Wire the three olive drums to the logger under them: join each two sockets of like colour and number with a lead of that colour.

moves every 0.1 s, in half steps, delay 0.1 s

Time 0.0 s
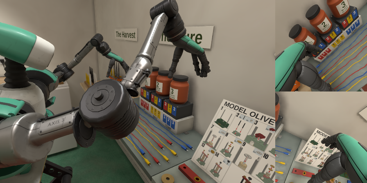C520 R543536394499600499595501530096t515488623i521606624m504606625r487607622l472604602e487537327 L472560492500600500405500469096t515512623i521394624m504394625r488393622l472396602e385562511

hold
Lm500502500
Li498500500m500519499r500511501l500502501
Li496500500m500544485r500542494l502524507
Li495500500m501556462r502564467l506554496
Lm502542456r503552448l507562468
Li498500500m502519468r502524453l504539454
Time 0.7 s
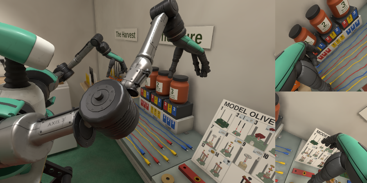C520 R543536394499600499595501530096t515488623i521606624m504606625r487607622l472604602e487537327 L472560491500600500405500469076t515512623i517395624m505447600r488449604l476436606e385562511

hold
Lm501501493l500499483
Lm500500495r500500498
Rm500498500 Lr500500498
Ri498500500m500481499r500489501l500498501 Ll501500499
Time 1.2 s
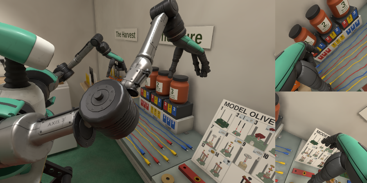C520 R543536394499600499595501530096t515488623i521606624m504606625r487607622l472604602e487537327 L472560491500600500405500469072t515512623i516395624m506457576r490460567l478461561e385562511

Ri496500500m500456485r500458494l502476507 Ll501500499
Ri495500500m502444462r502436467l506446496
Rm502458456r503448447l507438468
Ri498500500m502481468r502475456l504461454
Rl502488462
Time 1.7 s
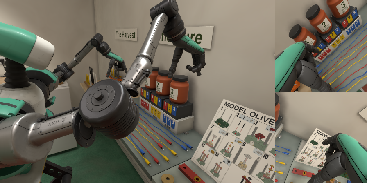C520 R543536394499600499595501530073t515488623i516605624m505548592r489543592l477551599e487537327 L472560491500600500405500469072t515512623i516394624m506456574r490460566l479461560e385562511

Rm500499493
Rm500500495r500501495l501501494
Rr500500498 B502495506
Rr500500498l500500499 B508484521
R502500498r500500498 B517470540
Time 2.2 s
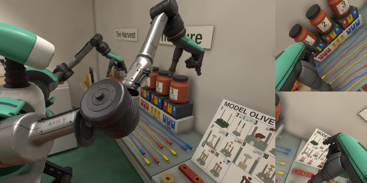C520 R543536395499600499595501531072t515488623i516605624m506544574r490539568l479539560e488537326 L471560492500600500405500468072t515512623i516394624m506456574r490460566l479461560e385562510

Rr500500498 B523461552
Rr500501499 B523459553
Rr500501499 B518467544
B510481526
hold
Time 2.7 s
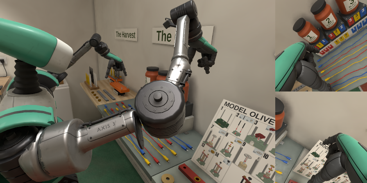C520 R557537404499600500589501546072t515488623i516605624m506544574r490540566l479539560e510537329 L470560488499600500412499453072t515512623i516394624m506456574r490460566l479461560e380562495

hold
hold
hold
L509498492
hold
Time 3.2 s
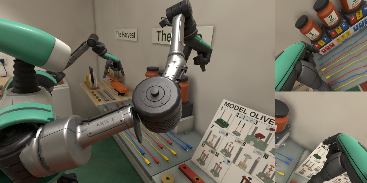C520 R554536407500600499588501547072t515488623i516605624m506544574r490540566l479539560e512537331 L467560490500600500412500452072t515512623i516394624m506456574r490460566l479461560e379562494

hold
hold
hold
hold
R505522483506498507500t500503501i500497501 L523516481t500497501i500503501
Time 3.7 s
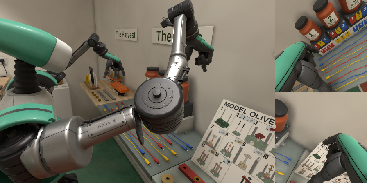C520 R555536407499600499588501547072t515488623i516605624m506544574r490540566l479539560e512537330 L467560490500600500412500452072t515512623i516394624m506456574r490460566l479461560e379562493

R510546467513496514500t500509501i499492501 L546536464498498498500t500491501i500508501
R516570450522494526500t500511501i500489501 L572560444495498495500t500489501i500511501
R518582441530492535500t500512501i500488500 L586572433492496491500t500488501i500512500
R517588437533490540500t500510497i500487491 L593580425490494492500t500490497i500513491
R517590435535490542500t500511491i500487485 L593580425490494490500t500489491i500513485
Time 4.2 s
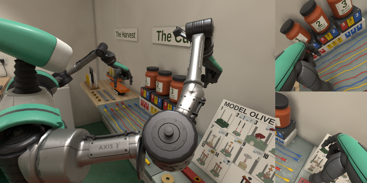C520 R557551397480597515585509552052t515500625i515592625m506544574r490540566l479539560e515549317 L483573478503600496413501450052t515500625i516408625m506456574r490460566l479461560e388566494

R517590437535490542500t500512484i500489484 L593580425490494490500t500488484i500512484
R516590439533490538500t500509485i501490490 L593580425490494490500t501490485i501510490e576540484
R513580446525492530500t501510490i502489496 L593580425490494490500t501490490i501511496
R509566457516496519500t501511496i501490499 L593580427490494490500t501489496i501509499
R505536476508498511500t501510498i501493500 L593580427490494490500t501490498i501507500
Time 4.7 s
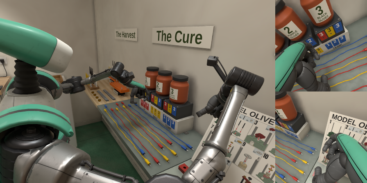C520 R559572383450579536576520562025t516518607i517572608m506544574r490540566l479539560e512568298 L507594459512598487416503446025t516482607i517428608m506456574r490460566l479461560e409577491

R500512492t501510499i500495500 L593580427489494488500t501490499i501505500
Ri501496500 L592580430489494488500i501505500
Rt500501500i500498499 L592580430490492490500t499501500i500503499e568538445
R500500500t500505497i502488495m500500498r500500498l500500498 L593580427490492490500t500495497i502512495m500500498r500500498l500500498e567534439
Rt500499500i500499500m500500501r501500500l501500500 L594578429492494489500t500501500i500501500m500500501r501500500l500500499
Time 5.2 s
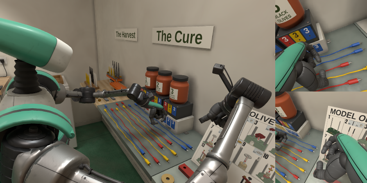C520 R560575381448576538575520563011t517528606i518565607m506543574r490540566l479539560e511570296 L532614440520596479420504441011t517472606i518436607m506457574r490460566l479461560e428588479

Rt500502500i500498500m500500501r501500500 L579568439t501498500m500500501r500500501l500500501
Ri499505503r500500501l500500501 L562552454l500500501
L536528476t500499501
Rt501500501 L513510493500498498500
hold
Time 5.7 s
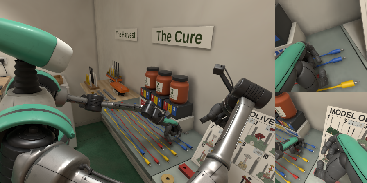C520 R560576381447576538575521563008t517531606i518564608m506543574r490540566l479539560e511570296 L548628427524594476421505439008t518470606i518437607m506457575r490460566l478461560e441594464

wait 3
L500500502
hold
hold
L500498502
hold
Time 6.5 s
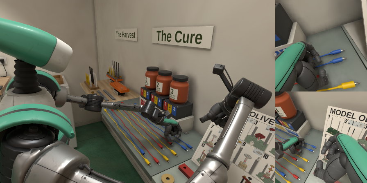C520 R560575381448576538575521563008t518530607i518564608m506543574r490540566l478539560e511570296 L548628428524594476421505439008t517469607i518437607m506457575r490460566l478461560e441594464

hold
L511506492500494500500
L523514485500488498500
L532526479500486498500
L530532479500488500500
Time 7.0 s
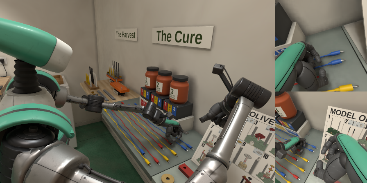C520 R560575381448576538575521563008t518530607i518564608m506543574r490540566l478539560e511570296 L550629427526594477424505436008t517469607i518437607m506457575r490460566l478461560e443594461

L521534485500492500500
L509528494
L502516500
hold
Lt500501501
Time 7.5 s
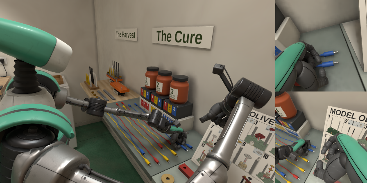C520 R560575381448576538575520563008t518530607i518564608m506543574r490540566l478539560e511570296 L555635424527594478428505431007t518469606i518437607m506457575r490460566l478461560e447596455

hold
Lt500498501i500502500
Lt499496501i500505500
hold
Li501505500
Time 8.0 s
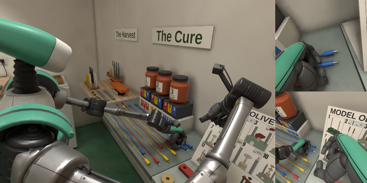C520 R559575381448576538575520563008t518530607i518564608m506543574r490540566l478539560e511570296 L555635424527594478428505431004t518467606i518439608m506457575r490460566l478461560e447596455

Lt500498501i501505500
Li501505500
Lt500500501i499500500
Lt500500499i500502498m500500499r500500499
Lt500497498i501505497m500500497r500500497l501500497
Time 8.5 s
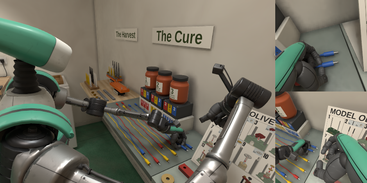C520 R559575381448576538575520563008t518530607i518564608m506543574r490540566l478539560e511570296 L555635424527594478428505431000t518465606i519444608m506457574r490460566l478461560e447596455

Lt500494497i501507496
Lm500500497r500500497
L500496502t500493498i501507497m500500497r500500497l501500497
L498484502500496500500m500500497e503488505
L492454502494480499500t500494498i501505498m500500497r500500497
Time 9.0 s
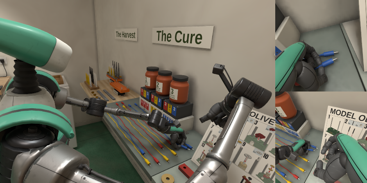C520 R560575381448576538575520563008t518530607i518564608m506543574r490540566l478539560e511570296 L555635424527594478428505431000t518464605i519445607m506456570r490460562l479461556e447596455

L485430499490462500500t500497499i501503499m500500497r500500497l500500498
L479426496486450501500m500500497l500500498
L476432495484446501500t500496498m500500497r500499498l500499498
L473436497484446501500i500504498m500500497r500499498
L467442501484446501500t501494497i501505497l500499499e519482482
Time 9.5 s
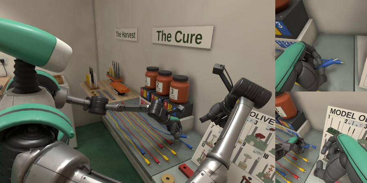C520 R560575381448576538575520563008t518530607i518564608m506543574r490540566l478539560e511570296 L551619423535591480458496410000t518464606i519445608m506456565r490460558l479460553e450593453

L459454511484444501500m500499498r500499499l500499499
L453470520484444501500t500492496i501507496r500499499l500499499e504492501
L452496533482444502500m500499499l500499499e497492515
L453518540484446501500r499499499e491490526
L458532542484446501500i501506497r499499499e491492524
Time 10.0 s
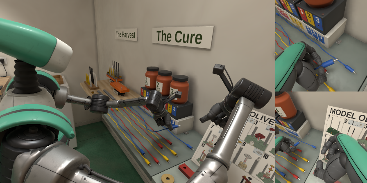C520 R560575381447576538575520563008t518530607i518564608m506543574r490540566l478539560e511571296 L540612428543589486504482402000t517463606i519447607m506455563r490459557l478458551e452590451

L464538544484446503500e489504517
L473546555484450503500e484516513
L483554567486460503500t501494498i501505498r500499499
L503552571492476502500t501496499i500503499
L519544563t501497499m500500501r500499500
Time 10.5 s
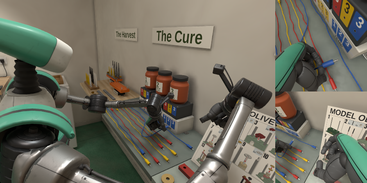C520 R560575381448576538575520563008t518530607i518564608m506543574r490540566l478539560e511570296 L534624442546588493544471415000t517463606i519447607m506455563r490458556l478458551e448592456

L518526539t501496498r500500501l500500501
Lt501495498i501505498
Lt501496498i501504498
hold
Lm500500501r500500501
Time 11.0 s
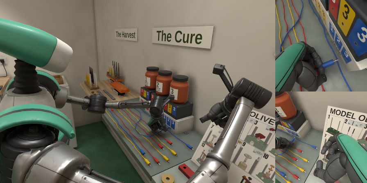C520 R560575381448576538575521563008t518530607i518564608m506543574r490540566l478539560e511570296 L536628449546588494545470416000t517464606i519447608m506455564r490458557l478458552e447593457

hold
Ll501501501
L500498498
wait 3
L502504502500496500500
L507508505500490500500
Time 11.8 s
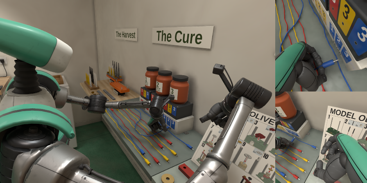C520 R560575381448576538575521563008t518530607i518564608m506543574r490540566l478539560e511570296 L536628449546588494545470416000t517464606i519447607m506455564r490458558l478459553e447593457

L511506506
L511502506
L511500506
L511500506
L511500506
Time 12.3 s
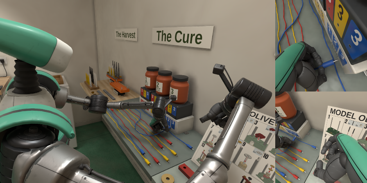C520 R560575381448576538575521563008t518530607i518564608m506543574r490540566l478539560e511570296 L539630450547588496549470418000t517464606i519447607m506455564r490458558l478459553e449592455

L509500506
L507498505
L502498502
hold
Lt501495498
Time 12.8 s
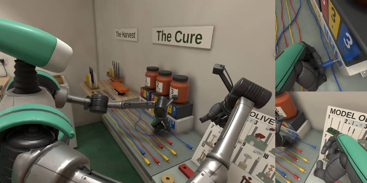C520 R560575381448576538575520563008t518530607i518564608m506543574r490540566l478539560e511570296 L541630451547588496549470418000t517464606i519447607m506455564r490458558l478459553e450591454

L500498500
L502492500t501493497i501506497r500500499l500500499
L502486500t501492496m500500499l500499499
L507484503i501508496r500499498
L513490505t501490495i501509495l500499499
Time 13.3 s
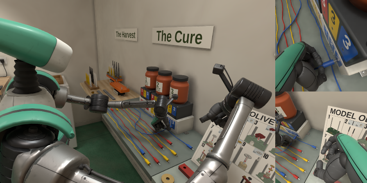C520 R560575381448576538575520563008t518530607i518564608m506543574r490540566l478539560e511570296 L541628451547588496549470418000t517463606i519447608m506455564r490458557l478459552e451591454

L518494508t502489494i502511494m500500499
L523496512t502487493i503512493
L525496511t502486492i502514491
L525498511t502485491i503515490
L525500511
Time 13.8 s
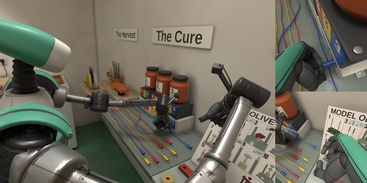C520 R558575381448576538575520563008t518530607i518564608m506543574r490540566l478539560e511570296 L543627452546589496549471418000t517462606i519446608m507455563r490457556l478458551e453588452

L525502513
L523502514
L519500512
L514500509
L507500505
L504500501
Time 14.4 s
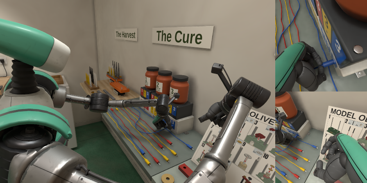C520 R559575381448576538575520563008t518530607i518564608m506543574r490540566l478539560e511570296 L543627452547588496549470418000t517461606i519446608m507455563r490457556l478458551e452589452

L500500500
L500500500
L500500498
hold
Lt502487492i503514491
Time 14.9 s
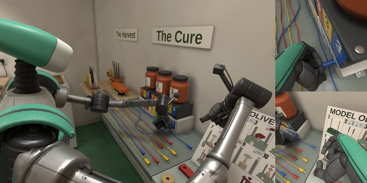C520 R560575381448576538575521563008t518530607i518564608m506543574r490540566l478539560e511570296 L543627452547588496549470418000t517462606i519446608m507455563r490457556l478458551e452589453

Lt501492495i502510495
Lt501494496i501508496
hold
L500500500t501497498i501503498m500500502r500501502l501501501
L502498500t500503499i499496499m500501504r500504504l501501503
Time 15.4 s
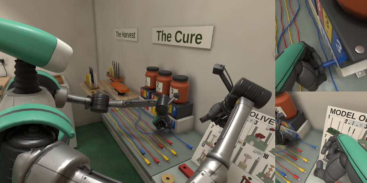C520 R560575381448576538575521563008t518530607i518564608m506543574r490540566l478539560e511570296 L543627452547588496549470418000t517462606i519447608m507455563r490457556l478458551e452589452

L500494500t500507500i499490500m500501509r500502508l501503506
L498490498t500507501i499490500m500501506r500501507l501502507e499492506
L490486492502504500500r500500505l500501505
L484482483504512499500m500500502l500500502
L479480478508530498500m500500504r500500502l500500501
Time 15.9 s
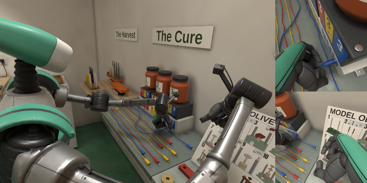C520 R560575381448576538575521563008t518530607i518564608m506543574r490540566l478539560e511570296 L542626451547588496548471417008t517469607i518436608m507457570r490460565l479461558e452588454

L480478474512546498500r500500501
L482478471514556499500i500501500
L486480470514558499500
L495482468514556499500e478492533
L505488466514556497500e485488528
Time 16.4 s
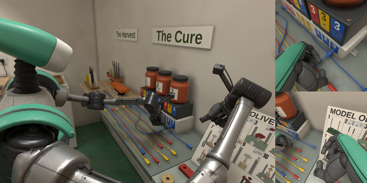C520 R560575381447576538575521563008t518530607i518564608m506543574r490540566l478539560e511570296 L538620444544589485507481402009t517470607i518436608m507457574r490460566l479461559e445590462

L515494466514556497500
L522500471512556500500
L528506476514556499500
L530512477514556497500
L528518480514556497500
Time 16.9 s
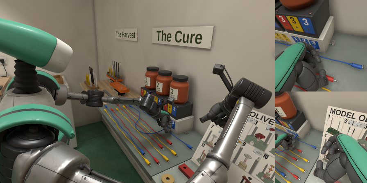C520 R560575381448576538575521563008t518530607i518564608m506543574r490540566l478539560e511570296 L543620436535591477458493409009t517470607i518436608m507457574r490460566l479461559e442588467

L529520482514556497500e494494509
L529524482514556497500e495492507
L527524484512556498500
L526524486510548498500
L522522489510536498500
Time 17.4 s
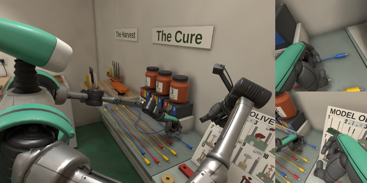C520 R560575381448576538575520563008t518530607i518564608m506543574r490540566l478539560e511570296 L549626431524593472420503440009t517470607i518436608m507457574r490460566l479461559e442587468

L514512491505520497500
hold
L500500500
hold
hold
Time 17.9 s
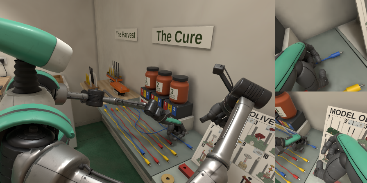C520 R560576381448576538575521563008t518530607i518564608m506543574r490540566l478539560e511570296 L552628429521594473413506451009t517470607i518436608m507457574r490460566l479461559e442587467

hold
L515504495500502502500
L531510490
L543516483
L545520482500502500500
L534522487
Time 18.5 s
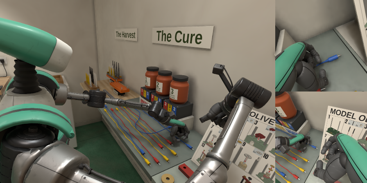C520 R560575381448576538575521563008t518530607i518564608m506543574r490540566l478539560e511570296 L557630428520594472413505452009t517470607i518436608m507457574r490460566l479461559e447587462

L519524494
L506522499
L502516500
L500510502
hold
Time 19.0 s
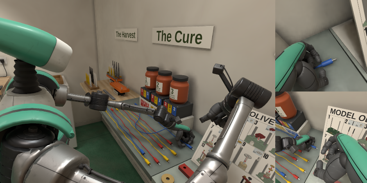C520 R559575381448576538575520563008t518530607i518564608m506543574r490540566l478539560e511570296 L562635426520594472412505453008t518470606i518436608m507457574r490460566l479461559e450588456

hold
Lt500498501i500503500
Lt500496501i501505500
hold
Lt500496501i501505500
L500508502i500505500
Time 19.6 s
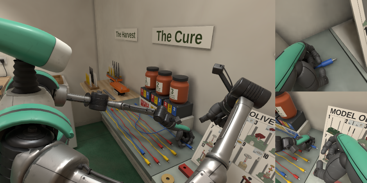C520 R559575381448576538575520563008t518530607i518564608m506543574r490540566l478539560e511570296 L562635426520594472412505453004t518467606i519440608m507457574r490460566l479461559e450588456

Li500505500
Lt499498501i499500500
Lt499500499i500502498m500500499
Lt500497498i501504497m500500497r500500497l500500498
Lt500495497i502507496l501500497
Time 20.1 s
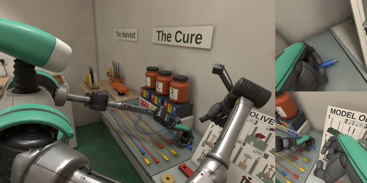C520 R559575381448576538575520563008t518530607i518564608m506543574r490540566l478539560e511570296 L562635426520594472412505453000t518465606i519444608m507457574r490460566l479461559e450588456

Li501506497m500500497r500500497
L498498502t500494498i501507497m500500497r500500497l501499497
L498488502t500493498m500500497r500500497
L498472502498494500500i501507497m500500497r500500497l500500498
L496458499496486501500t500495498i501505498m500500497r500500497l500500498e502482510
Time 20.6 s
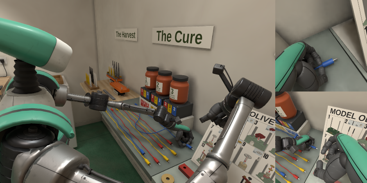C520 R560576381448576538575521563008t518530607i518564608m506543574r490540566l478539560e511570296 L562635426520594472412505452000t518465606i519446607m507457569r490460561l479460555e450588456

L487446499492470502500t500497499i501503499m500500497l500500498e504480509
L481442498488454502500m500500497r500499498l500499498e505482503
L479438496486446503500m500499498e507484494
L476440495486444503500t500496498i500504498m500499498l500499499e512484489
L471444498486444503500t500495497i500505497r499499499l500499499e512484489
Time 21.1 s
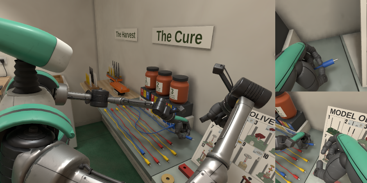C520 R560575381448576538575520563008t518530607i518564608m506543574r490540566l478539560e511570296 L559622426527592472430499429000t518465606i519446608m507456565r490459558l479459552e451584458

L468446505486444503500t501494497
L462458516486444503500t500493496i501506496m500499499r500499499
L456472525486444503500t501492496r500499499
L454492536487444505500i501507496l500500499
L456506544487444505500r500499499
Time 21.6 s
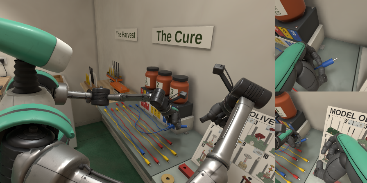C520 R560575381447576538575521563008t518530607i518564608m506543574r490540566l478539560e511570296 L551610428539589477472488405000t518464606i519447607m507455563r490458557l478458552e452582456

L458516545487444505500i501507497e493512506
L460520545486444503500e494502511
L462522545486444503500e493496514
L461524549486446503500e490504512
L459536560489454504500e481518516
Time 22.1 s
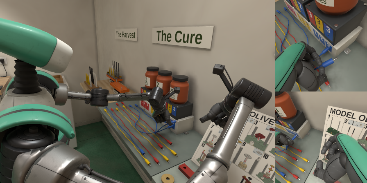C520 R560576381447576538575521563008t518530607i518564608m506543574r490540566l478539560e511571296 L541613440545588487520476405000t518464606i519447607m507455563r490457556l478458551e450583459

L457552570491464504500i501506497e469530527
L469562568494478501500t500495498i501504499e465530530
L481562555t500496498i501503499l501500501
L492540530m500501501r500500501
Lm500501502
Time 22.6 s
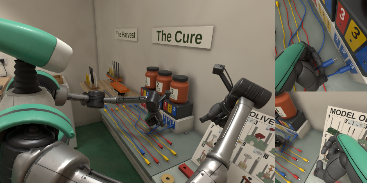C520 R560576381448576538575521563008t518530607i518564608m506543574r490540566l478539560e511570296 L532626456547588494545470416000t518465607i519447608m507455563r490457556l478458551e443590465

Li500504498r500500501l500500501
hold
hold
hold
L503504505500506500500
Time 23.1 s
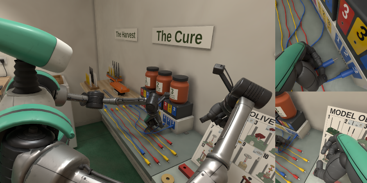C520 R560575381448576538575520563008t518530607i518564608m506543574r490540566l478539560e511570296 L532628457546588494545470416000t518465607i519447608m507456565r490457557l478458552e443590465

L506508509500512500500
L508508511500510500500
L512502508
L513498505500502500500
L511498506
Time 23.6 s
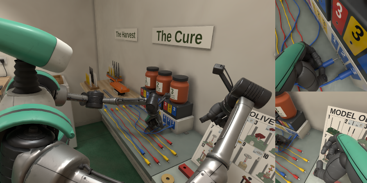C520 R560575381448576538575521563008t518530607i518564608m506543574r490540566l478539560e511570296 L534629459546588491540470413000t518465607i519447608m507456565r490457557l478458552e442590466

L509500506
L509500506
L507498503
hold
hold
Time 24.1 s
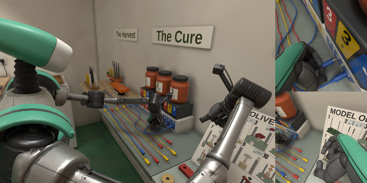C520 R560575381448576538575520563008t518530607i518564608m506543574r490540566l478539560e511570296 L536630460546589491540470413000t518465607i519447608m507456565r490457557l478458552e444589465

Lt500494497i501505498
L502498502t500492496i501507497m500500499
L502492502t501488494i502510494
L504486499t502484491i503514491
L509486502t502483490i503514490r499500499l500500499
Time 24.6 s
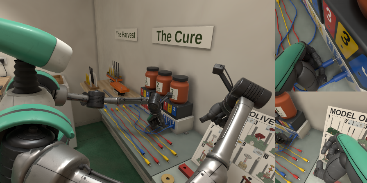C520 R560575381448576538575520563008t518530607i518564608m506543574r490540566l478539560e511570296 L536629460546588491540470413000t518465607i519448608m507456564r490457557l478458552e444589464

L513490505m500499499
L520494510i503515490
L525496511r500499499
L527496511
L527496511
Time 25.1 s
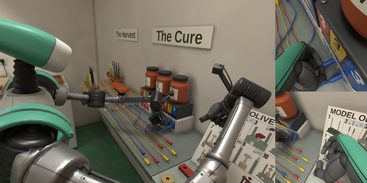C520 R559575381448576538575520563008t518530607i518564608m506543574r490540566l478539560e511570296 L538627461545589491540470413000t518463606i519448608m507455563r489457556l478458551e446588463

L527498513
L527500513
L525500513
L521498512
L516498509
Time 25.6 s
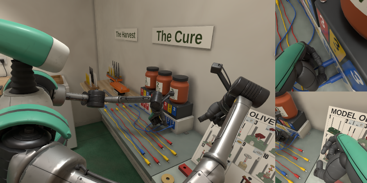C520 R558575381448576538575520563008t518530607i518564608m506543574r490540566l478539560e511570296 L538627461545589491540470413000t518462606i519447607m507455563r490457556l478458551e446588462

L511498504
L506498501
L504498499
L502498498
hold
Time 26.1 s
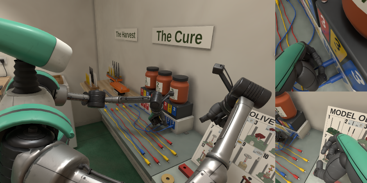C520 R560575381448576538575520563008t518530607i518564608m506543574r490540566l478539560e511570296 L538627461546588491540470413000t518463606i519448608m507455563r490457556l478458551e445588463

hold
hold
L504498499t501487492i502513491r500501500
Lt501494497i501503496m500501505r500500503l501501503
L504494499t500504500i499493499m499500507r500504506l501502507
L499488496502502500500t499507500i498489500m499501509r500502505l501502505
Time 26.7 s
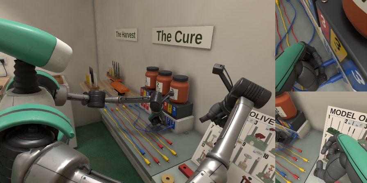C520 R560575381448576538575520563008t518530607i518564608m506543574r490540566l478539560e511570296 L538627461546589491540470413000t518463606i520447608m507455564r490457557l478459552e445588463

L486472482504514499500t499508501i498489501m500501507r500501503e490490519
L473460469508530498500i499493501r500500502l500500502
L473464469512544498500t500502500i500498500m500500502r500500502
L480476474514552499500i500501500r500500502
L487486476514556499500r500500502l501500502
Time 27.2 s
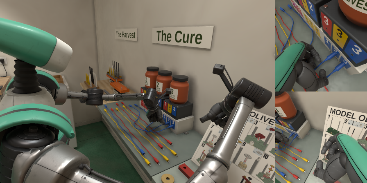C520 R560575381448576538575520563008t518530607i518564608m506543574r490540566l478539560e511570296 L534620455544589486518476405010t517470606i518435608m506456574r490460563l478461558e442587468

L491490475514556497500r500500502
L493496475514556497500r500500502e470494531
L495502475514556497500e471492527
L499508474514556497500e472496522
L501512475514556497500e475498519
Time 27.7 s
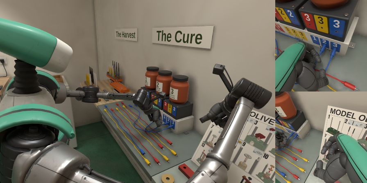C520 R560575381447576538575521563008t518530607i518564608m506543574r490540566l478539560e511571296 L532619448537590477469489406009t518470606i518436608m506456574r490459566l479461560e434586476

L503518477514556497500
L504520481514556497500
L507520484514556497500
L507522484514554497500
L505522487512546498500
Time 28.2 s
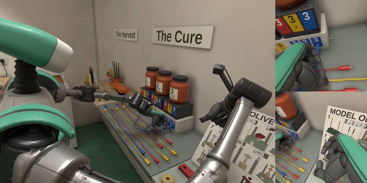C520 R560575381448576538575521563008t518530607i518564608m506543574r490540566l478539560e511571296 L533624443526593473427500431009t518470606i518436608m506456574r490459566l479461560e428586480

L505520487510536498500
L504512491505522497500
hold
hold
hold
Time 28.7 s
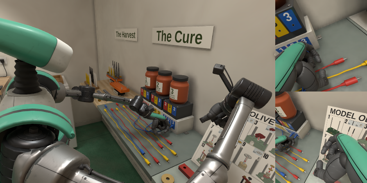C520 R560575381448576538575521563008t518530607i518564608m506543574r490540566l478539560e511571296 L534628441521594473414505449009t518470606i518436608m506456574r490459566l479461560e426586481

L508506490e511496494
L518514480498502500500
L527524472498504500500
L525532472
L516532478500502500500
L507530486
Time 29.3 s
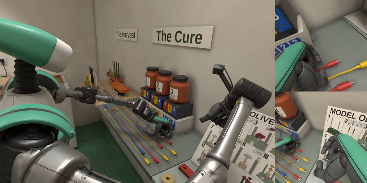C520 R560576381448576538575521563008t518530607i518564608m506543574r490540566l478539560e511570296 L538632436521594472413504450009t518470606i518436608m506456574r490459566l479461560e431588477

L503520495
Lr500501500
Lt500500501
hold
Lt500498501i500503500
Lt500496501i500505500
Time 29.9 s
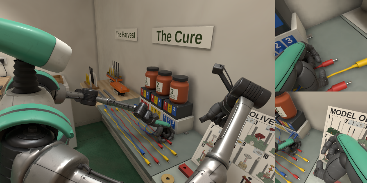C520 R559575381448576538575520563008t518530607i518564608m506543574r490540566l478539560e511570296 L539635435521594472413505451009t517470606i518436608m506456574r490460566l479461560e432589476

Li500505500r500499500
Li501505500
Lt500497500i501506499
Li501506500
Lt500497500i500505500
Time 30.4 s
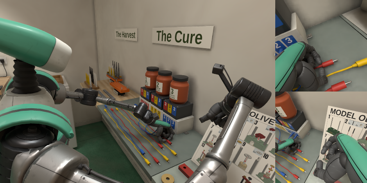C520 R559575381448576538575520563008t518530607i518564608m506543574r490540566l478539560e511570296 L539635434521594472413505451002t518466606i519444608m506456574r490460566l479461560e432589476

Lt500497500i499500500
Lt500499499i500503498
Lt500495498i501506497m500500498r500500498l500500498
Lt501493496i502509495m500500497r500500497
Lm500500497l501500497
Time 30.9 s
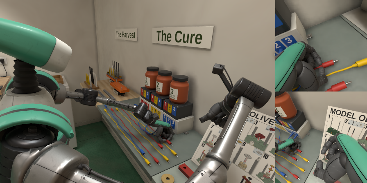C520 R559575381448576538575520563008t518530607i518564608m506543574r490540566l478539560e511570296 L539635434521594472413505451000t518466606i519446608m506456573r490460565l479461559e432589476

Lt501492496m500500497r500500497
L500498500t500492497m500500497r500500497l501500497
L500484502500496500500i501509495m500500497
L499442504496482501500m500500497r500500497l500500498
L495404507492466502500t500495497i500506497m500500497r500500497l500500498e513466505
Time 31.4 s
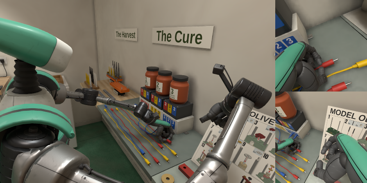C520 R560576381447576538575521563008t518530607i518564608m506543574r490540566l478539560e511570296 L539633435521594472414504449000t518465606i519448607m506456568r491460561l479461555e432589476

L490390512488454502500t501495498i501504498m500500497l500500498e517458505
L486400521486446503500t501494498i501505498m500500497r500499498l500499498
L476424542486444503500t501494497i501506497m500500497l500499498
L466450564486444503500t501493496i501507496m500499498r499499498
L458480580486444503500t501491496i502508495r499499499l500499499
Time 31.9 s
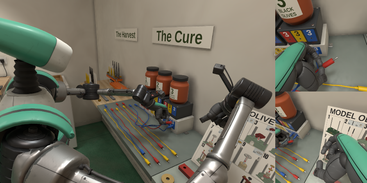C520 R560575381448576538575520563008t518530607i518564608m506543574r490540566l478539560e511570296 L537611439530591473439497421000t518464606i519448608m506456564r491459558l479460552e435582477

L455500587486444503500r499499499l500499499
L453512587486444503500r500498499e468504521
L453516587486444503500e469502519
L454516585487444505500e471504516
L454516585487444505500t500492496e474506512
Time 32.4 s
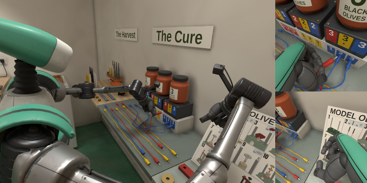C520 R560575381447576538575521563008t518530607i518564608m506543574r490540566l478539560e511571296 L525611463541589480489484402000t518464606i519448608m506455563r490457556l478458551e427582482

L454516585486444503500t500493497i501507496e476506511
L454516585486444503500t500494497i501506496e476504511
L453518587486446503500t500496498i501504498e476504511
L452518594488450502500m500500501r500500501l500500501e470502512
L451532606493468504500e455502518
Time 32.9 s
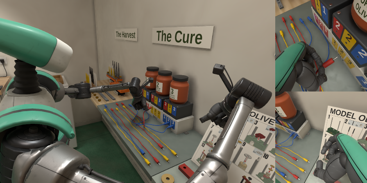C520 R560575381448576538575521563008t518530607i518564608m506543574r490540566l478539560e511571296 L513615485546588491536472411000t518464606i519448608m506455563r490457556l478459551e420584485

L452546610496486503500m500500502e445502520
L464556593
L481556565r500500501
L495536534
L500514510t501495498i501506497m500500499
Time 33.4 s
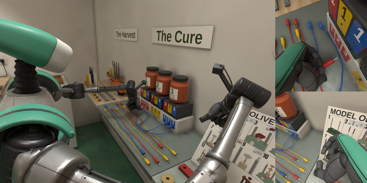C520 R560575381448576538575520563008t518530607i518564608m506543574r490540566l478539560e511571296 L504628508546589493546470416000t518464606i519448608m506455565r490457557l478458552e410585488

Lt500495498i500505497r500500499
Lt500496498
hold
Lm500500501r500500501
L502500502497506505500
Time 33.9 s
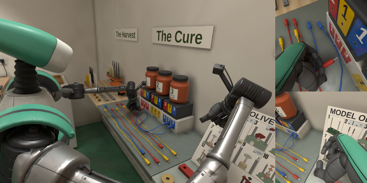C520 R560575381448576538575520563008t518530607i518564608m506543574r490540566l478539560e511571296 L504628508546589493545470416000t518464607i519448608m506455564r490457557l478459552e409586488

L503500504494514511500
L503500505491516514500
L503500505491516514500
L505502505494510509500
L509500504
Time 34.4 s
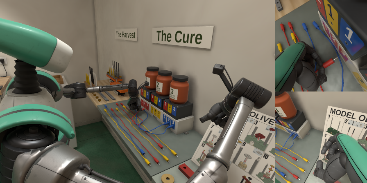C520 R560575381448576538575521563008t518530607i518564608m506543574r490540566l478539560e511571296 L505629509536592483539469413000t518464607i519448608m506455565r490457558l478459552e412585488

L509500506
L509498506
L511500506
L511498504
L507500503
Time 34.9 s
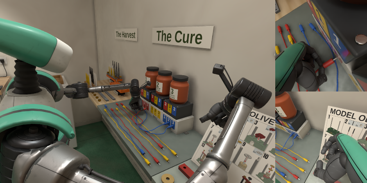C520 R560575381448576538575520563008t518530607i518564608m506543574r490540566l478539560e511571296 L507629510535592482538469413000t518464607i519448608m506455565r490457558l478459552e415584487

L502498502
hold
hold
L502492500t501493497i502506496
L504484499t501492496i502508495m500500499r499500499
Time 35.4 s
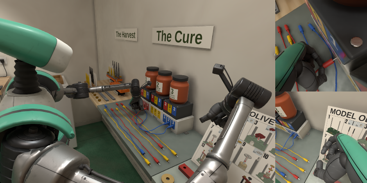C520 R560575381448576538575520563008t518530607i518564608m506543574r490540566l478539560e511571296 L508629511535592483538469413000t517464607i519448608m506455565r490457558l478459552e416584486

L509484502t501491496
L513488505t501490495i501511493m500500498r500500498l500500499
L518494508t501488494i501512491
L522496510t501487493i502514490
L525498511t502486492i503515489r500499499
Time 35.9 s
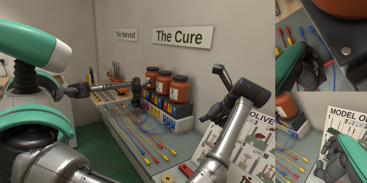C520 R559575381448576538575520563008t518530607i518564608m506543574r490540566l478539560e511571296 L510626512535592482539469413000t517463606i519447609m506455563r490457556l478459551e418583486

L524498507t503484491i504517488
L524500509
L522502510502502498500
L521502512i504517487
L517500511
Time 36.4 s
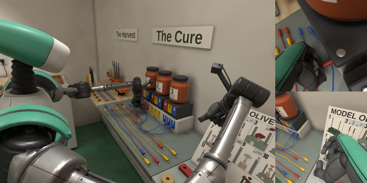C520 R558575381448576538575520563008t518530607i518564608m506543574r490540566l478539560e511571296 L510626512535592483539469413000t517463606i519447609m506455563r490457556l478459551e421583485

L512500508
L507500503
L504500499
L500500498
L499500496
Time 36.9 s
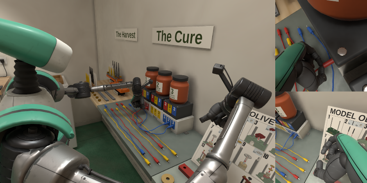C520 R559575381448576538575520563008t518530607i518564608m506543574r490540566l478539560e511571296 L510626512535592483538469413000t517463606i519447609m506455563r490457556l478459551e419583486

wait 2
Lt502485491
L502498500t501489493i503511491m500500502r500501502l501500501
L500496500t500498498i500500496m500500504r500501504l501501503
L497490496t500505500i500492498m500502508r500504507l501503506e499488504
L493480485t500506501i499492499m500501509r500502508l501502507e493488506
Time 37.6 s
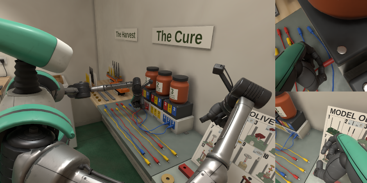C520 R560575381448576538575521563008t518530607i518564608m506543574r490540566l478539560e511571296 L510626511535592482538469413000t518462606i519446608m507456566r490458559l478459553e419583486

L489472468502504500500t500506501i499492500l500501505
L487468437505522497500i500497500
L492466412509540494500m500500502l500500501
L500476402511550494500i500501500r500500501
L508490400511554494500
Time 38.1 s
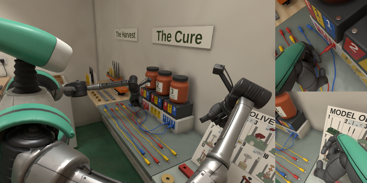C520 R560576381447576538575521563008t518530607i518564608m506543574r490540566l478539560e511570296 L508619497534592481520473406006t518468606i518438607m507457574r490460565l478461559e413582488

L514498401512556491500
L514500403512556491500e488502502
L514500403512556491500t500499500e494500501
L515500405512554491500e500504500
L516502403511554492500e505508497
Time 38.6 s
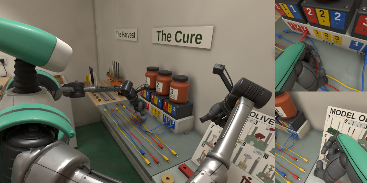C520 R560575381448576538575521563008t518530607i518564608m506543574r490540566l478539560e511570296 L512618472530592476472485405005t518468606i518438608m507457574r490460566l479461559e410583489

L516500403511554492500
L516502403512556491500
L517508405512556491500
L522518408512554489500
L525530415511552492500
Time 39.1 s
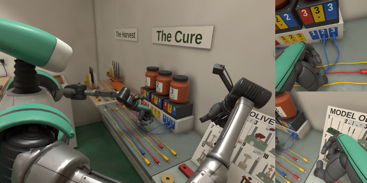C520 R560575381448576538575520563008t518530607i518564608m506543574r490540566l478539560e511570296 L516620447524593473429498429005t518467606i518438608m507457574r490460566l479461559e413586487

L526540427509544492500e525514484
L525540444507532494500
L516526468503516495500
hold
L500500500500500500500
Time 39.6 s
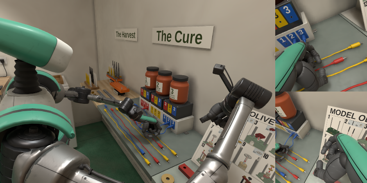C520 R560576381448576538575521563008t518530607i518564608m506543574r490540566l478539560e511570296 L521628433520594473412505452005t518467606i518438608m507457574r490460566l479461559e419590483

hold
L500498500500500500500
L502500498
L508506490
L516514480
L523524473500502500500
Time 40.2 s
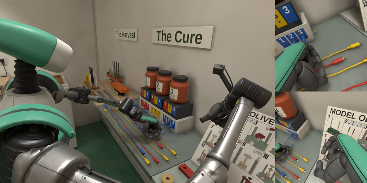C520 R560575381448576538575521563008t518530607i518564608m506543574r490540566l478539560e511570296 L522628432521594472412505452005t518467606i518438608m507457574r490460566l479461559e420590482

L524530470
L516532480
L509528492
L502516498
hold
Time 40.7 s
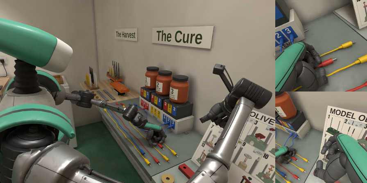C520 R560576381448576538575521563008t518530607i518564608m506543574r490540566l478539560e511570296 L527635427520594472412505453005t518467606i518438608m507457574r490460566l479461559e425594478

Lt499501501
hold
Lt499499501i500503500
Lt500496501i501505500
hold
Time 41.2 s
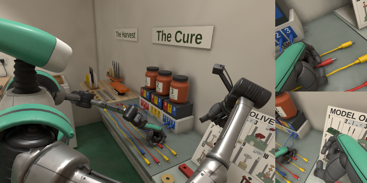C520 R559575381448576538575520563008t518530607i518564608m506543574r490540566l478539560e511570296 L527635427520594472412505453004t518467605i518439608m507457574r490460566l479461559e425594478

L500508502i501505500
Li500505500
Lt500501500i500502499m500500499
Lt500496498i501505497m500500497r500500498l500499498
Lt500493497i501507496r500500497l501500497
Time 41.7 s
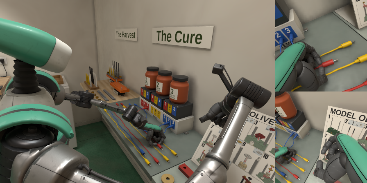C520 R559575381448576538575520563008t518530607i518564608m506543574r490540566l478539560e511570296 L527635426520594472412505453000t518465606i519444608m507457574r490460566l479461559e425594478

L500506502t500492497i501507496m500500497l501499497
L500498502m500500497r500500497l501499498
L502488502m500500497r500500497l501500498
L503470504498496500500t500492497m500500497l500500498
L503450505498492500500t500495498i501505497m500500497r500500497l500500498e509478506
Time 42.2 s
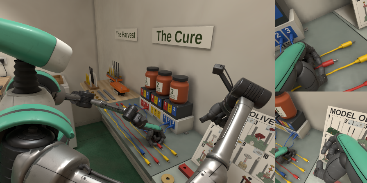C520 R560575381448576538575520563008t518530607i518564608m506543574r490540566l478539560e511570296 L527635427520594472412505453000t518464605i519445608m507457570r490460562l479460556e425594478

L507424513494474501500t500497499i501503498m500500497l500500498e519472502
L513404522490458502500m500500497r500499497l500499498e530470496
L512402536486448503500i501504499m500499498e529472494
L503416553486444503500t501495498i501504498m500499498e520474498
L487446574486444503500i501505498r499499499l500499499e498482509
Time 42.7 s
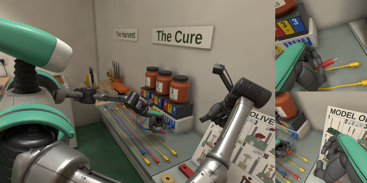C520 R560575381448576538575520563008t518530607i518564608m506543574r490540566l478539560e511570296 L529616431526592472427500432000t518464606i519445607m507456565r490459558l479459552e430588478

L472476590486444503500t501494497i501505497m500499498r499499499e479494517
L461502598486444503500t501493497i501506497e466502521
L459510598486444503500t501492496i501507496r500499499l500500499
L459514598486444503500
L459518596487444505500r500499499
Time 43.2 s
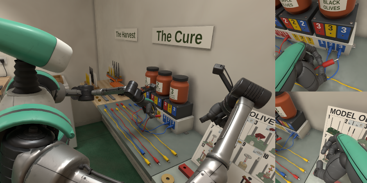C520 R560575381448576538575521563008t518530607i518564608m506543574r490540566l478539560e511570296 L523609453538589477468489406000t518463606i520447607m507455563r490458557l478458551e425586482

L459516596487444505500
L461516596486446503500t500494497i499506497e472498514
L461514596488446502500i499505497e474496514
L459516598488446502500t500497499i499503499e476498511
L456516603488448502500m500500501l500500501e473498510
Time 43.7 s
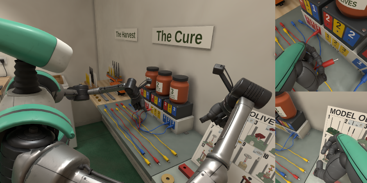C520 R560576381448576538575521563008t518530607i518564608m506543574r490540566l478539560e511571296 L514613476545588485512477403000t518463606i520447607m507455563r490457556l478458551e417587485

L455518609488456502500r500500501e468496511
L455528616495472503500m500501502l501500501e458494515
L459542617
L471554598500498500500l501501501
L486554568t501496498i501505497
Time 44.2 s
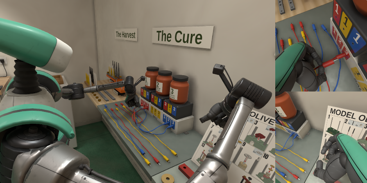C520 R560576381447576538575521563008t518530607i518564608m506543574r490540566l478539560e511571296 L501620507546588494546471416000t517463606i519446608m507456564r490457557l478458552e407586488

L497536533t501495498m500499499
L500512510t501494497i501506496r500500499l500499499
Lt501495498i501505497
Lt501497499i501504498
hold
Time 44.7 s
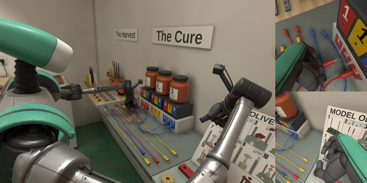C520 R560575381448576538575521563008t518530607i518564608m506543574r490540566l478539560e511571296 L500628516547588494545470416000t517463606i519446608m507455564r490457557l478458551e404588489

Lm500501501r500500501l500501501
L502502502
L507504503500502500500
L509504506
L511502506
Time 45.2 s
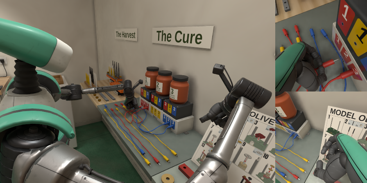C520 R560575381448576538575521563008t518530607i518564608m506543574r490540566l478539560e511571296 L500628517547588494545470416000t518463606i519446608m507456564r490457558l478459552e405588488

L511500506
L511500506
L509500506
L511500506
L509498504
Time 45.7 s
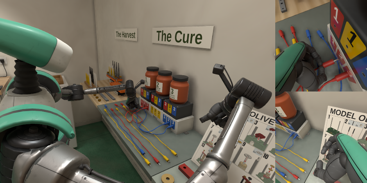C520 R560575381448576538575521563008t518530607i518564608m506543574r490540566l478539560e511571296 L503629518547588493545470416000t518463606i519446608m507456565r490457558l478459552e408588488

hold
Lt500496498
Lt501495498i501505497
Li501506497m500499499r500500499l501499499
Lt501494497i501506496
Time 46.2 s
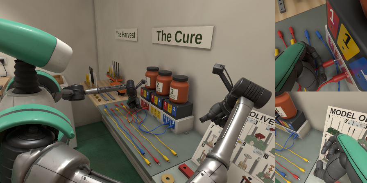C520 R560575381448576538575520563008t518530607i518564608m506543574r490540566l478539560e511571296 L504629519547588493545470416000t517463606i519446608m507456565r490457558l478459552e409588487

L502498500t501491496i501508495
L502492500t502486493i503513492
L504488499t502485491i503514490
L509486502i503515490
L515490505t502485491m500500499r500499499
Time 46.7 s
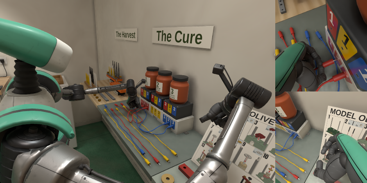C520 R560575381448576538575520563008t518530607i518564608m506543574r490540566l478539560e511571296 L504627519547588493545470416000t517462606i519446608m507455564r490457557l479458551e409588487

L520494510
L524496509
L527494511502500500500
L526494509
L525498511
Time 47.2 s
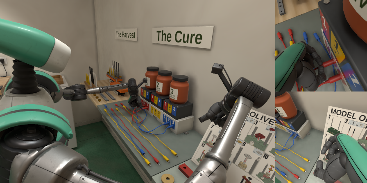C520 R559575381448576538575520563008t518530607i518564608m506543574r490540566l478539560e511571296 L506627520546589493546470416000t517461606i519446608m507455563r490457556l479458551e413587486

hold
L521498512
L519498512
L514498507
L509498502
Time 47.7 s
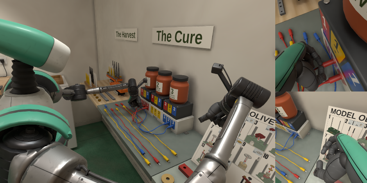C520 R559575381448576538575520563008t518530607i518564608m506543574r490540566l478539560e511571296 L506627520546589494546471416000t517461606i519446608m507455563r490457556l479458551e413587486

L504498499
L502498498
L502498498
hold
L502498498
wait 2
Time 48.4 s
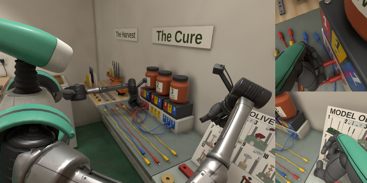C520 R560575381448576538575521563008t518530607i518564608m506543574r490540566l478539560e511571296 L506627520546588494545471416000t517461606i519446608m507455563r490457556l479458551e412588487

L502498498
L502496500t502491494i502509493m500501503r500501502l500501501
L502494498t501502500i500498498m500502507r500502506l501502505
L498486490500502500500t500508501i499491499m499500508
L492466453502510500500t500510502i499490500m499500508l500501504e479488508
L489450408506522499500t500508501i499492500r500500502e470488512
L500460384510538498500t500503500m500501503r500500502l500500502e475496507
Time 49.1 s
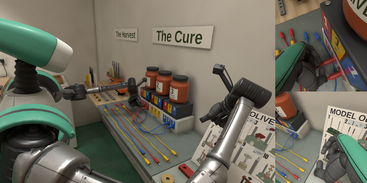C520 R560576381447576538575521563008t518530607i518564608m506543574r490540566l478539560e511570296 L506624516546588493543471414005t518467607i518438608m506456571r490459562l479460556e411587487

L518482382512550498500t500500499i499500500e490508500
L534494387512556498500i500501500m500500501r500500502l500500502e504506497
L538500388512556498500l500500502e513508495
L538500388514556497500i500501500r500501501e519508492
L537500386514558497500r500501501e524510489
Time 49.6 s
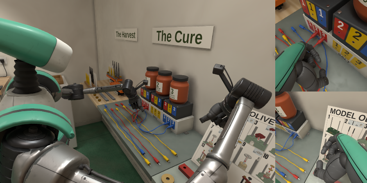C520 R560576381447576538575521563008t518530607i518564608m506543574r490540566l478539560e511571296 L510618490544589485508479403009t518470606i518435608m506457574r490459564l479461558e409587488

L540500387514558497500e530508486
L540500387514556497500e536508484
L540500387514556497500r500500501e539506482
L540500387512556498500e541506481
L540500387512556498500e544504476
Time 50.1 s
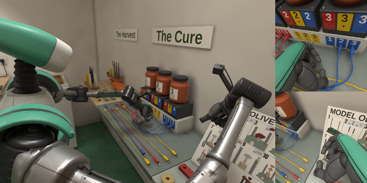C520 R560576381448576538575521563008t518530607i518564608m506543574r490540566l478539560e511570296 L521619458534591475455493411009t518470606i518436608m506457574r490460566l479461559e417589484

L538504388514556497500e548504474
L541514391513556495500e547504470
L542530397512554498500e546508468
L537540415510542498500
L531544434508530498500
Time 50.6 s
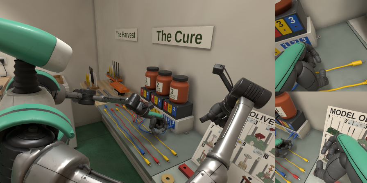C520 R560575381448576538575520563008t518530607i518564608m506543574r490540566l478539560e511570296 L531622429522593472418502443009t518470606i518436608m506457574r490460566l479460559e430590477

L517530464504516497500
L505512487
hold
hold
hold
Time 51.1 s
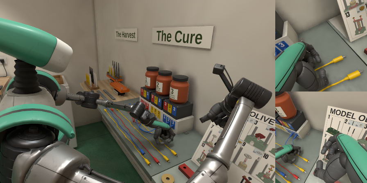C520 R560575381448576538575521563008t518530607i518564608m506543574r490540566l478539560e511570296 L535628420519594472410505456009t518470606i518436608m506457574r490460566l479460559e434593472

hold
L510506490
L520512479
L527522472498500500500
L527528472
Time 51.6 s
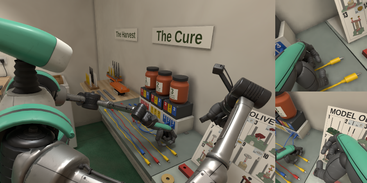C520 R560575381448576538575521563008t518530607i518564608m506543574r490540566l478539560e511570296 L538630418519594472411505456009t518470606i518436608m506457574r490460566l479460559e436593470

L519532482
L509528492
L502516498
L498510500
hold
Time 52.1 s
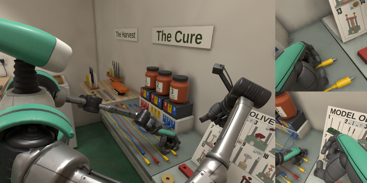C520 R559575381448576538575520563008t518530607i518564608m506543574r490540566l478539560e511570296 L541635415519594471411505456008t518469605i518436608m506457574r490460566l479460559e439596466

Lt499501502
Lt499499502i500503500
Lt499497502i500505500
Li501505500
Lt500497501i501505500
Li501505500
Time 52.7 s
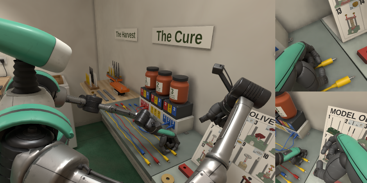C520 R559575381448576538575520563008t518530607i518564608m506543574r490540566l478539560e511570296 L541635414519594471411505456004t518467606i518440608m506457574r490460566l479460559e439596466

Lt499498501i500505500
Lt499498501i500505500
Lt499500500i500502498r500500499
Lt500497499i501504497m500500498r500500497l500500498
Lt500494497i501506496m500500497
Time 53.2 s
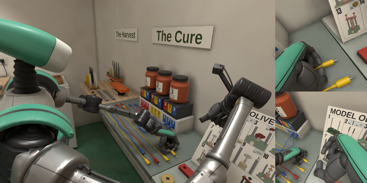C520 R559575381448576538575520563008t518530607i518564608m506543574r490540566l478539560e511570296 L541635414519594471411505456000t518465606i519445608m506457574r490460566l479460559e439596466

L500506502m500500497r500500497l501500497
L500498502t500493498i501507497m500500497r500500497
L501482504500496500500m500500497l501499498e503488505
L499444506496482501500t500492497m500500497r500500497l500500498e511478504
L498408509490464502500t500495498i501505498m500500497l500500498e520470498
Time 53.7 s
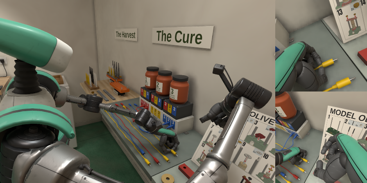C520 R560576381447576538575521563008t518530607i518564608m506543574r490540566l478539560e511571296 L541633415520594471412504454000t518465606i519446608m506456569r490460561l479460556e439595466

L492396510488452502500i501504498m500500497r500500497l500500498e525472491
L489404517488446502500t500495497m500500497l500499498e526474486
L483424536486444503500t501494496i501505497m500500497r499499497l500499498e515480495
L477446558486442503500t501493496i501506497m500500497l500499498e503486504
L470476574486442503500t501492497i501508496m500499498e490498512
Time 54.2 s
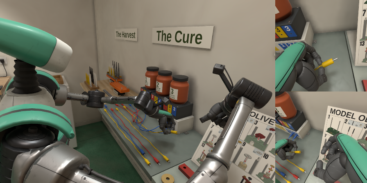C520 R560575381447576538575520563008t518530607i518564608m506543574r490540566l478539560e511570296 L539611421531591472440496420000t518464606i519446607m506456565r490459557l479459552e444589465

L466496581486444503500r500499499l500499499e483508516
L465512585487444505500m500499499r500498499e479514517
L466514583487444505500e481512514
L466516583487442505500e480512512
L466516583486442503500e480512510
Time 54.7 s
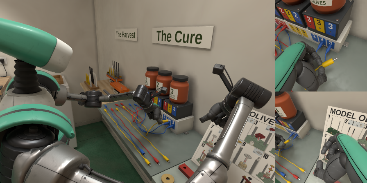C520 R560575381448576538575521563008t518530607i518564608m506543574r490540566l478539560e511570296 L531611441541589479486484402000t518463606i519447607m506455563r490457556l478458551e439591469

L466518583486444503500e482512510
L468516582486444503500i501507497e484510510
L467518585487444505500t500496498i501504498e484510510
L465518589489448504500m500500501r500500501e480508512
L462530602493464504500i501504498m500500502l501501501e460508525
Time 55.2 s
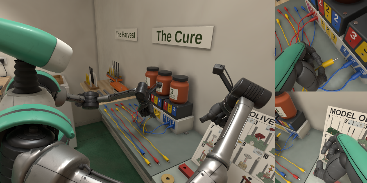C520 R560575381448576538575521563008t518530607i518564608m506543574r490540566l478539560e511570296 L522615463546588490534472410000t518464606i519447608m506455563r490457556l478458551e434594471

L463542614496482501500e444508534
L472554600r500500501e447510529
L484556571
L495538534i501505497
L500512510i500504498
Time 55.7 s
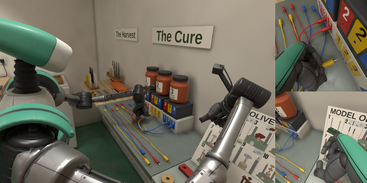C520 R559575381448576538575521563008t518530607i518564608m506543574r490540566l478539560e511570296 L515626485546588493545470416000t517464606i519447608m506455564r490457557l479459552e423596478

hold
L500498500
hold
hold
hold
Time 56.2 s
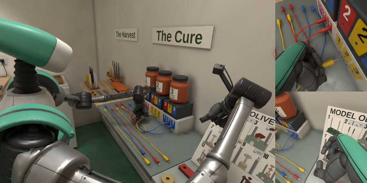C520 R560575381448576538575520563008t518530607i518564608m506543574r490540566l478539560e511570296 L515628487546588494545470416000t517464606i519447608m506455564r490457558l479459552e423596478

hold
hold
hold
hold
hold
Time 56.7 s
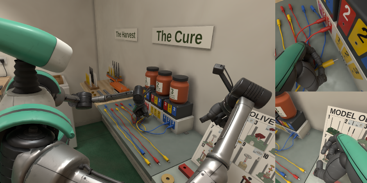C520 R560575381448576538575521563008t518530607i518564608m506543574r490540566l478539560e511570296 L515628487546588494545470416000t517464606i519447608m506455564r490457558l479459552e423596478

hold
hold
hold
hold
L503506504
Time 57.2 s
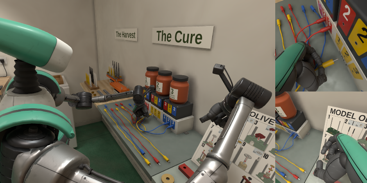C520 R560575381448576538575521563008t518530607i518564608m506543574r490540566l478539560e511570296 L515628487546588494545470416000t517464606i519447608m506455564r490457558l479459552e423596478

L508512507
L512510508
L514504507
L514500507
L511500506
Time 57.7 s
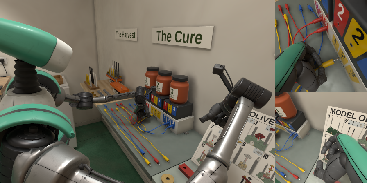C520 R560575381448576538575521563008t518530607i518564608m506543574r490540566l478539560e511570296 L518630488546588494545470416000t517464606i519447608m506455564r490457558l479459552e424596477

L511498506
L511498504
hold
hold
Li501505497
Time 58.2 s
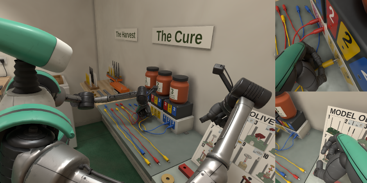C520 R560575381448576538575520563008t518530607i518564608m506543574r490540566l478539560e511570296 L520630489546588494545470416000t517464606i519447608m506455564r490457558l479459552e426596476

L500500502t501495498
L500498502
L502492502t501493497i501507496
L504484499t502490495i502510494m500500499r500500499
L509484502t502489494i502511493l500499499
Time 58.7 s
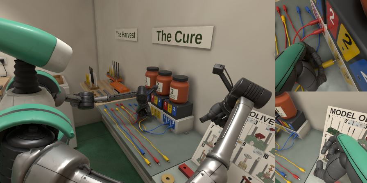C520 R560575381448576538575520563008t518530607i518564608m506543574r490540566l478539560e511570296 L520629490546588494545470416000t516463606i519447608m506455564r490457558l479459552e426596476

L513488505t503487493i503513491
L520492510t503487493i503515490m500500499r500499499
L523496512t503485492i503516488
L527496511
L526496509
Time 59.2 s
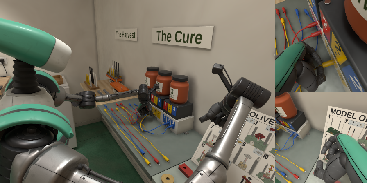C520 R559575381448576538575520563008t518530607i518564608m506543574r490540566l478539560e511570296 L522627491546589493546470416000t516462605i519446609m506455563r490457556l478458551e429594475

L522498510t504486492
L523500512
L519500512
L517498511
L512498508
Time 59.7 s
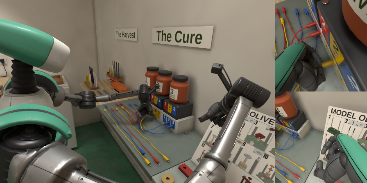C520 R559575381448576538575520563008t518530607i518564608m506543574r490540566l478539560e511570296 L523627491546589494546470416000t515462605i519446609m506455563r490457556l478458551e430594474

L505498503
L502498500500502500500
L500498498
L500496498
L500496498
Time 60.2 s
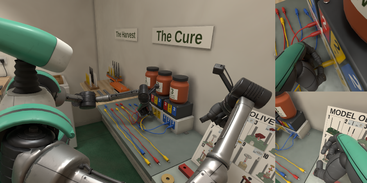C520 R560575381448576538575521563008t518530607i518564608m506543574r490540566l478539560e511570296 L522627491546588494545470416000t516462605i519446609m506455563r490457556l478458551e429595475

hold
hold
Lt502488493i503514490m500500501r499500500
L500498500t501495498i501505495m500502503r499501502l501501503
L500494500t501504501i500494498m500500506r500501505l501503505
L497488496t501508503i499490499m500501507r500502506l500502504e499492506
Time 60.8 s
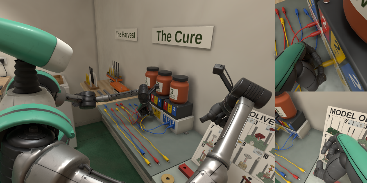C520 R560575381448576538575521563008t518530607i518564608m506543574r490540566l478539560e511570296 L522627490546589493545470416000t517462605i519446609m506456565r490457558l479459553e429595475

L491480486t501510503i499490499
L486474470502506500500t500507501m500500502r500500502l500500502
L483470446504524499500t500502499i500499500m500500504r500500502
L481468430508542498500t500499499r500500502
L486476423511552496500r500500502l500500502
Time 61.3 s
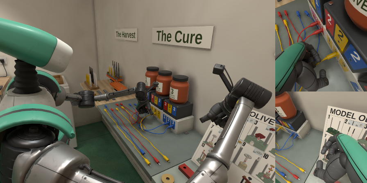C520 R560576381447576538575521563008t518530607i518564608m506543574r490540566l478539560e511570296 L520622484546588492539471413010t518471607i518435607m506456571r490459563l478461557e427594477

L492484424511556496500r500500502
L499494425511558496500e478498513
L503498426509556496500r500501501l501500501
L505500427509556496500
L505500425511556496500
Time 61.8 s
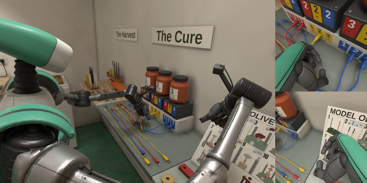C520 R560575381447576538575521563008t518530607i518564608m506543574r490540566l478539560e511571296 L519618463541588478488481403008t518470607i518436607m506457574r490459566l478461559e420594480

L503500426511556496500
L503500426511556496500
L505500425511556496500
L505500425509556496500e500494502
L505500425509556496500e504492501
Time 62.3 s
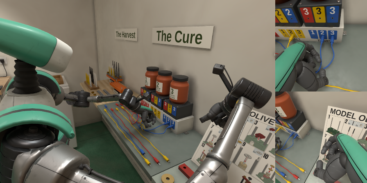C520 R560575381448576538575521563008t518530607i518564608m506543574r490540566l478539560e511571296 L520619443531590469442492419008t518470607i518436607m506457574r490460566l479461559e419595480

L505500425511556494500e508494498
L507504425511556494500
L511510426511556496500
L516520429511556496500
L519528433509556496500
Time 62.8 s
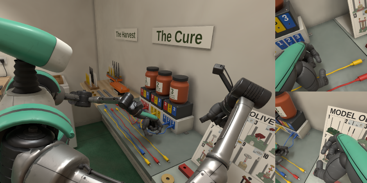C520 R560575381448576538575521563008t518530607i518564608m506543574r490540566l478539560e511570296 L521620426519592466412500453008t518470607i518436607m506457574r490460566l479461559e422594479

L521534443507546496500
L521536453505534497500
L513524473504518497500
L504508491
hold
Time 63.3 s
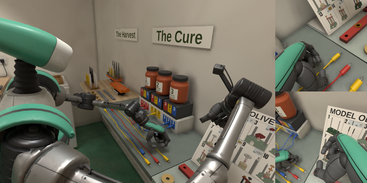C520 R560576381448576538575521563008t518530607i518564608m506543574r490540566l478539560e511570296 L526628412509594467401505487008t518470607i518436607m506457574r490460566l479461559e428596475

L498500500500500500500
hold
hold
L508504488
L518510478500502500500
L524518468
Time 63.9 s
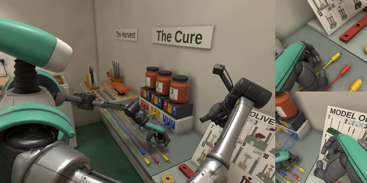C520 R560575381448576538575521563008t518530607i518564608m506543574r490540566l478539560e511570296 L526628412509594467401505487008t518470607i518436607m506457574r490460566l479461559e429596474

L526524468500502500500
L517526476e519506482
L510524488
L504518497
L500514498
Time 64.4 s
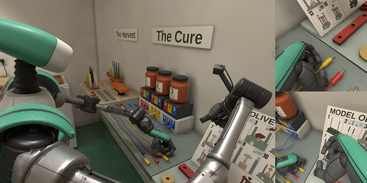C520 R560576381448576538575521563008t518530607i518564608m506543574r490540566l478539560e511571296 L531634405508594467401505489008t518470607i518436607m506457574r490460566l479461559e434598469

L498510500
hold
hold
Lt500499501i500502500
Lt499496501i500504500
Li500505500
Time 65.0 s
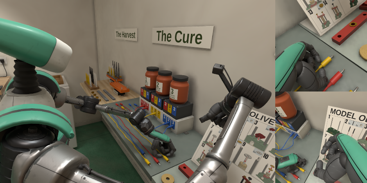C520 R559575381448576538575520563008t518530607i518564608m506543574r490540566l478539560e511571296 L531635405509594467401505489008t518469605i518436607m506457574r490460566l479461559e434599468

L502508500500500500500i500505500
Li501505500
L500508502t500498501i501505500
Lt500502501i500501500
Lt500499499i500502498m500500499r500500499l500500499
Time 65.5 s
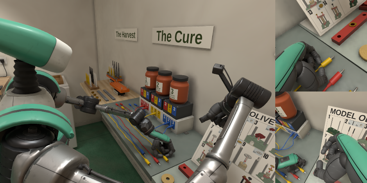C520 R559575381448576538575520563008t518530607i518564608m506543574r490540566l478539560e511571296 L531635405509594467401505489001t518465605i519443608m506457574r490460566l479461559e434599468

Lt500494498i501507496m500500497r500500497l500500497
Lt500493498i502508496
L500504502m500500497r500500497
L500498502t500493498m500500497r500500497l501499498
L502484502500498500500m500500497l501499498
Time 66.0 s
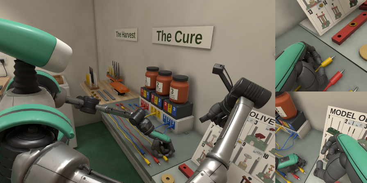C520 R559575381448576538575520563008t518530607i518564608m506543574r490540566l478539560e511571296 L531635405509594467401505489000t519465605i520444607m506457571r490460563l479461557e434599468

L510446510496482501500i500508496m500500497r500500497l501499498
L521410520494466501500t500495498i500506498m500500497r500500497l500500498
L526402527493452504500i500505498m500500497l500500498e531468491
L529416531491446504500m500500497r500499497l500500498e534468487
L524430544491444504500t501494497i501505497l500499498e527474490
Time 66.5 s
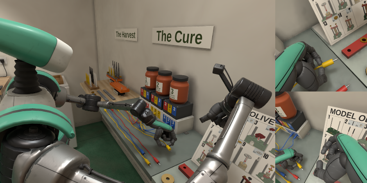C520 R560575381448576538575520563008t518530607i518564608m506543574r490540566l478539560e511570296 L535621409514593466405503468000t518465606i519446608m507456566r490460559l479460553e437595468

L514442556491444504500t501493497i501506497m500499498e516480497
L494462569491444504500t501492496i501507496r500499499e499490506
L475484577491442504500l500499499e485500515
L463502579491442504500t501492496i502508496m500499499r499499499e475508519
L459510578493444504500r499499499
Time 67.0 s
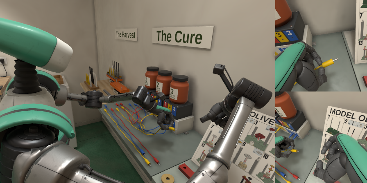C520 R560575381448576538575520563008t518530607i518564608m506543574r490540566l478539560e511570296 L537608424528590468432495427000t518464606i519446608m507456563r490458557l478459551e440591468

L459514576493444504500
L457516576491444504500t501492496r500499500
L457516576491444504500
L457516576491444506500e480508512
L459516576491444506500e482506512
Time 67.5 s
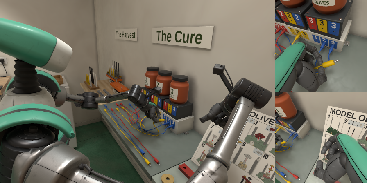C520 R560575381447576538575521563008t518530607i518564608m506543574r490540566l478539560e511570296 L526611444540589478476487404000t518463606i521447608m507455563r490457556l478458551e433595472

L459516576491444504500e484506510
L459516576491444504500
L459514576491444504500
L454516585491448506500t501493497e476488523
L453518596493454506500t501494497i500506497e463472538
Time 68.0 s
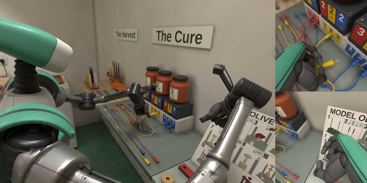C520 R560575381448576538575521563008t518530607i518564608m506543574r490540566l478539560e511570296 L517614462544589490521479404000t518463606i521447608m507455563r490457556l478458551e428597474

L462530612496470503500t501493497e451476541
L479546617e449490531
L502552600t501496499i499504498
L521548569t500495498i499505497
L520530535t501494498
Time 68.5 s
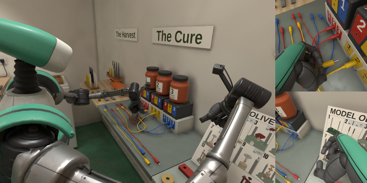C520 R560575381448576538575520563008t518530607i518564608m506543574r490540566l478539560e511570296 L508623489544590499547476415000t518463606i521447608m507455563r490457556l478458551e418593482

Lt501493497i501506496
Lt501494497i501506497
Lt501496498i501504498
Lm500501501r500500501l501501501
Lm500501502
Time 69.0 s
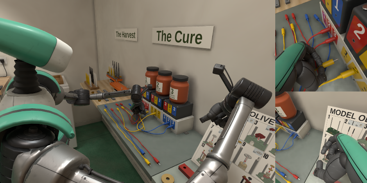C520 R560575381448576538575520563008t518530607i518564608m506543574r490540566l478539560e511570296 L511628495544590499546476415000t517463606i519447608m507455563r490457556l478458551e419593482

L502502498l501501502
hold
L502500500
hold
hold
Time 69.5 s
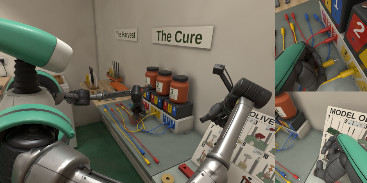C520 R560575381448576538575521563008t518530607i518564608m506543574r490540566l478539560e511570296 L511628495544590499546476415000t518463606i519447608m507456564r490457557l479459552e419593481

hold
L503504504
L506508507500498500500
L508506507
L509502506
L511500506
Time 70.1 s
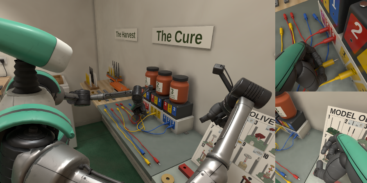C520 R560575381448576538575521563008t518530607i518564608m506543574r490540566l478539560e511570296 L512629496544590499547476415000t518463606i519447608m507456564r490457557l479459553e420593481

L511500506
L511498506
L509498506
hold
L502500502
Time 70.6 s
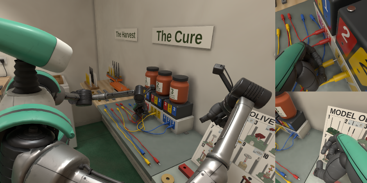C520 R560575381448576538575520563008t518530607i518564608m506543574r490540566l478539560e511570296 L515629498544590499547476415000t518463606i519447608m507456564r490457557l479459553e422593480

Lm500500501r500501501
Lt501495498i501505497m500499500r500501500
L500498502t501493497i501507496r500500499l500500499
L502490502t501488494i502511493m500500499
L504484501t502485491i503514490
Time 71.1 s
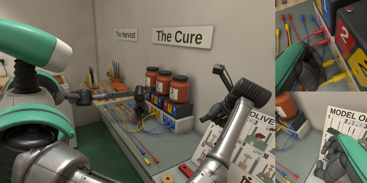C520 R560575381448576538575520563008t518530607i518564608m506543574r490540566l478539560e511570296 L515629498544590499547476415000t517463606i519447608m507455564r490458557l478459552e423593480

L509486502t502484491i503515490m500500499l500499499
L513490505
L520492510r500499499
L525496511m500500499
L527494513
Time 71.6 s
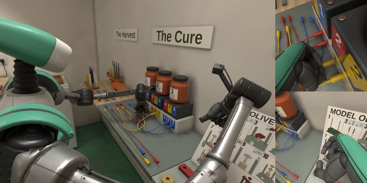C520 R559575381448576538575520563008t518530607i518564608m506543574r490540566l478539560e511570296 L517627498543590499547476415000t517462606i519447608m507455563r490457556l478458551e425592479

L527496511
L527498511
L525500511
L523500514
L519498512
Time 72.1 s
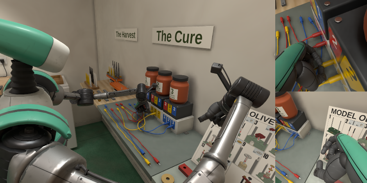C520 R558575381448576538575520563008t518530607i518564608m506543574r490540566l478539560e511570296 L518627499543590499548477415000t517461606i519446608m507455563r490457556l478458551e426592478

L514498509
L509498504
L504498501
L502498500
L502498498
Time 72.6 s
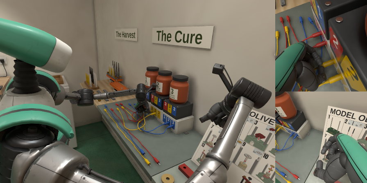C520 R560575381448576538575520563008t518530607i518564608m506543574r490540566l478539560e511570296 L518627499544590499547476415000t517462606i519447608m507455563r490457556l478458551e425592479

L502498498
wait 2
L502498500t502487492i503514491m500500501r500500501l500500501
L502498500t501495496i501504495m500501505r500501502
L502494500t500504499i499494498m500501509r500501505l501501504
L499490496t500508501i499490499m500501510r500502505l501502505
L493480485t500510502i499490500r500501505e495492507
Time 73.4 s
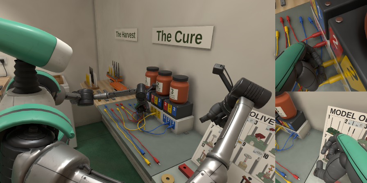C520 R560575381448576538575521563008t518530607i518564608m506543574r490540566l478539560e511570296 L518627499544590499547476415000t518462605i519445607m507456567r490458558l478458552e425592479

L485474468500504500500t500507501i499494501m500500502
L480466443504520499500t500502500m499500501r500500502l500500502
L477468421506540499500r500500502
L480476414508552498500i500501500l500500502
L487488417509556496500r500500502
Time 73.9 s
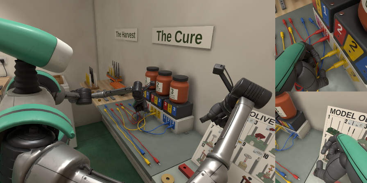C520 R560575381447576538575521563008t518530607i518564608m506543574r490540566l478539560e511571296 L514620488544590495535478409009t517470607i518436608m506457574r490459564l478460557e421591481

L493496418509558496500r500501501e468498513
L495500417507558496500r500501501l500501501
L497498417507556496500r500501501
L497500417508556498500
L497498417509556496500l501500500
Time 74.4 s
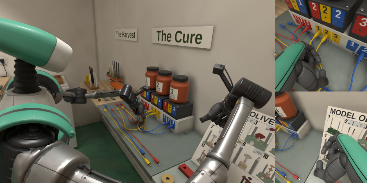C520 R560575381447576538575521563008t518530607i518564608m506543574r490540566l478539560e511570296 L512618466541589481485486402009t517470607i518436608m506457574r490460566l478461559e413592484

L497500417509556496500
L497500417509556496500
L497500419507558496500e499494504
L497500417507558496500
L497498419509556496500
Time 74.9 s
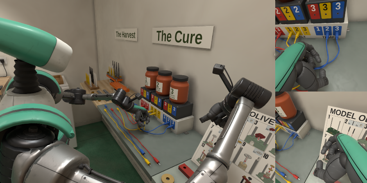C520 R560575381448576538575520563008t518530607i518564608m506543574r490540566l478539560e511570296 L511619444531590470439495421009t517470607i518436608m506457574r490460566l479461559e412592485

L499498416509556496500
L501504416509556496500
L506514419507556496500
L511522424507554496500
L515526436507548496500e528502486
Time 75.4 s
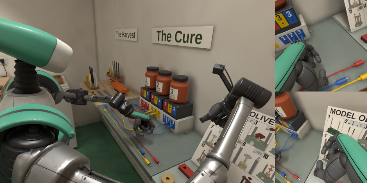C520 R560575381448576538575520563008t518530607i518564608m506543574r490540566l478539560e511571296 L511620423517592466409502460009t517470607i518436608m506457574r490460566l479461559e416593483

L516528450505538497500
L515528462504524499500
L512526471502514500500
L507516484500508500500
L503506493
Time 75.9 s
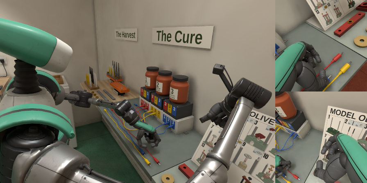C520 R560576381448576538575521563008t518530607i518564608m506543574r490540566l478539560e511570296 L515627410508594466401504489009t517470607i518436608m506457574r490460566l479461559e422595479

L500500500
hold
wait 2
L500498502
L498498502
hold
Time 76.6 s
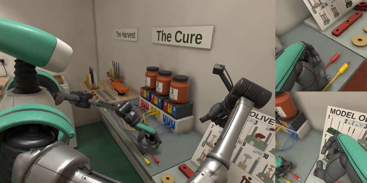C520 R560575381448576538575521563008t518530607i518564608m506543574r490540566l478539560e511570296 L515628409508594466401504490009t517470607i518436608m506457574r490460566l479461559e423595479

hold
hold
L508506490502498500500
L516512478
L522520469500498498500
L524526468500498498500
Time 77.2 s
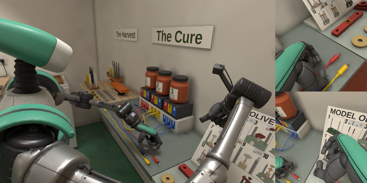C520 R560575381448576538575521563008t518530607i518564608m506543574r490540566l478539560e511570296 L517629407508594467401505489009t517470607i518436608m506457574r490460566l479461559e425596477

L517528476
L507526486
L501520496
L500514500
hold
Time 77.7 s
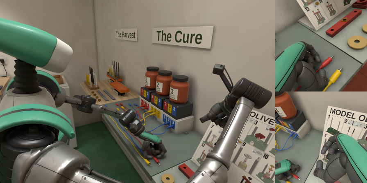C520 R560575381448576538575520563008t518530607i518564608m506543574r490540566l478539560e511570296 L520635402509594466401505489009t517470606i518436608m506457574r490460566l479461559e428599473

hold
hold
hold
hold
Lt499496501i500505500
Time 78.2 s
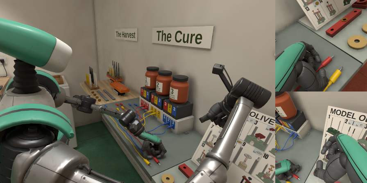C520 R559575381448576538575520563008t518530607i518564608m506543574r490540566l478539560e511570296 L520635403509594466401505489008t518470605i518436608m506457574r490460566l479461559e428600472

hold
Li501505500
Li501505500
Li501505500
Lt499498501i500505500
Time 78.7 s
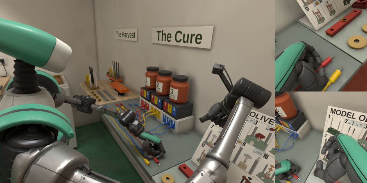C520 R559575381448576538575520563008t518530607i518564608m506543574r490540566l478539560e511570296 L520635402509594466401506489002t518466605i519442608m506457574r490460566l479461559e428600472

Lt500501500i500501499
Lt500497499i501505497m500500499r500500498l500500499
Lt500493498i501507496m501500497r500500497l500500497
Lt500492498i501508496
L500502500m500500497r500500497l501500497
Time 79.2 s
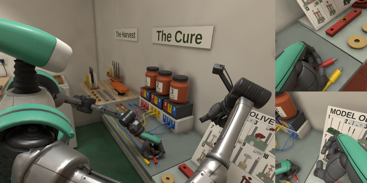C520 R559575381448576538575520563008t518530607i518564608m506543574r490540566l478539560e511570296 L520635402509594466401506488000t519465605i519446607m506457572r490460564l479461557e428600472

L500494500t500494498i501506497m500500497r500500497l501499498
L502480502t500494498m500500497l501499498
L507464505500496500500t500495498i501505498m500500497r500500497l500500498e511480506
L517444515498486500500t500497499i501503499m500500497l500500498
L535422530495468503500t500498499m500500497r500499497l500500498
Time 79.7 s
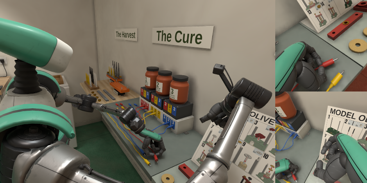C520 R560576381447576538575521563008t518530607i518564608m506543574r490540566l478539560e511570296 L521632403509594467401505487000t518463605i519447607m507457568r491460561l479460554e429598473

L550408543491454504500t500497499m500499498l500499499
L555410550489446504500i500504498
L542428563489444504500m500499499r499498499l500499499
L519448582489444504500t500496499e506478509
L494470597491444504500t500497499e483486524
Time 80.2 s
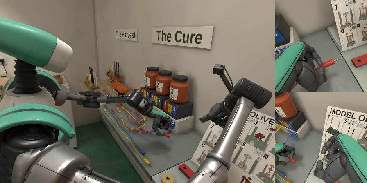C520 R560576381447576538575521563008t518530607i518564608m506543574r490540566l478539560e511570296 L533610416521591465416499446000t518464606i519447608m507456565r490458557l479459552e437592470

L473492606491444504500e463498530
L461508604489444504500t501496498e455508530
L456514603489444504500t501495498i501505498e453510528
L456514603489444504500t501494497i501506497m500500499r500499499e456508525
L456512603489444504500t501493497e458504523
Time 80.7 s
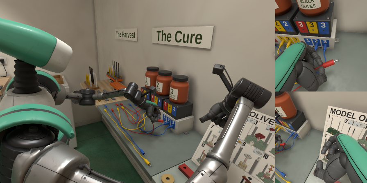C520 R560575381448576538575521563008t518530607i518564608m506543574r490540566l478539560e511571296 L525609443535589470452489413000t518464606i519447608m507456564r490458557l479459552e428591477

L456514603489444504500t501492497i502507496l500499499e461502520
L458514601489444506500t501492496m500499499
L458514601489444506500t501493497i501507496r500500499
L458512603489444504500t501493496
L458512603491444504500t501492496i500508495
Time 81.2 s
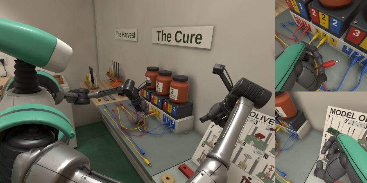C520 R560575381448576538575520563008t518530607i518564608m506543574r490540566l478539560e511570296 L515612467543588479495479402000t518463606i521447608m507455563r490457556l478458551e419592482

L460512600489444504500t501495498i501506497e480494510
L459512605491448504500i500505497e478490513
L455512616493456504500t500497499i497504498m500501501e468488515
L450516625495470503500r500500501l500501501e459488517
L449520629496486503500m500501502e449486519
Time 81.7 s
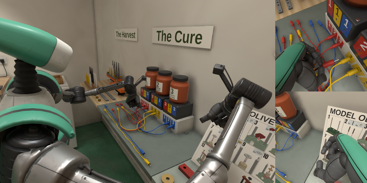C520 R560575381447576538575521563008t518530607i518564608m506543574r490540566l478539560e511570296 L503616498547588493542471414000t517463606i519447609m507455563r490457556l478458551e411591485

L458528619t501496498r500501502e452488516
L469538596i501505497l501500501
L483542567502500500500t501495498
L494540542t501494497i501506496m500499499r500499499l501500500
L499528525t501493497i502507496l500500499
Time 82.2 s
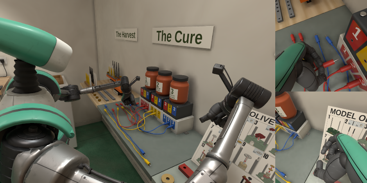C520 R560575381448576538575521563008t518530607i518564608m506543574r490540566l478539560e511570296 L495624521547588494545470416000t517463606i519447609m507456565r490458558l478459552e402589488

L500514510t501496498i501505497
hold
Lm500501501l500500501
Lr500501501
hold
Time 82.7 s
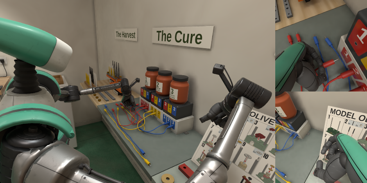C520 R560575381448576538575520563008t518530607i518564608m506543574r490540566l478539560e511570296 L495627525547588494545471416000t518463606i519447609m507455564r490457557l478459552e401590488

hold
L502498498
hold
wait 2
L503504504
L506508507
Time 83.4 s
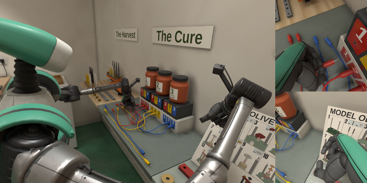C520 R560575381448576538575521563008t518530607i518564608m506543574r490540566l478539560e511570296 L495627524547588494545471416000t518463606i519447609m507456564r490458558l478459552e402590488

L508506509
L510502508
L511498506
L511498506
L509498506
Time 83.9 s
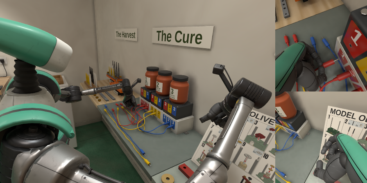C520 R560575381448576538575521563008t518530607i518564608m506543574r490540566l478539560e511570296 L497629526547588494545470416000t518463606i519447609m507456564r490458558l478459552e404590487

L509500506
hold
hold
Ll501500500
hold
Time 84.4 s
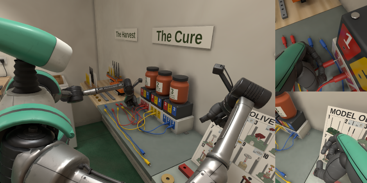C520 R560575381448576538575520563008t518530607i518564608m506543574r490540566l478539560e511570296 L499629527547588494545471416000t517463606i519447609m507456564r490458558l478459552e406590487

hold
hold
hold
Lt500495498i501506497r499499499
L502498500t501493497i502507496m500499499l500500499
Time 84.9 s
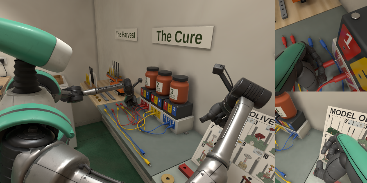C520 R560575381448576538575520563008t518530607i518564608m506543574r490540566l478539560e511570296 L499628527547588494545471416000t517463606i519447609m507456564r490458558l479459552e406590487

L504492499i502508495
L506488501t501492496r500500499
L511488504t501490495i500510494m500500499
L518492507t501488494i500512492
L522494508t501487493i500513491
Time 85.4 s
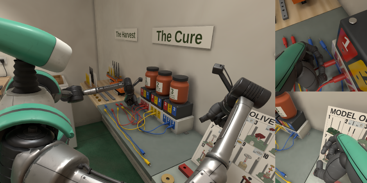C520 R559575381448576538575520563008t518530607i518564608m506543574r490540566l478539560e511570296 L499627528547588494546471416000t518463606i521447609m507455563r490457557l478459551e407590487

L526494509t502486492i502514490
L531496510t503484490i503516489r500499499
L526500509
L524500509
L523502512
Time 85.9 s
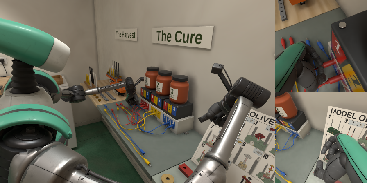C520 R559575381448576538575520563008t518530607i518564608m506543574r490540566l478539560e511570296 L501627529546589494546471416000t517462606i519447608m507455563r490457556l478459551e411590486

L521500512
L519500510
L513500505
L506500501
L504500499
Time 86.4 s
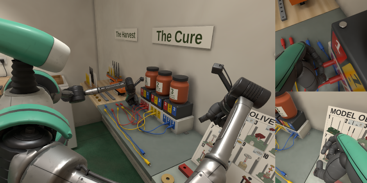C520 R559575381448576538575520563008t518530607i518564608m506543574r490540566l478539560e511570295 L501627529547588495546471416000t517462606i519447608m507455563r490457556l478459551e410590486

L502500498
L502500498
L502500498
hold
Lt502485491i503515490
Lt502490494i502511493m500500499l500499499
Lt501493496i501508495
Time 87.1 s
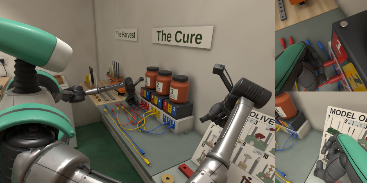C520 R560575381448576538575521563008t518530607i518564608m506543574r490540566l478539560e511570296 L501627528547588494545471416000t517462606i519447608m507455562r490457556l478458551e409590486

Lt501493497i501507496m499500500
L502500498t501498498i501501497m500500503r500501502l500501501
L502498500t500505501i499493499m500501508r500501505l501501504
L500494500t500507501i499490500m500501510r500503509l501503508
L497488495t500508502i499490500
L490478482t500505500i499494500m500500505
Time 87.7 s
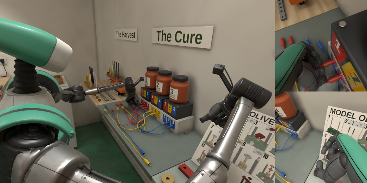C520 R560575381448576538575521563008t518530607i518564608m506543574r490540566l478539560e511570296 L502627528547588494545470416002t517466607i518441607m506456569r490458561l478460554e409590486

L484470454502504500500t500502499i500498500m500500502r500500502l500500502e475492509
L480462414504514501500t500500499e462494512
L480464384506524501500i500501500r500500501e461498510
L488480364508532500500e470506504
L497492360511538502500e484506499
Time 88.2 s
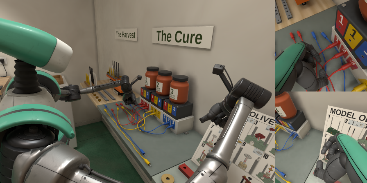C520 R560576381447576538575521563008t518530607i518564608m506543574r490540566l478539560e511571296 L498618509546588493535474410009t517470606i518436608m506456574r490460566l478461559e402589488

L501500357513540501500
L501500357513540501500
L501500357513540501500
L501500357513540501500
L501500359512540500500e539518484
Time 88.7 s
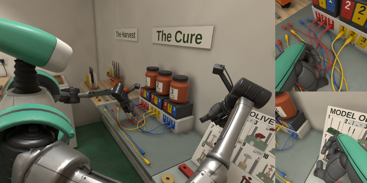C520 R560575381447576538575521563008t518530607i518564608m506543574r490540566l478539560e511570296 L498618476542590489506485401009t517470606i518436608m506456574r490460566l478461559e402592487

L501500359510540500500e548518478
L501498359511540502500e557518472
L503498358513540501500e566518466
L501500359513540501500e573516458
L503506360513540501500e574516452
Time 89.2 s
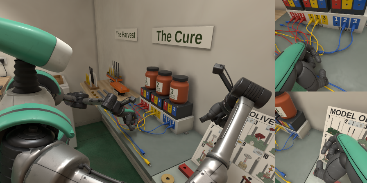C520 R560575381448576538575520563008t518530607i518564608m506543574r490540566l478539560e511570296 L498618440536592485472496404009t517470606i518436608m506456574r490460566l478461559e416597480

L512518363512540500500e572516446
L519534377510536500500e562516444
L523546403506526501500e545516452
L520542439504516501500
L510524471
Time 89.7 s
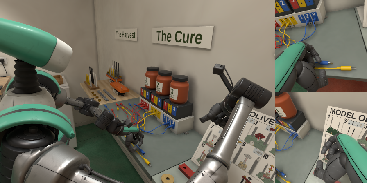C520 R560575381448576538575520563008t518530607i518564608m506543574r490540566l478539560e511570296 L502626406530594484442504418009t517470606i518436608m506456574r490460566l478461559e433601467

L503508493
hold
hold
hold
L511504492500500498500
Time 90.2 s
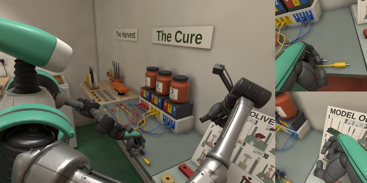C520 R560575381448576538575520563008t518530607i518564608m506543574r490540566l478539560e511570296 L503628404530594484441505419009t517470606i518436608m506456574r490460566l478461559e434602465

L521512481
L525524474
L525530474500502500500
L517532484
L507526492
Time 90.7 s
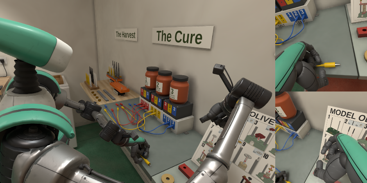C520 R560576381448576538575521563008t518530607i518564608m506543574r490540566l478539560e511570296 L508632400530594483441505420009t517470606i518436608m506456574r490460566l478461559e437604460

L500516500
hold
hold
Lt499501502
hold
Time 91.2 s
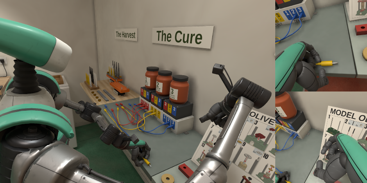C520 R559575381448576538575520563008t518530607i518564608m506543574r490540566l478539560e511570296 L509635398531594483440505420008t518469605i518436608m506456574r490460566l478461559e437605459

Lt500497502i501505500
Lt500496501
Li501505500
Li500505500
Li500505500
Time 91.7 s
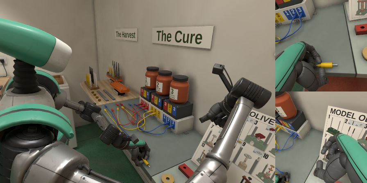C520 R559575381448576538575520563008t518530607i518564608m506543574r490540566l478539560e511570296 L508635398531594483440505420003t518467606i519441608m506456574r490460566l478461559e437605459

Lt500500501i500501500
Lt500499499i501502498
Lt500496498i501504497m500500497r500500497l501500497
Lt500494497i501507496
Lt500495498i501506497m500500497r500500497
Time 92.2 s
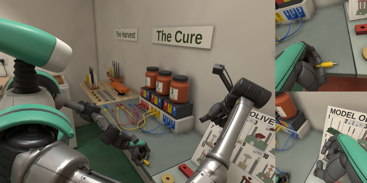C520 R560575381448576538575520563008t518530607i518564608m506543574r490540566l478539560e511570296 L509636398531594483440505420001t519465605i519444607m506456572r490460564l479461558e437605459

L500500502t500494498i501507497m500500497r500500497l501499498
L500490502m500500497l501499498
L510462510498490500500t499493498m500500497r500500497l500500498e516484497
L529418522496476499500t500496499i501504498m500500497r500500497l500500498e534472487
L549394537493460497500i500503499m500500497l500500498e548464476
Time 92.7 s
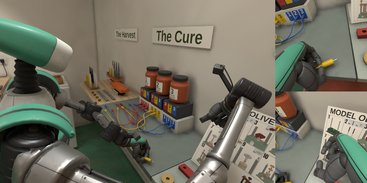C520 R560575381448576538575521563008t518530607i518564608m506543574r490540566l478539560e511570296 L510631400531594484444504417000t518464605i519446606m507456568r490460560l479460554e438604459

L559396547490450500500t500498500i500502500m500500497r500499498l500499498e557440480
L557416566490446500500t500497499i500503499m500499498e552408505
L546438591489446498500l500499499e531398532
L526470613489444498500t501496498i501505498m500499499r500499499e502422547
L505500624487444499500i501504499l500499499e482454549
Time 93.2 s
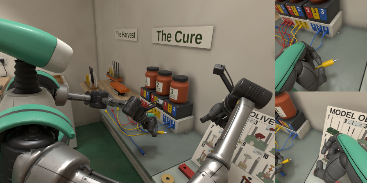C520 R560576381447576538575521563008t518530607i518564608m506543574r490540566l478539560e511571296 L523609417538592491485497401000t517464606i519446607m507455564r490459558l478459552e449586459

L494518626487444499500t501497499r499498499e471478547
L490524627490446500500m500500501l500500501e468492543
L492524626490446500500e469500535
L492526628490448500500t500496498r500500501e468506531
L490532629492460500500e464508532
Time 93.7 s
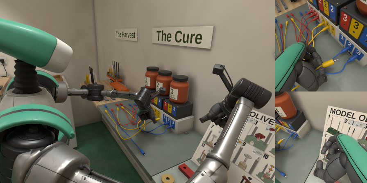C520 R560575381448576538575521563008t518530607i518564608m506543574r490540566l478539560e511571296 L522614450541591501533486407000t518464606i519447608m507455564r489457557l478459552e443580470

L490542629496478499500e456510536
L493550612e458510531
L497558584502498500500t500495498i500504498
L498548549t500494497i500505497m500500499r500500499l501500499
L500524520t501493497i501506497
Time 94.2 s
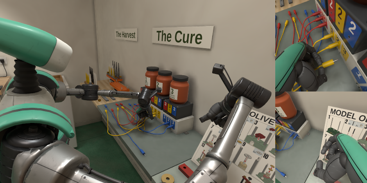C520 R560575381448576538575520563008t518530607i518564608m506543574r490540566l478539560e511570296 L520624476541591504547483413000t518464606i519447608m507455565r490457558l478459553e433583478

L501504504i501507496r500499498
Lt501495498i501504498m500500499l500499499
Lt501496498
L502502500t500496498m500500501r500501501l500500501
L506508501500498500500
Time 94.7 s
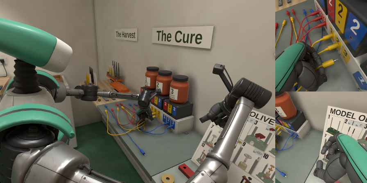C520 R560575381448576538575521563008t518530607i518564608m506543574r490540566l478539560e511570296 L520628479541591505547484413000t518464606i519447608m507455563r490457556l478458551e432584478

L509510504500496500500
L511506506
L511500506
L511498506
L511500506t501495498
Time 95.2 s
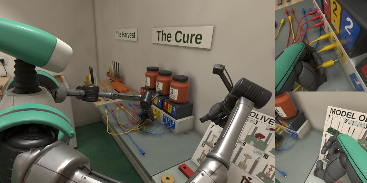C520 R560575381448576538575520563008t518530607i518564608m506543574r490540566l478539560e511570296 L522629480541591506548484414000t517464606i519447608m507455564r490458558l478458552e434584476

L512500508t501494497i501505497l500500499
L509498506t501493497i501506497m500500499r500499499
Li501507496
Lt501492496r500499499
L502500502t501491496i502508496m500500499r500500499
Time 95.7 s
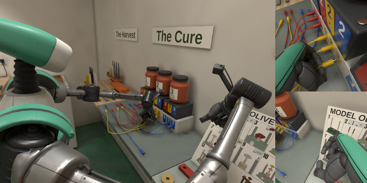C520 R560575381448576538575520563008t518530607i518564608m506543574r490540566l478539560e511570296 L524629481541591506549484414000t518464606i519447608m507455564r490457557l478458552e435584475

hold
L502498502t501487493i502511493
L507490503t501484491i501515490
L511488504i501515489
L511490506
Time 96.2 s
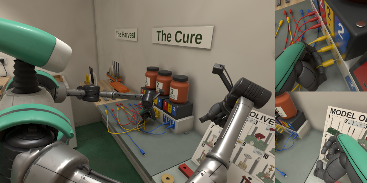C520 R559575381448576538575520563008t518530607i518564608m506543574r490540566l478539560e511570296 L525628481541591506549484414000t517462606i519446609m507455563r490457556l478459551e436584475

L516492507
L520494510
L525496511
L529496512
L529502512
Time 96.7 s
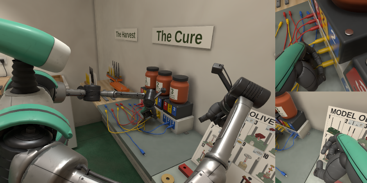C520 R559575381448576538575520563008t518530607i518564608m506543574r490540566l478539560e511570296 L527627482540591506549484414000t516461605i519446609m507455563r490457556l478459551e438583474

L523502512
L521504512
L519502512
L515502511
L509502506
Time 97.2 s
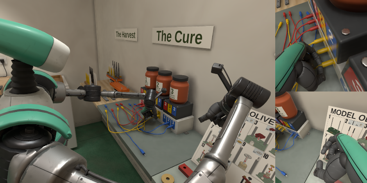C520 R558575381448576538575520563008t518530607i518564608m506543574r490540566l478539560e511570296 L527627482540591507549485414000t515461605i519446609m507455563r490457556l478459551e439583473

L505502503
L500502500
L500502498e495494507
L500502498
hold
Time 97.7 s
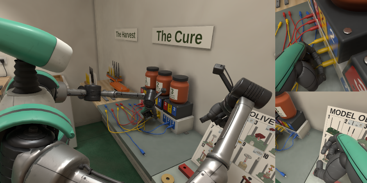C520 R560575381448576538575521563008t518530607i518564608m506543574r490540566l478539560e511570296 L527627482541591507549485414000t517461605i519446609m507455563r490457556l478459551e437583474

hold
Lt502488493i503514490m500500501
L502500502t501496497i501505495m500501505r500501504l501501503
L500496500t501505500i500494498m500501509r500502508l501503505
L498492498t501509502i499490499m500501509r500501506l501502504
L491482488t501509502i499490499l500501503
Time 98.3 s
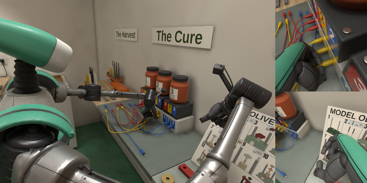C520 R560575381448576538575520563008t518530607i518564608m506543574r490540566l478539560e511570296 L527627482540591506548484414000t517462605i519445608m507456567r490458560l478460554e437582474

L480472474500506500500t500506501i499492500r500500502
L467466452502526500500t499502500i499497500m500500502l500500502
L458464437506544499500i500501501r500500502
L455474432508556498500t500499500r500500502l501500502
L455484432508558500500r500501501e448492535
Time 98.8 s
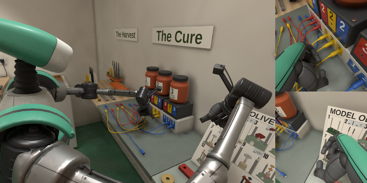C520 R560575381447576538575521563008t518530607i518564608m506543574r490540566l478539560e511570296 L520619471542591500529486405010t517470607i518435608m507457574r490459565l478461558e432581479

L453494432508558500500r500501501e449490531
L453498430508558500500l500500501
L453500430508560500500
L453500432508560500500
L453500432508558500500
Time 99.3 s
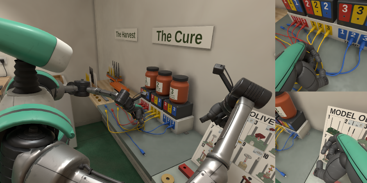C520 R560575381447576538575521563008t518530607i518564608m506543574r490540566l478539560e511570296 L508618453538591486478495403008t518469606i518436608m507457574r490460566l479461559e419580487

L455502432508558500500e459490517
L459504431508558498500e464490514
L463508430508558498500e469494510
L475520428508558500500e482502504
L489530429508556500500
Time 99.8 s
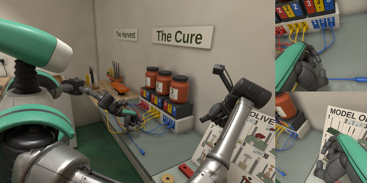C520 R560576381447576538575521563008t518530607i518564608m506543574r490540566l478539560e511571296 L498620435529593476432502426008t518469606i518436608m507457574r490460566l479461560e409579490

L503536436506548499500
L512538450504536499500
L510526471502520500500
hold
L500500500
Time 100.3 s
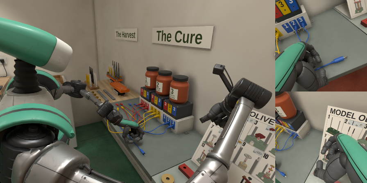C520 R560576381447576538575521563008t518530607i518564608m506543574r490540566l478539560e511570296 L498628422520594472413505452008t518469606i518436608m507457574r490460566l479461560e411582489

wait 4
L500500502
hold
hold
hold
L510504490
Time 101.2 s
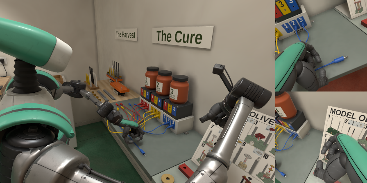C520 R560575381448576538575521563008t518530607i518564608m506543574r490540566l478539560e511570296 L498628422521594472413505452008t518469606i518436608m507457574r490460566l479461560e411582489

L518510480500502500500
L527518472500504500500
L527524472500504500500
L520526477500504500500e528510486
L510524488
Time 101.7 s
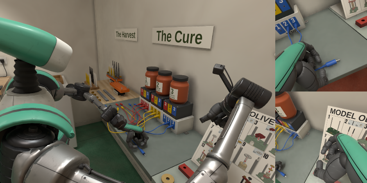C520 R560576381448576538575521563008t518530607i518564608m506543574r490540566l478539560e511570296 L504632417520594472412504454008t518469606i518436608m507457574r490460566l479461560e417585486

L504518497
L500514498
hold
hold
Lt499501501
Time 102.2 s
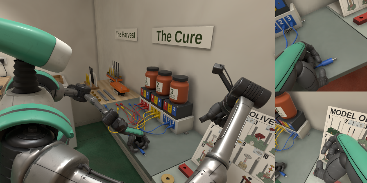C520 R559575381448576538575520563008t518530607i518564608m506543574r490540566l478539560e511570296 L504635416520594471411505454007t518469605i518436608m507457574r490460566l479461560e419586485

hold
Lt499499502i500503500
Lt500496501i501505499
Li501505500
Li501505500
Li500505500
Lt499498501i500505500
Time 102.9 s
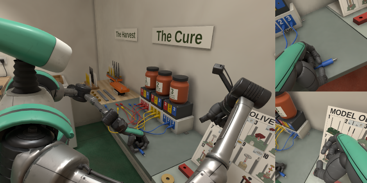C520 R559575381448576538575520563008t518530607i518564608m506543574r490540566l478539560e511570296 L504635416520594471411505454002t518466605i519441608m507457574r490460566l479461560e419586485

Lt499500501i500503500
Lt500500499i501502498m499500499
Lt500497498i501504497m500500497r500500497l500500498
Lt500494497i501506496l501500497
L500502502m500500497r500500497
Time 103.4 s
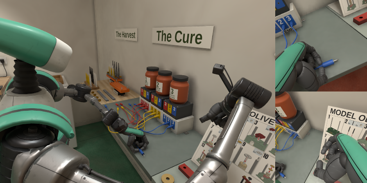C520 R560575381448576538575520563008t518530607i518564608m506543574r490540566l478539560e511570296 L505635416520594471411505454000t518465605i519445607m506457573r490460565l479461559e419586485

L500494502t500493498i501507497m500500497r500500497l501499497
L500484502500498500500m500500497r500500497
L505470503500494500500i501506497m500500497r500500497l500500498
L508458507498486500500t500496498i501504498m500500497r500500497l500500498
L515448511494470501500t500497498i501503498m500500497l500500498
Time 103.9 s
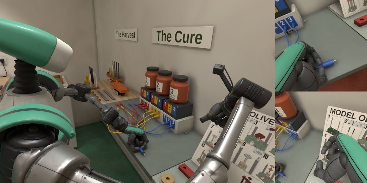C520 R560576381447576538575521563008t518530607i518564608m506543574r490540566l478539560e511570296 L505632416520594472412505453000t518465606i519445608m507456569r490460561l479460555e419585485

L524442517490454502500m500500497r500499498l500499498e538488486
L532444524488444502500m500499498e547488480
L536446527488442502500t500495498i500504498m500499498l500499499e550490475
L536448527490442502500r499499499l500499499e551492471
L535450530490444502500t501494497i501505498m500499498e550490467
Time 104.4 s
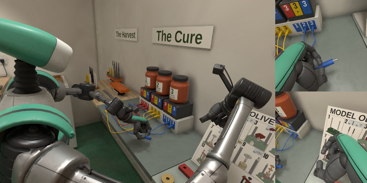C520 R560575381448576538575521563008t518530607i518564608m506543574r490540566l478539560e511570296 L511619421529592474437498423000t518465606i519446608m507456565r491459558l479459552e428583481

L534458536490444502500t501493496i501506497r499499499l500499499e543490471
L534468546490442502500t501494497i501505497r500499499e535492474
L530484555488442502500t500496498i500503499e528498478
L527498560488444502500t500497498m500501501e521504481
L519510561490444502500r500500501l501501501e513508485
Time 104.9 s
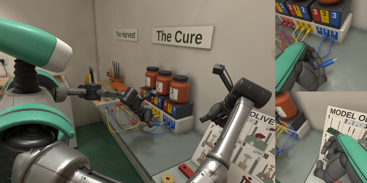C520 R560575381448576538575520563008t518530607i518564608m506543574r490540566l478539560e511570296 L520609432539590482483488402000t518464606i519446608m507455563r490458557l478458551e438581474

L515516562490444500500m500501502e511510483
L513522563490442500500e511510483
L512526565490444502500
L514542577490454502500t501495498
L516556589494466501500
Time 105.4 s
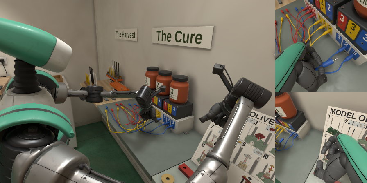C520 R560575381448576538575520563008t518530607i518564608m506543574r490540566l478539560e511570296 L525614449544590495532479408000t518465606i519446608m507456565r490458558l479459552e442583470

L511564581498482500500
L506560560t500495497i501505498
L501540535500500498500t500494497i501506497m500499499r500499499l500499499
Lt500493496
Lt500494497m500499498r500499498
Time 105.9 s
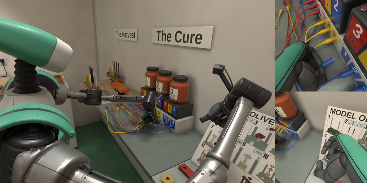C520 R560575381448576538575521563008t518530607i518564608m506543574r490540566l478539560e511570296 L527628466543590499546476415000t518464606i519446609m507456565r490458557l479459552e439588471

Lt501496498i501503498m500500499r500500499
Lm500500501r499500500
Lr500500501l500501501
Lt500496498
L504500501500508500500
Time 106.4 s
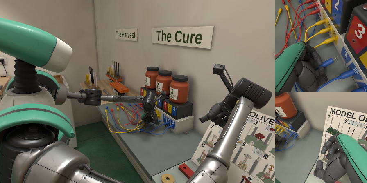C520 R560575381448576538575521563008t518530607i518564608m506543574r490540566l478539560e511570296 L527628466544590498546476415000t518464606i519446608m507455564r490457557l478458551e438588471

L509502502500514500500
L511502506500512500500
L511502506
L513500505e508490498
L511498504
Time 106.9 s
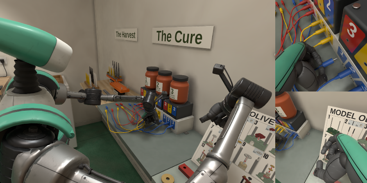C520 R560575381448576538575521563008t518530607i518564608m506543574r490540566l478539560e511570296 L529629467544590495540476412000t518464606i519445608m507455564r490457557l478459552e438588471

L509498506
L509498506
L507498505
hold
Lt501495497i500504498m500501500
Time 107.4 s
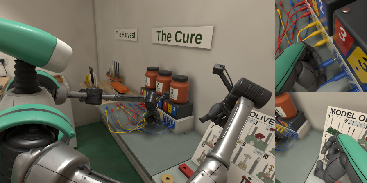C520 R560575381448576538575520563008t518530607i518564608m506543574r490540566l478539560e511570296 L532629468544590495540476412000t518464606i519445608m507455564r490457557l478459552e440586470

Lt501494497i500505498
Lt501492496i501507497
L504496499t502488493i502511494
L506490499t502484490i503515491m500499499r500500499
L511490502i503515490l500499499
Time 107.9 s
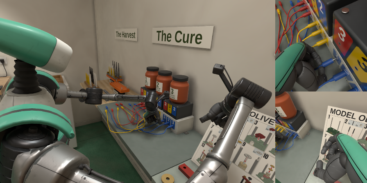C520 R560575381448576538575520563008t518530607i518564608m506543574r490540566l478539560e511570296 L532628468544590495540476412000t518464606i519445609m507456564r490457557l478459552e440586470

L515492505t501487493i502516489
L518496508m500500499
L523496512
L527496513
L529496510
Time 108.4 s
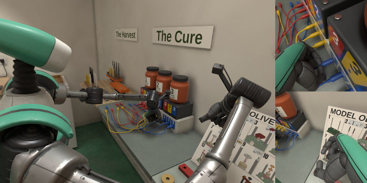C520 R559575381448576538575520563008t518530607i518564608m506543574r490540566l478539560e511570296 L533627469543590495540476412000t517461604i519446609m507455563r490457556l478458551e442585469

L525496511
L525500511502502498500
L521498512
L519496512
L514496507
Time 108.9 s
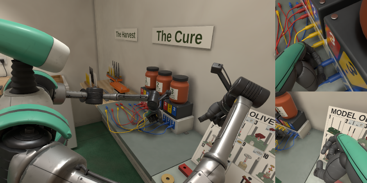C520 R558575381448576538575520563008t518530607i518564608m506543574r490540566l478539560e511570296 L534628469543590496540477412000t516461604i519446609m507455563r490457556l478458551e443585468

L507496505
L504496501
L502496500
L502496498
L502496498
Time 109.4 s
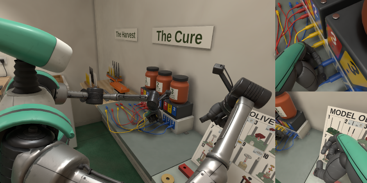C520 R560575381448576538575520563008t518530607i518564608m506543574r490540566l478539560e511570296 L534628469544590496540476411000t517461604i519446609m507455563r490457556l478458551e442586469

hold
hold
R492508493497512496500 L502496500t501489494i503514490m500500501
R485518487493524495500 Lt500497498i501505495m500500502r500500503l500500502
R478524482490536492500 L502492500t500506503i500494499m500500506r500503505l501503505
R476524485488546490500 L500488498t500509502i499491499m500501506r500502505l501503507
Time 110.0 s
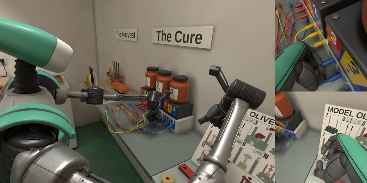C520 R558577380452578540580521556008t518530607i518564608m506543574r490540566l478539560e509571291 L534627469544590496540476411000t518461605i519446609m507455564r490457557l478458551e442586469

R476524485487552488500 L492478491500504500500t500509502i499491499l501502506
R476524485485552489500 L482472483502512502500i499494500m499500506r500500502
R476524485485552489500 L477466478507528503500t500501500i500498500m499500505r500500502e479484527
R475526487485552489500 L477462478513544505500r500500502
R475526487485554489500 L479456478515554505500i500501500r500500502
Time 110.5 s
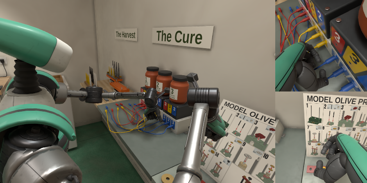C520 R554584376479587545598516514008t518530607i518564608m506543574r490540566l478539560e502569280 L531622466543590493531479407010t518471607i518435608m506456573r490460563l479461559e439584472

R477526486485554489500 L479458478513556505500r500500502
R479524488485552489500 L483456477513556505500i500501500r500500502
R477526488486550491500 L483456479513556505500
R477526486488544492500 L485454479515556505500
R479526488491532494500 L485452479515556505500e473470526
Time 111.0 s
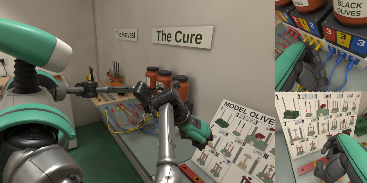C520 R549590373506592538596505472008t518530607i518564608m506543574r490540566l478539560e504570282 L527612460534593487489490401009t518470606i518435608m506456574r490460565l479461559e432579480

R488516492493518497500 L487452476513556505500
R495508497 L487454476513554505500
L490456473513554503500
L491462469513554503500
L497474464513548503500
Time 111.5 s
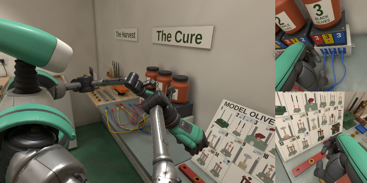C520 R546595370516594530588500453008t518530607i518564608m506543574r490540566l478539560e506571286 L523599454522596485440502420009t518470606i518436608m506456574r490460566l479461559e426573485

L503488465509536504500
L505498474505520503500
hold
hold
hold
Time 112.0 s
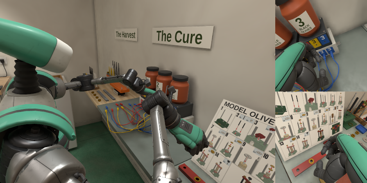C520 R546595370516594530589500454008t518530607i518564608m506543574r490540566l478539560e506572286 L523596447516598487420505440009t518470606i518436608m506456574r490460566l479461559e426571485

B500502500
B500507500
B500515500
B500524500
B500532500
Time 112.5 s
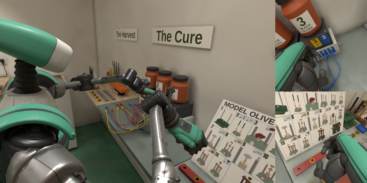C520 R546595371516594530589500454008t518530607i518564608m506543574r490540566l478539560e504571288 L522596448516598487421505439009t518470606i518436608m506456574r490460566l479461559e425571487

B501539500
R496498503 B501546501
B501552501
B500557500
B500561500
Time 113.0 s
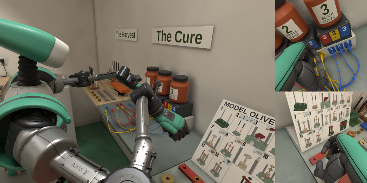C520 R537595388516594530589500454008t518530607i518564608m506543574r490540566l478539560e495571307 L513596465516598487421505439009t518470606i518436608m506456574r490460566l479461559e415571506

B500564500
B501566501
B501567500
B501567500
B500566501
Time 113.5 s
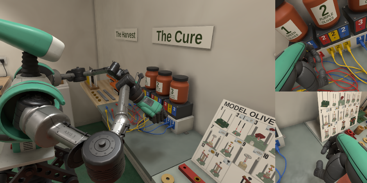C520 R520594420516594530589500454008t518530607i518564608m506543574r490540566l478539560e480571336 L496596497516598487421505439009t518470606i518436608m506456574r490460566l479461559e400571535

B500564501
B501562501
B501557500
B500551500
B500544500
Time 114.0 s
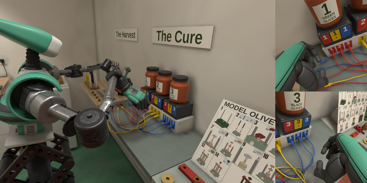C520 R504595451516594530589499454008t518530607i518564608m506543574r490540566l478539560e465571365 L480597528516598486421504439009t518470606i518436608m506456574r490460566l479461559e384571564

B500538500
B501531500
B501525499
B500516500
hold
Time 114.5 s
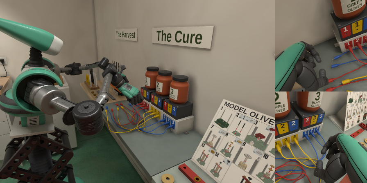C520 R498595466516594530589500454008t518530607i518564608m506543574r490540566l478539560e456571380 L474597543516598486421504439009t518470606i518436608m506456574r490460566l479461559e375571580

hold
hold
hold
hold
hold
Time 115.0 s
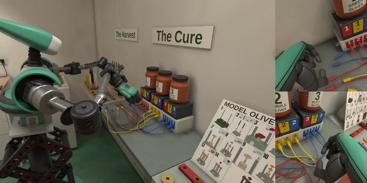C520 R496595467516594530589500454008t518530607i518564608m506543574r490540566l478539560e455571381 L472596543516598487421505439009t518470606i518436608m506456574r490460566l479461559e374571582

hold
hold
hold
hold
hold
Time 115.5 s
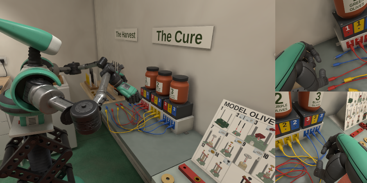C520 R496595467516594530589500454008t518530607i518564608m506543574r490540566l478539560e455571381 L471596544516598487421505439009t518470606i518436608m506456574r490460566l479461559e374571582

L535538519t500502500i500499500
L569578537
L580610542
L569616535500500498500e527538474
L544608524e520538477
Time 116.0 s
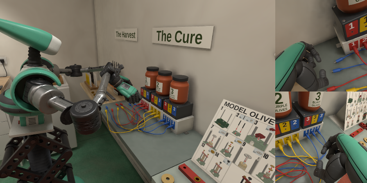C520 R495595467516594530589500454008t518530607i518564608m506543574r490540566l478539560e455571381 L480606549515598487421504439011t518471606i518435608m506456574r490460566l479461559e378576579

L521586514e510534481
L505552503
L500520500
hold
hold
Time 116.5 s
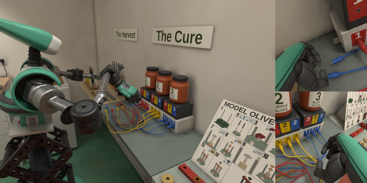C520 R495595467516594530589500454008t518530607i518564608m506543574r490540566l478539560e455571381 L489627553516598486421504439011t518471606i518435608m506456574r490460566l479461559e380582575

hold
hold
L496500499
R495500497 L493500497
hold
L496498499
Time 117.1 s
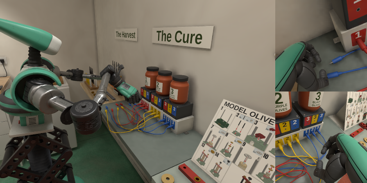C520 R495595467516594530589500454008t518530607i518564608m506543574r490540566l478539560e454571381 L489627553516598486421505439011t518471606i518435608m506456574r490460566l479461559e380582575

hold
hold
L510502490
L520506479
L530508469
L532512469
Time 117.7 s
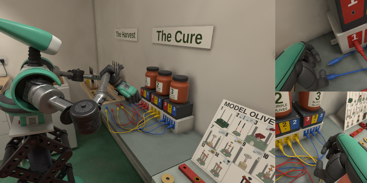C520 R495595467516594530589500454008t518530607i518564608m506543574r490540566l478539560e454571381 L492628551516598486421505439011t518471606i518435608m506456574r490460566l479461559e382583574

L529522472502500498500
L518534480
L508536488
L501528496
L498516500
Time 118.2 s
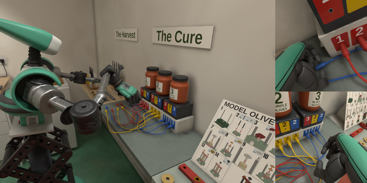C520 R495595467516594530589500454008t518530607i518564608m506543574r490540566l478539560e454571381 L498634546517598487421505439011t518471606i518435608m506456574r490460566l479461559e388586567

hold
Lt498501500
hold
hold
Lt498498501i500502500
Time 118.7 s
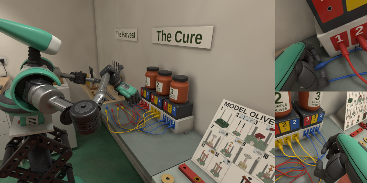C520 R495595467516594530589500454008t518530607i518564608m506543574r490540566l478539560e454571381 L498635546517598486421505439011t519472606i518435608m506456574r490460566l479461559e388586567

Lt498496501i500505500
hold
Lt499496500i500505500
Lt499496500i501505500
Li501505500
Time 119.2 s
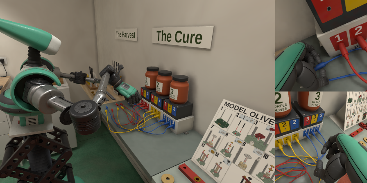C520 R495595467516594530589500454008t518530607i518564608m506543574r490540566l478539560e454571381 L498635545517598487421505439007t519469607i518440608m506456574r490460566l479461559e388586567

Lt499496500i501506500
Lt499496500i500505500
Lt499499499i500502499
Lt500495497i501506496m500500499r500500499l500500499
Lt500491496i502509494m500500497r500500497l501500497
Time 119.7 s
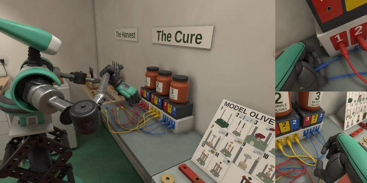C520 R495595467516594530589500454008t518530607i518564608m506543574r490540566l478539560e454571381 L498635546517598487421505439003t518468606i519444609m506456574r490460566l479461559e388586567

Lt500490496i502510494
L496506503m500500497r500500497
L496500503m501500497r500500497l501500498
L496492501t500491496m501500497l500500498
L483474487500502500500m500500497r500500497l500500498e500486508
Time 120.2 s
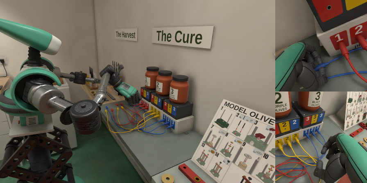C520 R495595467516594530589500454008t518530607i518564608m506543574r490540566l478539560e454571381 L497635546517598487421505439001t519466606i520445608m506456569r490460561l479461556e388586567

L465454470500504500500t500494497i501508496m500500497r500500497l500500498
R496498499 L454446456500506500500t500496499i500505498m500500497l500499498
L452448449500508500500t500495498i500506497m500500497r499499498l500499498
L455460442500508500500t500494497i500508496m500500497r499499498
L456474436500508500500t500493496i501509495m500499498l500499499
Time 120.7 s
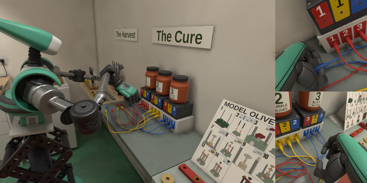C520 R495594467516594530589500454008t518530607i518564608m506543574r490540566l478539560e455571381 L489624537517598486418506443001t518466606i519444609m506456565r490459558l479460552e385583571

L459488429500508500500t500492496r500499499l500499499e505498495
L460496425500508500500t500491496i502510494m500499499e510500490
L461498422498508502500t500494498i501508496r500499499l500499499e514504487
L460500425498508502500t500496498i501506497r500499499e515510485
L462502426500508500500e517510482
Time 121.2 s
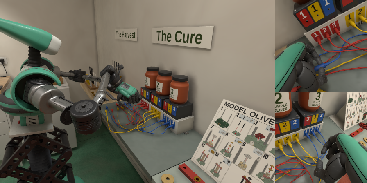C520 R495595467516594530589500454008t518530607i518564608m506543574r490540566l478539560e454571381 L479622518515598485415505448002t517466606i518444609m507455563r490458556l478458551e386583571

L464506428500508500500m500500501r500499500e516510480
L482526444500506500500l500500501
L503546465500506500500
L516554490
L521546504
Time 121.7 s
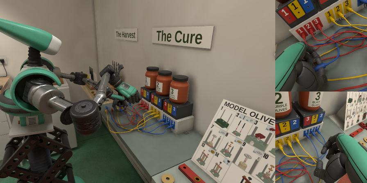C520 R495594467516594530589500454008t518530607i518564608m506543574r490540566l478539560e455571381 L475627505515598484412506453002t517466606i518444609m507455563r490457556l478458551e389587566

L514534507l501500500
L503520504
L498514500
L498514498
hold
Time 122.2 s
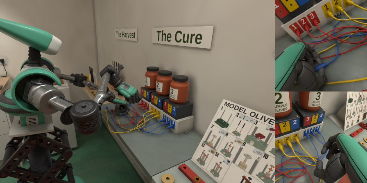C520 R495595467516594530589500454008t518530607i518564608m506543574r490540566l478539560e455571381 L478635506515598484412506453002t517466606i518444609m507455563r490457556l478458551e389590564

Lt501495498i502507496
Lt501494498i502508496
Lt501493497i502509495
Lt501492497i501510495m500500499
Lt501491496
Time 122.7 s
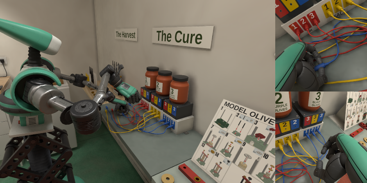C520 R495595467516594530589500454008t518530607i518564608m506543574r490540566l478539560e455571381 L478635506515598484412506453001t518466606i520444609m506455563r490457556l478458551e389590564

Lt500495498i500506496m500501502r500501501l501501501
Lt500502501i499497498m500501506r500500504l501502503
Lt500507502i499490499m500501510r500501506l500501505
Lt500508503i499490500m500501505r500501504l500501504
Lt500509503i499491500m500500502r500501503
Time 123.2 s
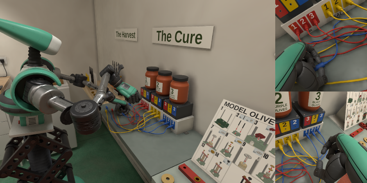C520 R495595467516594530589500454008t518530607i518564608m506543574r490540566l478539560e454571381 L478635506515598484412506453005t518467605i518438607m507456570r490458561l479460555e389590564

Lt500509502i500496500m500500503r500500502l500500502
Li500499500r500500502l500500502
Lt500508502i500501500r500500502
L495502497t499507502l500500501
L495494497r500501501
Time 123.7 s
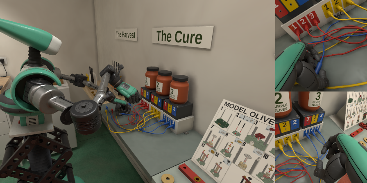C520 R495595467516594530589500454008t518530607i518564608m506543574r490540566l478539560e455571381 L478635506514598484412505453013t518472605i517433608m507456574r490459564l478460558e389590564

L496478499t499505502r500501501l500501501e507486503
L496456503500500500500t499502501r500501501e506476507
L489426525492502502500t500497499e487468527
L480402553484504501500t500495499e464464551
L469402586478508501500l501500500e435466569
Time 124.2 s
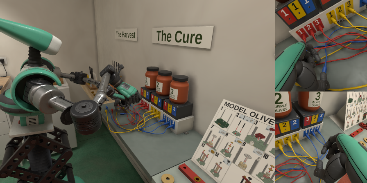C520 R495595467516594530589500454008t518530607i518564608m506543574r490540566l478539560e454571381 L477624509514597481411503454017t517476607i517433607m507456574r490460566l478461559e389586567

L461414608474510501500e413470573
L459422619472510504500
L458424619472508504500
L458424619472508504500
L458426619472510502500
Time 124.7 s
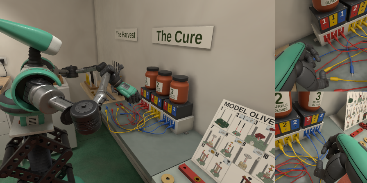C520 R495595467516594530589500454008t518530607i518564608m506543574r490540566l478539560e455571381 L468604533510591460409493460014t517473606i517433607m507456574r490460566l479461559e367578584

L459426619472510502500
L459428619472508504500
L459428617472508504500
L460428613474510503500e493478504
L463438596482508502500
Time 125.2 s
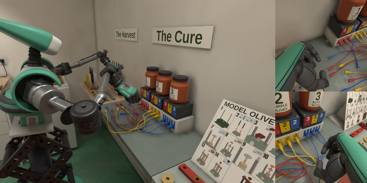C520 R495595467516594530589500454008t518530607i518564608m506543574r490540566l478539560e455571381 L456583565504577437406482471014t517473606i517433607m507456574r490460566l479461559e351574589

L469450576490504502500
L480472543
L493488514500500500500
hold
hold
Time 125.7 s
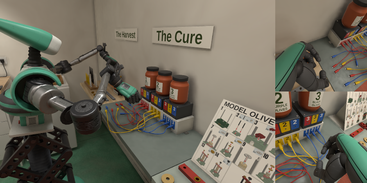C520 R495595467516594530589500454008t518530607i518564608m506543574r490540566l478539560e454571381 L451574579502573432405480475014t517473606i517433607m507456574r490460566l479461559e351570589

hold
hold
hold
L498502498
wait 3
R478514513500494500500
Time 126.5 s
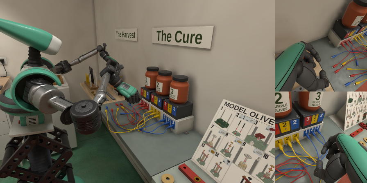C520 R495595467516594530589500454008t518530607i518564608m506543574r490540566l478539560e454571381 L452574579502573432405480475014t517473606i517433607m507456574r490460566l479461559e351570589

R455530530500486500500
R431548549500472498500
R417556560499462496500
R408562566499454496500
R406562567502452498500
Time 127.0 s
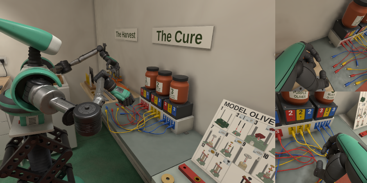C520 R483603476512594532595499470008t518530607i518564608m506543574r490540566l478539560e455575384 L452574579502573432405480475014t517473606i517433607m507456574r490460566l479461559e351570589

R408564566502452498500
R408564566499454496500
R408564568499452496500
R412564567500454498500 L498500498
R424556557502468498500
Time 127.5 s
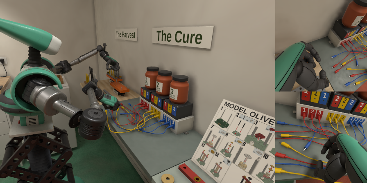C520 R459619494500594534599496512008t518530607i518564608m506543574r490540566l478539560e457584392 L452574579502573432405480475014t517473606i517433607m507456574r490460566l479461559e351570589

R439546541502484500500
R466526521502494500500
R487510507500498500500
hold
hold
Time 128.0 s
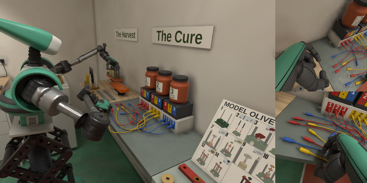C520 R446629503495594534596495528008t518530607i518564608m506543574r490540566l478539560e457592400 L452574579502573432405480475014t517473606i517433607m507456574r490460566l479461559e351570589

hold
hold
R499506513
R498514529
R498526537
R498532537
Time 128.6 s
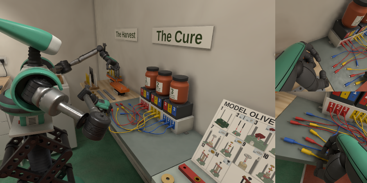C520 R447630506495594534596495528008t518530607i518564608m506543574r490540566l478539560e457593403 L452574578502573432405480475014t517473606i517433607m507456574r490460566l479461559e351570589

R499532525
R498528511e500504510
R496518501e502498502
hold
Rt499498501
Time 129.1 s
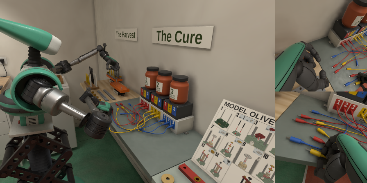C520 R446636511495594534596495528007t518532605i518564608m506543574r490540566l478539560e457595409 L451574578502573432405480475014t517473606i517433607m507456574r490460566l479461559e351570589

Rt499498502i500499500
Rt499501502i500497500
R500508498t499503502i500495500
hold
Rt500503501i501495500
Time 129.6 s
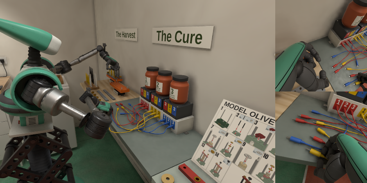C520 R446636511495594534596495528006t518532605i518563608m506543574r490540566l478539560e457595409 L451574578502573432405480475014t517473606i517433607m507456574r490460566l479461559e351570589

Ri501495500
Ri501495500
Rt499503501i500494500
Ri500495500
Rt499503501i501494499
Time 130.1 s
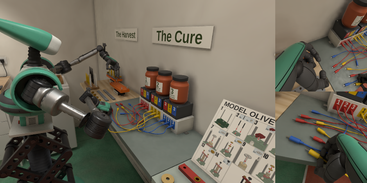C520 R446636511495594534596495528000t519534606i519556608m506543574r490540566l478539560e457595409 L451574578502573432405480475014t517473606i517433607m507456574r490460566l479461559e351570589

Rt499499500i500499499
Rt499502499i501496497m500500499r500500499l501500499
Rt499506498i501493496m500500497r500500497l501500497
R500508498t500508497i502491495
R500500498m500500497r500500497
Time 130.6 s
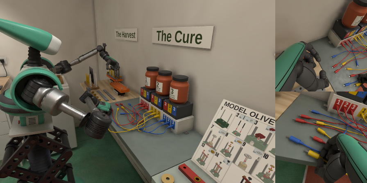C520 R446636511495594534596495528000t519535605i519553607m506543573r490540565l479539558e457595409 L451574579502573432405480475014t517473606i517433607m507456574r490460566l479461559e351570589

R503484493500502502500m500500497r500500497l501500498
R519446472503516505500m500500497l501500498
R539414443506532507500t500505498i499495498m500500497r500500497l500500498
R566414425506544511500t500504499i498496499m500500497r500500497l500500498
R588432420507552513500t501505498i499495498m500500497l500500498
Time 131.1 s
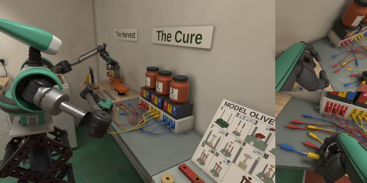C520 R451627506496593536599497517000t518536605i521552607m506543568r490540561l479539555e458591405 L452574579502573432405480475014t517473606i517433607m507456574r490460566l479461559e351570589

R606454423507556515500t501507497i500494496m500500497r500501498l500501498
R615470427507556515500t501508497i501493496m500500497r500501498l500501498
R618476430507556515500t501507497i501494496m500501498
R618476430507556513500t501506498i501494497m500501498r499501499l500501499
R616476429507558513500t501504499i501496498m500501499
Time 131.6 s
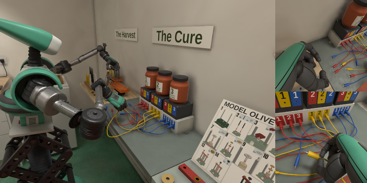C520 R478615488504590543595510470000t517536606i519552608m506544564r491541557l479540552e457583390 L452574579502573432405480475014t517473606i517433607m507456574r490460566l479461559e351570589

R616478429507558513500m500501500r499502500
R616478431507556513500m500500501l500500501
R616478431507556513500m500500502
R616480431507554513500t501505498i501495497
R615484433506550511500t501506497
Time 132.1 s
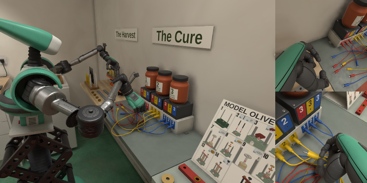C520 R509609470515589543567524429000t517536607i519552608m506545564r490542557l478541552e457579388 L452574579502573432405480475014t517473606i517433607m507456574r490460566l479461559e351570589

R598498441506534507500t501507497i501494496m500500499r500500499l501501499
R576508453502516502500t501507496i501493495
R541510473t501508496i501492495
Rt501509496m500500499r500501499l500500499
R498500498t501507497
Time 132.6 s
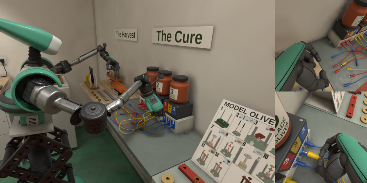C520 R531609457520588542545530416000t518536606i520552608m506545564r490542557l479542551e459577391 L452574579502573432405480475014t517473606i517433607m507456574r490460566l479461559e351570589

Rt500505497i499495497
R498500500t500504498l500500501
Rm500500501r500499501
Ri501496498l501499501
Rm500500502r500499501l501499501
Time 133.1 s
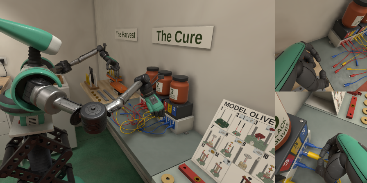C520 R532609457521588542545530416000t517536607i519552608m506545563r490543556l478542551e458577391 L452574579502573432405480475014t517473606i517433607m507456574r490460566l479461559e351570589

hold
hold
hold
hold
hold
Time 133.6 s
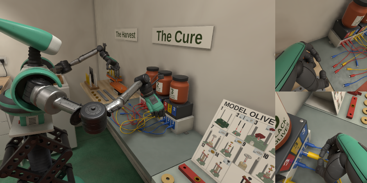C520 R532609457521588542545529416000t517536607i519552608m506544565r490542557l478541552e458577391 L452574579502573432405480475014t517473606i517433607m507456574r490460566l479461559e351570589

hold
hold
R502502498500506500500
R508504498500510500500
R510504500500508500500
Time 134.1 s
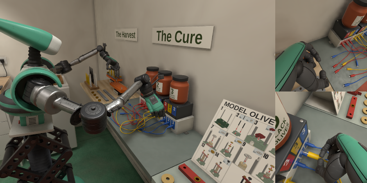C520 R532609457521588542544529415000t517536607i519552608m506544565r490542557l478541552e459577391 L452574579502573432405480475014t517473606i517433607m507456574r490460566l479461559e351570589

R509502502
R507500505
R507500505
R509500504
R509500504
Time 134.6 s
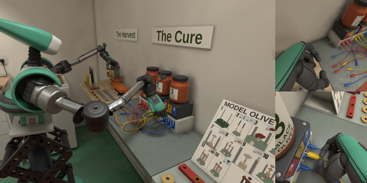C520 R535609458522588541541529414000t517536607i519552608m506544565r490542557l478541552e460577394 L452574579502573432405480475014t517473606i517433607m507456574r490460566l479461559e351570589

hold
hold
Rt501505498
hold
hold
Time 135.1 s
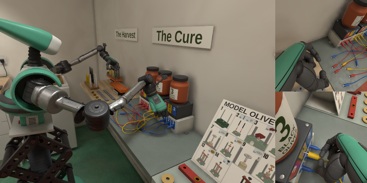C520 R536609458523588541541529414000t517536607i519552608m506544565r490542557l478541552e460577396 L452574579502573432405480475014t517473606i517433607m507456574r490460566l479461559e351570589

hold
R500492502t501507497i501493496
R501486504t502510495i502491494m500500499
R506486507t502509495r500501499l500501499
R512492508t502510494i502490493m500500498
R516496509t502512493i502489492
R519496512t503514492i503487491
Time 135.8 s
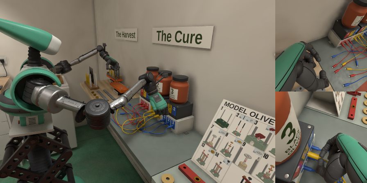C520 R537608459522589541541529414000t517537607i519552608m506544564r490543557l478542551e461577398 L451574578502573432405480475014t517473606i517433607m507456574r490460566l479461559e351570589

R521498514t503515491i503486490r500500499
R522498516t503516490i503484489m500501500
R522500516
R523502514
R523502512
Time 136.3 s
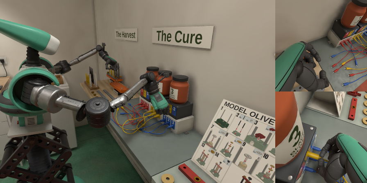C520 R538607460522589540541529413000t516537606i519552608m506545563r490543556l478542551e462576400 L450573578502573432405480475014t517473606i517433607m507456574r490460566l479461559e351570589

R520500508
R514500507
R507500505502500500500
R503500504
R498500502
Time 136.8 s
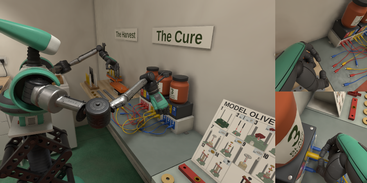C520 R538607460523588541541529414000t516537606i519552608m506545563r490543556l478542551e462576399 L451573578502573432405480475014t517473606i517433607m507456574r490460566l479461559e351570589

R498500502
hold
R498500502
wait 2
R498500502t503514492i503487491m500500501r500500501
Rt502506496i501496495m500499505r500498503l500500502
R498496502t501497500i499507499m500499508r500499505l501498504
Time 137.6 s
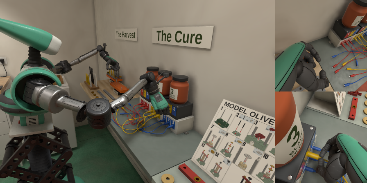C520 R538607460523588541541530414000t517537606i519552608m506545563r490543556l478542551e462576398 L452574579502573432405480475014t517473606i517433607m507456574r490460566l479461559e351570589

R496492501t501493500i499511500m500499509r500498505l501497507
R482482502t501492501i499511500r500499504l501498506
R463474510500498500500t500493501m500499504r500500502
R436464536497484496500t500498500i500502500m500500502r500500502
R413462563494470493500r500500502l500500501
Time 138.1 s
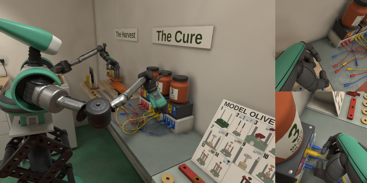C520 R536605461523588541541530414008t518531606i518563607m506544573r490540562l479539558e461576398 L452574579502573432405480475014t517473606i517433607m507456574r490460566l479461559e351570589

R409474591494458489500t500501500r500500502
R417488609493450487500r500500502
R423498618491446488500
R425500618491446488500
R424500616491446488500e511512563
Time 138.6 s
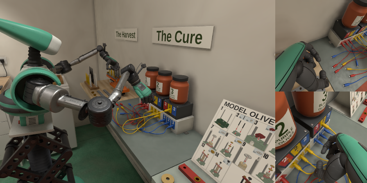C520 R516599481516589543569521430009t518530606i518564608m506544574r490541565l479539559e463576402 L451574579502573432405480475014t517473606i517433607m507456574r490460566l479461559e351570589

R424500616493446487500
R425502618493446487500
R428506615493448487500
R434534606491448488500
R442566592493446487500
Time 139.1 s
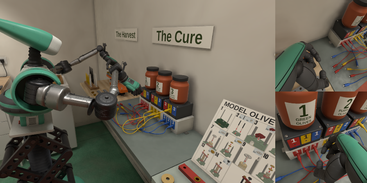C520 R497599512506591541595508469009t518530607i518564608m506544574r490541566l479539559e465577419 L452574579502573432405480475014t517473606i517433607m507456574r490460566l479461559e351570589

R457600570493446487500
R473618548493450487500
R484612532496462491500
R488590521499474494500
R492552510499488496500
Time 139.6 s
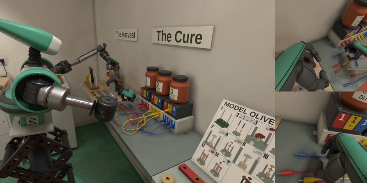C520 R485623532498594535598496517009t518530607i518564608m506544574r490541566l479539559e463584424 L452574579502573432405480475014t517473606i517433607m507456574r490460566l479461559e351570589

R496520501500496498500
hold
R499502496
R500502500
R504506511
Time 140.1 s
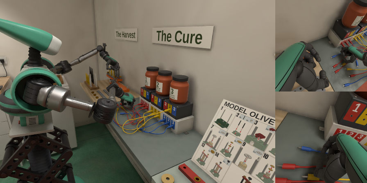C520 R484629533497594534597495523009t518530607i518564608m506544574r490541566l479539559e462586425 L451574579502573432405480475014t517473606i517433607m507456574r490460566l479461559e351570589

R507512523
R511518532500502502500
R512524536
R510526527
R505524513
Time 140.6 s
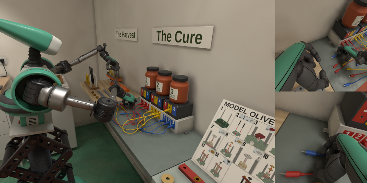C520 R487633540496594534597496522009t518530607i518564608m506544574r490541566l479539559e461587431 L452574579502573432405480475014t517473606i517433607m507456574r490460566l479461559e351570589

R500518502
R498514500
hold
hold
hold
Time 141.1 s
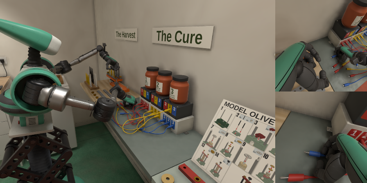C520 R487636542496594535597496522008t518531605i518564608m506544574r490541566l479539559e460589433 L451574578502573432405480475014t517473606i517433607m507456574r490460566l479461559e351570589

R500510498t500501501i500497500
Rt500504501i500495500
hold
Ri501495500
Ri500495500
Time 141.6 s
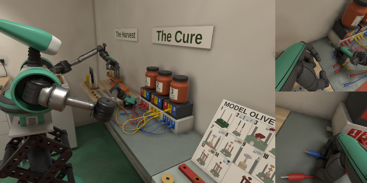C520 R487636542496594535597496522004t518533605i518560608m506544574r490541566l479539559e460589433 L451574578502573432405480475014t517473606i517433607m507456574r490460566l479461559e351570589

Rt499502501i500495500
Rt499502501i500495500
Rt499503501i500495500
Rt499501500i500498499
Rt500504499i501495497m500500497r500500498l500500498
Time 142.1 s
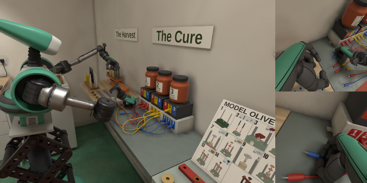C520 R487636542496594535597496522000t518535605i519555608m506544574r490541566l479539559e460589433 L451574578502573432405480475014t517473606i517433607m507456574r490460566l479461559e351570589

Rt500508497i502492495r500500497l501500497
Rm500500497
R502506498m500500497r500500497l501501497
R502500498m500500497r500500497
R502490498m500500497l500500498
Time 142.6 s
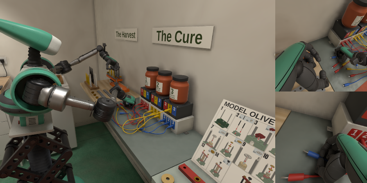C520 R487637542496594535597496522000t518536605i520552607m507544571r490541562l479539556e460589433 L451574578502573432405480475014t517473606i517433607m507456574r490460566l479461559e351570589

R503472493502502500500t500507497m500500497r500500497l500500498
R505448487502506500500t500506497i500494497m500500497l500500498e503490495
R509412476503520504500t500504499i499496499m500500497r500501497l500501498
R511382465504532509500t500503499i499497499m500500497
R517366456506540511500m500501498l500501499
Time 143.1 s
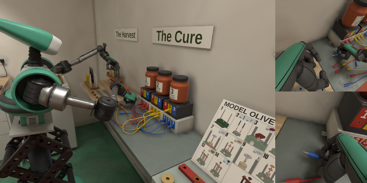C520 R489626539498593536599496516000t517536606i519552607m507544566r490541558l479540553e461586432 L452574579502573432405480475014t517473606i517433607m507456574r490460566l479461559e351570589

R523374442507544513500t501505497i501495497r499501499l500501499
R537408415507546513500t501506497i501494497m500501499
R548444390507548513500t501507497i501494496r499501499
R559476371506548511500t501508497i501493496r500501499
R560492365507546513500t501508496e498506423
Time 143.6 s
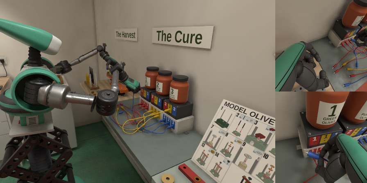C520 R497600522503591541597507478000t517536606i519552608m507545563r490542557l478541552e465576424 L451574579502573432405480475014t517473606i517433607m507456574r490460566l479461559e351570589

R561502363507546513500t501508496i502492496
R560502365505546513500
R560500367504546511500i501492495
R558502367506546511500
R558502365506546511500t501506497i496496497m500500499l500500499
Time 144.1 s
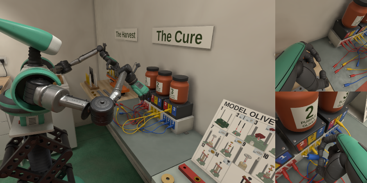C520 R513599488511589544579518442000t517537606i524551608m507545563r490543556l478541551e463577403 L452574579502573432405480475014t517473606i517433607m507456574r490460566l479461559e351570589

R560504367507546513500t501504499i495498499
R563512370506544511500m500500501r500500501l500500501
R563526381504538509500i499496498
R555542409501524506500m500499502
R543552444501510504500
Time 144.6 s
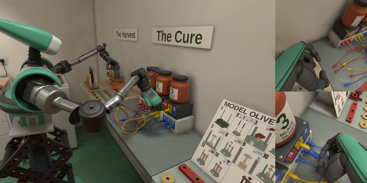C520 R528601458519588543552528419000t517537607i519552609m507545563r490543556l478541551e458575389 L452574579502573432405480475014t517473606i517433607m507456574r490460566l479461559e351570589

R523536473t501506497i501495497m500500501l501500500
R506516491
R498500498500500498500t501505498
hold
Rr500500501
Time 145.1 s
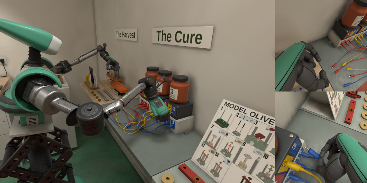C520 R536609448520588542545530416000t517537607i519552609m507545565r490543557l478542552e457576386 L452574579502573432405480475014t517473606i517433607m507456574r490460566l479461559e351570589

R498500500
hold
R498500502
hold
hold
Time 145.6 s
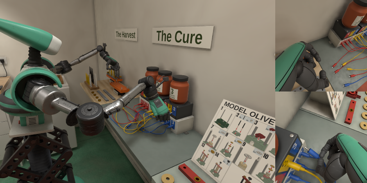C520 R536609448520588542545530416000t517537607i519552609m507545565r490543558l478541552e457576387 L452574579502573432405480475014t517473606i517433607m507456574r490460566l479461559e351570589

hold
R505508503497488505500
R510516508496478509500
R508512507497482507500
R502504502
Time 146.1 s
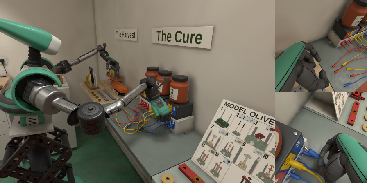C520 R537611449514590542550530419000t517537607i519552609m507545565r490543558l478541552e458576388 L451574579502573432405480475014t517473606i517433607m507456574r490460566l479461559e351570589

R498500498
R497500496500500500500
hold
R498500498
hold
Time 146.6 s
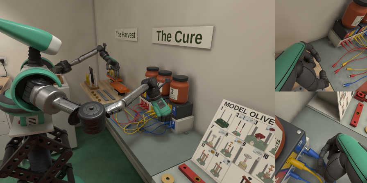C520 R538611449512590542552530420000t517537607i519552609m507545565r490543558l478541552e458576389 L452574579502573432405480475014t517473606i517433607m507456574r490460566l479461559e351570589

hold
R498498500500498500500
R503498504
R507500505
R509500504
R509500504
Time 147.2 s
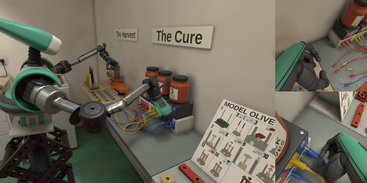C520 R539611450511590542553531421000t517537607i519552609m507545565r490543558l478541552e458576390 L452574579502573432405480475014t517473606i517433607m507456574r490460566l479461559e351570589

hold
hold
Rt501506497
Rt501505497r500500499
hold
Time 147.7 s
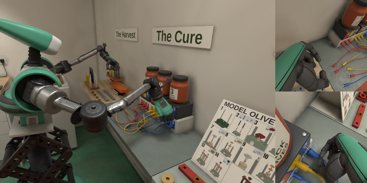C520 R540611451511590542553530421000t517537607i519552609m507545565r490543558l478541552e459576391 L452574579502573432405480475014t517473606i517433607m507456574r490460566l479461559e351570589

hold
Rt501506497
Ri501494496m500500499
Rt501507496r500500499l500500499
R498498498t502509495i502492495
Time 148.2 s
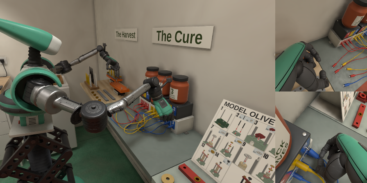C520 R540611451511590542553530421000t517536607i519552609m507545565r490543557l479541552e459576391 L452574579502573432405480475014t517473606i517433607m507456574r490460566l479461559e351570589

R502486498t502513493i503489492
R503474495t502515491i503487490
R508474500500500500500t503516491i503486489m500500499
R511484504t504517489i504484488
R517492511
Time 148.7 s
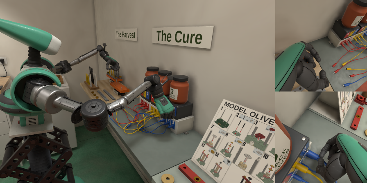C520 R541608450511590542553530421000t516537607i519552609m507545564r490542557l478541551e459575392 L451574578502573432405480475014t517473606i517433607m507456574r490460566l479461559e351570589

R519496514t503517489r500501499
R520498518
R523498520
R520504516
R519506514
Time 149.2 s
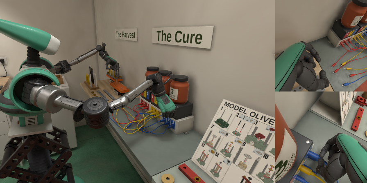C520 R543607451511590541552530420000t516537607i519553609m507545563r490543556l478541551e461574396 L450573578502573432405480475014t517473606i517433607m507456574r490460566l479461559e351570589

R519504512
R517504511
R512504508
R503504505
R499502504
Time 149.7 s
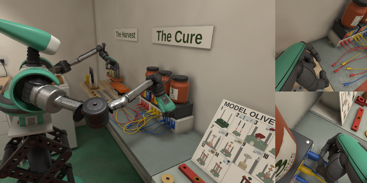C520 R543607451511590542552530420000t516537607i519553609m507545563r490543556l478541551e461574396 L451573578502573432405480475014t517473606i517433607m507456574r490460566l479461559e351570589

R496502503
R495502503
hold
hold
R494500501
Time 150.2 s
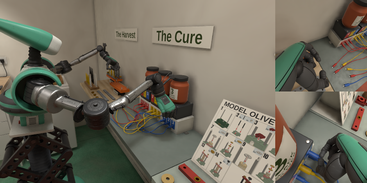C520 R543607451511590542553530420000t516537607i519553609m507545563r490543556l478541551e461574394 L452574579502573432405480475014t517473606i517433607m507456574r490460566l479461559e351570589

R494498501t503512493i503489491m500500502r500499502l500500501
R494494501500498500500t501502498i500500496m500499507r500496504l500499503
R485486499t500494500i499509498m500499506r500498508l501498507
R446464495493496497500t500492501i499511498m499499508r500499505l501498505
R400448490487494497500i499510500r500500503
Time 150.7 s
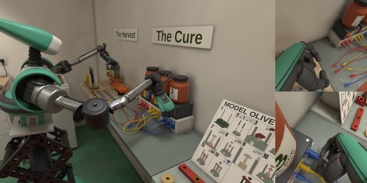C520 R541605451511590542553530421000t518536606i518558607m507543569r490540562l479540556e460574394 L452574579502573432405480475014t517473606i517433607m507456574r490460566l479461559e351570589

R372458482482494493500t500496500i499504500m500500505r500500502l500500502
R360478476478494492500
R359494470474492493500t500500499i500499500r500500502l500500502
R362502474474492495500r500500502
R379520487477492497500
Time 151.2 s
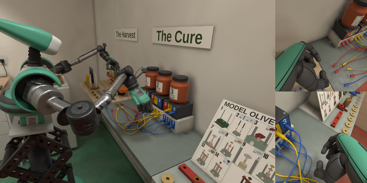C520 R512598446515595527559514420009t517530606i518564607m507543574r490540565l479539559e453571379 L451574579502573432405480475014t517473606i517433607m507456574r490460566l479461559e351570589

R396536501479494496500e499484496
R415548514481494498500e510470510
R439558523483496497500e524476528
R463556528487496499500e528492537
R483536516e520500526
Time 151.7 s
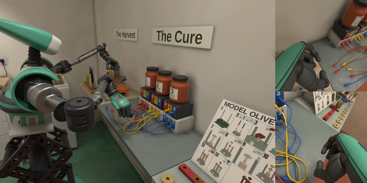C520 R487609447519598510564496423008t517530606i518564607m507543575r490540566l479539559e452566376 L451574579502573432405480475014t517473606i517433607m507456574r490460566l479461559e351570589

R495508505e509498512
Re504504509
hold
hold
hold
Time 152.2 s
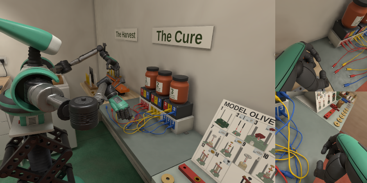C520 R486611449518598509564495423008t517530606i518564607m507543575r490540566l479539559e454566379 L452574578502573432405480475014t517473606i517433607m507456574r490460566l479461559e351570589

hold
hold
Rt500498503i499503504
Rt501489512i498513514
Rt502473518i497529517
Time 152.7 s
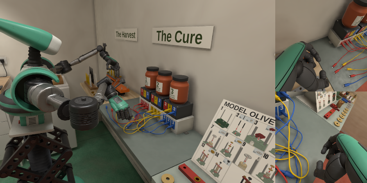C520 R486611449518598509564495424009t517530607i517565608m507543575r490540566l479539559e454566379 L452574579502573432405480475014t517473606i517433607m507456574r490460566l479461559e351570589

Rt499467515i499533512
Rt497469505i500527502
hold
hold
Rt499497499i500503499
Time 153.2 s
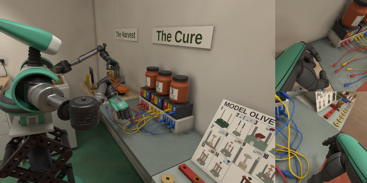C520 R486611449518598509564495424068t516490623i515602625m507543575r490540566l479539559e454566379 L452574579502573432405480475014t517473606i517433607m507456574r490460566l479461559e351570589

hold
R498500502t500510501i500495500
R497500507t500516501i500488501
R497500513500502502500t500516501i500488501e515492521
R496500521t500513500i500493499e519484531
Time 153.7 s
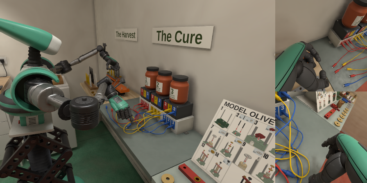C520 R486611450518598509564495424054t515500624i515594627m507543575r490540566l479539559e454566380 L452574579502573432405480475014t517473606i517433607m507456574r490460566l479461559e351570589

R497498525500502502500t500513500i500493499e521484530
R497498525t500514500i500490500e519488533
R497500525500502502500t500513500i500488500e519492531
R497498525t500510500i500488500e517490531
R495500526500502502500t500508500i500488500e516492536
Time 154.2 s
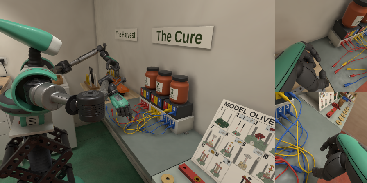C520 R486611456517598509563496422030t515518624i515581626m507543575r490540566l479539559e458563386 L452574579502573432405480475014t517473606i517433607m507456574r490460566l479461559e351570589

R495500526500502502500t500508500i500488500e515492534
R495500526t500505500i500491500e514492530
R495504524501502504500t501505499i501492499m500500499r500500499e513498532
R497504525t500499500i500498500r499500500e512498528
R495508524t500501500i500499500e510494531
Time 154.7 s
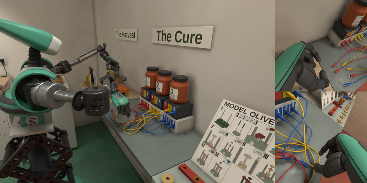C520 R485611463514599509562498421010t516529624i516564625m507543574r490540566l479539559e461561394 L452574579502573432405480475014t517473606i517433607m507456574r490460566l479461559e351570589

R494514522500500502500t500509498i501490497m500500499r500500499l500500499e510496529
R496514519502502502500t499500500i500498500m500500501r501500500l500500501e508494527
R495520515t500502500i500497500m500500501e507496525
R494522511500502502500t501509497i501491497m500500498r500500499l501500499e506496521
R494522509t500499500i499500500m499500500r499500500l501500500e506496519
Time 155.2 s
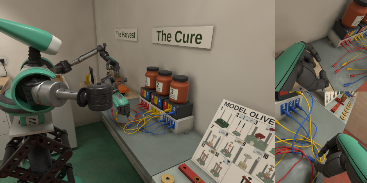C520 R484615468513599509561499421006t515531624i516560625m507543574r491540566l478539560e463559399 L452574579502573432405480475014t517473606i517433607m507456574r490460566l479461559e351570589

R495518507500500502500t500498501i499505501e504494518
R496516503500500502500r500500501l500500501e503494514
R496508501e502492510
R496506501e502494510
Ri500501500
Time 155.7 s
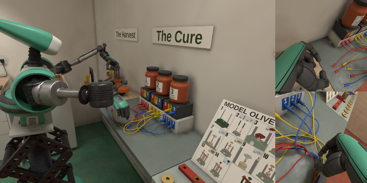C520 R484619470512599509560500420007t515531624i515562625m506543574r490540566l479539560e464557402 L452574579502573432405480475014t517473606i517433607m507456574r490460566l479461559e351570589

hold
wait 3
R499500496
hold
R497500496
hold
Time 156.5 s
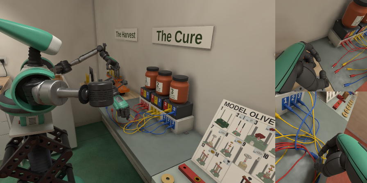C520 R484619470512599509560500420007t515531624i516562625m506543574r490540566l479539560e464557402 L452574579502573432405480475014t517473606i517433607m507456574r490460566l479461559e351570589

hold
R500512500500502500500e502494512
R502524500e503490514
R504528497e502498512
R501526496e502502510
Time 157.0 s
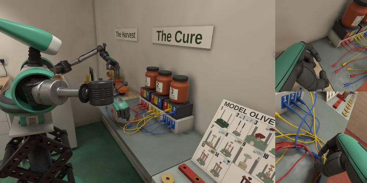C520 R484622470512599509560500420007t515531624i516562625m506543574r490540566l479539560e464556403 L452574579502573432405480475014t517473606i517433607m507456574r490460566l479461559e351570589

R504520489e500506502
R508512482
R510506480
R510504480
R508504482
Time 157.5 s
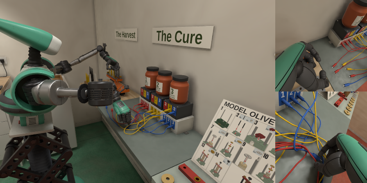C520 R486626467512599509560500420007t515531624i516562625m506543574r490540566l479539560e463556401 L452574579502573432405480475014t517473606i517433607m507456574r490460566l479461559e351570589

R505506487
R503510493
R500512498
R496514503
R493514506
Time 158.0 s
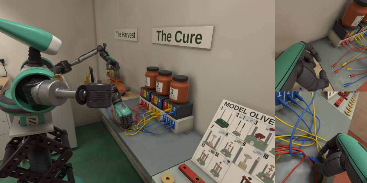C520 R488628464512599509560500420007t515531624i516562625m506543574r490540566l479539560e463557399 L452574579502573432405480475014t517473606i517433607m507456574r490460566l479461559e351570589

R495514503
R496510501
R498506500
hold
R498502498
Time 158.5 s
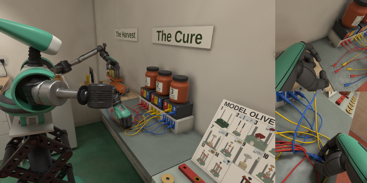C520 R487631465512599509560500420007t515531624i516562625m506543574r490540566l479539560e463558400 L452574579502573432405480475014t517473606i517433607m507456574r490460566l479461559e351570589

hold
hold
Rt499499500
hold
hold
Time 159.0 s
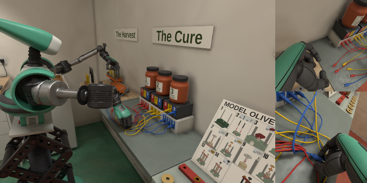C520 R487631465512599509560500420006t515531624i516562625m506543574r490540566l479539560e463558400 L451574579502573432405480475014t517473606i517433607m507456574r490460566l479461559e351570589

hold
hold
hold
Rt499501500i500498500
Rt499504500i500496500
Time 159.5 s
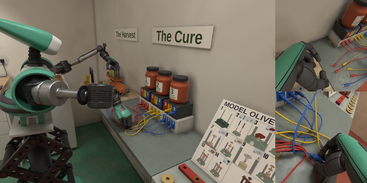C520 R487631465512599509560500420007t515531624i516562625m506543574r490540566l479539560e463558400 L452574579502573432405480475014t517473606i517433607m507456574r490460566l479461559e351570589

Rt500504500
Ri500496500
Rt500505500i501496500
Rt500503499i500497499
Rt501510497i502490497m500500498r500500498l500500498
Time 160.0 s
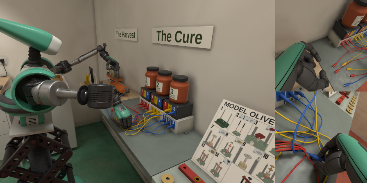C520 R487631465512599509560500420002t515534624i516559626m506543574r490540566l479539560e463558400 L452574579502573432405480475014t517473606i517433607m507456574r490460566l479461559e351570589

Rt502517494i503484494m501500497r500500497
Rt501518494i503482494l501500497
Ri502483493m500500497r500500497l501501497
R498498498i502483493m500500497r500500497
R498494498t502518494m500500497l500500498
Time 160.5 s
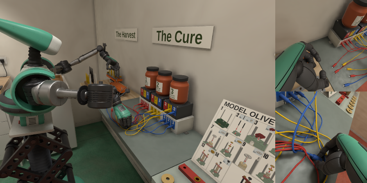C520 R487631465512599509560500420000t515536624i516557626m507543571r490540563l479539557e463558400 L452574579502573432405480475014t517473606i517433607m507456574r490460566l479461559e351570589

R498486498m500500497r500500497l500500498
R494472499
R492462500m500500497r500501497l500501498
R488458500
R484462499m500500497l500501498
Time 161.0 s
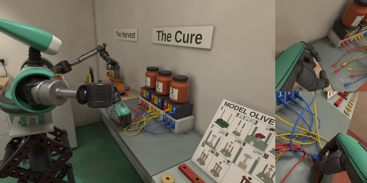C520 R486626465512599509560500420000t515536624i516557625m506544567r490540559l479540554e463557399 L452574579502573432405480475014t517473606i517433607m507456574r490460566l479461559e351570589

R484466501m500500497r499501498l500501498e500480508
R486474501e500480510
R492486500e500488510
Rm500501499r500502499
hold
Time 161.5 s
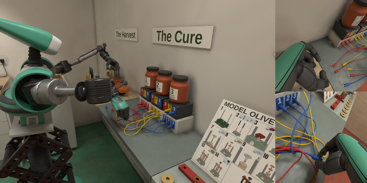C520 R484619466512599509560500420000t515536624i516557625m507544563r490542556l478542551e462553399 L452574579502573432405480475014t517473606i517433607m507456574r490460566l479461559e351570589

hold
hold
hold
R487494497500504500500
R476488493500508500500e501488506
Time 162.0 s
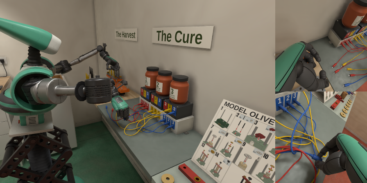C520 R484619466512599509560500420000t515536624i516557625m507545563r490543556l478542551e462552399 L452574579502573432405480475014t517473606i517433607m507456574r490460566l479461559e350569589

R467484489500512502500e499474506
R465484489500516502500e499468513 Le514504499
R463484498501530504500e500464531
R463488508501544506500e503460553
R470490521502554508500e503458563
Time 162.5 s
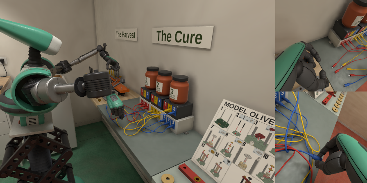C520 R477616464512599508551501414000t515536624i516557625m507545563r490543556l478542551e462546401 L452574579502573432405480475014t517473606i517433607m507456574r490460566l479461559e351570589

R476492530502556508500e500460569
R481498535504554507500e499472566
R485500536504554507500e502492559
R489500537504554507500e505508554
R491502537502554508500
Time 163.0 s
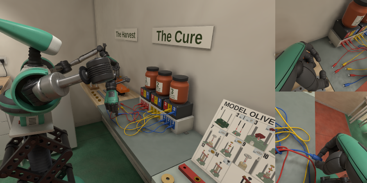C520 R471614470510599505506504400000t515536624i516557625m507545563r490543556l478542551e462538416 L452574579502573432405480475014t517473606i517433607m507456574r490460566l479461559e351570589

R493506536504554507500
R496506538504554507500
R500508537504554507500
R503508536504554507500
R505510536504554507500
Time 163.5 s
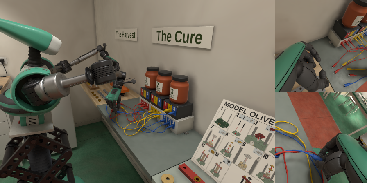C520 R470615480505600503458505409000t515536624i516557625m507545563r490543556l478542551e463542426 L452574579502573432405480475014t517473606i517433607m507456574r490460566l479461559e351570589

R507510535503554505500
R507512535503554505500
R507510535504554507500
R507514533504554507500
R507522533503552505500e502526518
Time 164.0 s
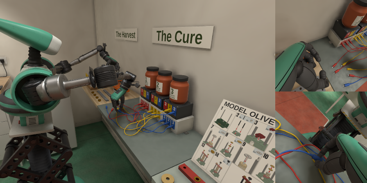C520 R472617490501600503420503440000t515536624i516557625m507545563r490543556l478542551e464548430 L452574579502573432405480475014t517473606i517433607m507456574r490460566l479461559e351570589

R506540529503538504500e501530526
R505554525502522502500e499534533
R503550516
R501534506502502500500
R500522498
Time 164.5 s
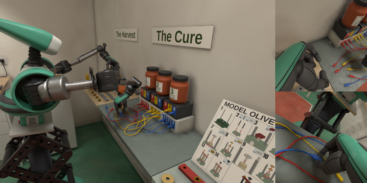C520 R474627498498600505405500470000t515536624i516557625m507545563r490543556l478542551e464555435 L452574579502573432405480475014t517473606i517433607m507456574r490460566l479461559e351570589

R498514498
hold
hold
hold
hold
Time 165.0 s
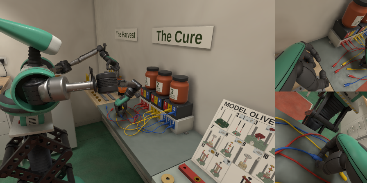C520 R474631499498600505405500470000t515536624i516557625m507545563r490543556l478542551e464557436 L452574579502573432405480475014t517473606i517433607m507456574r490460566l479461559e351570589

hold
hold
hold
hold
Rt501510497i502490497
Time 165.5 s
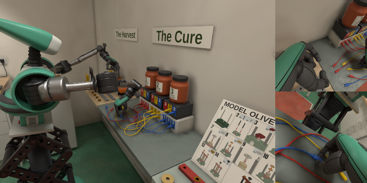C520 R474631499498600505405500470000t515536624i516557625m507545563r490543556l478542551e464557435 L452574579502573432405480475014t517473606i517433607m507456574r490460566l479461559e351570589

Rt500501500i500499500
Rt500499500i500501500
Rt500499500i500501500
Rt500499500i499502500
Rt500498500i499503500
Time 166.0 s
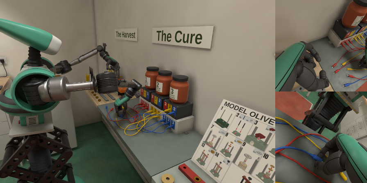C520 R474631499498600505405500470003t515533625i516558626m507545563r490543556l478542551e464557435 L452574579502573432405480475014t517473606i517433607m507456574r490460566l479461559e351570589

Rt500492499i499509499m500500502r500499502l500499501
Ri499511499m500499507r500498506l501498505
Rt500495500m500500506r500498504l500499504
Ri500503500m500500503r500497504l500499503
Ri500499501m500498504r500498504l500500502
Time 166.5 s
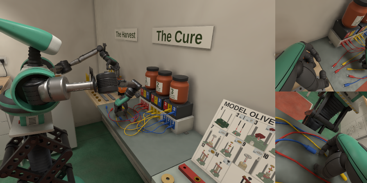C520 R474631499498600505405500470015t515526624i515568625m507544568r490541560l478540555e464557435 L452574579502573432405480475014t517473606i517433607m507456574r490460566l479461559e351570589

Rm500499505
R497490496m500499504l501500502
R497472496r500500502
R497450496498494498500m499501502l500500502
R495434497495484497500r500501501l500500502
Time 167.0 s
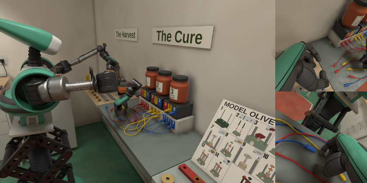C520 R474630498498600505405500470015t515526625i515568626m507543573r490539564l478540557e464555435 L452574579502573432405480475014t517473606i517433607m507456574r490460566l479461559e351570589

R494428499493470497500r500501501
R492430500491458496500
R491440498491456494500l501499501
R491452498491460494500
R493466497493472495500
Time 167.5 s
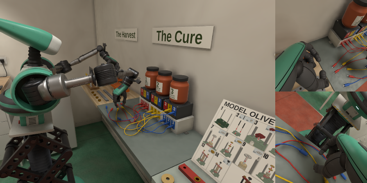C520 R473612498501600500416501445015t515526625i515568626m506544574r490540566l479539559e462547439 L452574579502573432405480475014t517473606i517433607m507456574r490460566l479461559e351570589

R497482496496486499500
hold
hold
hold
hold
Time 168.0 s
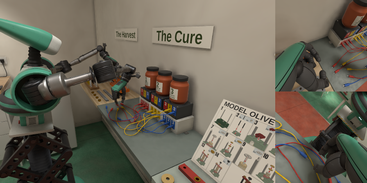C520 R473607498502600496424500435015t515526625i515568626m506544574r490540566l479539560e461545442 L452574579502573432405480475014t517473606i517433607m507456574r490460566l479461559e351570589

hold
Rt500497501i499504501
Rt500486502i499516502
Rt500473501i499529500
Rt501468498i501531497
Rt501475496i501522496
hold
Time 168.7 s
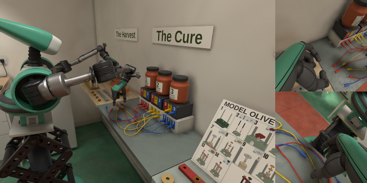C520 R473607498503600496424500435045t514507627i514590627m506544574r490540566l479539560e461545442 L452574579502573432405480475014t517473606i517433607m507456574r490460566l479461559e351570589

hold
hold
R497500495502488498500t500507502i500498501
R496502489501474496500t500513502i500493502
R493502485503458493500t500515500i500489502
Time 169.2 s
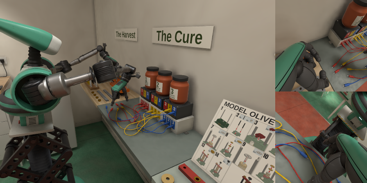C520 R473607498503600497426500433070t515489623i515605624m506544574r490540566l479539560e461545442 L452574579502573432405480475014t517473606i517433607m507456574r490460566l479461559e351570589

R492502483504448491500t500512496i500488501e492470500
R494502483504442491500t500509491i500488495e488460500
R496502482502442491500t500511484i500490491e489466496
R494504483502442491500t500509486i500489484
R496502482504442491500t501511490i501490486
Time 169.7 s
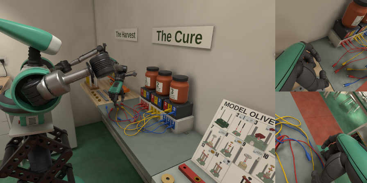C520 R473608494510599503462506408040t516510616i515586621m506544574r490540566l479539560e459537439 L451574579502573432405480475014t517473606i517433607m507456574r490460566l479461559e351570589

R496504482504442491500t501511496i501490491
R494504481502444491500t501510499i501490497
R494502483502444491500t501510500i501490500
R496502482504444491500i501495500
R496504482504442491500i501495500
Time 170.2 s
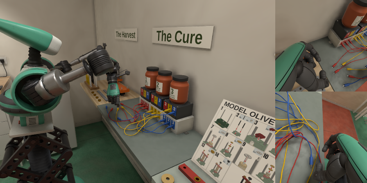C520 R472609490513598512513511401016t517526607i517570608m506544574r490540566l479539560e459532431 L452574579502573432405480475014t517473606i517433607m507456574r490460566l479461559e351570589

R496504482502442491500t499494499i500497499l500500499
R496502482502442491500t499496499i501493498m500500498r500500498l500501498
R496502482504444491500t500499500i500498500m501500500r499500500l500501500
R498504482504444491500r500500501l500500501
R498506482504444491500t501504500m500500501r500500501
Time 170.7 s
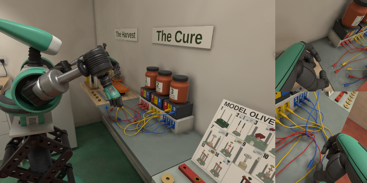C520 R472610487511597522561511422012t517526606i518563607m506543573r490540565l479540559e459530418 L452574579502573432405480475014t517473606i517433607m507456574r490460566l479461559e351570589

R499506484502442491500t500502499i500497499l500499500
R499506484502442491500t500505498i501494498m500500497r500500497l500500497
R499506484504444491500t500501500i500499500m500500501r500501500l500500499
R499508484504444491500i500502501m500500501r500500501e491542418
R499510486504444491500t500499501l500500502e490560412
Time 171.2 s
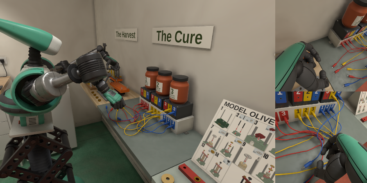C520 R472611483505595530592507462006t517531605i518560607m506543572r490540564l478539558e457533400 L452574579502573432405480475014t517473606i517433607m507456574r490460566l479461559e351570589

R500512488504442491500e484576413
R500512490504442491500e476578415
R500512490504442491500e468572423
R500512492504444491500e465554438
R502518491504444491500e469546449
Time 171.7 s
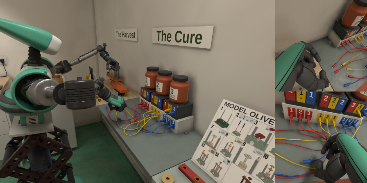C520 R471614481495594533599500513008t517530606i518563608m506543574r490540566l478539560e451550377 L452574579502573432405480475014t517473606i517433607m507456574r490460566l479461559e351569589

R504528491503452493500e472536465
R504538491503462495500e484524481
R502544491502478498500e494520493
R502542491e503518504
R499528494
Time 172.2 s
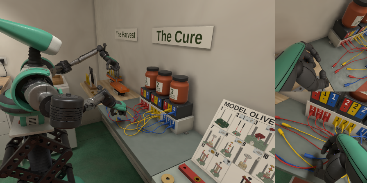C520 R472622479488594532587495548008t517530606i518563608m506543574r490540566l478539560e444559368 L452574579502573432405480475014t517473606i517433607m507456574r490460566l479461559e351570589

hold
hold
hold
R502510510500494498500
R507524523498486498500
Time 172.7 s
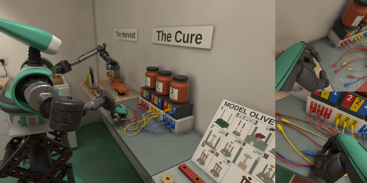C520 R472625478488594532587495549008t517530606i518563608m506543574r490540566l478539560e444561368 L452574579502573432405480475014t517473606i517433607m507456574r490460566l479461559e351570589

R510536531496482499500
R510540531495482497500
R506536521498488498500
R502530512
R500522502
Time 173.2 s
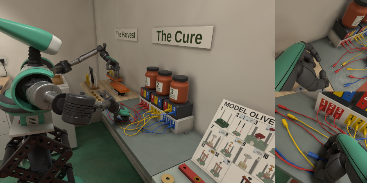C520 R475633485485595528580495560008t517530606i518563608m506543574r490540566l478539560e451560376 L452574579502573432405480475014t517473606i517433607m507456574r490460566l479461559e351570589

R498516500
hold
hold
hold
R500510498t500500501
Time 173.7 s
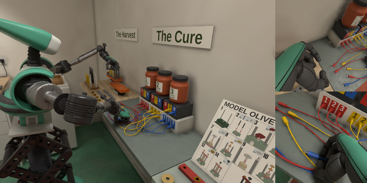C520 R475636485484595528580495560008t517530606i518563608m506543574r490540566l478539560e452561377 L451574578502573432405480475014t517473606i517433607m507456574r490460566l479461559e351570589

hold
Rt500499501i500499500
Rt500499501i500495500
R498510500
Ri501495500
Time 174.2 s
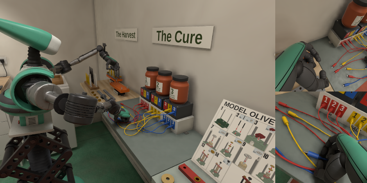C520 R475636485484595528580496560007t518530606i518562608m506543574r490540566l478539560e452561377 L451574578502573432405480475014t517473606i517433607m507456574r490460566l479461559e351570589

Ri501495500
Ri501495500
Ri500495500
Ri500495500
Ri500495499
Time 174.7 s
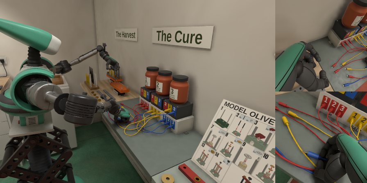C520 R475636485484595528580496560003t517530606i519554608m506543574r490540566l478539560e452561377 L451574578502573432405480475014t517473606i517433607m507456574r490460566l479461559e351570589

Ri501495499
Rt500501500i500498499
Rt501505499i501497498m500500498r500500498l501500498
Rt501508498i501494496m500500497r500500497
Rt501509497i502493495m500500497l501500497
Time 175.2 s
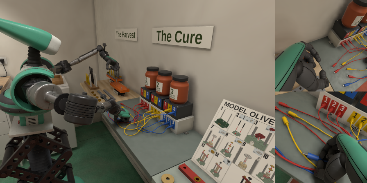C520 R475636485484595527580496560000t517531606i519550608m506543574r490540566l478539560e452561377 L451574578502573432405480475014t517473606i517433607m507456574r490460566l479461559e351570589

Rt500508497i501492495m500500497r500500497l501500497
R502502502i502492495m500500497r500500497
R502494502t500507497m500500497r500500497l501500498
R500482500t500508496i501491494m500500497r500500497l500500498
R500472498
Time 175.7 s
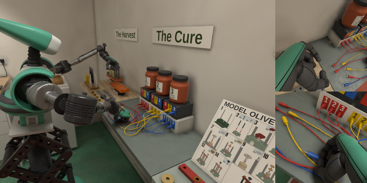C520 R475636485484595528580496560000t518534606i519550608m506543569r490540562l479539556e452561377 L451574578502573432405480475014t517473606i517433607m507456574r490460566l479461559e351570589

R498474498t501507496i502492495m500500497r500500497l500500498
Rt500504498i500494497m500500497l500501498
R496496499i500495497r500501498
R498500498m500501499
Rr499502500l500501500
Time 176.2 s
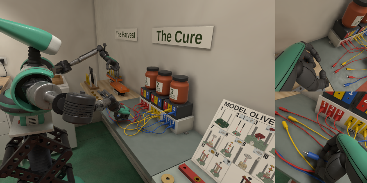C520 R475631486485595528580495560000t517534607i519550608m506544565r491540558l479540552e451560376 L451574579502573432405480475014t517473606i517433607m507456574r490460566l479461559e351570589

R500500500
R505502505
R510506510e517492523
R513514514502500500500e520492528
R515518515e521496530
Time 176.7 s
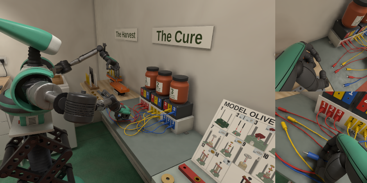C520 R476632487485595528580495560000t517534607i519550608m507544564r490542558l478541552e452559377 L451574579502573432405480475014t517473606i517433607m507456574r490460566l479461559e351570589

R510518510e515504523
R503516504
hold
hold
hold
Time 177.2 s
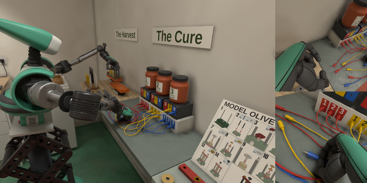C520 R478636489485595529580495560000t517534607i519550608m507544564r490542558l478541552e455560381 L452574579502573432405480475014t517473606i517433607m507456574r490460566l479461559e351570589

Rm500500501
R500502498t501503498i501497497m500500502r500500501l500500501
R498504498t500501499i500503499m500499505r500499503l501498502
R498508498t500499500i499509500m500500504r500499506l501498505
R498510500t500498500i499511500m500500507l500499503
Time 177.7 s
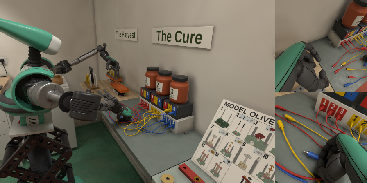C520 R479636489485595529580495560000t518535606i519551607m507544567r490541559l478541553e455560381 L452574579502573432405480475014t517473606i517433607m507456574r490460566l479461559e351570589

Rt500497501i499509501r500500504l500500503
Ri499504500m500499504l500500502
R498508498500500502500t500497502m500500502r500500502
Rl500500502
Rt500497503
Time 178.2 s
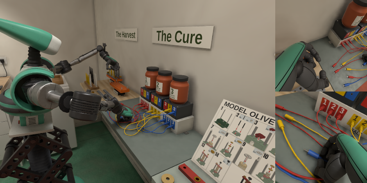C520 R479636489485595529580495560004t518534605i518561608m507543574r490540565l478539558e455560381 L451574579502573432405480475014t517473606i517433607m507456574r490460566l479461559e351570589

Rt499500502i500497500
Rt500503502i501495500
Rl501500500
Ri501495500
Ri500495500
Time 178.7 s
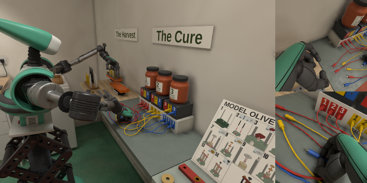C520 R478636489484594529580495560000t518536605i519557608m507544574r490540566l479539560e455560381 L451574578502573432405480475014t517473606i517433607m507456574r490460566l479461559e351570589

Rt499502501i500495500
Rt500497501i500499500
Rt500501500i501496498m500500499r500500499l500500499
Rt500505498i501494496m500500497r500500497l500500497
Rt500507497i501492495
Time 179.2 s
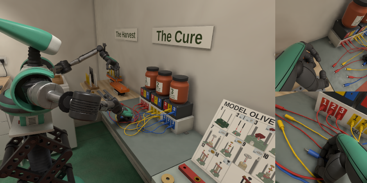C520 R479636489485594529580495560000t518536605i519554608m507544574r490540565l479539559e455560381 L451574579502573432405480475014t517473606i517433607m507456574r490460566l479461559e351570589

R498506498m500500497r500500497
R498498498m500500497r500500497l501501498
R498488498m500500497l501501498
R496470499t500505498i501494497m500500497r500500497l501501498
R494456499t500503499i501496498m500500497l500500498
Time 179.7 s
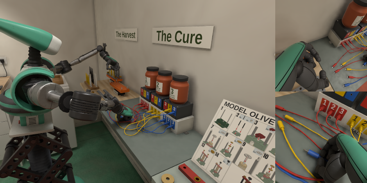C520 R479635489484594529580495560000t518537605i519553607m507544569r490540561l479540555e455560381 L452574579502573432405480475014t517473606i517433607m507456574r490460566l479461559e351570589

R490448500t500502500i501497499m500500497r500501497l500500498
R488450500m500500497l500501498
R492468500t500503499
R496488499i500496498r500501499
hold
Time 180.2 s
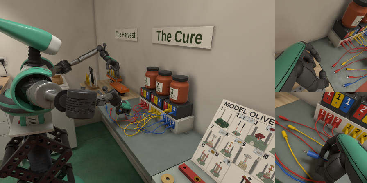C520 R477624489484594529580495560000t518537606i520553608m507544565r490541558l479541552e453557378 L451574579502573432405480475014t517473606i517433607m507456574r490460566l479461559e351570589

R498500500
R498496500
R502480498
R505460493500502500500
R510444490500516502500
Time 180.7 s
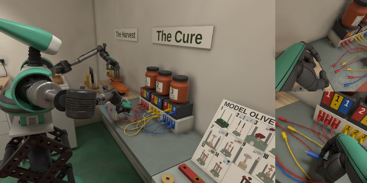C520 R478622489484594529580495560000t518537606i519553608m507544565r490542557l479541552e452556378 L452574579502573432405480475014t517473606i517433607m507456574r490460566l479461559e351570589

R514440487504532507500e497482496
R518448486504546511500e499480504
R521460485504552511500
R525474484504552511500t501504499
R531476483504552511500t501505498i501495497
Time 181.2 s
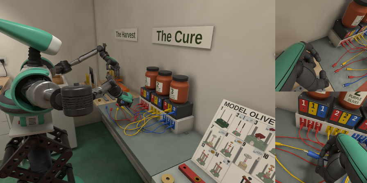C520 R483609486489592537596500529000t517537606i519553608m507544565r490542557l479541552e451553376 L451574579502573432405480475014t517473606i517433607m507456574r490460566l479461559e351570589

R533482481504554511500t501504499i501496498m500501499r500501499
R535486480504554511500m500501500r500501500
R535488480504554511500
R535490482504554511500t500504498e517480531
R535490482504552511500 Le510498498
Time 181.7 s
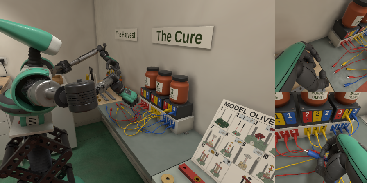C520 R492605482498590544598510482000t518537606i519553608m507545564r490543557l479541552e453551380 L452574579502573432405480475014t517473606i517433607m507456574r490460566l479461559e351570589

R537490482504552511500
R538490484506554511500i500495497
R536498486505554513500
R539498490504554511500i501496498
R539502492504552511500
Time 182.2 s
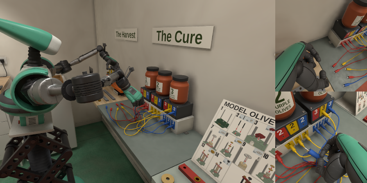C520 R503602478510588546578521441000t517537606i519552608m507545564r490543557l479541552e456546387 L451574578502573432405480475014t517473606i517433607m507456574r490460566l479461559e351570589

R542506493504552511500
R544510497504550511500
R545518499504536507500
R546522503503518504500t501505498i501495497
R537520502500506500500t501504498m500500499r499500499
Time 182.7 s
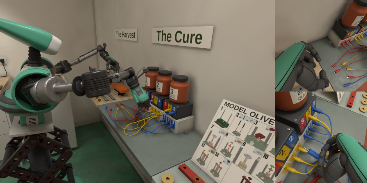C520 R515605477520588542547529417000t517537606i519552608m507545564r490543557l479541552e461546399 L452574579502573432405480475014t517473606i517433607m507456574r490460566l479461559e351570589

R525516503i500496497r499500500
R511510502t500504498m499500500
hold
Ri501496498
Rm500499501
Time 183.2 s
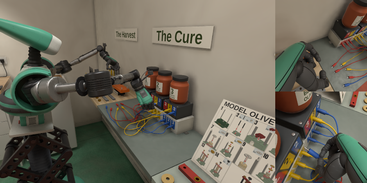C520 R520608478521588542546529416000t518537606i519552608m506545564r490542557l479541552e462547402 L452574579502573432405480475014t517473606i517433607m507456574r490460566l479461559e351570589

hold
hold
hold
hold
hold
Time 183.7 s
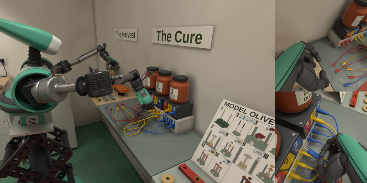C520 R520608478521588542546529416000t518537606i519552608m506544565r490542557l479541552e462547402 L452574579502573432405480475014t517473606i517433607m507456574r490460566l479461559e351570589

R506508501497494507500
R513516503496490511500
R511514504498492509500
hold
R498500498
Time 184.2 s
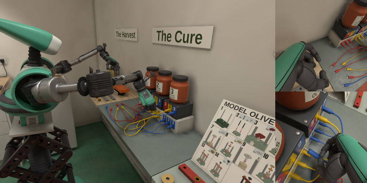C520 R522611479514590541548530418000t518537606i519552608m506544565r490542557l479541552e463548404 L452574579502573432405480475014t517473606i517433607m507456574r490460566l479461559e351570589

hold
hold
hold
R500500500
R500500500500498498500
R502500502
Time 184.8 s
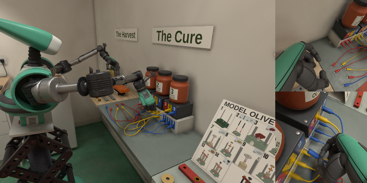C520 R522611479514590541548530418000t518537606i519552608m506544565r490542557l479541552e463548404 L452574579502573432405480475014t517473606i517433607m507456574r490460566l479461559e351570589

R505500503
R509498504
R509498506
hold
R500500500
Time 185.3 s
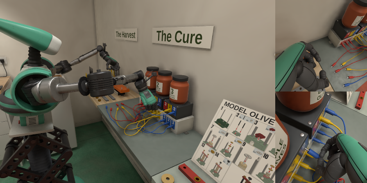C520 R524611480515590541549530418000t518537606i519552608m506544565r490542557l479541552e463548406 L452574579502573432405480475014t517473606i517433607m507456574r490460566l479461559e351570589

Rt501505498i501495497
Rt501506497i501494496m500501499r500500499
R500498498t501508496i501492495
R500488498t502512493i502488492
R501476496t502516490i503485489
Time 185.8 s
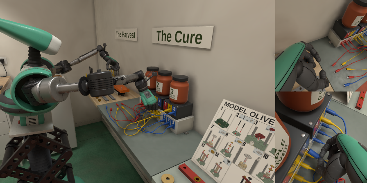C520 R524611480515590541549530418000t517537606i519552608m506545564r490542557l479541552e464548406 L451574579502573432405480475014t517473606i517433607m507456574r490460566l479461559e351570589

R506476499m500500499l500500499
R513484501r500501499
R518492508
R521494512
R523494514
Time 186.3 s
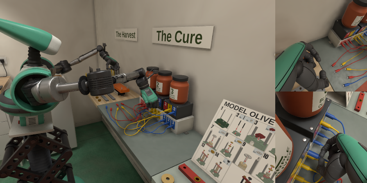C520 R526607480514590541549530418000t516538606i519553609m506545563r490543556l478541551e463547407 L451574578502573432405480475014t517473606i517433607m507456574r490460566l479461559e351570589

R521498514
R519500512
R520504510
R520502508
R518502507
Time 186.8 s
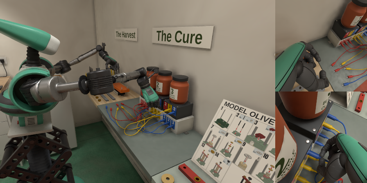C520 R527607481514590541549529418000t515538606i519553609m506545563r490543556l478541551e464548409 L450573578502573432405480475014t517473606i517433607m507456574r490460566l479461559e351569589

R511500504
R504500501
R500500500
R496500499500500500500
R496500499
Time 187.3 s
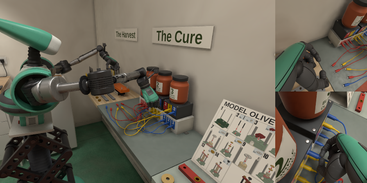C520 R527607481515590541549530418000t515538606i519553609m506545563r490543556l478541551e464547408 L451574579502573432405480475014t517473606i517433607m507456574r490460566l479461559e351570589

R496500499
hold
hold
Rt503514492i503485489l500501500
Rt502509496i502489493m500500499r500500499
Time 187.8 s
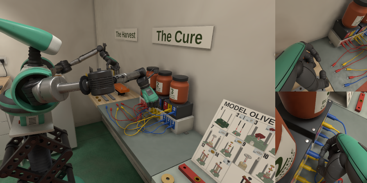C520 R527607481515590541549530418000t516538606i519553609m506545563r490543556l478541551e464547408 L452574579502573432405480475014t517473606i517433607m507456574r490460566l479461559e351570589

R495500497t502507497i502491494
R493500497
hold
hold
Rt501509496i501489493
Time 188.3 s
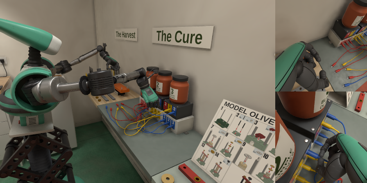C520 R526607480514590541549529418000t518538606i520553609m506545562r490543556l478542551e464547407 L452574579502573432405480475014t517473606i517433607m507456574r490460566l479461559e351570589

Ri501490493
Rt501509495
R498500498t501507496i502492494m500500502r500500501l501499501
Rt501501499i501500497m500499505r500497503
R498496498t500495501i499508499m500499509r500497506l501497505
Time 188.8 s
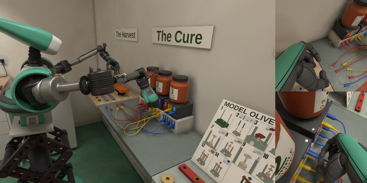C520 R526607480514590541549530418000t517538606i519553609m506545562r490543556l478542551e464547407 L452574579502573432405480475014t517473606i517433607m507456574r490460566l479461559e351570589

R498492498t500493500i499510499m500498508r500498509l501498505
R472476512500492498500t500492501i498510500m500500507l500499504
R433456530499480494500t500496500i499505500m500500503l500500502
R413454553498466490500m500501502l500500502
R420470566498452488500r500500501e496478511
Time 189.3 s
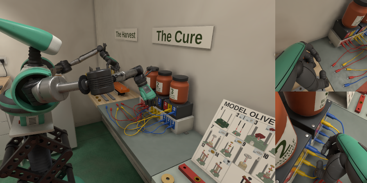C520 R521602484513590542554528421008t518530607i518564608m506543573r490540565l478539557e463545406 L452574579502573432405480475014t517473606i517433607m507456574r490460566l479461559e351570589

R430490578498444488500l500500502e501486522
R437498581498444488500
R440500582498444488500l501500501
R440502582497442486500
R438500583497442486500
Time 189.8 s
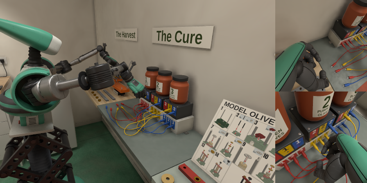C520 R503599503503590543586519453009t518530606i518564608m506544574r490540566l478539559e463542410 L452574579502573432405480475014t517473606i517433607m507456574r490460566l479461559e351570589

R438500583499444486500
R440508582499444486500
R443524579499442486500
R451546569497442486500e506520540
R462570555498444488500e507532533
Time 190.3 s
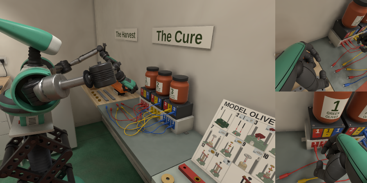C520 R487601525493591540600507502009t518530606i518564608m506544574r490540566l479539559e464543419 L451574579502573432405480475014t517473606i517433607m507456574r490460566l479461559e351570589

R474586542500444488500e508538527
R482596532499444486500e508548521
R487594525500452488500e507550523
R490584520500464490500
R493558514499478494500
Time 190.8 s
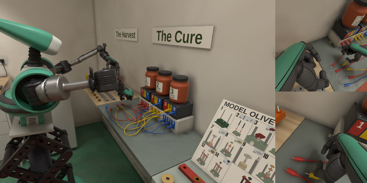C520 R480619535486593533589498546009t518530606i518564608m506544574r490540566l479539559e465552426 L452574579502573432405480475014t517473606i517433607m507456574r490460566l479461559e351570589

R493530504500490498500
R498506498
hold
hold
hold
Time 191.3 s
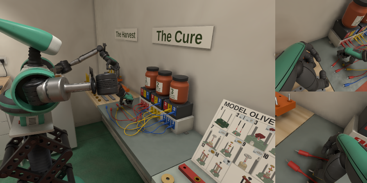C520 R479629538484594530581495558009t518530606i518564608m506544574r490540566l479539559e466556428 L451574579502573432405480475014t517473606i517433607m507456574r490460566l479461559e351570589

hold
R500500500
hold
R500500498
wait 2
R490506512500494500500
R485512524502490500500
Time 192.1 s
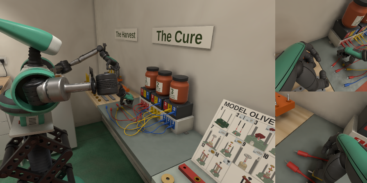C520 R480629538484594530582495558009t518530606i518564608m506544574r490540566l479539559e466556428 L452574579502573432405480475014t517473606i517433607m507456574r490460566l479461559e351570589

R480522531502488500500
R480530531500488500500
R484532520
R491526508
R498516498
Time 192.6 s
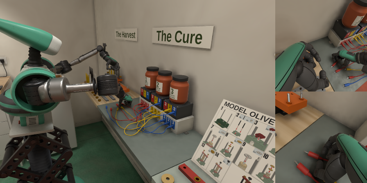C520 R476635545481594529576496565009t518530607i518564608m506544574r490540566l479539559e465559434 L452574579502573432405480475014t517473606i517433607m507456574r490460566l479461559e351570589

hold
hold
hold
Rt499504501i501495500
hold
Ri500495500
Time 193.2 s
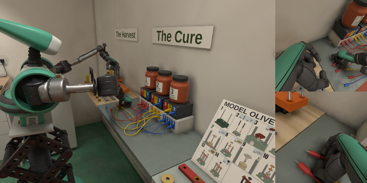C520 R476636545481594529576495565006t518532605i518562608m506544574r490540566l479539559e465560435 L451574578502573432405480475014t517473606i517433607m507456574r490460566l479461559e351570589

Ri500495500
Ri500495500
Rt499502501i501495500
Rt499502501i501495500
Rt499500500i500498499
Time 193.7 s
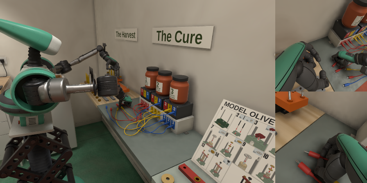C520 R476636545481594529576495565000t518535606i519556608m506544574r490540566l479539559e465560435 L451574578502573432405480475014t517473606i517433607m507456574r490460566l479461559e351570589

Rt500503498i501496497m500500498r500500498l500500499
Rt500506497i501494495m500500497r500500497l500500497
R500502498m500500497
R500494498t499507497i501493496m500500497r500500497l501500497
R502462491502508500500t500508497m500500497r500500497l501501498
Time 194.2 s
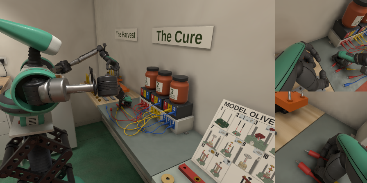C520 R476636545481594529576495565000t519535605i519555608m506544571r490540564l479539557e465560435 L451574579502573432405480475014t517473606i517433607m507456574r490460566l479461559e351570589

R508414478502524502500t500507497i501494497m500500497l501501498
R510380467503540504500t501506498i501495498m500500497r500500497l500500498e498438472
R509376465504550507500t501505498m500500497l500500498
R514386458502556508500m500500497r500501497l500500498
R523400446502558510500t500507497i501493497m500500497r500501497l500501498
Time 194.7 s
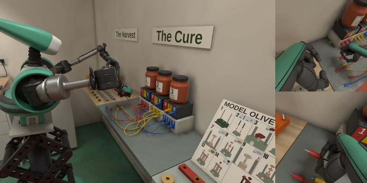C520 R479615540487593535590496544000t518536606i519554608m507544567r490540560l479540554e465549429 L452574578502573432405480475014t517473606i517433607m507456574r490460566l479461559e351570589

R536422427502558508500t500508496i501493496
R548454408502558508500i501492496m500501498r500501498l500501499
R556480396502558508500l500501499
R559494394502558510500r499501499
R559500394502558508500t501509495r499501499e496500454
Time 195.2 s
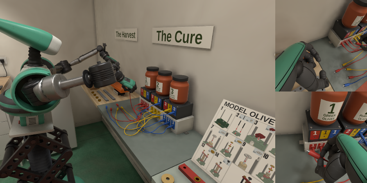C520 R489599521500591541600502495000t518536607i519552607m507545563r490541557l478541551e463542417 L452574579502573432405480475014t517473606i517433607m507456574r490460566l479461559e351570589

R559502394502558508500e495500456
R559502394504558507500e494500460
R561502393502558508500e495506468
R561500393502558508500
R559502394502558508500
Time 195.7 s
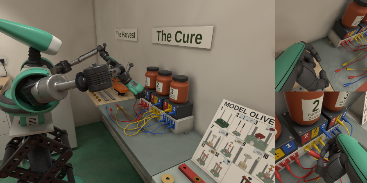C520 R507599492516591539582510443000t518536607i519552607m507545563r490542556l478542551e462542405 L451574579502573432405480475014t517473606i517433607m507456574r490460566l479461559e351570589

R562506395504558507500
R565518399502556508500
R562534414501544506500t500506497i501495498r500501500
R552550436500524502500
R535546462500508500500t500504498i501497499
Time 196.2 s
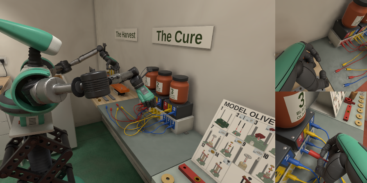C520 R524603467526591532548516414000t518535607i519553608m507545563r490542556l478542551e461546398 L452574579502573432405480475014t517473606i517433607m507456574r490460566l479461559e351570590

R515524483t500505498i501496498m500500501r500500501l500500501
R501504496t500506497i501495497
Rt500505498i500496498
Rm500500501
R498500500l501499501
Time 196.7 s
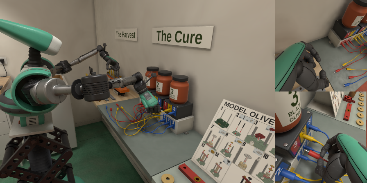C520 R527608464527591531547516413000t518535607i519553608m507545564r490543557l478542552e461549396 L451574579502573432405480475014t517473606i517433607m507456574r490460566l479461559e351570590

R500502500r500500501
R504506499500494500500
R506510501500490500500
R511508504500492500500
R514504507
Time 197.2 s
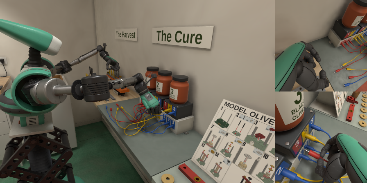C520 R528610464525591532550516415000t518535607i519553608m507545564r490542558l478541553e461549396 L452574579502573432405480475014t517473606i517433607m507456574r490460566l479461559e351570589

R514500507
R511500506t500506497i501495498
R511500506t500507497i501495497r500500499l500501499
R511500506t500508496i501494496m500500499r500500498
Ri502493496r500501498e504492518
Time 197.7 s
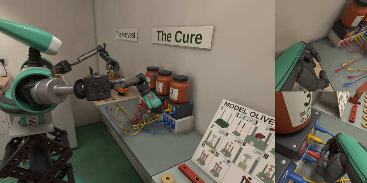C520 R532610466525591532551516415000t518536607i519553608m507545564r490542558l478541552e462550399 L451574578502573432405480475014t517473606i517433607m507456574r490460566l479461559e351570590

Rt501509495i502492496l500500499
Rm500500499
Ri500492495
hold
hold
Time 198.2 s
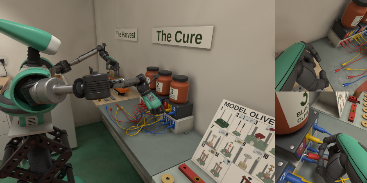C520 R531611465526591532549517415000t517537606i523551608m507545563r490543556l478542551e462549399 L451573578502573432405480475014t517473606i517433607m507456574r490460566l479461559e351570589

hold
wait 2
R502494508
R496494503
R492496500
R489496496
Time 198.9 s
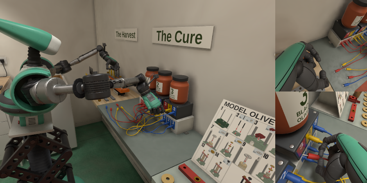C520 R531610465526591533549517415000t517537606i523551608m507545563r490543556l478542551e462549399 L451574578502573432405480475014t517473606i517433607m507456574r490460566l479461559e351570589

R491498498
hold
hold
R498500498
R498500498500500500500
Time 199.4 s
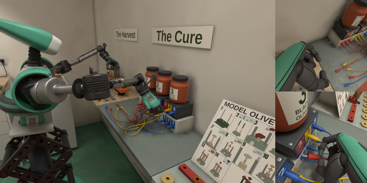C520 R529610465525591532551516415000t517537606i523551608m507545563r490543556l478542551e461548397 L452574579502573432405480475014t517473606i517433607m507456574r490460566l479461559e350570589

R495500497498510502500
R495502495495522505500t501506497i497495497
R495504495495528507500t501504498i497497498
R495504495495528507500m500500501r500499501l501500501
R492504493495528507500m500500502
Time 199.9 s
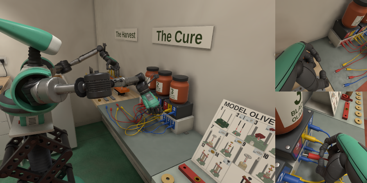C520 R529610464526593527540515409000t516537606i520552608m507545563r490543556l478542551e462548401 L452574579502573432405480475014t517473606i517433607m507456574r490460566l479461559e351570589

R492504493495528505500
R495502495496518503500
hold
R498500498
hold
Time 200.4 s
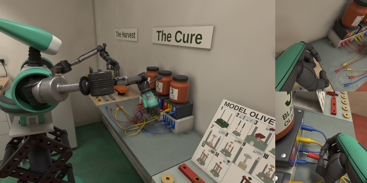C520 R528611463527594519522514403000t517536606i520552608m507545565r490542557l478542552e464548407 L452574579502573432405480475014t517473606i517433607m507456574r490460566l479461559e351570589

R498498500
R502492508500496498500
R504486518502492498500
R501486514
hold
R498498498
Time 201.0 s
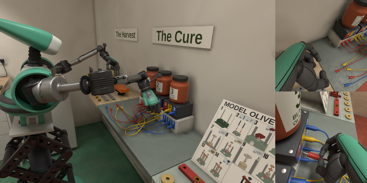C520 R529609466527594521526514404000t517536606i520552608m507545565r490542557l478542552e464548408 L452574579502573432405480475014t517473606i517433607m507456574r490460566l479461559e351570589

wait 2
R500502498
hold
R504500499
R507500503
R509500504
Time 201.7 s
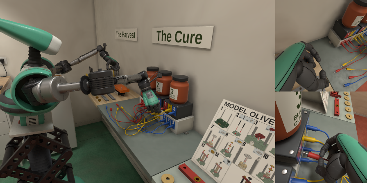C520 R530609466527594521526514404000t517536606i520552608m507545565r490542557l478542552e464548409 L452574579502573432405480475014t517473606i517433607m507456574r490460566l479461559e351570589

R507500505
R503500504
R500500500
Rt501505498i500495497
Rt501506497i500494496m500500499
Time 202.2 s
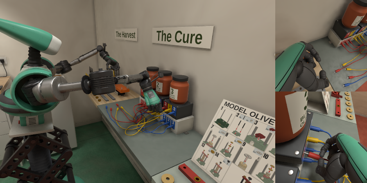C520 R532609467527594521526514404000t517537606i520553608m507545565r490542557l478542552e464548411 L451574579502573432405480475014t517473606i517433607m507456574r490460566l479461559e351570589

R500498498t502508496i501492495
R502492498t502511494i502489493
R503486495t503513493i503488492r500501499
R508486498t504515492i503487491m500500499l500500499
R513490503t504516491i503486490
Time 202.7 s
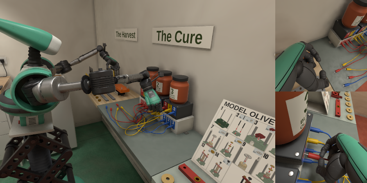C520 R532608467527594521526514404000t516537606i520552608m507545564r490542557l478542552e464548410 L451574579502573432405480475014t517473606i517433607m507456574r490460566l479461559e351570589

R519494510t504516490
R521498512
R522498516
R521500514
R521500514
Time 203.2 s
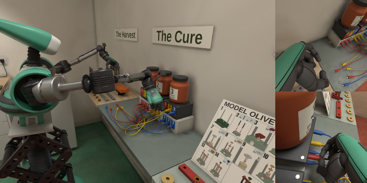C520 R534607467527594520525514404000t515537606i519552607m507545563r490543556l478542551e464548414 L451573578502573432405480475014t517473606i517433607m507456574r490460566l479461559e351570589

R521502512
R520502510
R520500506
R513500505
R507500503
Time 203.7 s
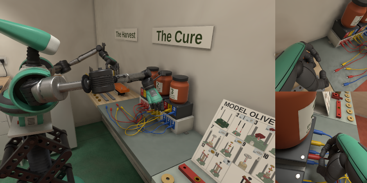C520 R534607467527594521525514404000t515538606i519553607m507545563r490543556l478542551e465548414 L450573578502573432405480475014t517473606i517433607m507456574r490460566l479461559e351570589

R502500502
R498500500
R498500498
hold
R498498498
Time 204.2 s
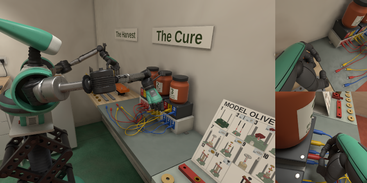C520 R534607467527594521526514404000t515538606i519552607m507545563r490543556l478542551e465548412 L452574579502573432405480475014t517473606i517433607m507456574r490460566l479461559e351570589

hold
Rt504514492i503487492r500500499
Rt503510495i502491495m500500499
Rt503508496i501492497
R496500499
Rt503507496i501494497m500500501r500500501
R498500500t503501498i500501498m500500502r500498503l501498502
R498498500t502496500i499509499m500498507r500497506l501498505
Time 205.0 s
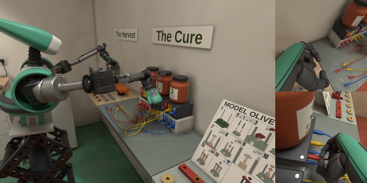C520 R534607467527594521526514404000t515537607i519552608m507545562r490543556l478542551e464548412 L452574579502573432405480475014t517473606i517433607m507456574r490460566l479461559e351570589

R498494498t502494500i499511500m499499510r500498509l501498508
R472478504500496498500t502493501i499511501l500499506
R426454518500490498500t502494500i499505501m500500505
R387450536499478496500t501497500m500500502l500500502
R372466551497464495500t500500499m500500502l500500501
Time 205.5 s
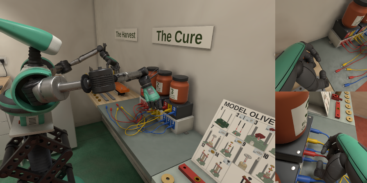C520 R528603469527594522529513405009t518530607i518564608m506543573r490540565l479539559e463546409 L452574579502573432405479475014t517473606i517433607m507456574r490460566l479461559e351570589

R368486560495454495500e493478495
R369498566495450495500
R371502568497450495500
R372502570497448495500
R370502570497448495500
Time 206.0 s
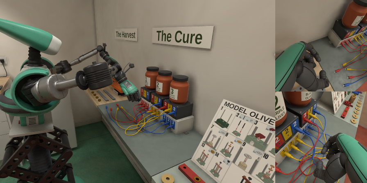C520 R496598485523593529562508422009t518530606i518564608m506543574r490540566l478539560e462540407 L452574579502573432405480475014t517473606i517433607m507456574r490460566l479461559e351570589

R370500570495448495500
R370502570495450495500
R372502570497450495500e496482570
R379522568497448495500e495490575
R394548567497448495500e496504578
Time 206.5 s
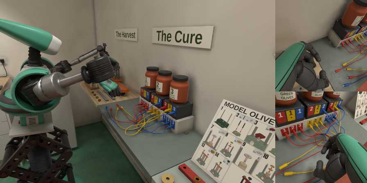C520 R463598503514593533590501457009t518530606i518564608m506543574r490540566l478539560e461536420 L452574579502573432405480475014t517473606i517433607m507456574r490460566l479461559e351570589

R419586560497448495500
R449614551497450495500
R471622539497456495500
R483606528499470496500
R491572516500482498500
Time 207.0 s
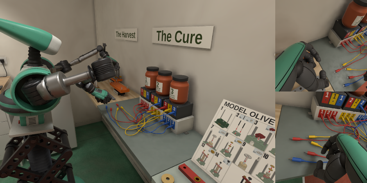C520 R445620518505594534600495499009t518530606i518564608m506543574r490540566l478539560e461543438 L452574579502573432405480475014t517473606i517433607m507456574r490460566l479461559e351570589

R495536507
hold
hold
hold
R502506512
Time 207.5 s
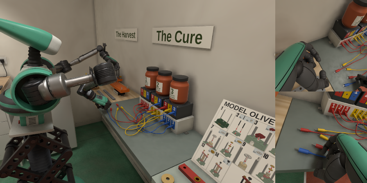C520 R443629520503594534600495507009t518530606i518564608m506543574r490540566l478539560e461547441 L451574579502573432405480475014t517473606i517433607m507456574r490460566l479461559e351569589

R504512528502500500500
R504520538502498502500
R504526538
R503530526
R500528510
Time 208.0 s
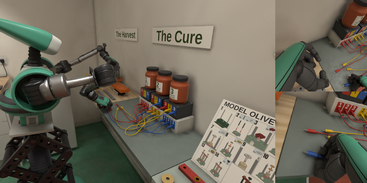C520 R445634528502594535600495508009t518530606i518564608m506543574r490540566l478539560e461551446 L452574579502573432405480475014t517473606i517433607m507456574r490460566l479461559e350569589

R500520500
Rt500500501
hold
Rt499499503
Rt499501502i500497500
Rt499504502i500495500
Ri501495500
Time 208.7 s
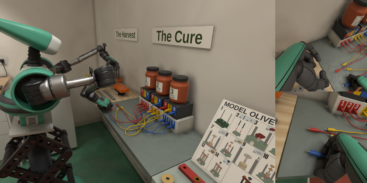C520 R445636529501594535600495508008t518531605i518564608m506543574r490540566l478539560e460553448 L451574578502573432405480475014t517473606i517433607m507456574r490460566l479461559e350569589

Ri501495500
Ri501495500
Rt499502501i500495500
Rt499502501i500495500
Rt499498500i500499499
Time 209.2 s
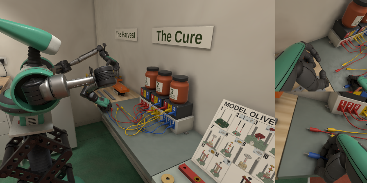C520 R444636529501594535600496508001t518534605i519556608m506543574r490540566l478539560e460553448 L451574578502573432405480475014t517473606i517433607m507456574r490460566l479461559e351569589

Rt500501499i501497498m500500499r500500499l500500499
Rt500505498i501495496m500500497r500500497l501500497
R499506496t500507498i501494496
R499498496i501494497m500500497r500500497l501501497
R501488496t499506498i501493497m500500497r500500497l501501497
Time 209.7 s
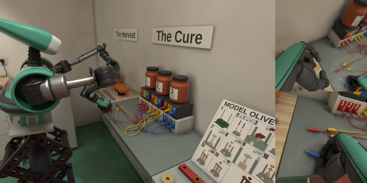C520 R445636529501594535600495508000t519535605i519555607m506543572r490540563l479539557e460553448 L451574579502573432405480475014t517473606i517433607m507456574r490460566l479461559e351570589

R506472489500504500500m500500497
R512458477502512502500t500505498i501495498m500500497r500500497l500500498
R525440462506530507500t500503500i500497500m500500497r500500497l500500498
R541428453509546512500t500503499m500500497
R562430456510554516500m500500497r499501498l500501499
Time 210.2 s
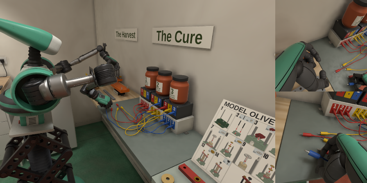C520 R447630526502593536600496502000t518536606i519553607m506544568r491540560l479540554e461549442 L452574579502573432405480475014t517473606i517433607m507456574r490460566l479461559e351569589

R582442462510556516500t500505498i501495498m500501498l500501499
R594456470509558514500t500506497i501494497m500501498
R599466475511558514500t501504498i501496498r500501499l500501499
R602470479511556514500
R602470479511556514500m500500501r500501500
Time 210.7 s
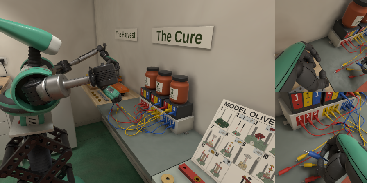C520 R469614516510590542587513451000t517535606i519552608m506545564r490541557l478541552e464546430 L452574579502573432405480475014t517473606i517433607m507456574r490460566l479461559e350569589

R601470477509556514500t500505498l500500501
R599474477509554514500t500506498i500496498e500504502
R589482477509546512500t500506497i500495497m500500499r500501499l501500500e501506504
R573490479508534509500t501507497i501494497l500500499e501508506
R555502478505520505500t501508496i502493496e502512502
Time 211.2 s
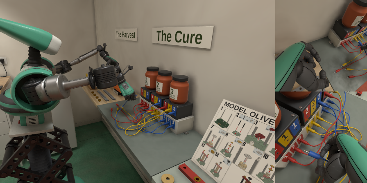C520 R495607511519589543553528420000t517535607i519553608m506544565r490542557l478541552e464547427 L452574579502573432405480475014t517473606i517433607m507456574r490460566l479461559e350569589

R541506481t501507497i501494497m500501499
R519508486t500504498i500496498
Rl501500500
R498500498500500498500t501504498m500499501r500500501l501500501
R498500500m500499502
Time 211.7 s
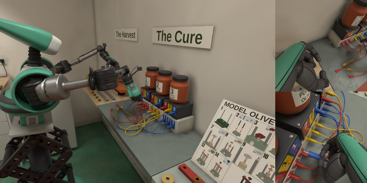C520 R504608507520588543545531416000t517536606i519552608m506545563r490543556l478541551e465548425 L452574579502573432405480475014t517473606i517433607m507456574r490460566l479461559e350570589

hold
R502506502500502500500
R507510503500506500500
R509510506
R512504508
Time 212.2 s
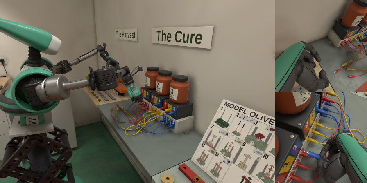C520 R505609507521588542543530415000t517536606i519552608m506544565r490543557l478541552e465549427 L452574579502573432405480475014t517473606i517433607m507456574r490460566l479461559e351570589

R511500506
R511498504
R509500504
R509500504
hold
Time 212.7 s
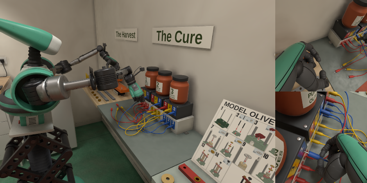C520 R509610509522588542542530415000t517536606i519552608m506544565r490543557l478541552e464550430 L452574579502573432405480475014t517473606i517433607m507456574r490460566l479461559e351570589

hold
Rt501505498
hold
R500498500t501506498i501495497
R500490500t501508497i501493496
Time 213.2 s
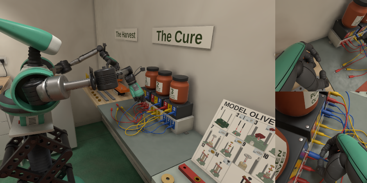C520 R509610510522588542542530415000t517536606i519552608m506544565r490543557l478541552e464550430 L451574579502573432405480475014t517473606i517433607m507456574r490460566l479461559e351570589

R500484500t502509496i502492495m500500499r500500499l500500499
R503484504t502510495i502490494
R509490506t502512494i502489493m500501498
R515494511t501513492i501487491
R521496514t501514491i502486490
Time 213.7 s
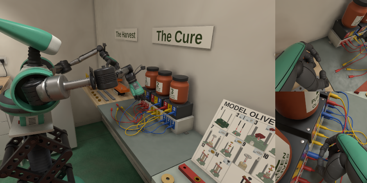C520 R510607510522588542542530414000t518537607i520553608m506545564r490543557l478541551e464549431 L451574578502573432405480475014t517473606i517433607m507456574r490460566l479461559e351570589

R521498514t502516490i503484489r500501499
R523498514
R523500514
R523502514
R523500512
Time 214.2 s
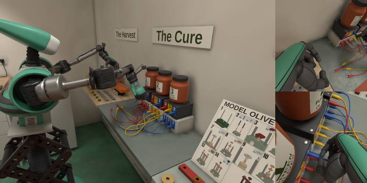C520 R511607511522588541542530414000t517538606i519553608m506545563r490543556l478541551e464550433 L450573578502573432405480475014t517473606i517433607m507456574r490460566l479461559e350570589

R522500508
R516500507
R509500504
R503500504
R500500500
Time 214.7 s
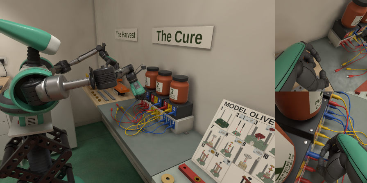C520 R511607511522588542542530415000t517538606i519553608m506545563r490543556l478541551e464549432 L451573578502573432405480475014t517473606i517433607m507456574r490460566l479461559e351570589

R498500500
hold
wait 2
Rt502514492i503487491m500500501r499499500
R500500502t501505496i501496495m500499505r499500503l500500502
R500496500t500496499i499507499m500498508r500496506l501497505
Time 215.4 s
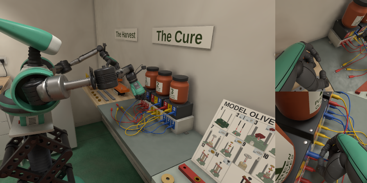C520 R511607511522588542542530415000t517538606i519553608m506545563r490543556l478541551e464549432 L452574579502573432405480475014t517473606i517433607m507456574r490460566l479461559e351570589

R496490501t500492502i499511500m500499509r500498509l500498505
R482480500t500491502i498511500l500499503
R462476504500494498500t500494501i499507501m500499503r500500504l500500502
R437468509497476495500t500498499i499502500m500500502r500500502l501500502
R417466515492458489500t500501499i500499500
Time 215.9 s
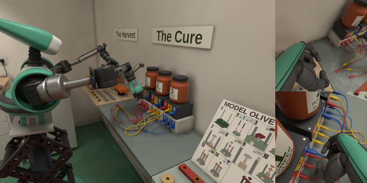C520 R508604512522588542544530415010t517529607i518565607m506544573r490541565l478539557e464547431 L452574579502573432405480475014t517473606i517433607m507456574r490460566l479461559e350570589

R408474519491448488500l501500502
R411486523491446486500
R411496525491444486500
R412504529491444488500
R416516530491444488500e496492511
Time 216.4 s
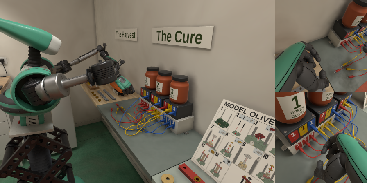C520 R484599518512589543581516444008t517530606i518564608m507544574r490540566l479539559e463542427 L452574579502573432405480475014t517473606i517433607m507456574r490460566l479461559e351570589

R423530530491444488500
R439552531491444488500
R458570531491446488500
R473582528493446487500
R483584524493446487500
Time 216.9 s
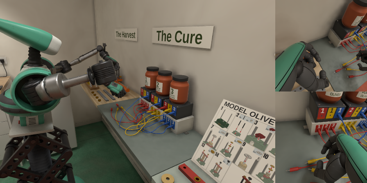C520 R468611526502592539599503489008t517530606i518564608m507544574r490540566l479539559e463543430 L451574579502573432405480475014t517473606i517433607m507456574r490460566l479461559e351570589

R488574519494454489500
R491560516496464491500
R493548514496474493500
R494542511499484494500
R497524505500492498500
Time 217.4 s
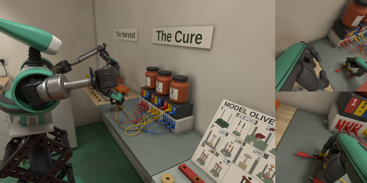C520 R466626530497594534598496522008t517530606i518564608m507544574r490540566l479539559e464550432 L452574579502573432405480475014t517473606i517433607m507456574r490460566l479461559e351570589

R498510500
hold
hold
R495504513
R493510526
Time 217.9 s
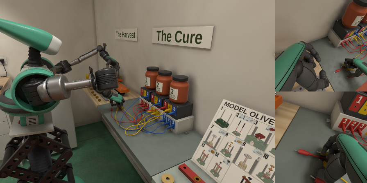C520 R465629531496594534597495525008t517530606i518564608m507544574r490540566l479539559e464552433 L452574579502573432405480475014t517473606i517433607m507456574r490460566l479461559e351570589

R491520535502498502500
R492528532
R494530522
R496526509
R498514500
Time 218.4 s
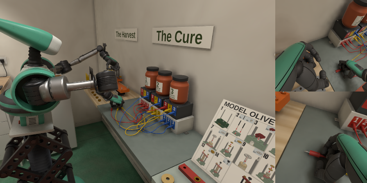C520 R464635539495594534596495526008t517530606i518564608m507544574r490540566l479539559e463556440 L452574579502573432405480475014t517473606i517433607m507456574r490460566l479461559e351570589

hold
R498510498
hold
hold
Rt500502500i500497500
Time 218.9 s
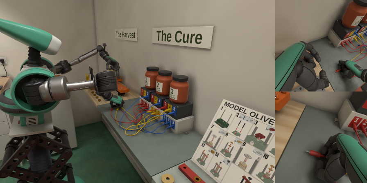C520 R464636539497594534596494526008t517530606i518564608m507544574r490540566l479539559e463557441 L451574578502573432405480475014t517473606i517433607m507456574r490460566l479461559e351570589

Rt500504500i500495500
hold
Rt500503500i500495500
Rt500502500i500495500
Rt500502500i500495500
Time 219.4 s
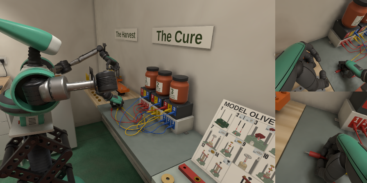C520 R464636539497594534596494526002t517534606i518559608m507544574r490540566l479539559e463557441 L451574578502573432405480475014t517473606i517433607m507456574r490460566l479461559e351570589

Rt500502500i500495500
Rt500498500i500499500
Rt501502498i501497497m500500499r500500499l500500499
Rt501505497i501494496m500500497r500500497l500500497
R498508498t501507496i501493496
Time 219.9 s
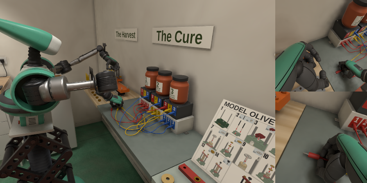C520 R464636539497594534596494526000t517534606i519555608m507544574r490540566l479539559e463557441 L451574578502573432405480475014t517473606i517433607m507456574r490460566l479461559e351570589

R498500498m500500497r500500497
R496492499t501508496i502492496m500500497r500500497l501501498e498492502
R498484498m500500497r500500497l501501498
R498478498t500506498i501494497m500500497r500500497l501501498
Rt500504498i500496497m500500497r500500497l500500498
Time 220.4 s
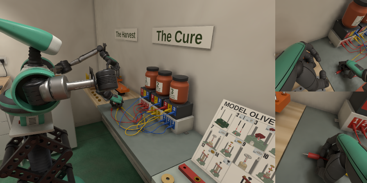C520 R464634539496594534596495526000t517534606i520555609m507544569r490540562l479540555e463555441 L452574579502573432405480475014t517473606i517433607m507456574r490460566l479461559e351570589

R498494498m500500497l500500498
Rr500501498l500501498
Ri501496498m500501498l500501499
R500496498
R501480494500502500500
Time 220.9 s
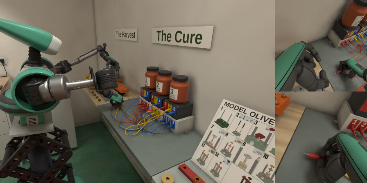C520 R464632539495594535596495526000t517534606i519555608m507544565r490541558l479541552e463554440 L452574579502573432405480475014t517473606i517433607m507456574r490460566l479461559e351570589

R503458487500508500500
R508426478503526505500
R510400469506544509500
R515388464506556511500t501504498m500500501r500501500
R520392461507558513500t501505498i501495497m499500500r500501499
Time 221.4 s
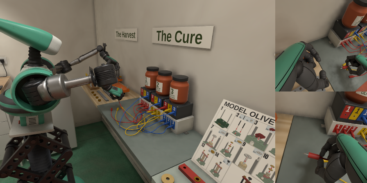C520 R466618535498593537600498509001t517535606i519555608m507545564r490541558l478541552e463548436 L452574579502573432405480475014t517473606i517433607m507456574r490460566l479461559e351570589

R538412449507558513500i501494497m500500499l500500499
R558434437507558513500t501507497i501493496r500501498
R576464425505558513500i501492496l500501499
R584486421506558511500t501509496i501492495m500500499e504500462
R588498420506558511500
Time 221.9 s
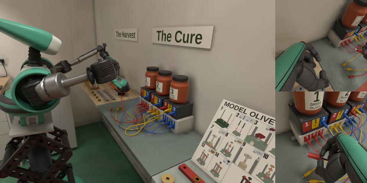C520 R481598520510591541589511455000t517534607i519555608m507545564r490542556l478542551e463541428 L452574579502573432405480475014t517473606i517433607m507456574r490460566l479461559e351570589

R586500423506558511500t501508496
R586506423507558513500t501505497i501495497r500501499
R583514426506554511500t501504498
R573526438504544509500i501496498m500500501r500500501l501499501
R557536451503532505500
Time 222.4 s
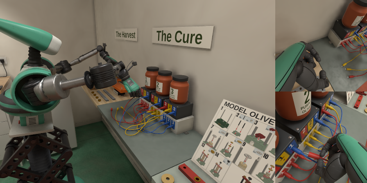C520 R503600500521590539556522420000t518534607i519555608m507545563r490543556l478542551e464544419 L452574579502573432405480475014t517473606i517433607m507456574r490460566l479461559e350570589

R540540467m500500502
R525534481500506500500l500500501
R511520492
R502506498
R498500498
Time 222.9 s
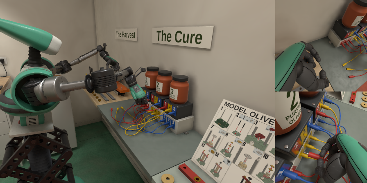C520 R512608494523590537546524414001t518534607i519555609m507545565r490543557l478541552e465548417 L452574579502573432405480475014t517473606i517433607m507456574r490460566l479461559e351570589

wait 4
R496500499
hold
hold
hold
R502500500500508500500
R506500501500516500500
R509502502500514500500
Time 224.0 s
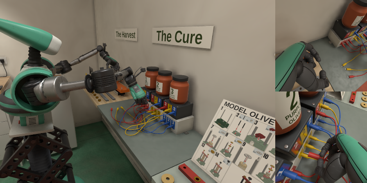C520 R512608494524590537545524414001t518534607i519555609m507545565r490543557l478541552e465548418 L452574579502573432405480475014t517473606i517433607m507456574r490460566l479461559e351570589

R511500504
R511500504
R509498504
R509500504
R509500504
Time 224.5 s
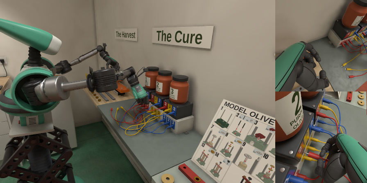C520 R515608495526590535539523411001t518534607i519555609m507545565r490543557l478541552e465549421 L452574579502573432405480475014t517473606i517433607m507456574r490460566l479461559e351570589

R505500503
hold
Ri501495497
R500498498r500500501
hold
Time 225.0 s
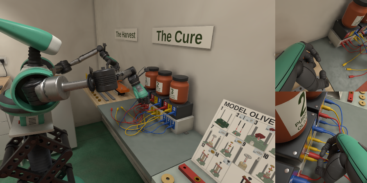C520 R516608496526590535539523411001t518534607i519555609m507545565r490543557l478541552e465549422 L451574579502573432405480475014t517473606i517433607m507456574r490460566l479461559e351570589

hold
Rr499500499
Rt501506497i501494496m500500499l500500499
Rr500500498
Rt501508496i501492495
R502496502t501512494i502489493
R508494507t501507496i502493495m500500499
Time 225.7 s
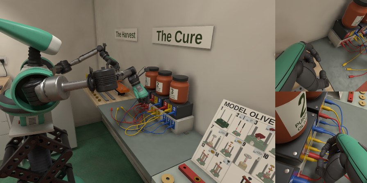C520 R516608496526590535539523411000t517534607i519555608m507545564r490542557l478541552e465549422 L451574579502573432405480475014t517473606i517433607m507456574r490460566l479461559e351570589

R517492511t502508496i502492495l500501499
R523496514t503510495i501490494
R521498514t503512494i501489493
R519500512t504513493i501486491
R510506508t504515492i501485490
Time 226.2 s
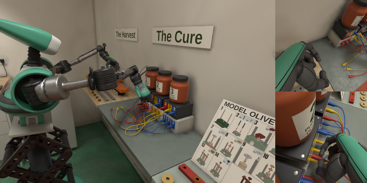C520 R520606498526590535539523411001t516534607i521556609m507545563r490543556l478542551e465549426 L451574578502573432405480475014t517473606i517433607m507456574r490460566l479461559e351570589

Rt504516491i503484489
R500506500
R497504496
R491504494
R482504493
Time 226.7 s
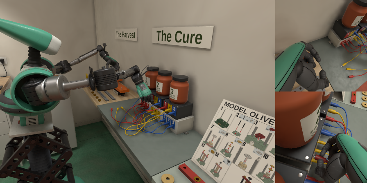C520 R521606499526590535539524411001t518534607i518556609m507545563r490543556l478542551e465549427 L451574579502573432405480475014t517473606i517433607m507456574r490460566l479461559e351570589

R480502492
R480502492
R484502493
Rt499517490
hold
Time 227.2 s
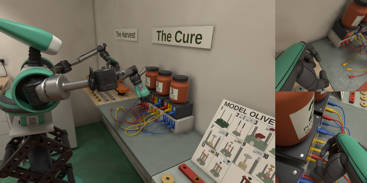C520 R519607498526590535539524411002t520533607i518556609m507545563r490543556l478542551e465549424 L452574579502573432405480475014t517473606i517433607m507456574r490460566l479461559e351570589

hold
R497498495
R500494492t501518489i504483488
R507494494t501519489
R515494501
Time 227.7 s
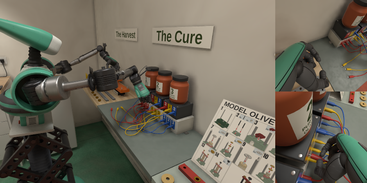C520 R519607497526590535539523411002t518533607i518556609m507545563r490543556l478542551e465549424 L452574579502573432405480475014t517473606i517433607m507456574r490460566l479461559e351570589

R518496507t501517490i503484489r499501499
R518498508t503519489i504483488
R515500505
R508502500
R504504499
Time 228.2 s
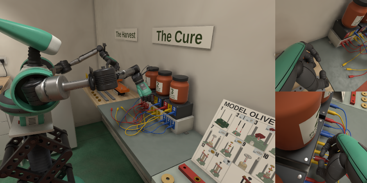C520 R522606498526590535539524411001t514534607i519556609m507545563r489543555l478542551e465549426 L451574579502573432405480475014t517473606i517433607m507456574r490460566l479461559e351570589

R500504498
R491504496
R484502491
R479502488t505520488
R479500488
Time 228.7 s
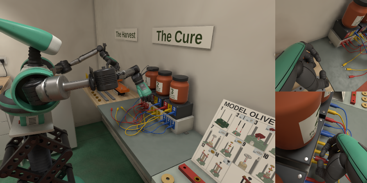C520 R521606498526590535539524411002t517533608i519555608m507545563r489543555l478542551e465549425 L452574579502573432405480475014t517473606i517433607m507456574r490460566l479461559e351570589

R483498489t503521486i503486491
Rt502518489i502490495
hold
Rt501513493i502490494
Rt501511494i502491495r500500501l501499501
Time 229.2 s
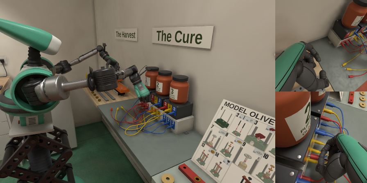C520 R518606497526590535539523411000t518540605i520549605m507545563r489543555l478542551e465549423 L451574579502573432405480475014t517473606i517433607m507456574r490460566l479461559e351570589

Rt501508496i501493497m500500501r500499502l501499502
Rt501505498i501496499m500500503r500499503
Rt500503499i500498500m500499504r500499503l501499503
Rt500502499i499499500m500499504r500499503
R498500500t500502499
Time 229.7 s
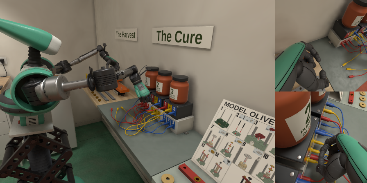C520 R518606497526590535539523411000t517539606i521549606m507545565r490542558l478541552e465549423 L451574579502573432405480475014t517473606i517433607m507456574r490460566l479461559e351570589

R496496503i500499500
R501496506t501502499
R510496508
R516496509i501500500
R516496509
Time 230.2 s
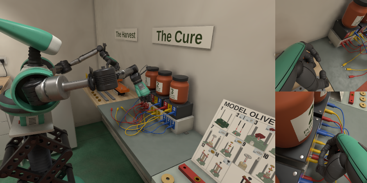C520 R519605498526590535539523411000t517538607i520550607m507543568r490541560l479540554e465549425 L452574579502573432405480475014t517473606i517433607m507456574r490460566l479461559e351570589

R511498506
R506502501
hold
R498504498
R493504495t501504498i500497499m500500501r500500501l500500501
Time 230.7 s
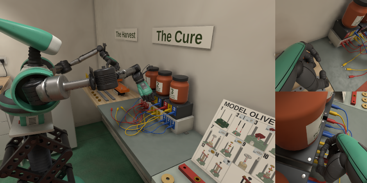C520 R523605500526590535539523411000t517538607i521550607m507544568r490541560l479540554e465549427 L451574579502573432405480475014t517473606i517433607m507456574r490460566l479461559e351570589

R484504491t500504498
R477500488m500500501
R479500488t500502499i499500500
R484498491
Rm500500499r500500499
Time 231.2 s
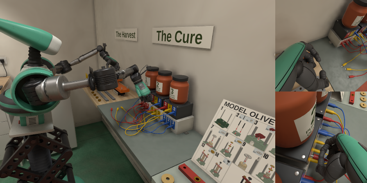C520 R520605498526590535539523411000t517538606i520549607m507544569r490542561l478540555e465549425 L452574579502573432405480475014t517473606i517433607m507456574r490460566l479461559e351570589

hold
R496500499
hold
hold
hold
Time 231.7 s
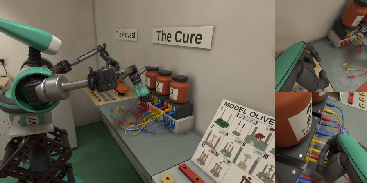C520 R518605497526590535539523411000t517538607i519550607m507544568r490542560l478540555e465548424 L452574579502573432405480475014t517473606i517433607m507456574r490460566l479461559e351570589

hold
R500498498
R509498502
R516496507
R518498508
R516498507
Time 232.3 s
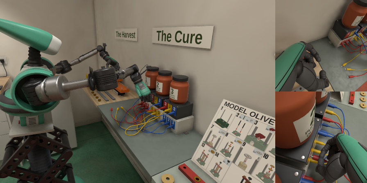C520 R520605498526590535539523411000t517538607i519550607m507544568r490542560l478540555e465549425 L452574579502573432405480475014t517473606i517433607m507456574r490460566l479461559e351570589

R509500504
R502502500
R497504496
R495506497
R486504493
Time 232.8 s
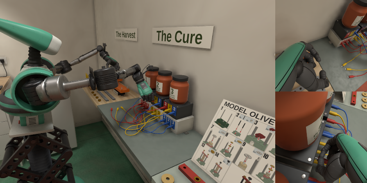C520 R523605499526590535539523411000t518538606i519550607m507544568r490542560l478540555e465549427 L451574579502573432405480475014t517473606i517433607m507456574r490460566l479461559e351570589

R479500488t500504498i501498499m500500501r500500501
R477498488r500499501l501499501
R482498492t500502499i500499500l501500500
R489500494i499500500
R493500495m500500499r500500499
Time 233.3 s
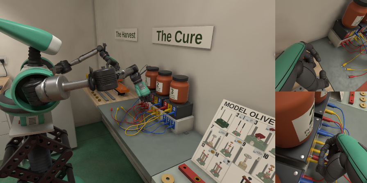C520 R519605498526590535539523411000t517539606i520550607m507544569r490541561l479540556e465549424 L452574579502573432405480475014t517473606i517433607m507456574r490460566l479461559e351570589

hold
Ri500499500
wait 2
R498496498t500501499i500501500
R495494497t500497500i499506501m500500502r500500502l500500501
R489496498498492498500t500492500i499512501r500501503l500500502
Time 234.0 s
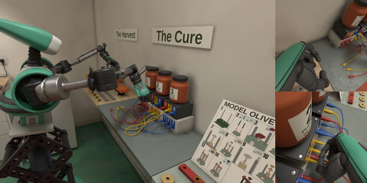C520 R518605497526590535539523411000t517538606i519551607m507544568r490541561l479540555e465548424 L452574579502573432405480475014t517473606i517433607m507456574r490460566l479461559e351570589

R484500499493484495500t500491502i498513501r500501504
R487502499t500494500m500500502r500500502l500500502
R493502497498494498500m499500504r500500502
R498510498i500501500r500499501
R498518498l500499501
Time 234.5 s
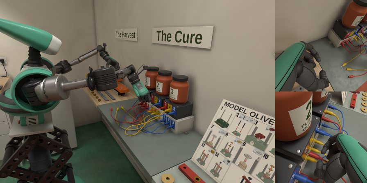C520 R516605497525591534546520414009t517530607i517565608m507543572r490541565l478540558e465548422 L451574579502573432405480475014t517473606i517433607m507456574r490460566l479461559e351570589

R498520500m500500501r500499501
R500514500
Rl501500501
R498502498
hold
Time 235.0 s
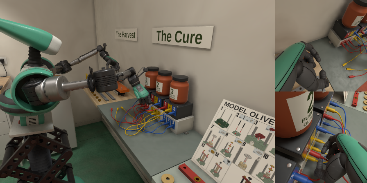C520 R517608497525591534547520414009t517530606i518565608m506543574r490540566l478539559e465549423 L452574579502573432405480475014t517473606i517433607m507456574r490460566l479461559e351570589

hold
R495500497t500505500i500495499
hold
hold
Ri500496500
R498498498i500496500
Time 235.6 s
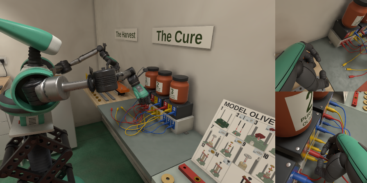C520 R516609497525591534547520414002t517534606i518561608m506543574r490540566l479539560e465549422 L452574579502573432405480475014t517473606i517433607m507456574r490460566l479461559e351570589

R498496498t500501500i500496500
R498494498t500502500i500496500
R498494498t500503500i500496500
Rt500503500i500495500
Rt500499499i500499499
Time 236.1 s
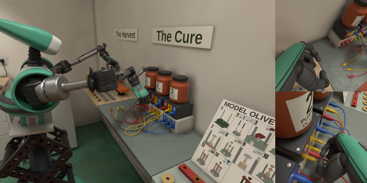C520 R516608497525591534547520414000t517536607i518556609m506543574r490540566l479539560e465549422 L452574579502573432405480475014t517473606i517433607m507456574r490460566l479461559e351570589

Rt501502498i501497497m500500499r500500499l500500499
Rt501505496i501494495m500500497r500500497l500500497
Rt501507496i501493496
Ri502492496m500500497r500500497
Rm500500497r500500497l501501498
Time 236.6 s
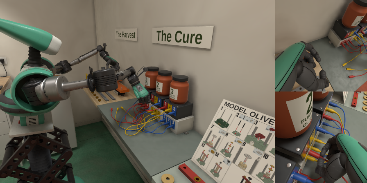C520 R516608497525591534547520414000t518536606i519556608m506543571r490540563l479539557e465549422 L452574579502573432405480475014t517473606i517433607m507456574r490460566l479461559e351570589

R499498496t501506497i502493496m500500497l501501498
R502498498t501508496i501491495m500500497r500500497l501501498
R504498499t501510495i501490494m500500497r500500497l500500498
Rt501508496i501491495m500500497l500500498
Rt501510495i501490494m500500497r500501497l500500498
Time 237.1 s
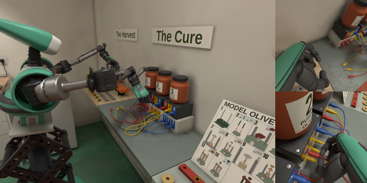C520 R517607497525591534547520414000t518537605i520555608m506543567r490540559l479540554e465549422 L451574579502573432405480475014t517473606i517433607m507456574r490460566l479461559e351570589

Rt501511494i500489493l500501498
Rt501512493i500487492m500501498
R500500502500500500500t502514492i501486491r500501499l500501499
Rt502515492l500501499
Ri502486491m500501499r499501499
R500500500r499501499
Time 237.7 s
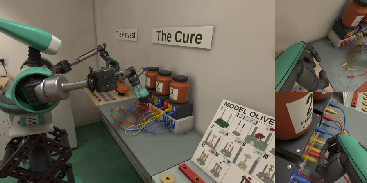C520 R517607497525591534546520414000t517538605i520554607m506544563r490541557l478542551e465549422 L451574579502573432405480475014t517473606i517433607m507456574r490460566l479461559e351570589

R498504500
R500504500
R502504502
R504502501
R507502503
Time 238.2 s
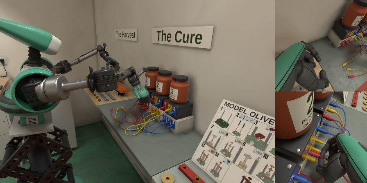C520 R517608497525591534546520414000t517538605i519554607m506545563r490542556l478542551e465549423 L451574579502573432405480475014t517473606i517433607m507456574r490460566l479461559e351570589

R509502504
hold
hold
hold
R498500502t503512493i503488492m500500501r500501500
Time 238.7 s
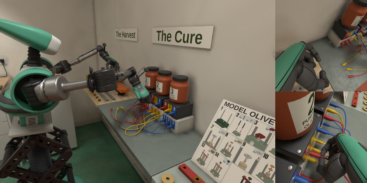C520 R518608497525591534546520414000t516539605i519554607m506545563r490542556l478542551e465550423 L451574578502573432405480475014t517473606i517433607m507456574r490460566l479461559e351570589

R496500501t502505497i501495496m500498503r500499504l501498503
R496500499t501497501i499504500m500498509r500498508l501498506
Rt501494502i499507501m500499506r500499506l501498507
R498496498496500499500t501493502i499508501m500500504r500499503l500499505
R498494500493500497500m500500502r500500502l500499503
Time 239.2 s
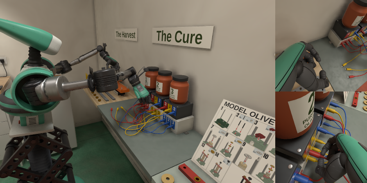C520 R517608498525591534546520414001t517535606i518559608m506543570r490541563l479540557e465549423 L452574579502573432405480475014t517473606i517433607m507456574r490460566l479461559e351570589

R498496500493500497500t500499500i500502500m500500502r500500502
R496498499i500499500m500500502r500500502
Rm500500502r500500502
Rm500500502
Rm500500502
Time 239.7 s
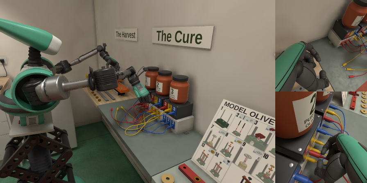C520 R517607497526591531547516413005t518533606i518562608m506543573r490540566l479539559e465549425 L452574579502573432405480475014t517473606i517433607m507456574r490460566l479461559e351570589

Rm500501502
Rt500504500i501495500
R498498500
Rt500504500i501495500
Ri500499500
R500498500
R505500503t500500499i500496498m500500499
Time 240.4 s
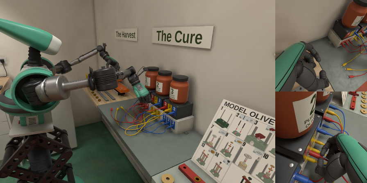C520 R517607498526591531547516413000t518536607i519557608m506544575r490540566l479539559e465549425 L452574579502573432405480475014t517473606i517433607m507456574r490460566l479461559e351570589

R509500506t501505496i502490495m500500497r500500498l500500498
R514500509t502511492i503486491r500500497l501500497
R519498510t503514492i503486491m500500497
R519500514t504516491i502485491m500500497r500500497l501501497
R519502514t506515492i503486492m500500497r500500497
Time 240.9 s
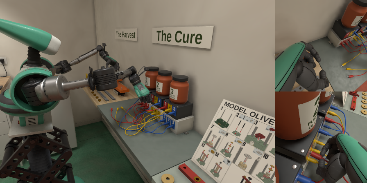C520 R518607498526592530546516413000t515535606i519556607m506544572r490540564l479539557e465549427 L451574578502573432405480475014t517473606i517433607m507456574r490460566l479461559e351570589

R517504511t506515492i503485491m500500497l500500498
Rm500500497r500500497l500500498
R512504508
R503502505m500500497r500501497l500501498
R494500501
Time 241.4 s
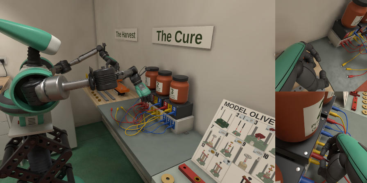C520 R520607499527591531546516413000t511536605i519556608m506544567r490540560l479540554e465549428 L451573578502573432405480475014t517473606i517433607m507456574r490460566l479461559e351570589

R490502500m500500497r500501498l500501498
R485502499
R483500497
Rm500501499r500501499l500501499
hold
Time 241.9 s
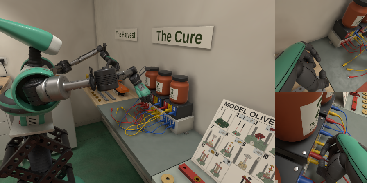C520 R520607498527591531547516413000t515535607i519556607m507544563r490541557l478541551e465549426 L452574579502573432405479475014t517473606i517433607m507456574r490460566l479461559e351570590

R488500500
hold
hold
hold
R494498501t500508495i501492496
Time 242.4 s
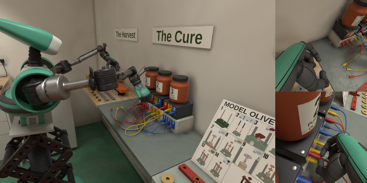C520 R519607498526591531546516413000t517535607i519555607m506545563r490542556l478542551e465549426 L452574579502573432405480475014t517473606i517433607m507456574r490460566l479461559e351570589

R496498501t499500500i500499500
R496494501t499499500i500501500
R492490500t500498500i500502500
R478482503t500497500i500502500
R462476506500494498500t500496500i500502499
R445470511499474496500t501496500i500505500m500499504r500500503l500499503
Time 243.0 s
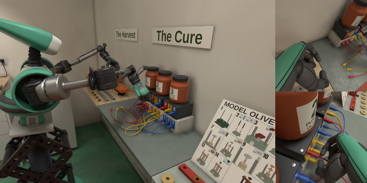C520 R517605498526591531547516413003t516534607i519558608m506545563r490542556l478542551e465548425 L452574579502573432405480475014t517473606i517433607m507456574r490460566l479461559e350570589

R434468516499456494500i499505500m500499506r500499504
R431474521496446493500m500500506r500497505l501498506
R434484526496444493500m500500506r500499506l500499504e495484478
R437494532496442493500m500500505l500500503
R440498535496442493500m500499504r500501503l500500502
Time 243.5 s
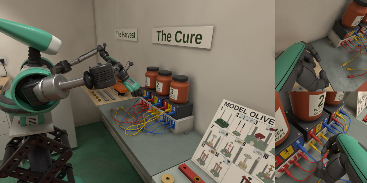C520 R502599504519591537575511435009t517530607i518563608m507544570r490540562l478540556e464543418 L451574578502573432405480475014t517473606i517433607m507456574r490460566l479461559e351570589

R440500537496442493500m500500502r500500502
R440500537498444492500m500500502l501499502
R440508537498444492500
R444520534496444493500r500500501
R455540528496442493500l500500501
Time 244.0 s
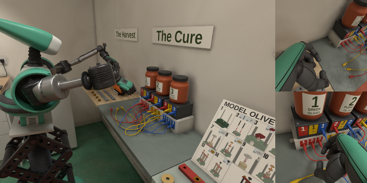C520 R485600514503591541599503485009t517530607i518564608m507544574r490540566l479539559e463543414 L452574579502573432405480475014t517473606i517433607m507456574r490460566l479461559e351570589

R470556521496442493500
R484566510499444494500
R493570504499444494500e503532477
R500574500498444492500e503532483
R504572499498444492500e502528491
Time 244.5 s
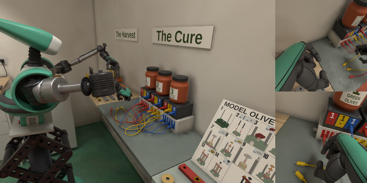C520 R479615519489593536593498535009t517530607i518564608m507544574r490540566l478539560e464550409 L452574579502573432405480475014t517473606i517433607m507456574r490460566l479461559e351570589

R502570500499454494500
R502560500499466496500
R502538498499482496500
R502514498500494498500
R498502498
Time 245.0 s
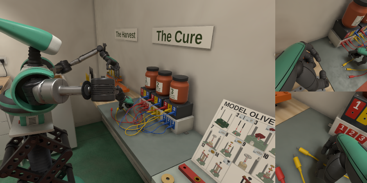C520 R479629518482594530578495563009t517530607i518564608m507544574r490540566l478539560e465555408 L452574579502573432405480475014t517473606i517433607m507456574r490460566l479461559e350569589

hold
R496500501500500500500
R492506510500494500500
R486512521500490500500
R482522532500486500500
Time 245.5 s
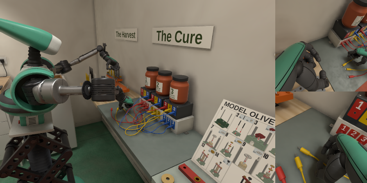C520 R478630520482594529576495565009t517530607i518564608m507544574r490540566l478539560e465555408 L452574579502573432405480475014t517473606i517433607m507456574r490460566l479461559e350569589

R481526535500486500500
R485528524
R490524512
R495520503502500500500
R498514498
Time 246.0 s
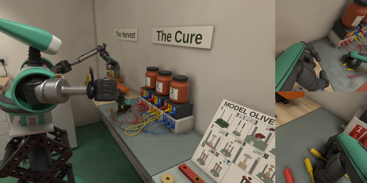C520 R475635526479594527571495570009t517530607i518564608m507544574r490540566l478539560e466558416 L452574579502573432405480475014t517473606i517433607m507456574r490460566l479461559e350569589

hold
R500510498
Rt500499501
hold
Rt500502501i501497500
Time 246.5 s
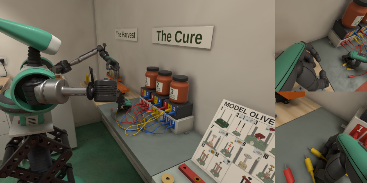C520 R475636526479594528571495570008t518531605i518564608m507544574r490540566l478539560e466559416 L451574578502573432405480475014t517473606i517433607m507456574r490460566l479461559e350569589

Rt500504501i501495500
hold
Ri500495500
Rt499502501i500495500
Rt499502501i500495500
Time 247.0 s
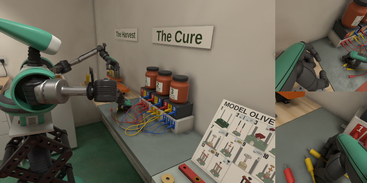C520 R475636526479594528571495570002t519534605i518558608m507544574r490540566l478539560e466559416 L451574578502573432405480475014t517473606i517433607m507456574r490460566l479461559e350569589

Rt499500501i500499500
Rt499501499i500498498m500500499r500500499l500500499
Rt500504498i501495496m500500497r500500497l501500497
Rt500506497i502493495
R500506498i501494497m500500497r500500497
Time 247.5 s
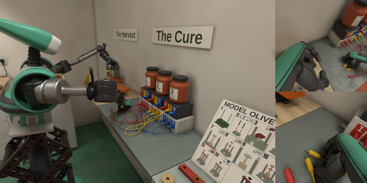C520 R475636526479594528571495570000t519535605i519555607m507544573r490540564l479539558e466560416 L451574579502573432405480475014t517473606i517433607m507456574r490460566l479461559e350569589

R500498498t500506498i501493497m500500497r500500497l501500498
R499484496500504500500m500500497l500500498
R503450487500520502500t500505499i501495498m500500497r500500497l500500498e498476490
R506418478501538506500t500503499i501497499m500500497r500500497l500500498e496466480
R507408474504550507500t500503499m500500497l500501498e495468478
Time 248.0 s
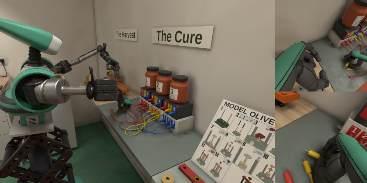C520 R476632525480594529575495566000t518536605i519553607m507544569r491540561l479539555e466558414 L452574579502573432405480475014t517473606i517433607m507456574r490460566l479461559e351569589

R505416474504554507500t500504499i501496499m500500497r499501498l500501498e496470489
R505422476502556508500i500495498m500500497r499501498l500501498
R508422478502558508500t500506498i500494497
R513428473502558508500t501507497i501493496m500501498r500501498l500501499
R519434465502558508500t501508497i502492496l500501499
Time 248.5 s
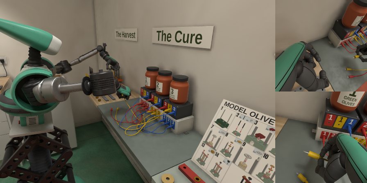C520 R479609519492592540598500520000t517536606i519553608m507544564r490541557l479541552e464549411 L452574579502573432405480475014t517473606i517433607m507456574r490460566l479461559e351570589

R532448457502558508500r500501499
R543462450502558508500r500502499
R550480447502558508500t501508496
R554492444502558508500
R556498443502558508500
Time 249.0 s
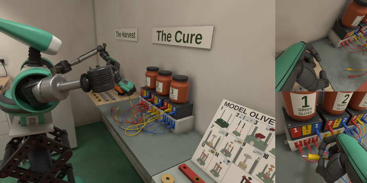C520 R490599508507591542595507469000t516537606i523552608m507545563r490543556l478542551e463545410 L452574579502573432405480475014t517473606i517433607m507456574r490460566l479461559e351570589

R554500444502556508500t502507497i497494496e500496510
R554502446502556508500t502506498
R554504448502556508500t502505498i498495497
R554514448502558508500t502504499i501496498
R555524452504554507500m500500501r500499501l500500501
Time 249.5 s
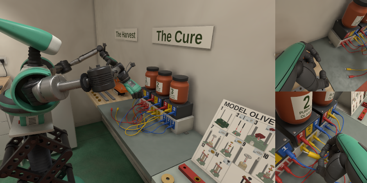C520 R505599494520591536568514428000t517537606i519552608m507545563r490543556l478542551e463544411 L451574579502573432405480475014t517473606i517433607m507456574r490460566l479461559e351570589

R553540458501540504500t501504498
R544550464500522502500m500500502r500499502
R526534478500510500500
R508514490
hold
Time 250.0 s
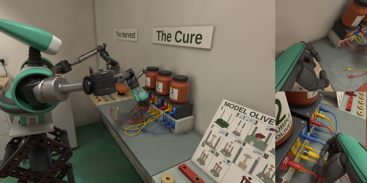C520 R516608485526591531546516413000t517536607i519552609m507545565r490542558l478542552e465549412 L452574579502573432405480475014t517473606i517433607m507456574r490460566l479461559e350570589

hold
hold
hold
R502506500500502500500
R508512500500504500500
R511510504
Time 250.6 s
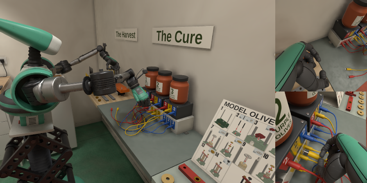C520 R516609486527591531546516413000t517536607i519552609m507545565r490542558l478542552e465549412 L452574579502573432405480475014t517473606i517433607m507456574r490460566l479461559e351570589

R513502505
R511498506t501505498i501495497
R511500504t501506497m500500499r500501499
R509500506t501507497i501494496
R509500506i501493495l501500499
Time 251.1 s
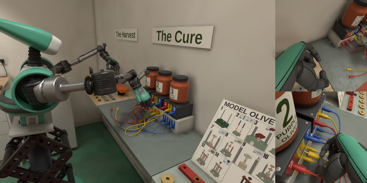C520 R519610487527591530545516412000t517536607i519552609m507545565r490542558l478542552e465550415 L451574579502573432405480475014t517473606i517433607m507456574r490460566l479461559e351570589

R507500503t501508496i501492495m500500499r499500499
Rt502509496
Ri502492495
Rm500500499
Rt502510495i502490494
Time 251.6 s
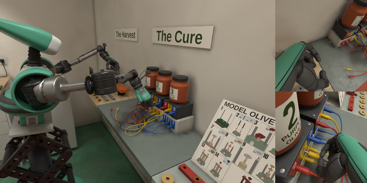C520 R521610488527591531545516412000t517537606i519552608m507545563r490543556l478542551e465550416 L451574578502573432405480475014t517473606i517433607m507456574r490460566l479461559e351570589

R502492502t502515491i502486490
R503484504t503516490i503485489
R507484505t503516490
R512488508
R517492511
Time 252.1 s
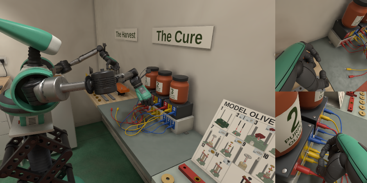C520 R521608488527591530545516412000t516537606i519552608m507545563r489543556l478542551e465550417 L451574579502573432405480475014t517473606i517433607m507456574r490460566l479461559e351570589

R521494512
R523496514
R521498514
R523502514
hold
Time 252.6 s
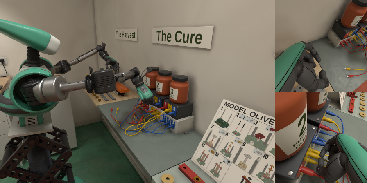C520 R523607489527592530544516412000t516538606i519553608m507545563r489543556l478542551e465550420 L450573578502573432405480475014t517473606i517433607m507456574r490460566l479461559e351570589

R522502510
R520502508
R513500505
R507500503
R502500502
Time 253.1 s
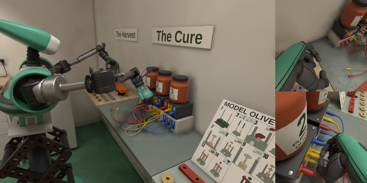C520 R523607489527591530545516412000t517538606i519553608m507545563r489543556l478542551e465550419 L451573578502573432405480475014t517473606i517433607m507456574r490460566l479461559e351570589

R498500500
R498500500
R498500500
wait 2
Rt503514492i503487491m500500501
R500500500t502506496i501496495m500499505r500500503l500499501
R498496500t501496500i499507499m499499510r500499504l501498506
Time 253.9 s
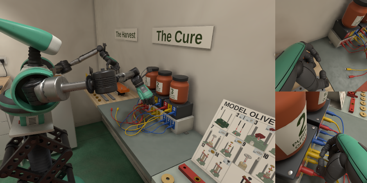C520 R523607489527591530545516412000t517538606i519553608m507545563r489543556l478542551e465550418 L452574579502573432405480475014t517473606i517433607m507456574r490460566l479461559e351570589

R490490500t501493500i499511499m499500507r501498508l501498507
R454470504500488498500t500491501i498511500m500500503
R414452510497472496500t500494501i499506501m500500502l500500504
R393456516496458493500t500498500m500500502r500500502l500500502
R392474519494448493500
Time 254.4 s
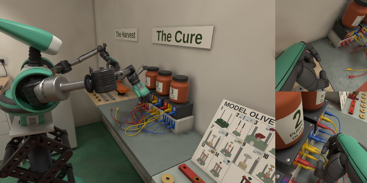C520 R517603490526591532550515415008t517531606i518564607m506544571r490540564l479539558e464547414 L452574579502573432405479475014t517473606i517433607m507456574r490460566l479461559e351570589

R394492522494444493500i500499500m500500502e492484473
R397498524494442493500e494490479
R397500526494442493500e495492485
R397504526494442493500
R399510527494442493500
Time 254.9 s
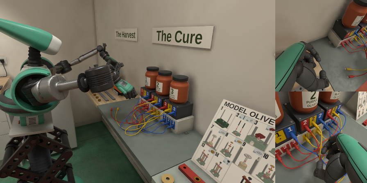C520 R488599497515591538586507450009t518530606i518564608m506543574r490541566l479539560e462543406 L452574579502573432405479475014t517473606i517433607m507456574r490460566l479461559e351570589

R406526530494444493500
R427552532494444493500
R448576533496442493500
R468594531496442493500
R479598529496446493500
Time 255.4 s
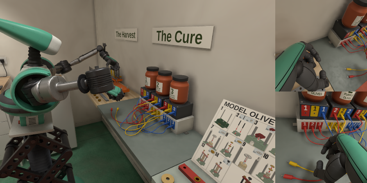C520 R468606504503593538600500493009t518530606i518564608m506543574r490541566l479539560e463546407 L451574579502573432405480475014t517473606i517433607m507456574r490460566l479461559e351570589

R487590525497456495500e508536517
R490576520497468495500
R494546511499482496500
hold
R500502498
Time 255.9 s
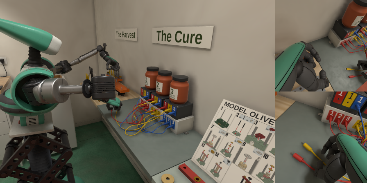C520 R462628511493594534594495533009t518530606i518564608m506543574r490541566l479539560e465554409 L452574579502573432405480475014t517473606i517433607m507456574r490460566l479461559e351570589

hold
hold
hold
R500500500
hold
hold
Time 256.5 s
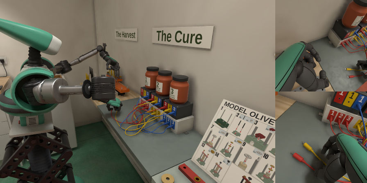C520 R463628511493594534594495533009t518530606i518564608m506543574r490541566l479539560e465554409 L452574579502573432405480475014t517473606i517433607m507456574r490460566l479461559e351570589

hold
R502508512
R506514527500502500500
R506522540
R506526540500502500500
R506528527500502500500
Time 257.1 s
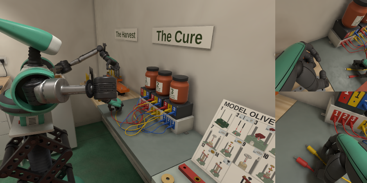C520 R464631516493594534595495532009t518530606i518564608m506543574r490541566l479539560e466556415 L452574579502573432405480475014t517473606i517433607m507456574r490460566l479461559e351570589

R503524514
R501520504
R498516500
hold
Rt500500501
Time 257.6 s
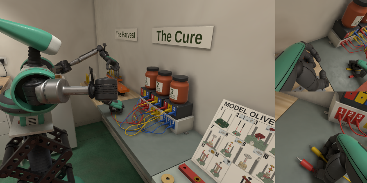C520 R465636520493594534595495532009t518530606i518564608m506543574r490541566l479539560e466559420 L451574578502573432405480475014t517473606i517433607m507456574r490460566l479461559e351570589

hold
hold
Rt500502502i501497500
Rt500504501i501495500
Ri501495500
Ri500495500
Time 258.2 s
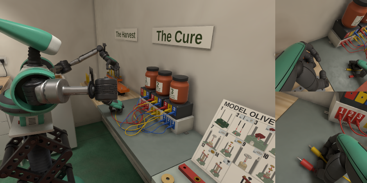C520 R465636520493594534595496532006t518531606i518562608m506543574r490541566l479539560e466559419 L451574578502573432405480475014t517473606i517433607m507456574r490460566l479461559e351570589

Ri500495500
Rt499503501i500495500
Rt500503501i501495500
R502510500t500504501i501494499
Ri501495499
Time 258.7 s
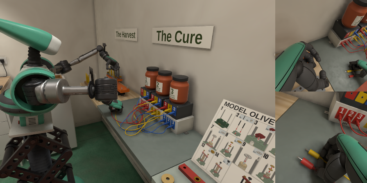C520 R465636520493594534595495532000t518534606i519555608m506543574r490541566l479539560e466559420 L451574578502573432405480475014t517473606i517433607m507456574r490460566l479461559e351570589

Rt499501500i500498499
Rt500504499i501495497m500500499r500500499l500500499
Rt500508497i501493495m500500497r500500497l500500497
R502508500t500508497i501492495l501500497
R502500498m500500497r500500497
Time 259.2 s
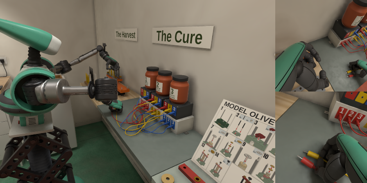C520 R465636520493594534595495532000t518535605i519552608m506543573r490541565l479539559e466559420 L451574578502573432405480475014t517473606i517433607m507456574r490460566l479461559e351570589

R502488498500504500500m500500497r500500497l501501498
R506466489502522502500t500508497m500500497l500500498
R510448478503540505500t500506498i501495497m500500497r500500497l500500498
R513444475506552507500t500505498m500500497l500500498e498480509
R516450480506556509500t500506498i501494497m500500497r499500497l500501498
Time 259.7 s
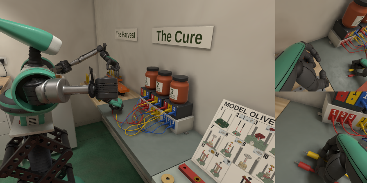C520 R467630518497593536598497518000t518536606i519551608m507544568r491540560l479540555e466557419 L452574579502573432405480475014t517473606i517433607m507456574r490460566l479461559e351570589

R519454486504556509500t500507497i501493496m500500497l500501498
R524460489504556507500m500500497r500501498l500501498
R531462493504558507500t501509496i502492495m500501498
R534466497504558507500l500501499
R536468499504556509500m500501499r499501499l500501499
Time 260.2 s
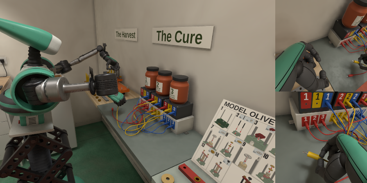C520 R473619515509592539595504468000t517536606i519551608m507544564r490541557l478541552e466554424 L452574579502573432405480475014t517473606i517433607m507456574r490460566l479461559e350569589

R539472502506556507500t501507497
R542474504506556507500t501505498i501495497r499501499
R544474505506556507500t501504498r500501500
R548474506506554509500m500500501l500500501
R554476505504552507500r500500501
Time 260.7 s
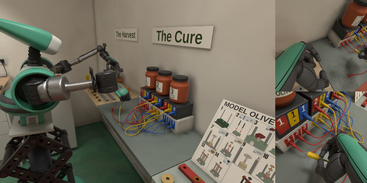C520 R483612515520591535571511430000t517536607i519551608m507545563r490542556l478542551e464554434 L452574579502573432405480475014t517473606i517433607m507456574r490460566l479461559e350569589

R565486499503534504500t500506497
R568496494i501494496l501500500
R547500492t501507497i502493496r500501499l501500499
Rt501508496m500500499
R499498496500500500500i501493496l500500499
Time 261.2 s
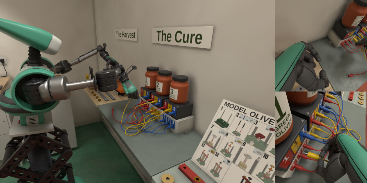C520 R500608516526591531547516413000t517535607i520551608m507545564r490542557l478542552e463554439 L452574579502573432405480475014t517473606i517433607m507456574r490460566l479461559e350569589

Rt501505498i497496498
Rt502504498i496497498m500500501l500500501
Rr500500501l501499501
Rm500500502
Rr500499501l501499501
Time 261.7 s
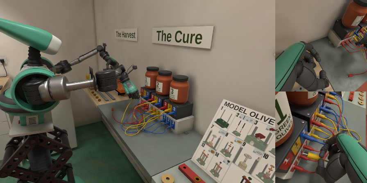C520 R500608515526591531547516413000t517536607i520551608m507545563r490543556l478542551e463554439 L452574579502573432405480475014t517473606i517433607m507456574r490460566l479461559e350569589

hold
hold
R500508498497510505500
R504512499496518509500
R509510502495514507500
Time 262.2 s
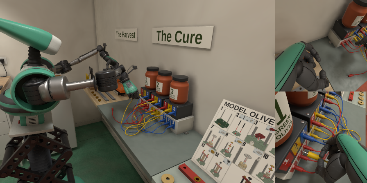C520 R500608515526592530545516412000t517536607i519551608m507545565r490542557l479541552e463554440 L452574579502573432405480475014t517473606i517433607m507456574r490460566l479461559e350569589

R511504504498506502500
R509500504
R509498504
R509498504t501506498i501495497
R509500504t501507497i501494496m500500499r500501499l500501499
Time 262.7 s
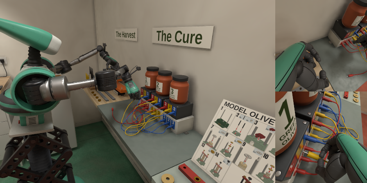C520 R503610516525593526538515409000t517536607i519551608m507545565r490542557l479541552e462555445 L451574579502573432405480475014t517473606i517433607m507456574r490460566l479461559e350569589

Ri501493496
Rt502508496i502493495
Rt502509496i502492495m500500499
Rt502509495r500500499
R500500500t502511494i502490493
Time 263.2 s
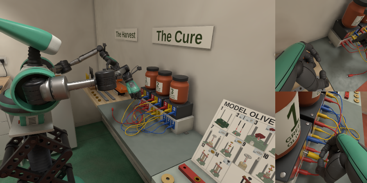C520 R504610517525593526538515409000t517536607i519551608m507545564r490543557l478542551e461555446 L451574579502573432405480475014t517473606i517433607m507456574r490460566l479461559e350569589

R500492500t502516491i503486490
R500484500t503516490i504485489
R506482501i503485489
R511486504t503517490
R518492508
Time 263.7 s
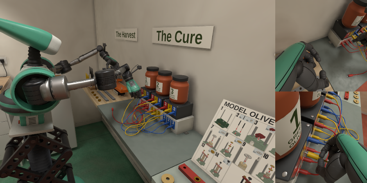C520 R505608517525593526538515409000t516536607i519551608m507545563r490543556l478542551e461555446 L451574579502573432405480475014t517473606i517433607m507456574r490460566l479461559e350569589

R519496510
R521496512
R521498514
R519502510
hold
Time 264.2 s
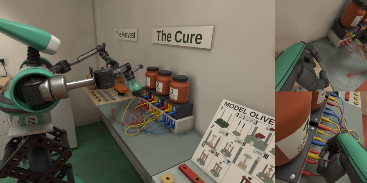C520 R507607519524594526538515409000t515537607i519552608m507545563r490543556l478542551e459555449 L451573578502573432405480475014t517473606i517433607m507456574r490460566l479461559e350569589

R518504507
R515502505
R511502502
R502502500
R498502498
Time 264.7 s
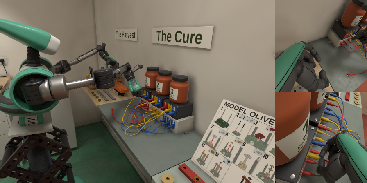C520 R507607519525593526538515409000t515537607i519552608m507545563r490543556l478542551e460555449 L451573578502573432405480475014t517473606i517433607m507456574r490460566l479461559e350569589

R495502497
R493500497
R493500497
Rt504512493i503487492l500500499
Rt504513492i503486491
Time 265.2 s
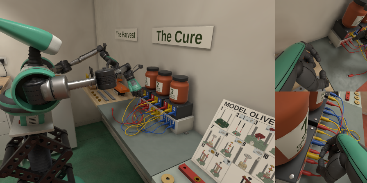C520 R507607518525593526538515409000t516537607i519552608m507545563r490543556l478542551e461554447 L452574579502573432405480475014t517473606i517433607m507456574r490460566l479461559e351569589

Rt503515491i503485490
Rt504517489i504484488
hold
R496500499t503512492i502491492m500500502r500499502l500499501
Rt502501498i500503497m500500504r500498507l501499503
R496496499t502495500i499511499m500498508r500498506l501497506
R493490495t501493501i498512500m499499509l501498507
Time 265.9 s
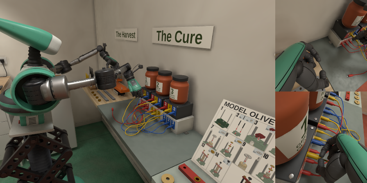C520 R506607518525593526538515409000t517536606i519553607m507545566r490541560l478541552e460554448 L452574579502573432405480475014t517473606i517433607m507456574r490460566l479461559e350569589

R482480493t500493501i498512502m500498505r500500502
R465472491500496500500t500497499i499509501m500500502r500500502
R436466485499476496500t500499499i499504500m500501502r500500502l500500502e508464468
R410464478496458493500i500499500r500500502e510454441
R398476470496448491500i500497500r500500502e510460432
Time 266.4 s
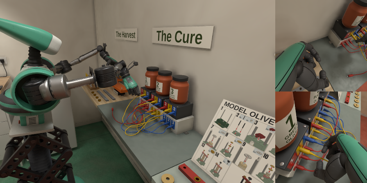C520 R500602517524593528544515411010t518530606i517567608m507543573r490540564l479539559e461550443 L452574579502573432405480475014t517473606i517433607m507456574r490460566l479461559e350569589

R397490468494444493500i500497500
R399500468494442493500
R402500469494442491500i500499500
R402512471494444491500
R407526475494444491500
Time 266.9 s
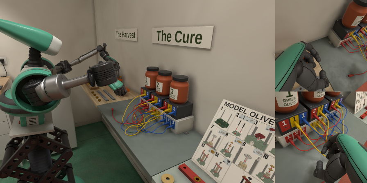C520 R474599510517593534581507442009t518530606i518564608m506544574r490540566l479539560e463543426 L452574579502573432405480475014t517473606i517433607m507456574r490460566l479461559e351570590

R426554487494444493500
R449578500494444493500
R472596512496444493500
R485598515496444493500
R491590514496454493500
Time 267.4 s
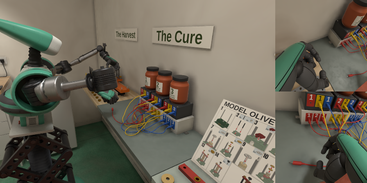C520 R457616509505593536600498493009t518530606i518564608m506544574r490540566l479539560e465548420 L452574579502573432405480475014t517473606i517433607m507456574r490460566l479461559e351570590

R492574512499468494500
R495544507499482496500
hold
R500502500
hold
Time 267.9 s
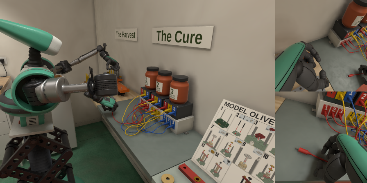C520 R456629511500594534599494514009t518530606i518564608m506544574r490540566l479539560e466554420 L452574579502573432405480475014t517473606i517433607m507456574r490460566l479461559e351570590

hold
hold
hold
R500498500
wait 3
R499506515
R500514529500498502500e500504529
R502526538500496502500
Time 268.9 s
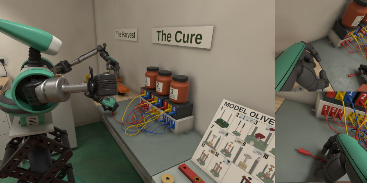C520 R457629511501594534599494514009t518530606i518564608m506544574r490540566l479539560e466555421 L452574579502573432405480475014t517473606i517433607m507456574r490460566l479461559e351570590

R502530538
R499534527
R498528511
R498518500
Rt500500501
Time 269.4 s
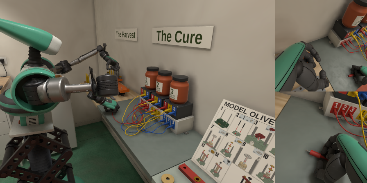C520 R457636520499594534599495515009t518530606i518564608m506544574r490540566l479539560e466558428 L452574579502573432405480475014t517473606i517433607m507456574r490460566l479461559e351570589

hold
Rt499499503
Rt499501502i500497500
Rt499503502i500495500
Rt499504501
Ri501495500
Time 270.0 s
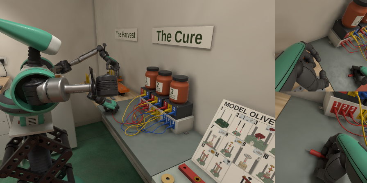C520 R457636520499594535599495516006t518532605i518562608m506544574r490540566l479539560e466558428 L451574578502573432405480475014t517473606i517433607m507456574r490460566l479461559e351570589

Ri501495500
Ri500495500
Rt499502502i500495500
Rt500499501i500499499
Rt500502499i501497497m500500498r500500499l500501498
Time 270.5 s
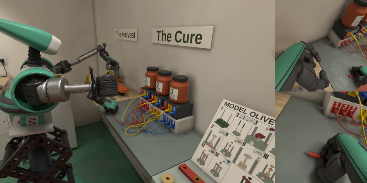C520 R457636520499594535599495516001t518534605i519556608m506544574r490540566l479539560e466558429 L451574579502573432405480475014t517473606i517433607m507456574r490460566l479461559e351570589

Rt500505498i501495496m500500497r500500497l501500497
R502506498t500506498l501501497
R502498498t499506498i501493497m500500497r500500497l501501497
R502488498m500500497r500500497
R503474493500506500500t499507497m500500497l500500498
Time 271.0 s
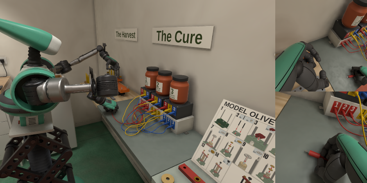C520 R457636520499594535599495515000t519535605i519555607m506544571r490540563l479540556e466558428 L451574579502573432405480475014t517473606i517433607m507456574r490460566l479461559e351570589

R506462489502514502500t501505499i501496499m500500497r500500497l500500498
R511448485505532505500t500503500i500498500m500500497l500500498
R519438484506548507500m500500497r500501498l500501498
R531436490506556509500i500496499m500500497
R540442498506558509500t501505498i501495498r499501499l500501499
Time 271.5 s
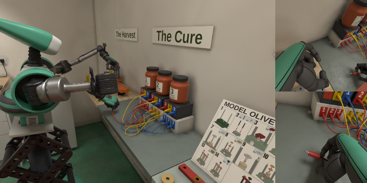C520 R460625517504593537600498495000t517536606i519554608m507544566r491541559l479540553e465554427 L451574578502573432405480475014t517473606i517433607m507456574r490460566l479461559e351570589

R553450507506560509500t501506497i501494497m500501498r499501498l500501499
R558458512506558509500t501504498i501496498
R561464516506558509500t501505498r500501499
R563468517506558509500t501504498
R563470519506558509500t501505498m500499501
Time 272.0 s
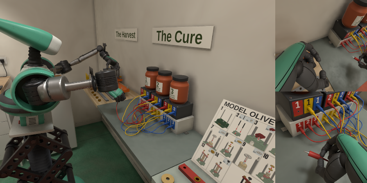C520 R474613519516592537584507446000t517536606i519553608m507545564r490542557l478542552e464553434 L452574579502573432405480475014t517473606i517433607m507456574r490460566l479461559e351570589

R563474517506556509500i501495497
R556480513506548507500t501506497m500500499
R549488510505538505500t501507497i501494497r500501499
R544498505504524501500t501508496i501493496l500500499
R537504500502512500500t501509496i501492496
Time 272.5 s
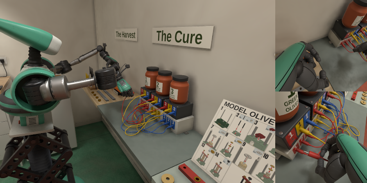C520 R490607523524592532551516415000t517536606i520553608m507545563r490542557l478542552e461554445 L452574579502573432405480475014t517473606i517433607m507456574r490460566l479461559e351570589

R522506497t501507496i501493496
Rt501505498i500496498
R500500498t501504498m500500501l500500501
Rr500499501
R498500498m500500502l501499501
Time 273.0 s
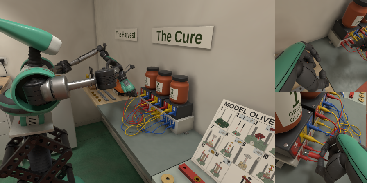C520 R496608524526591531547516413000t517536606i519553608m507545563r490543556l478542551e461554447 L452574579502573432405480475014t517473606i517433607m507456574r490460566l479461559e351570589

R498504500500508500500
R500508500500516500500
R500510502500518500500
R502510502500518500500
R507506503
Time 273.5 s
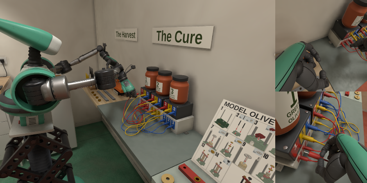C520 R496609524529591529539516409000t517536606i519553608m507545565r490542557l479541552e459555450 L452574579502573432405480475014t517473606i517433607m507456574r490460566l479461559e351570589

R511502506
R513500505
R511500504
R509500504t501505498
R509500504t501506497i501494497m500500499l500501500
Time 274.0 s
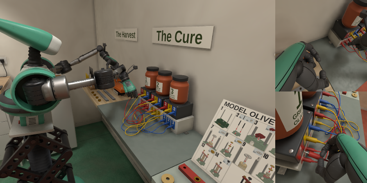C520 R499610525530591527535516408000t517536606i519553608m507545565r490542557l479541552e458556454 L451574579502573432405480475014t517473606i517433607m507456574r490460566l479461559e351570589

Rt501507497r500501499
R502500500i501493496l500501499
Rt502508496i502492495m500500499
Rt502509496
R500498500t502510495i502490494
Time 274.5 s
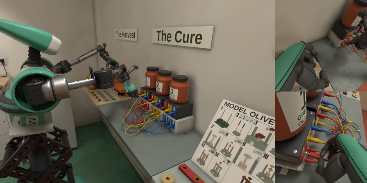C520 R500610526530591527534516407000t517536606i519553608m507545564r490543556l478542551e457556455 L451574579502573432405480475014t517473606i517433607m507456574r490460566l479461559e351570589

R502490502t502515491i501486490
R503480504t502515491i501485489
R505482503t503515491
R509486504502500500500
R518492508
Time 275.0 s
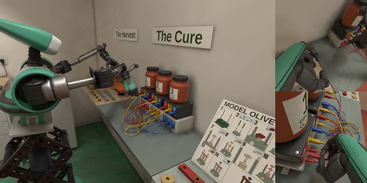C520 R501608527530592527535516407000t516538605i519553608m507545563r490543556l478542551e457555455 L451574579502573432405480475014t517473606i517433607m507456574r490460566l479461559e351570589

R521496512
R523496512
R521498514
R519498510
R518500508
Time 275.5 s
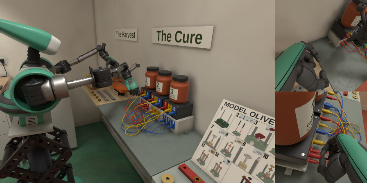C520 R503607528530592527534516407000t514539605i519554609m507545563r490543556l478542551e455556458 L451573578502573432405480475014t517473606i517433607m507456574r490460566l479461559e351570589

R520500506
R517498505
R511498502
R504498499
R498498498
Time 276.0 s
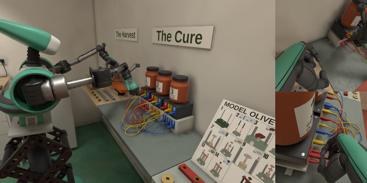C520 R503607528530591527534516407000t514540605i519555609m507545563r490543556l478542551e455556458 L451573578502573432405480475014t517473606i517433607m507456574r490460566l479461559e351570589

R495498497
R495498497
hold
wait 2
R498496498t503509495i502489492m500500502r500499502l500499501
R498492498t502500499i500499497m500499507r500496504l501499503
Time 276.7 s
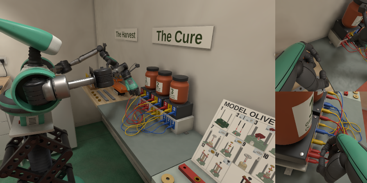C520 R503607528530591528534517408000t516539605i519554608m507545563r490543556l478542551e456555456 L452574579502573432405480475014t517473606i517433607m507456574r490460566l479461559e351570590

R495484497t502494501i499506499m500500508r500498508l501497506
R488454492t501493502i498507499r500499507l501498507
R479424486500498500500t501493502i499506499m499500505
R463416477500492500500t500497501i499503500
R447426470500482500500r500500501l500500501e509440455
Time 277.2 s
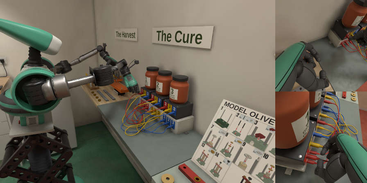C520 R501599527530591528535517408005t517533607i518561608m507545572r490540565l479539558e457551455 L452574579502573432405480475014t517473606i517433607m507456574r490460566l479461559e351570589

R435440463500472498500i500499500e506426442
R428452458498466500500t500501499e499420435
R432466459498468500500e498442441
R446476468498474502500t500501500
R470486482
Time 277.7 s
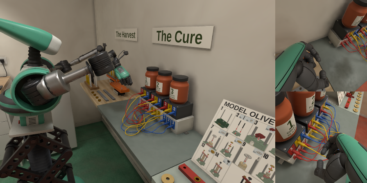C520 R486584518524591534555516418005t517532606i518561608m506544574r490540566l479539559e458534439 L451574579502573432405480475014t517473606i517433607m507456574r490460566l479461559e351570589

R488496492498494502500
hold
hold
R479494478500492500500t500497500i500503500 L479490488t500504500i500496500
R460486455500482500500t499491500i499509500 L463480479t499509500i499491500
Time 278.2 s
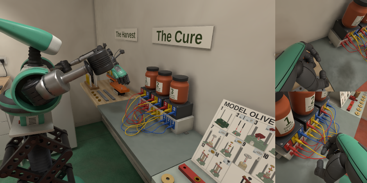C520 R482582516521591535560516422005t518533606i518561608m506544574r490540566l479539559e458532435 L452574579502573432405480475014t517473606i517433607m507456574r490460566l479461559e351570589

R449482441502476498500t499486501i498514500 L452474473t498514505i498486505
R449482441500476500500t498485503i497517504 L452472473t498516512i498483513
R449484443500478500500t497483511i498517512 L454474475t499515516i499485517
R454486448498480500500t498484515i499517517 L459478480t501518513i500484512
R470492465498486500500t501481514i500514513 L473488487t503519506i500485504
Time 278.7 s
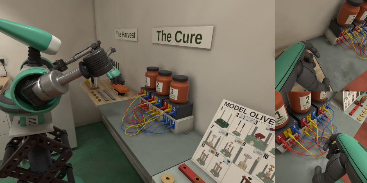C520 R470578504514591539574516435032t516515611i515581613m506544574r490540566l479539559e459530419 L441568573502573432405480475042t515492618i515412621m507456574r490460566l479461559e341568590

Rt501481507i501512506 L487496495t501515500i500487499
Rt502484501i501513499 Lt499509498
Rt499491499 Lt498504499
Rt499496499i500505498
hold
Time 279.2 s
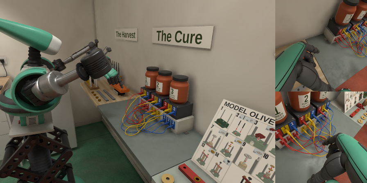C520 R467577500512591539578516439068t516490624i516603625m506544574r490540566l479539559e459530414 L438567572502573432405480475071t516511623i515395624m507456574r490460566l479461559e338567590

R495500497 L497498496
L497496496
L498498498
hold
hold
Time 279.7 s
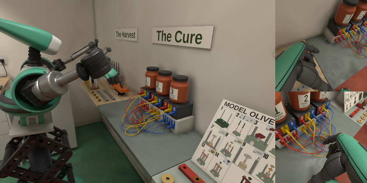C520 R467577500512591539578516439072t515488623i515605623m506544574r490540566l479539559e459530414 L438566571502573432405480475072t515513623i515395624m507456574r490460566l479461559e338567590

hold
hold
hold
hold
hold
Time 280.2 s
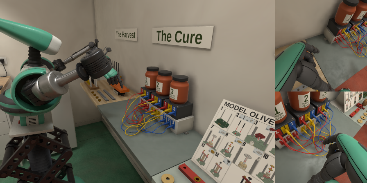C520 R467577500512591539578516439072t515488623i515605623m506544574r490540566l479539559e459530414 L438566571502573432405480475072t515512623i515395624m507456574r490460566l479461559e338567590

hold
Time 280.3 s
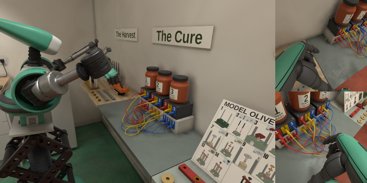C520 R467577500512591539578516439072t515488623i515605623m506544574r490540566l479539559e459530414 L438566571502573432405480475072t515512623i515395624m507456574r490460566l479461559e338567590

hold
hold
hold
hold
hold
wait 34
done
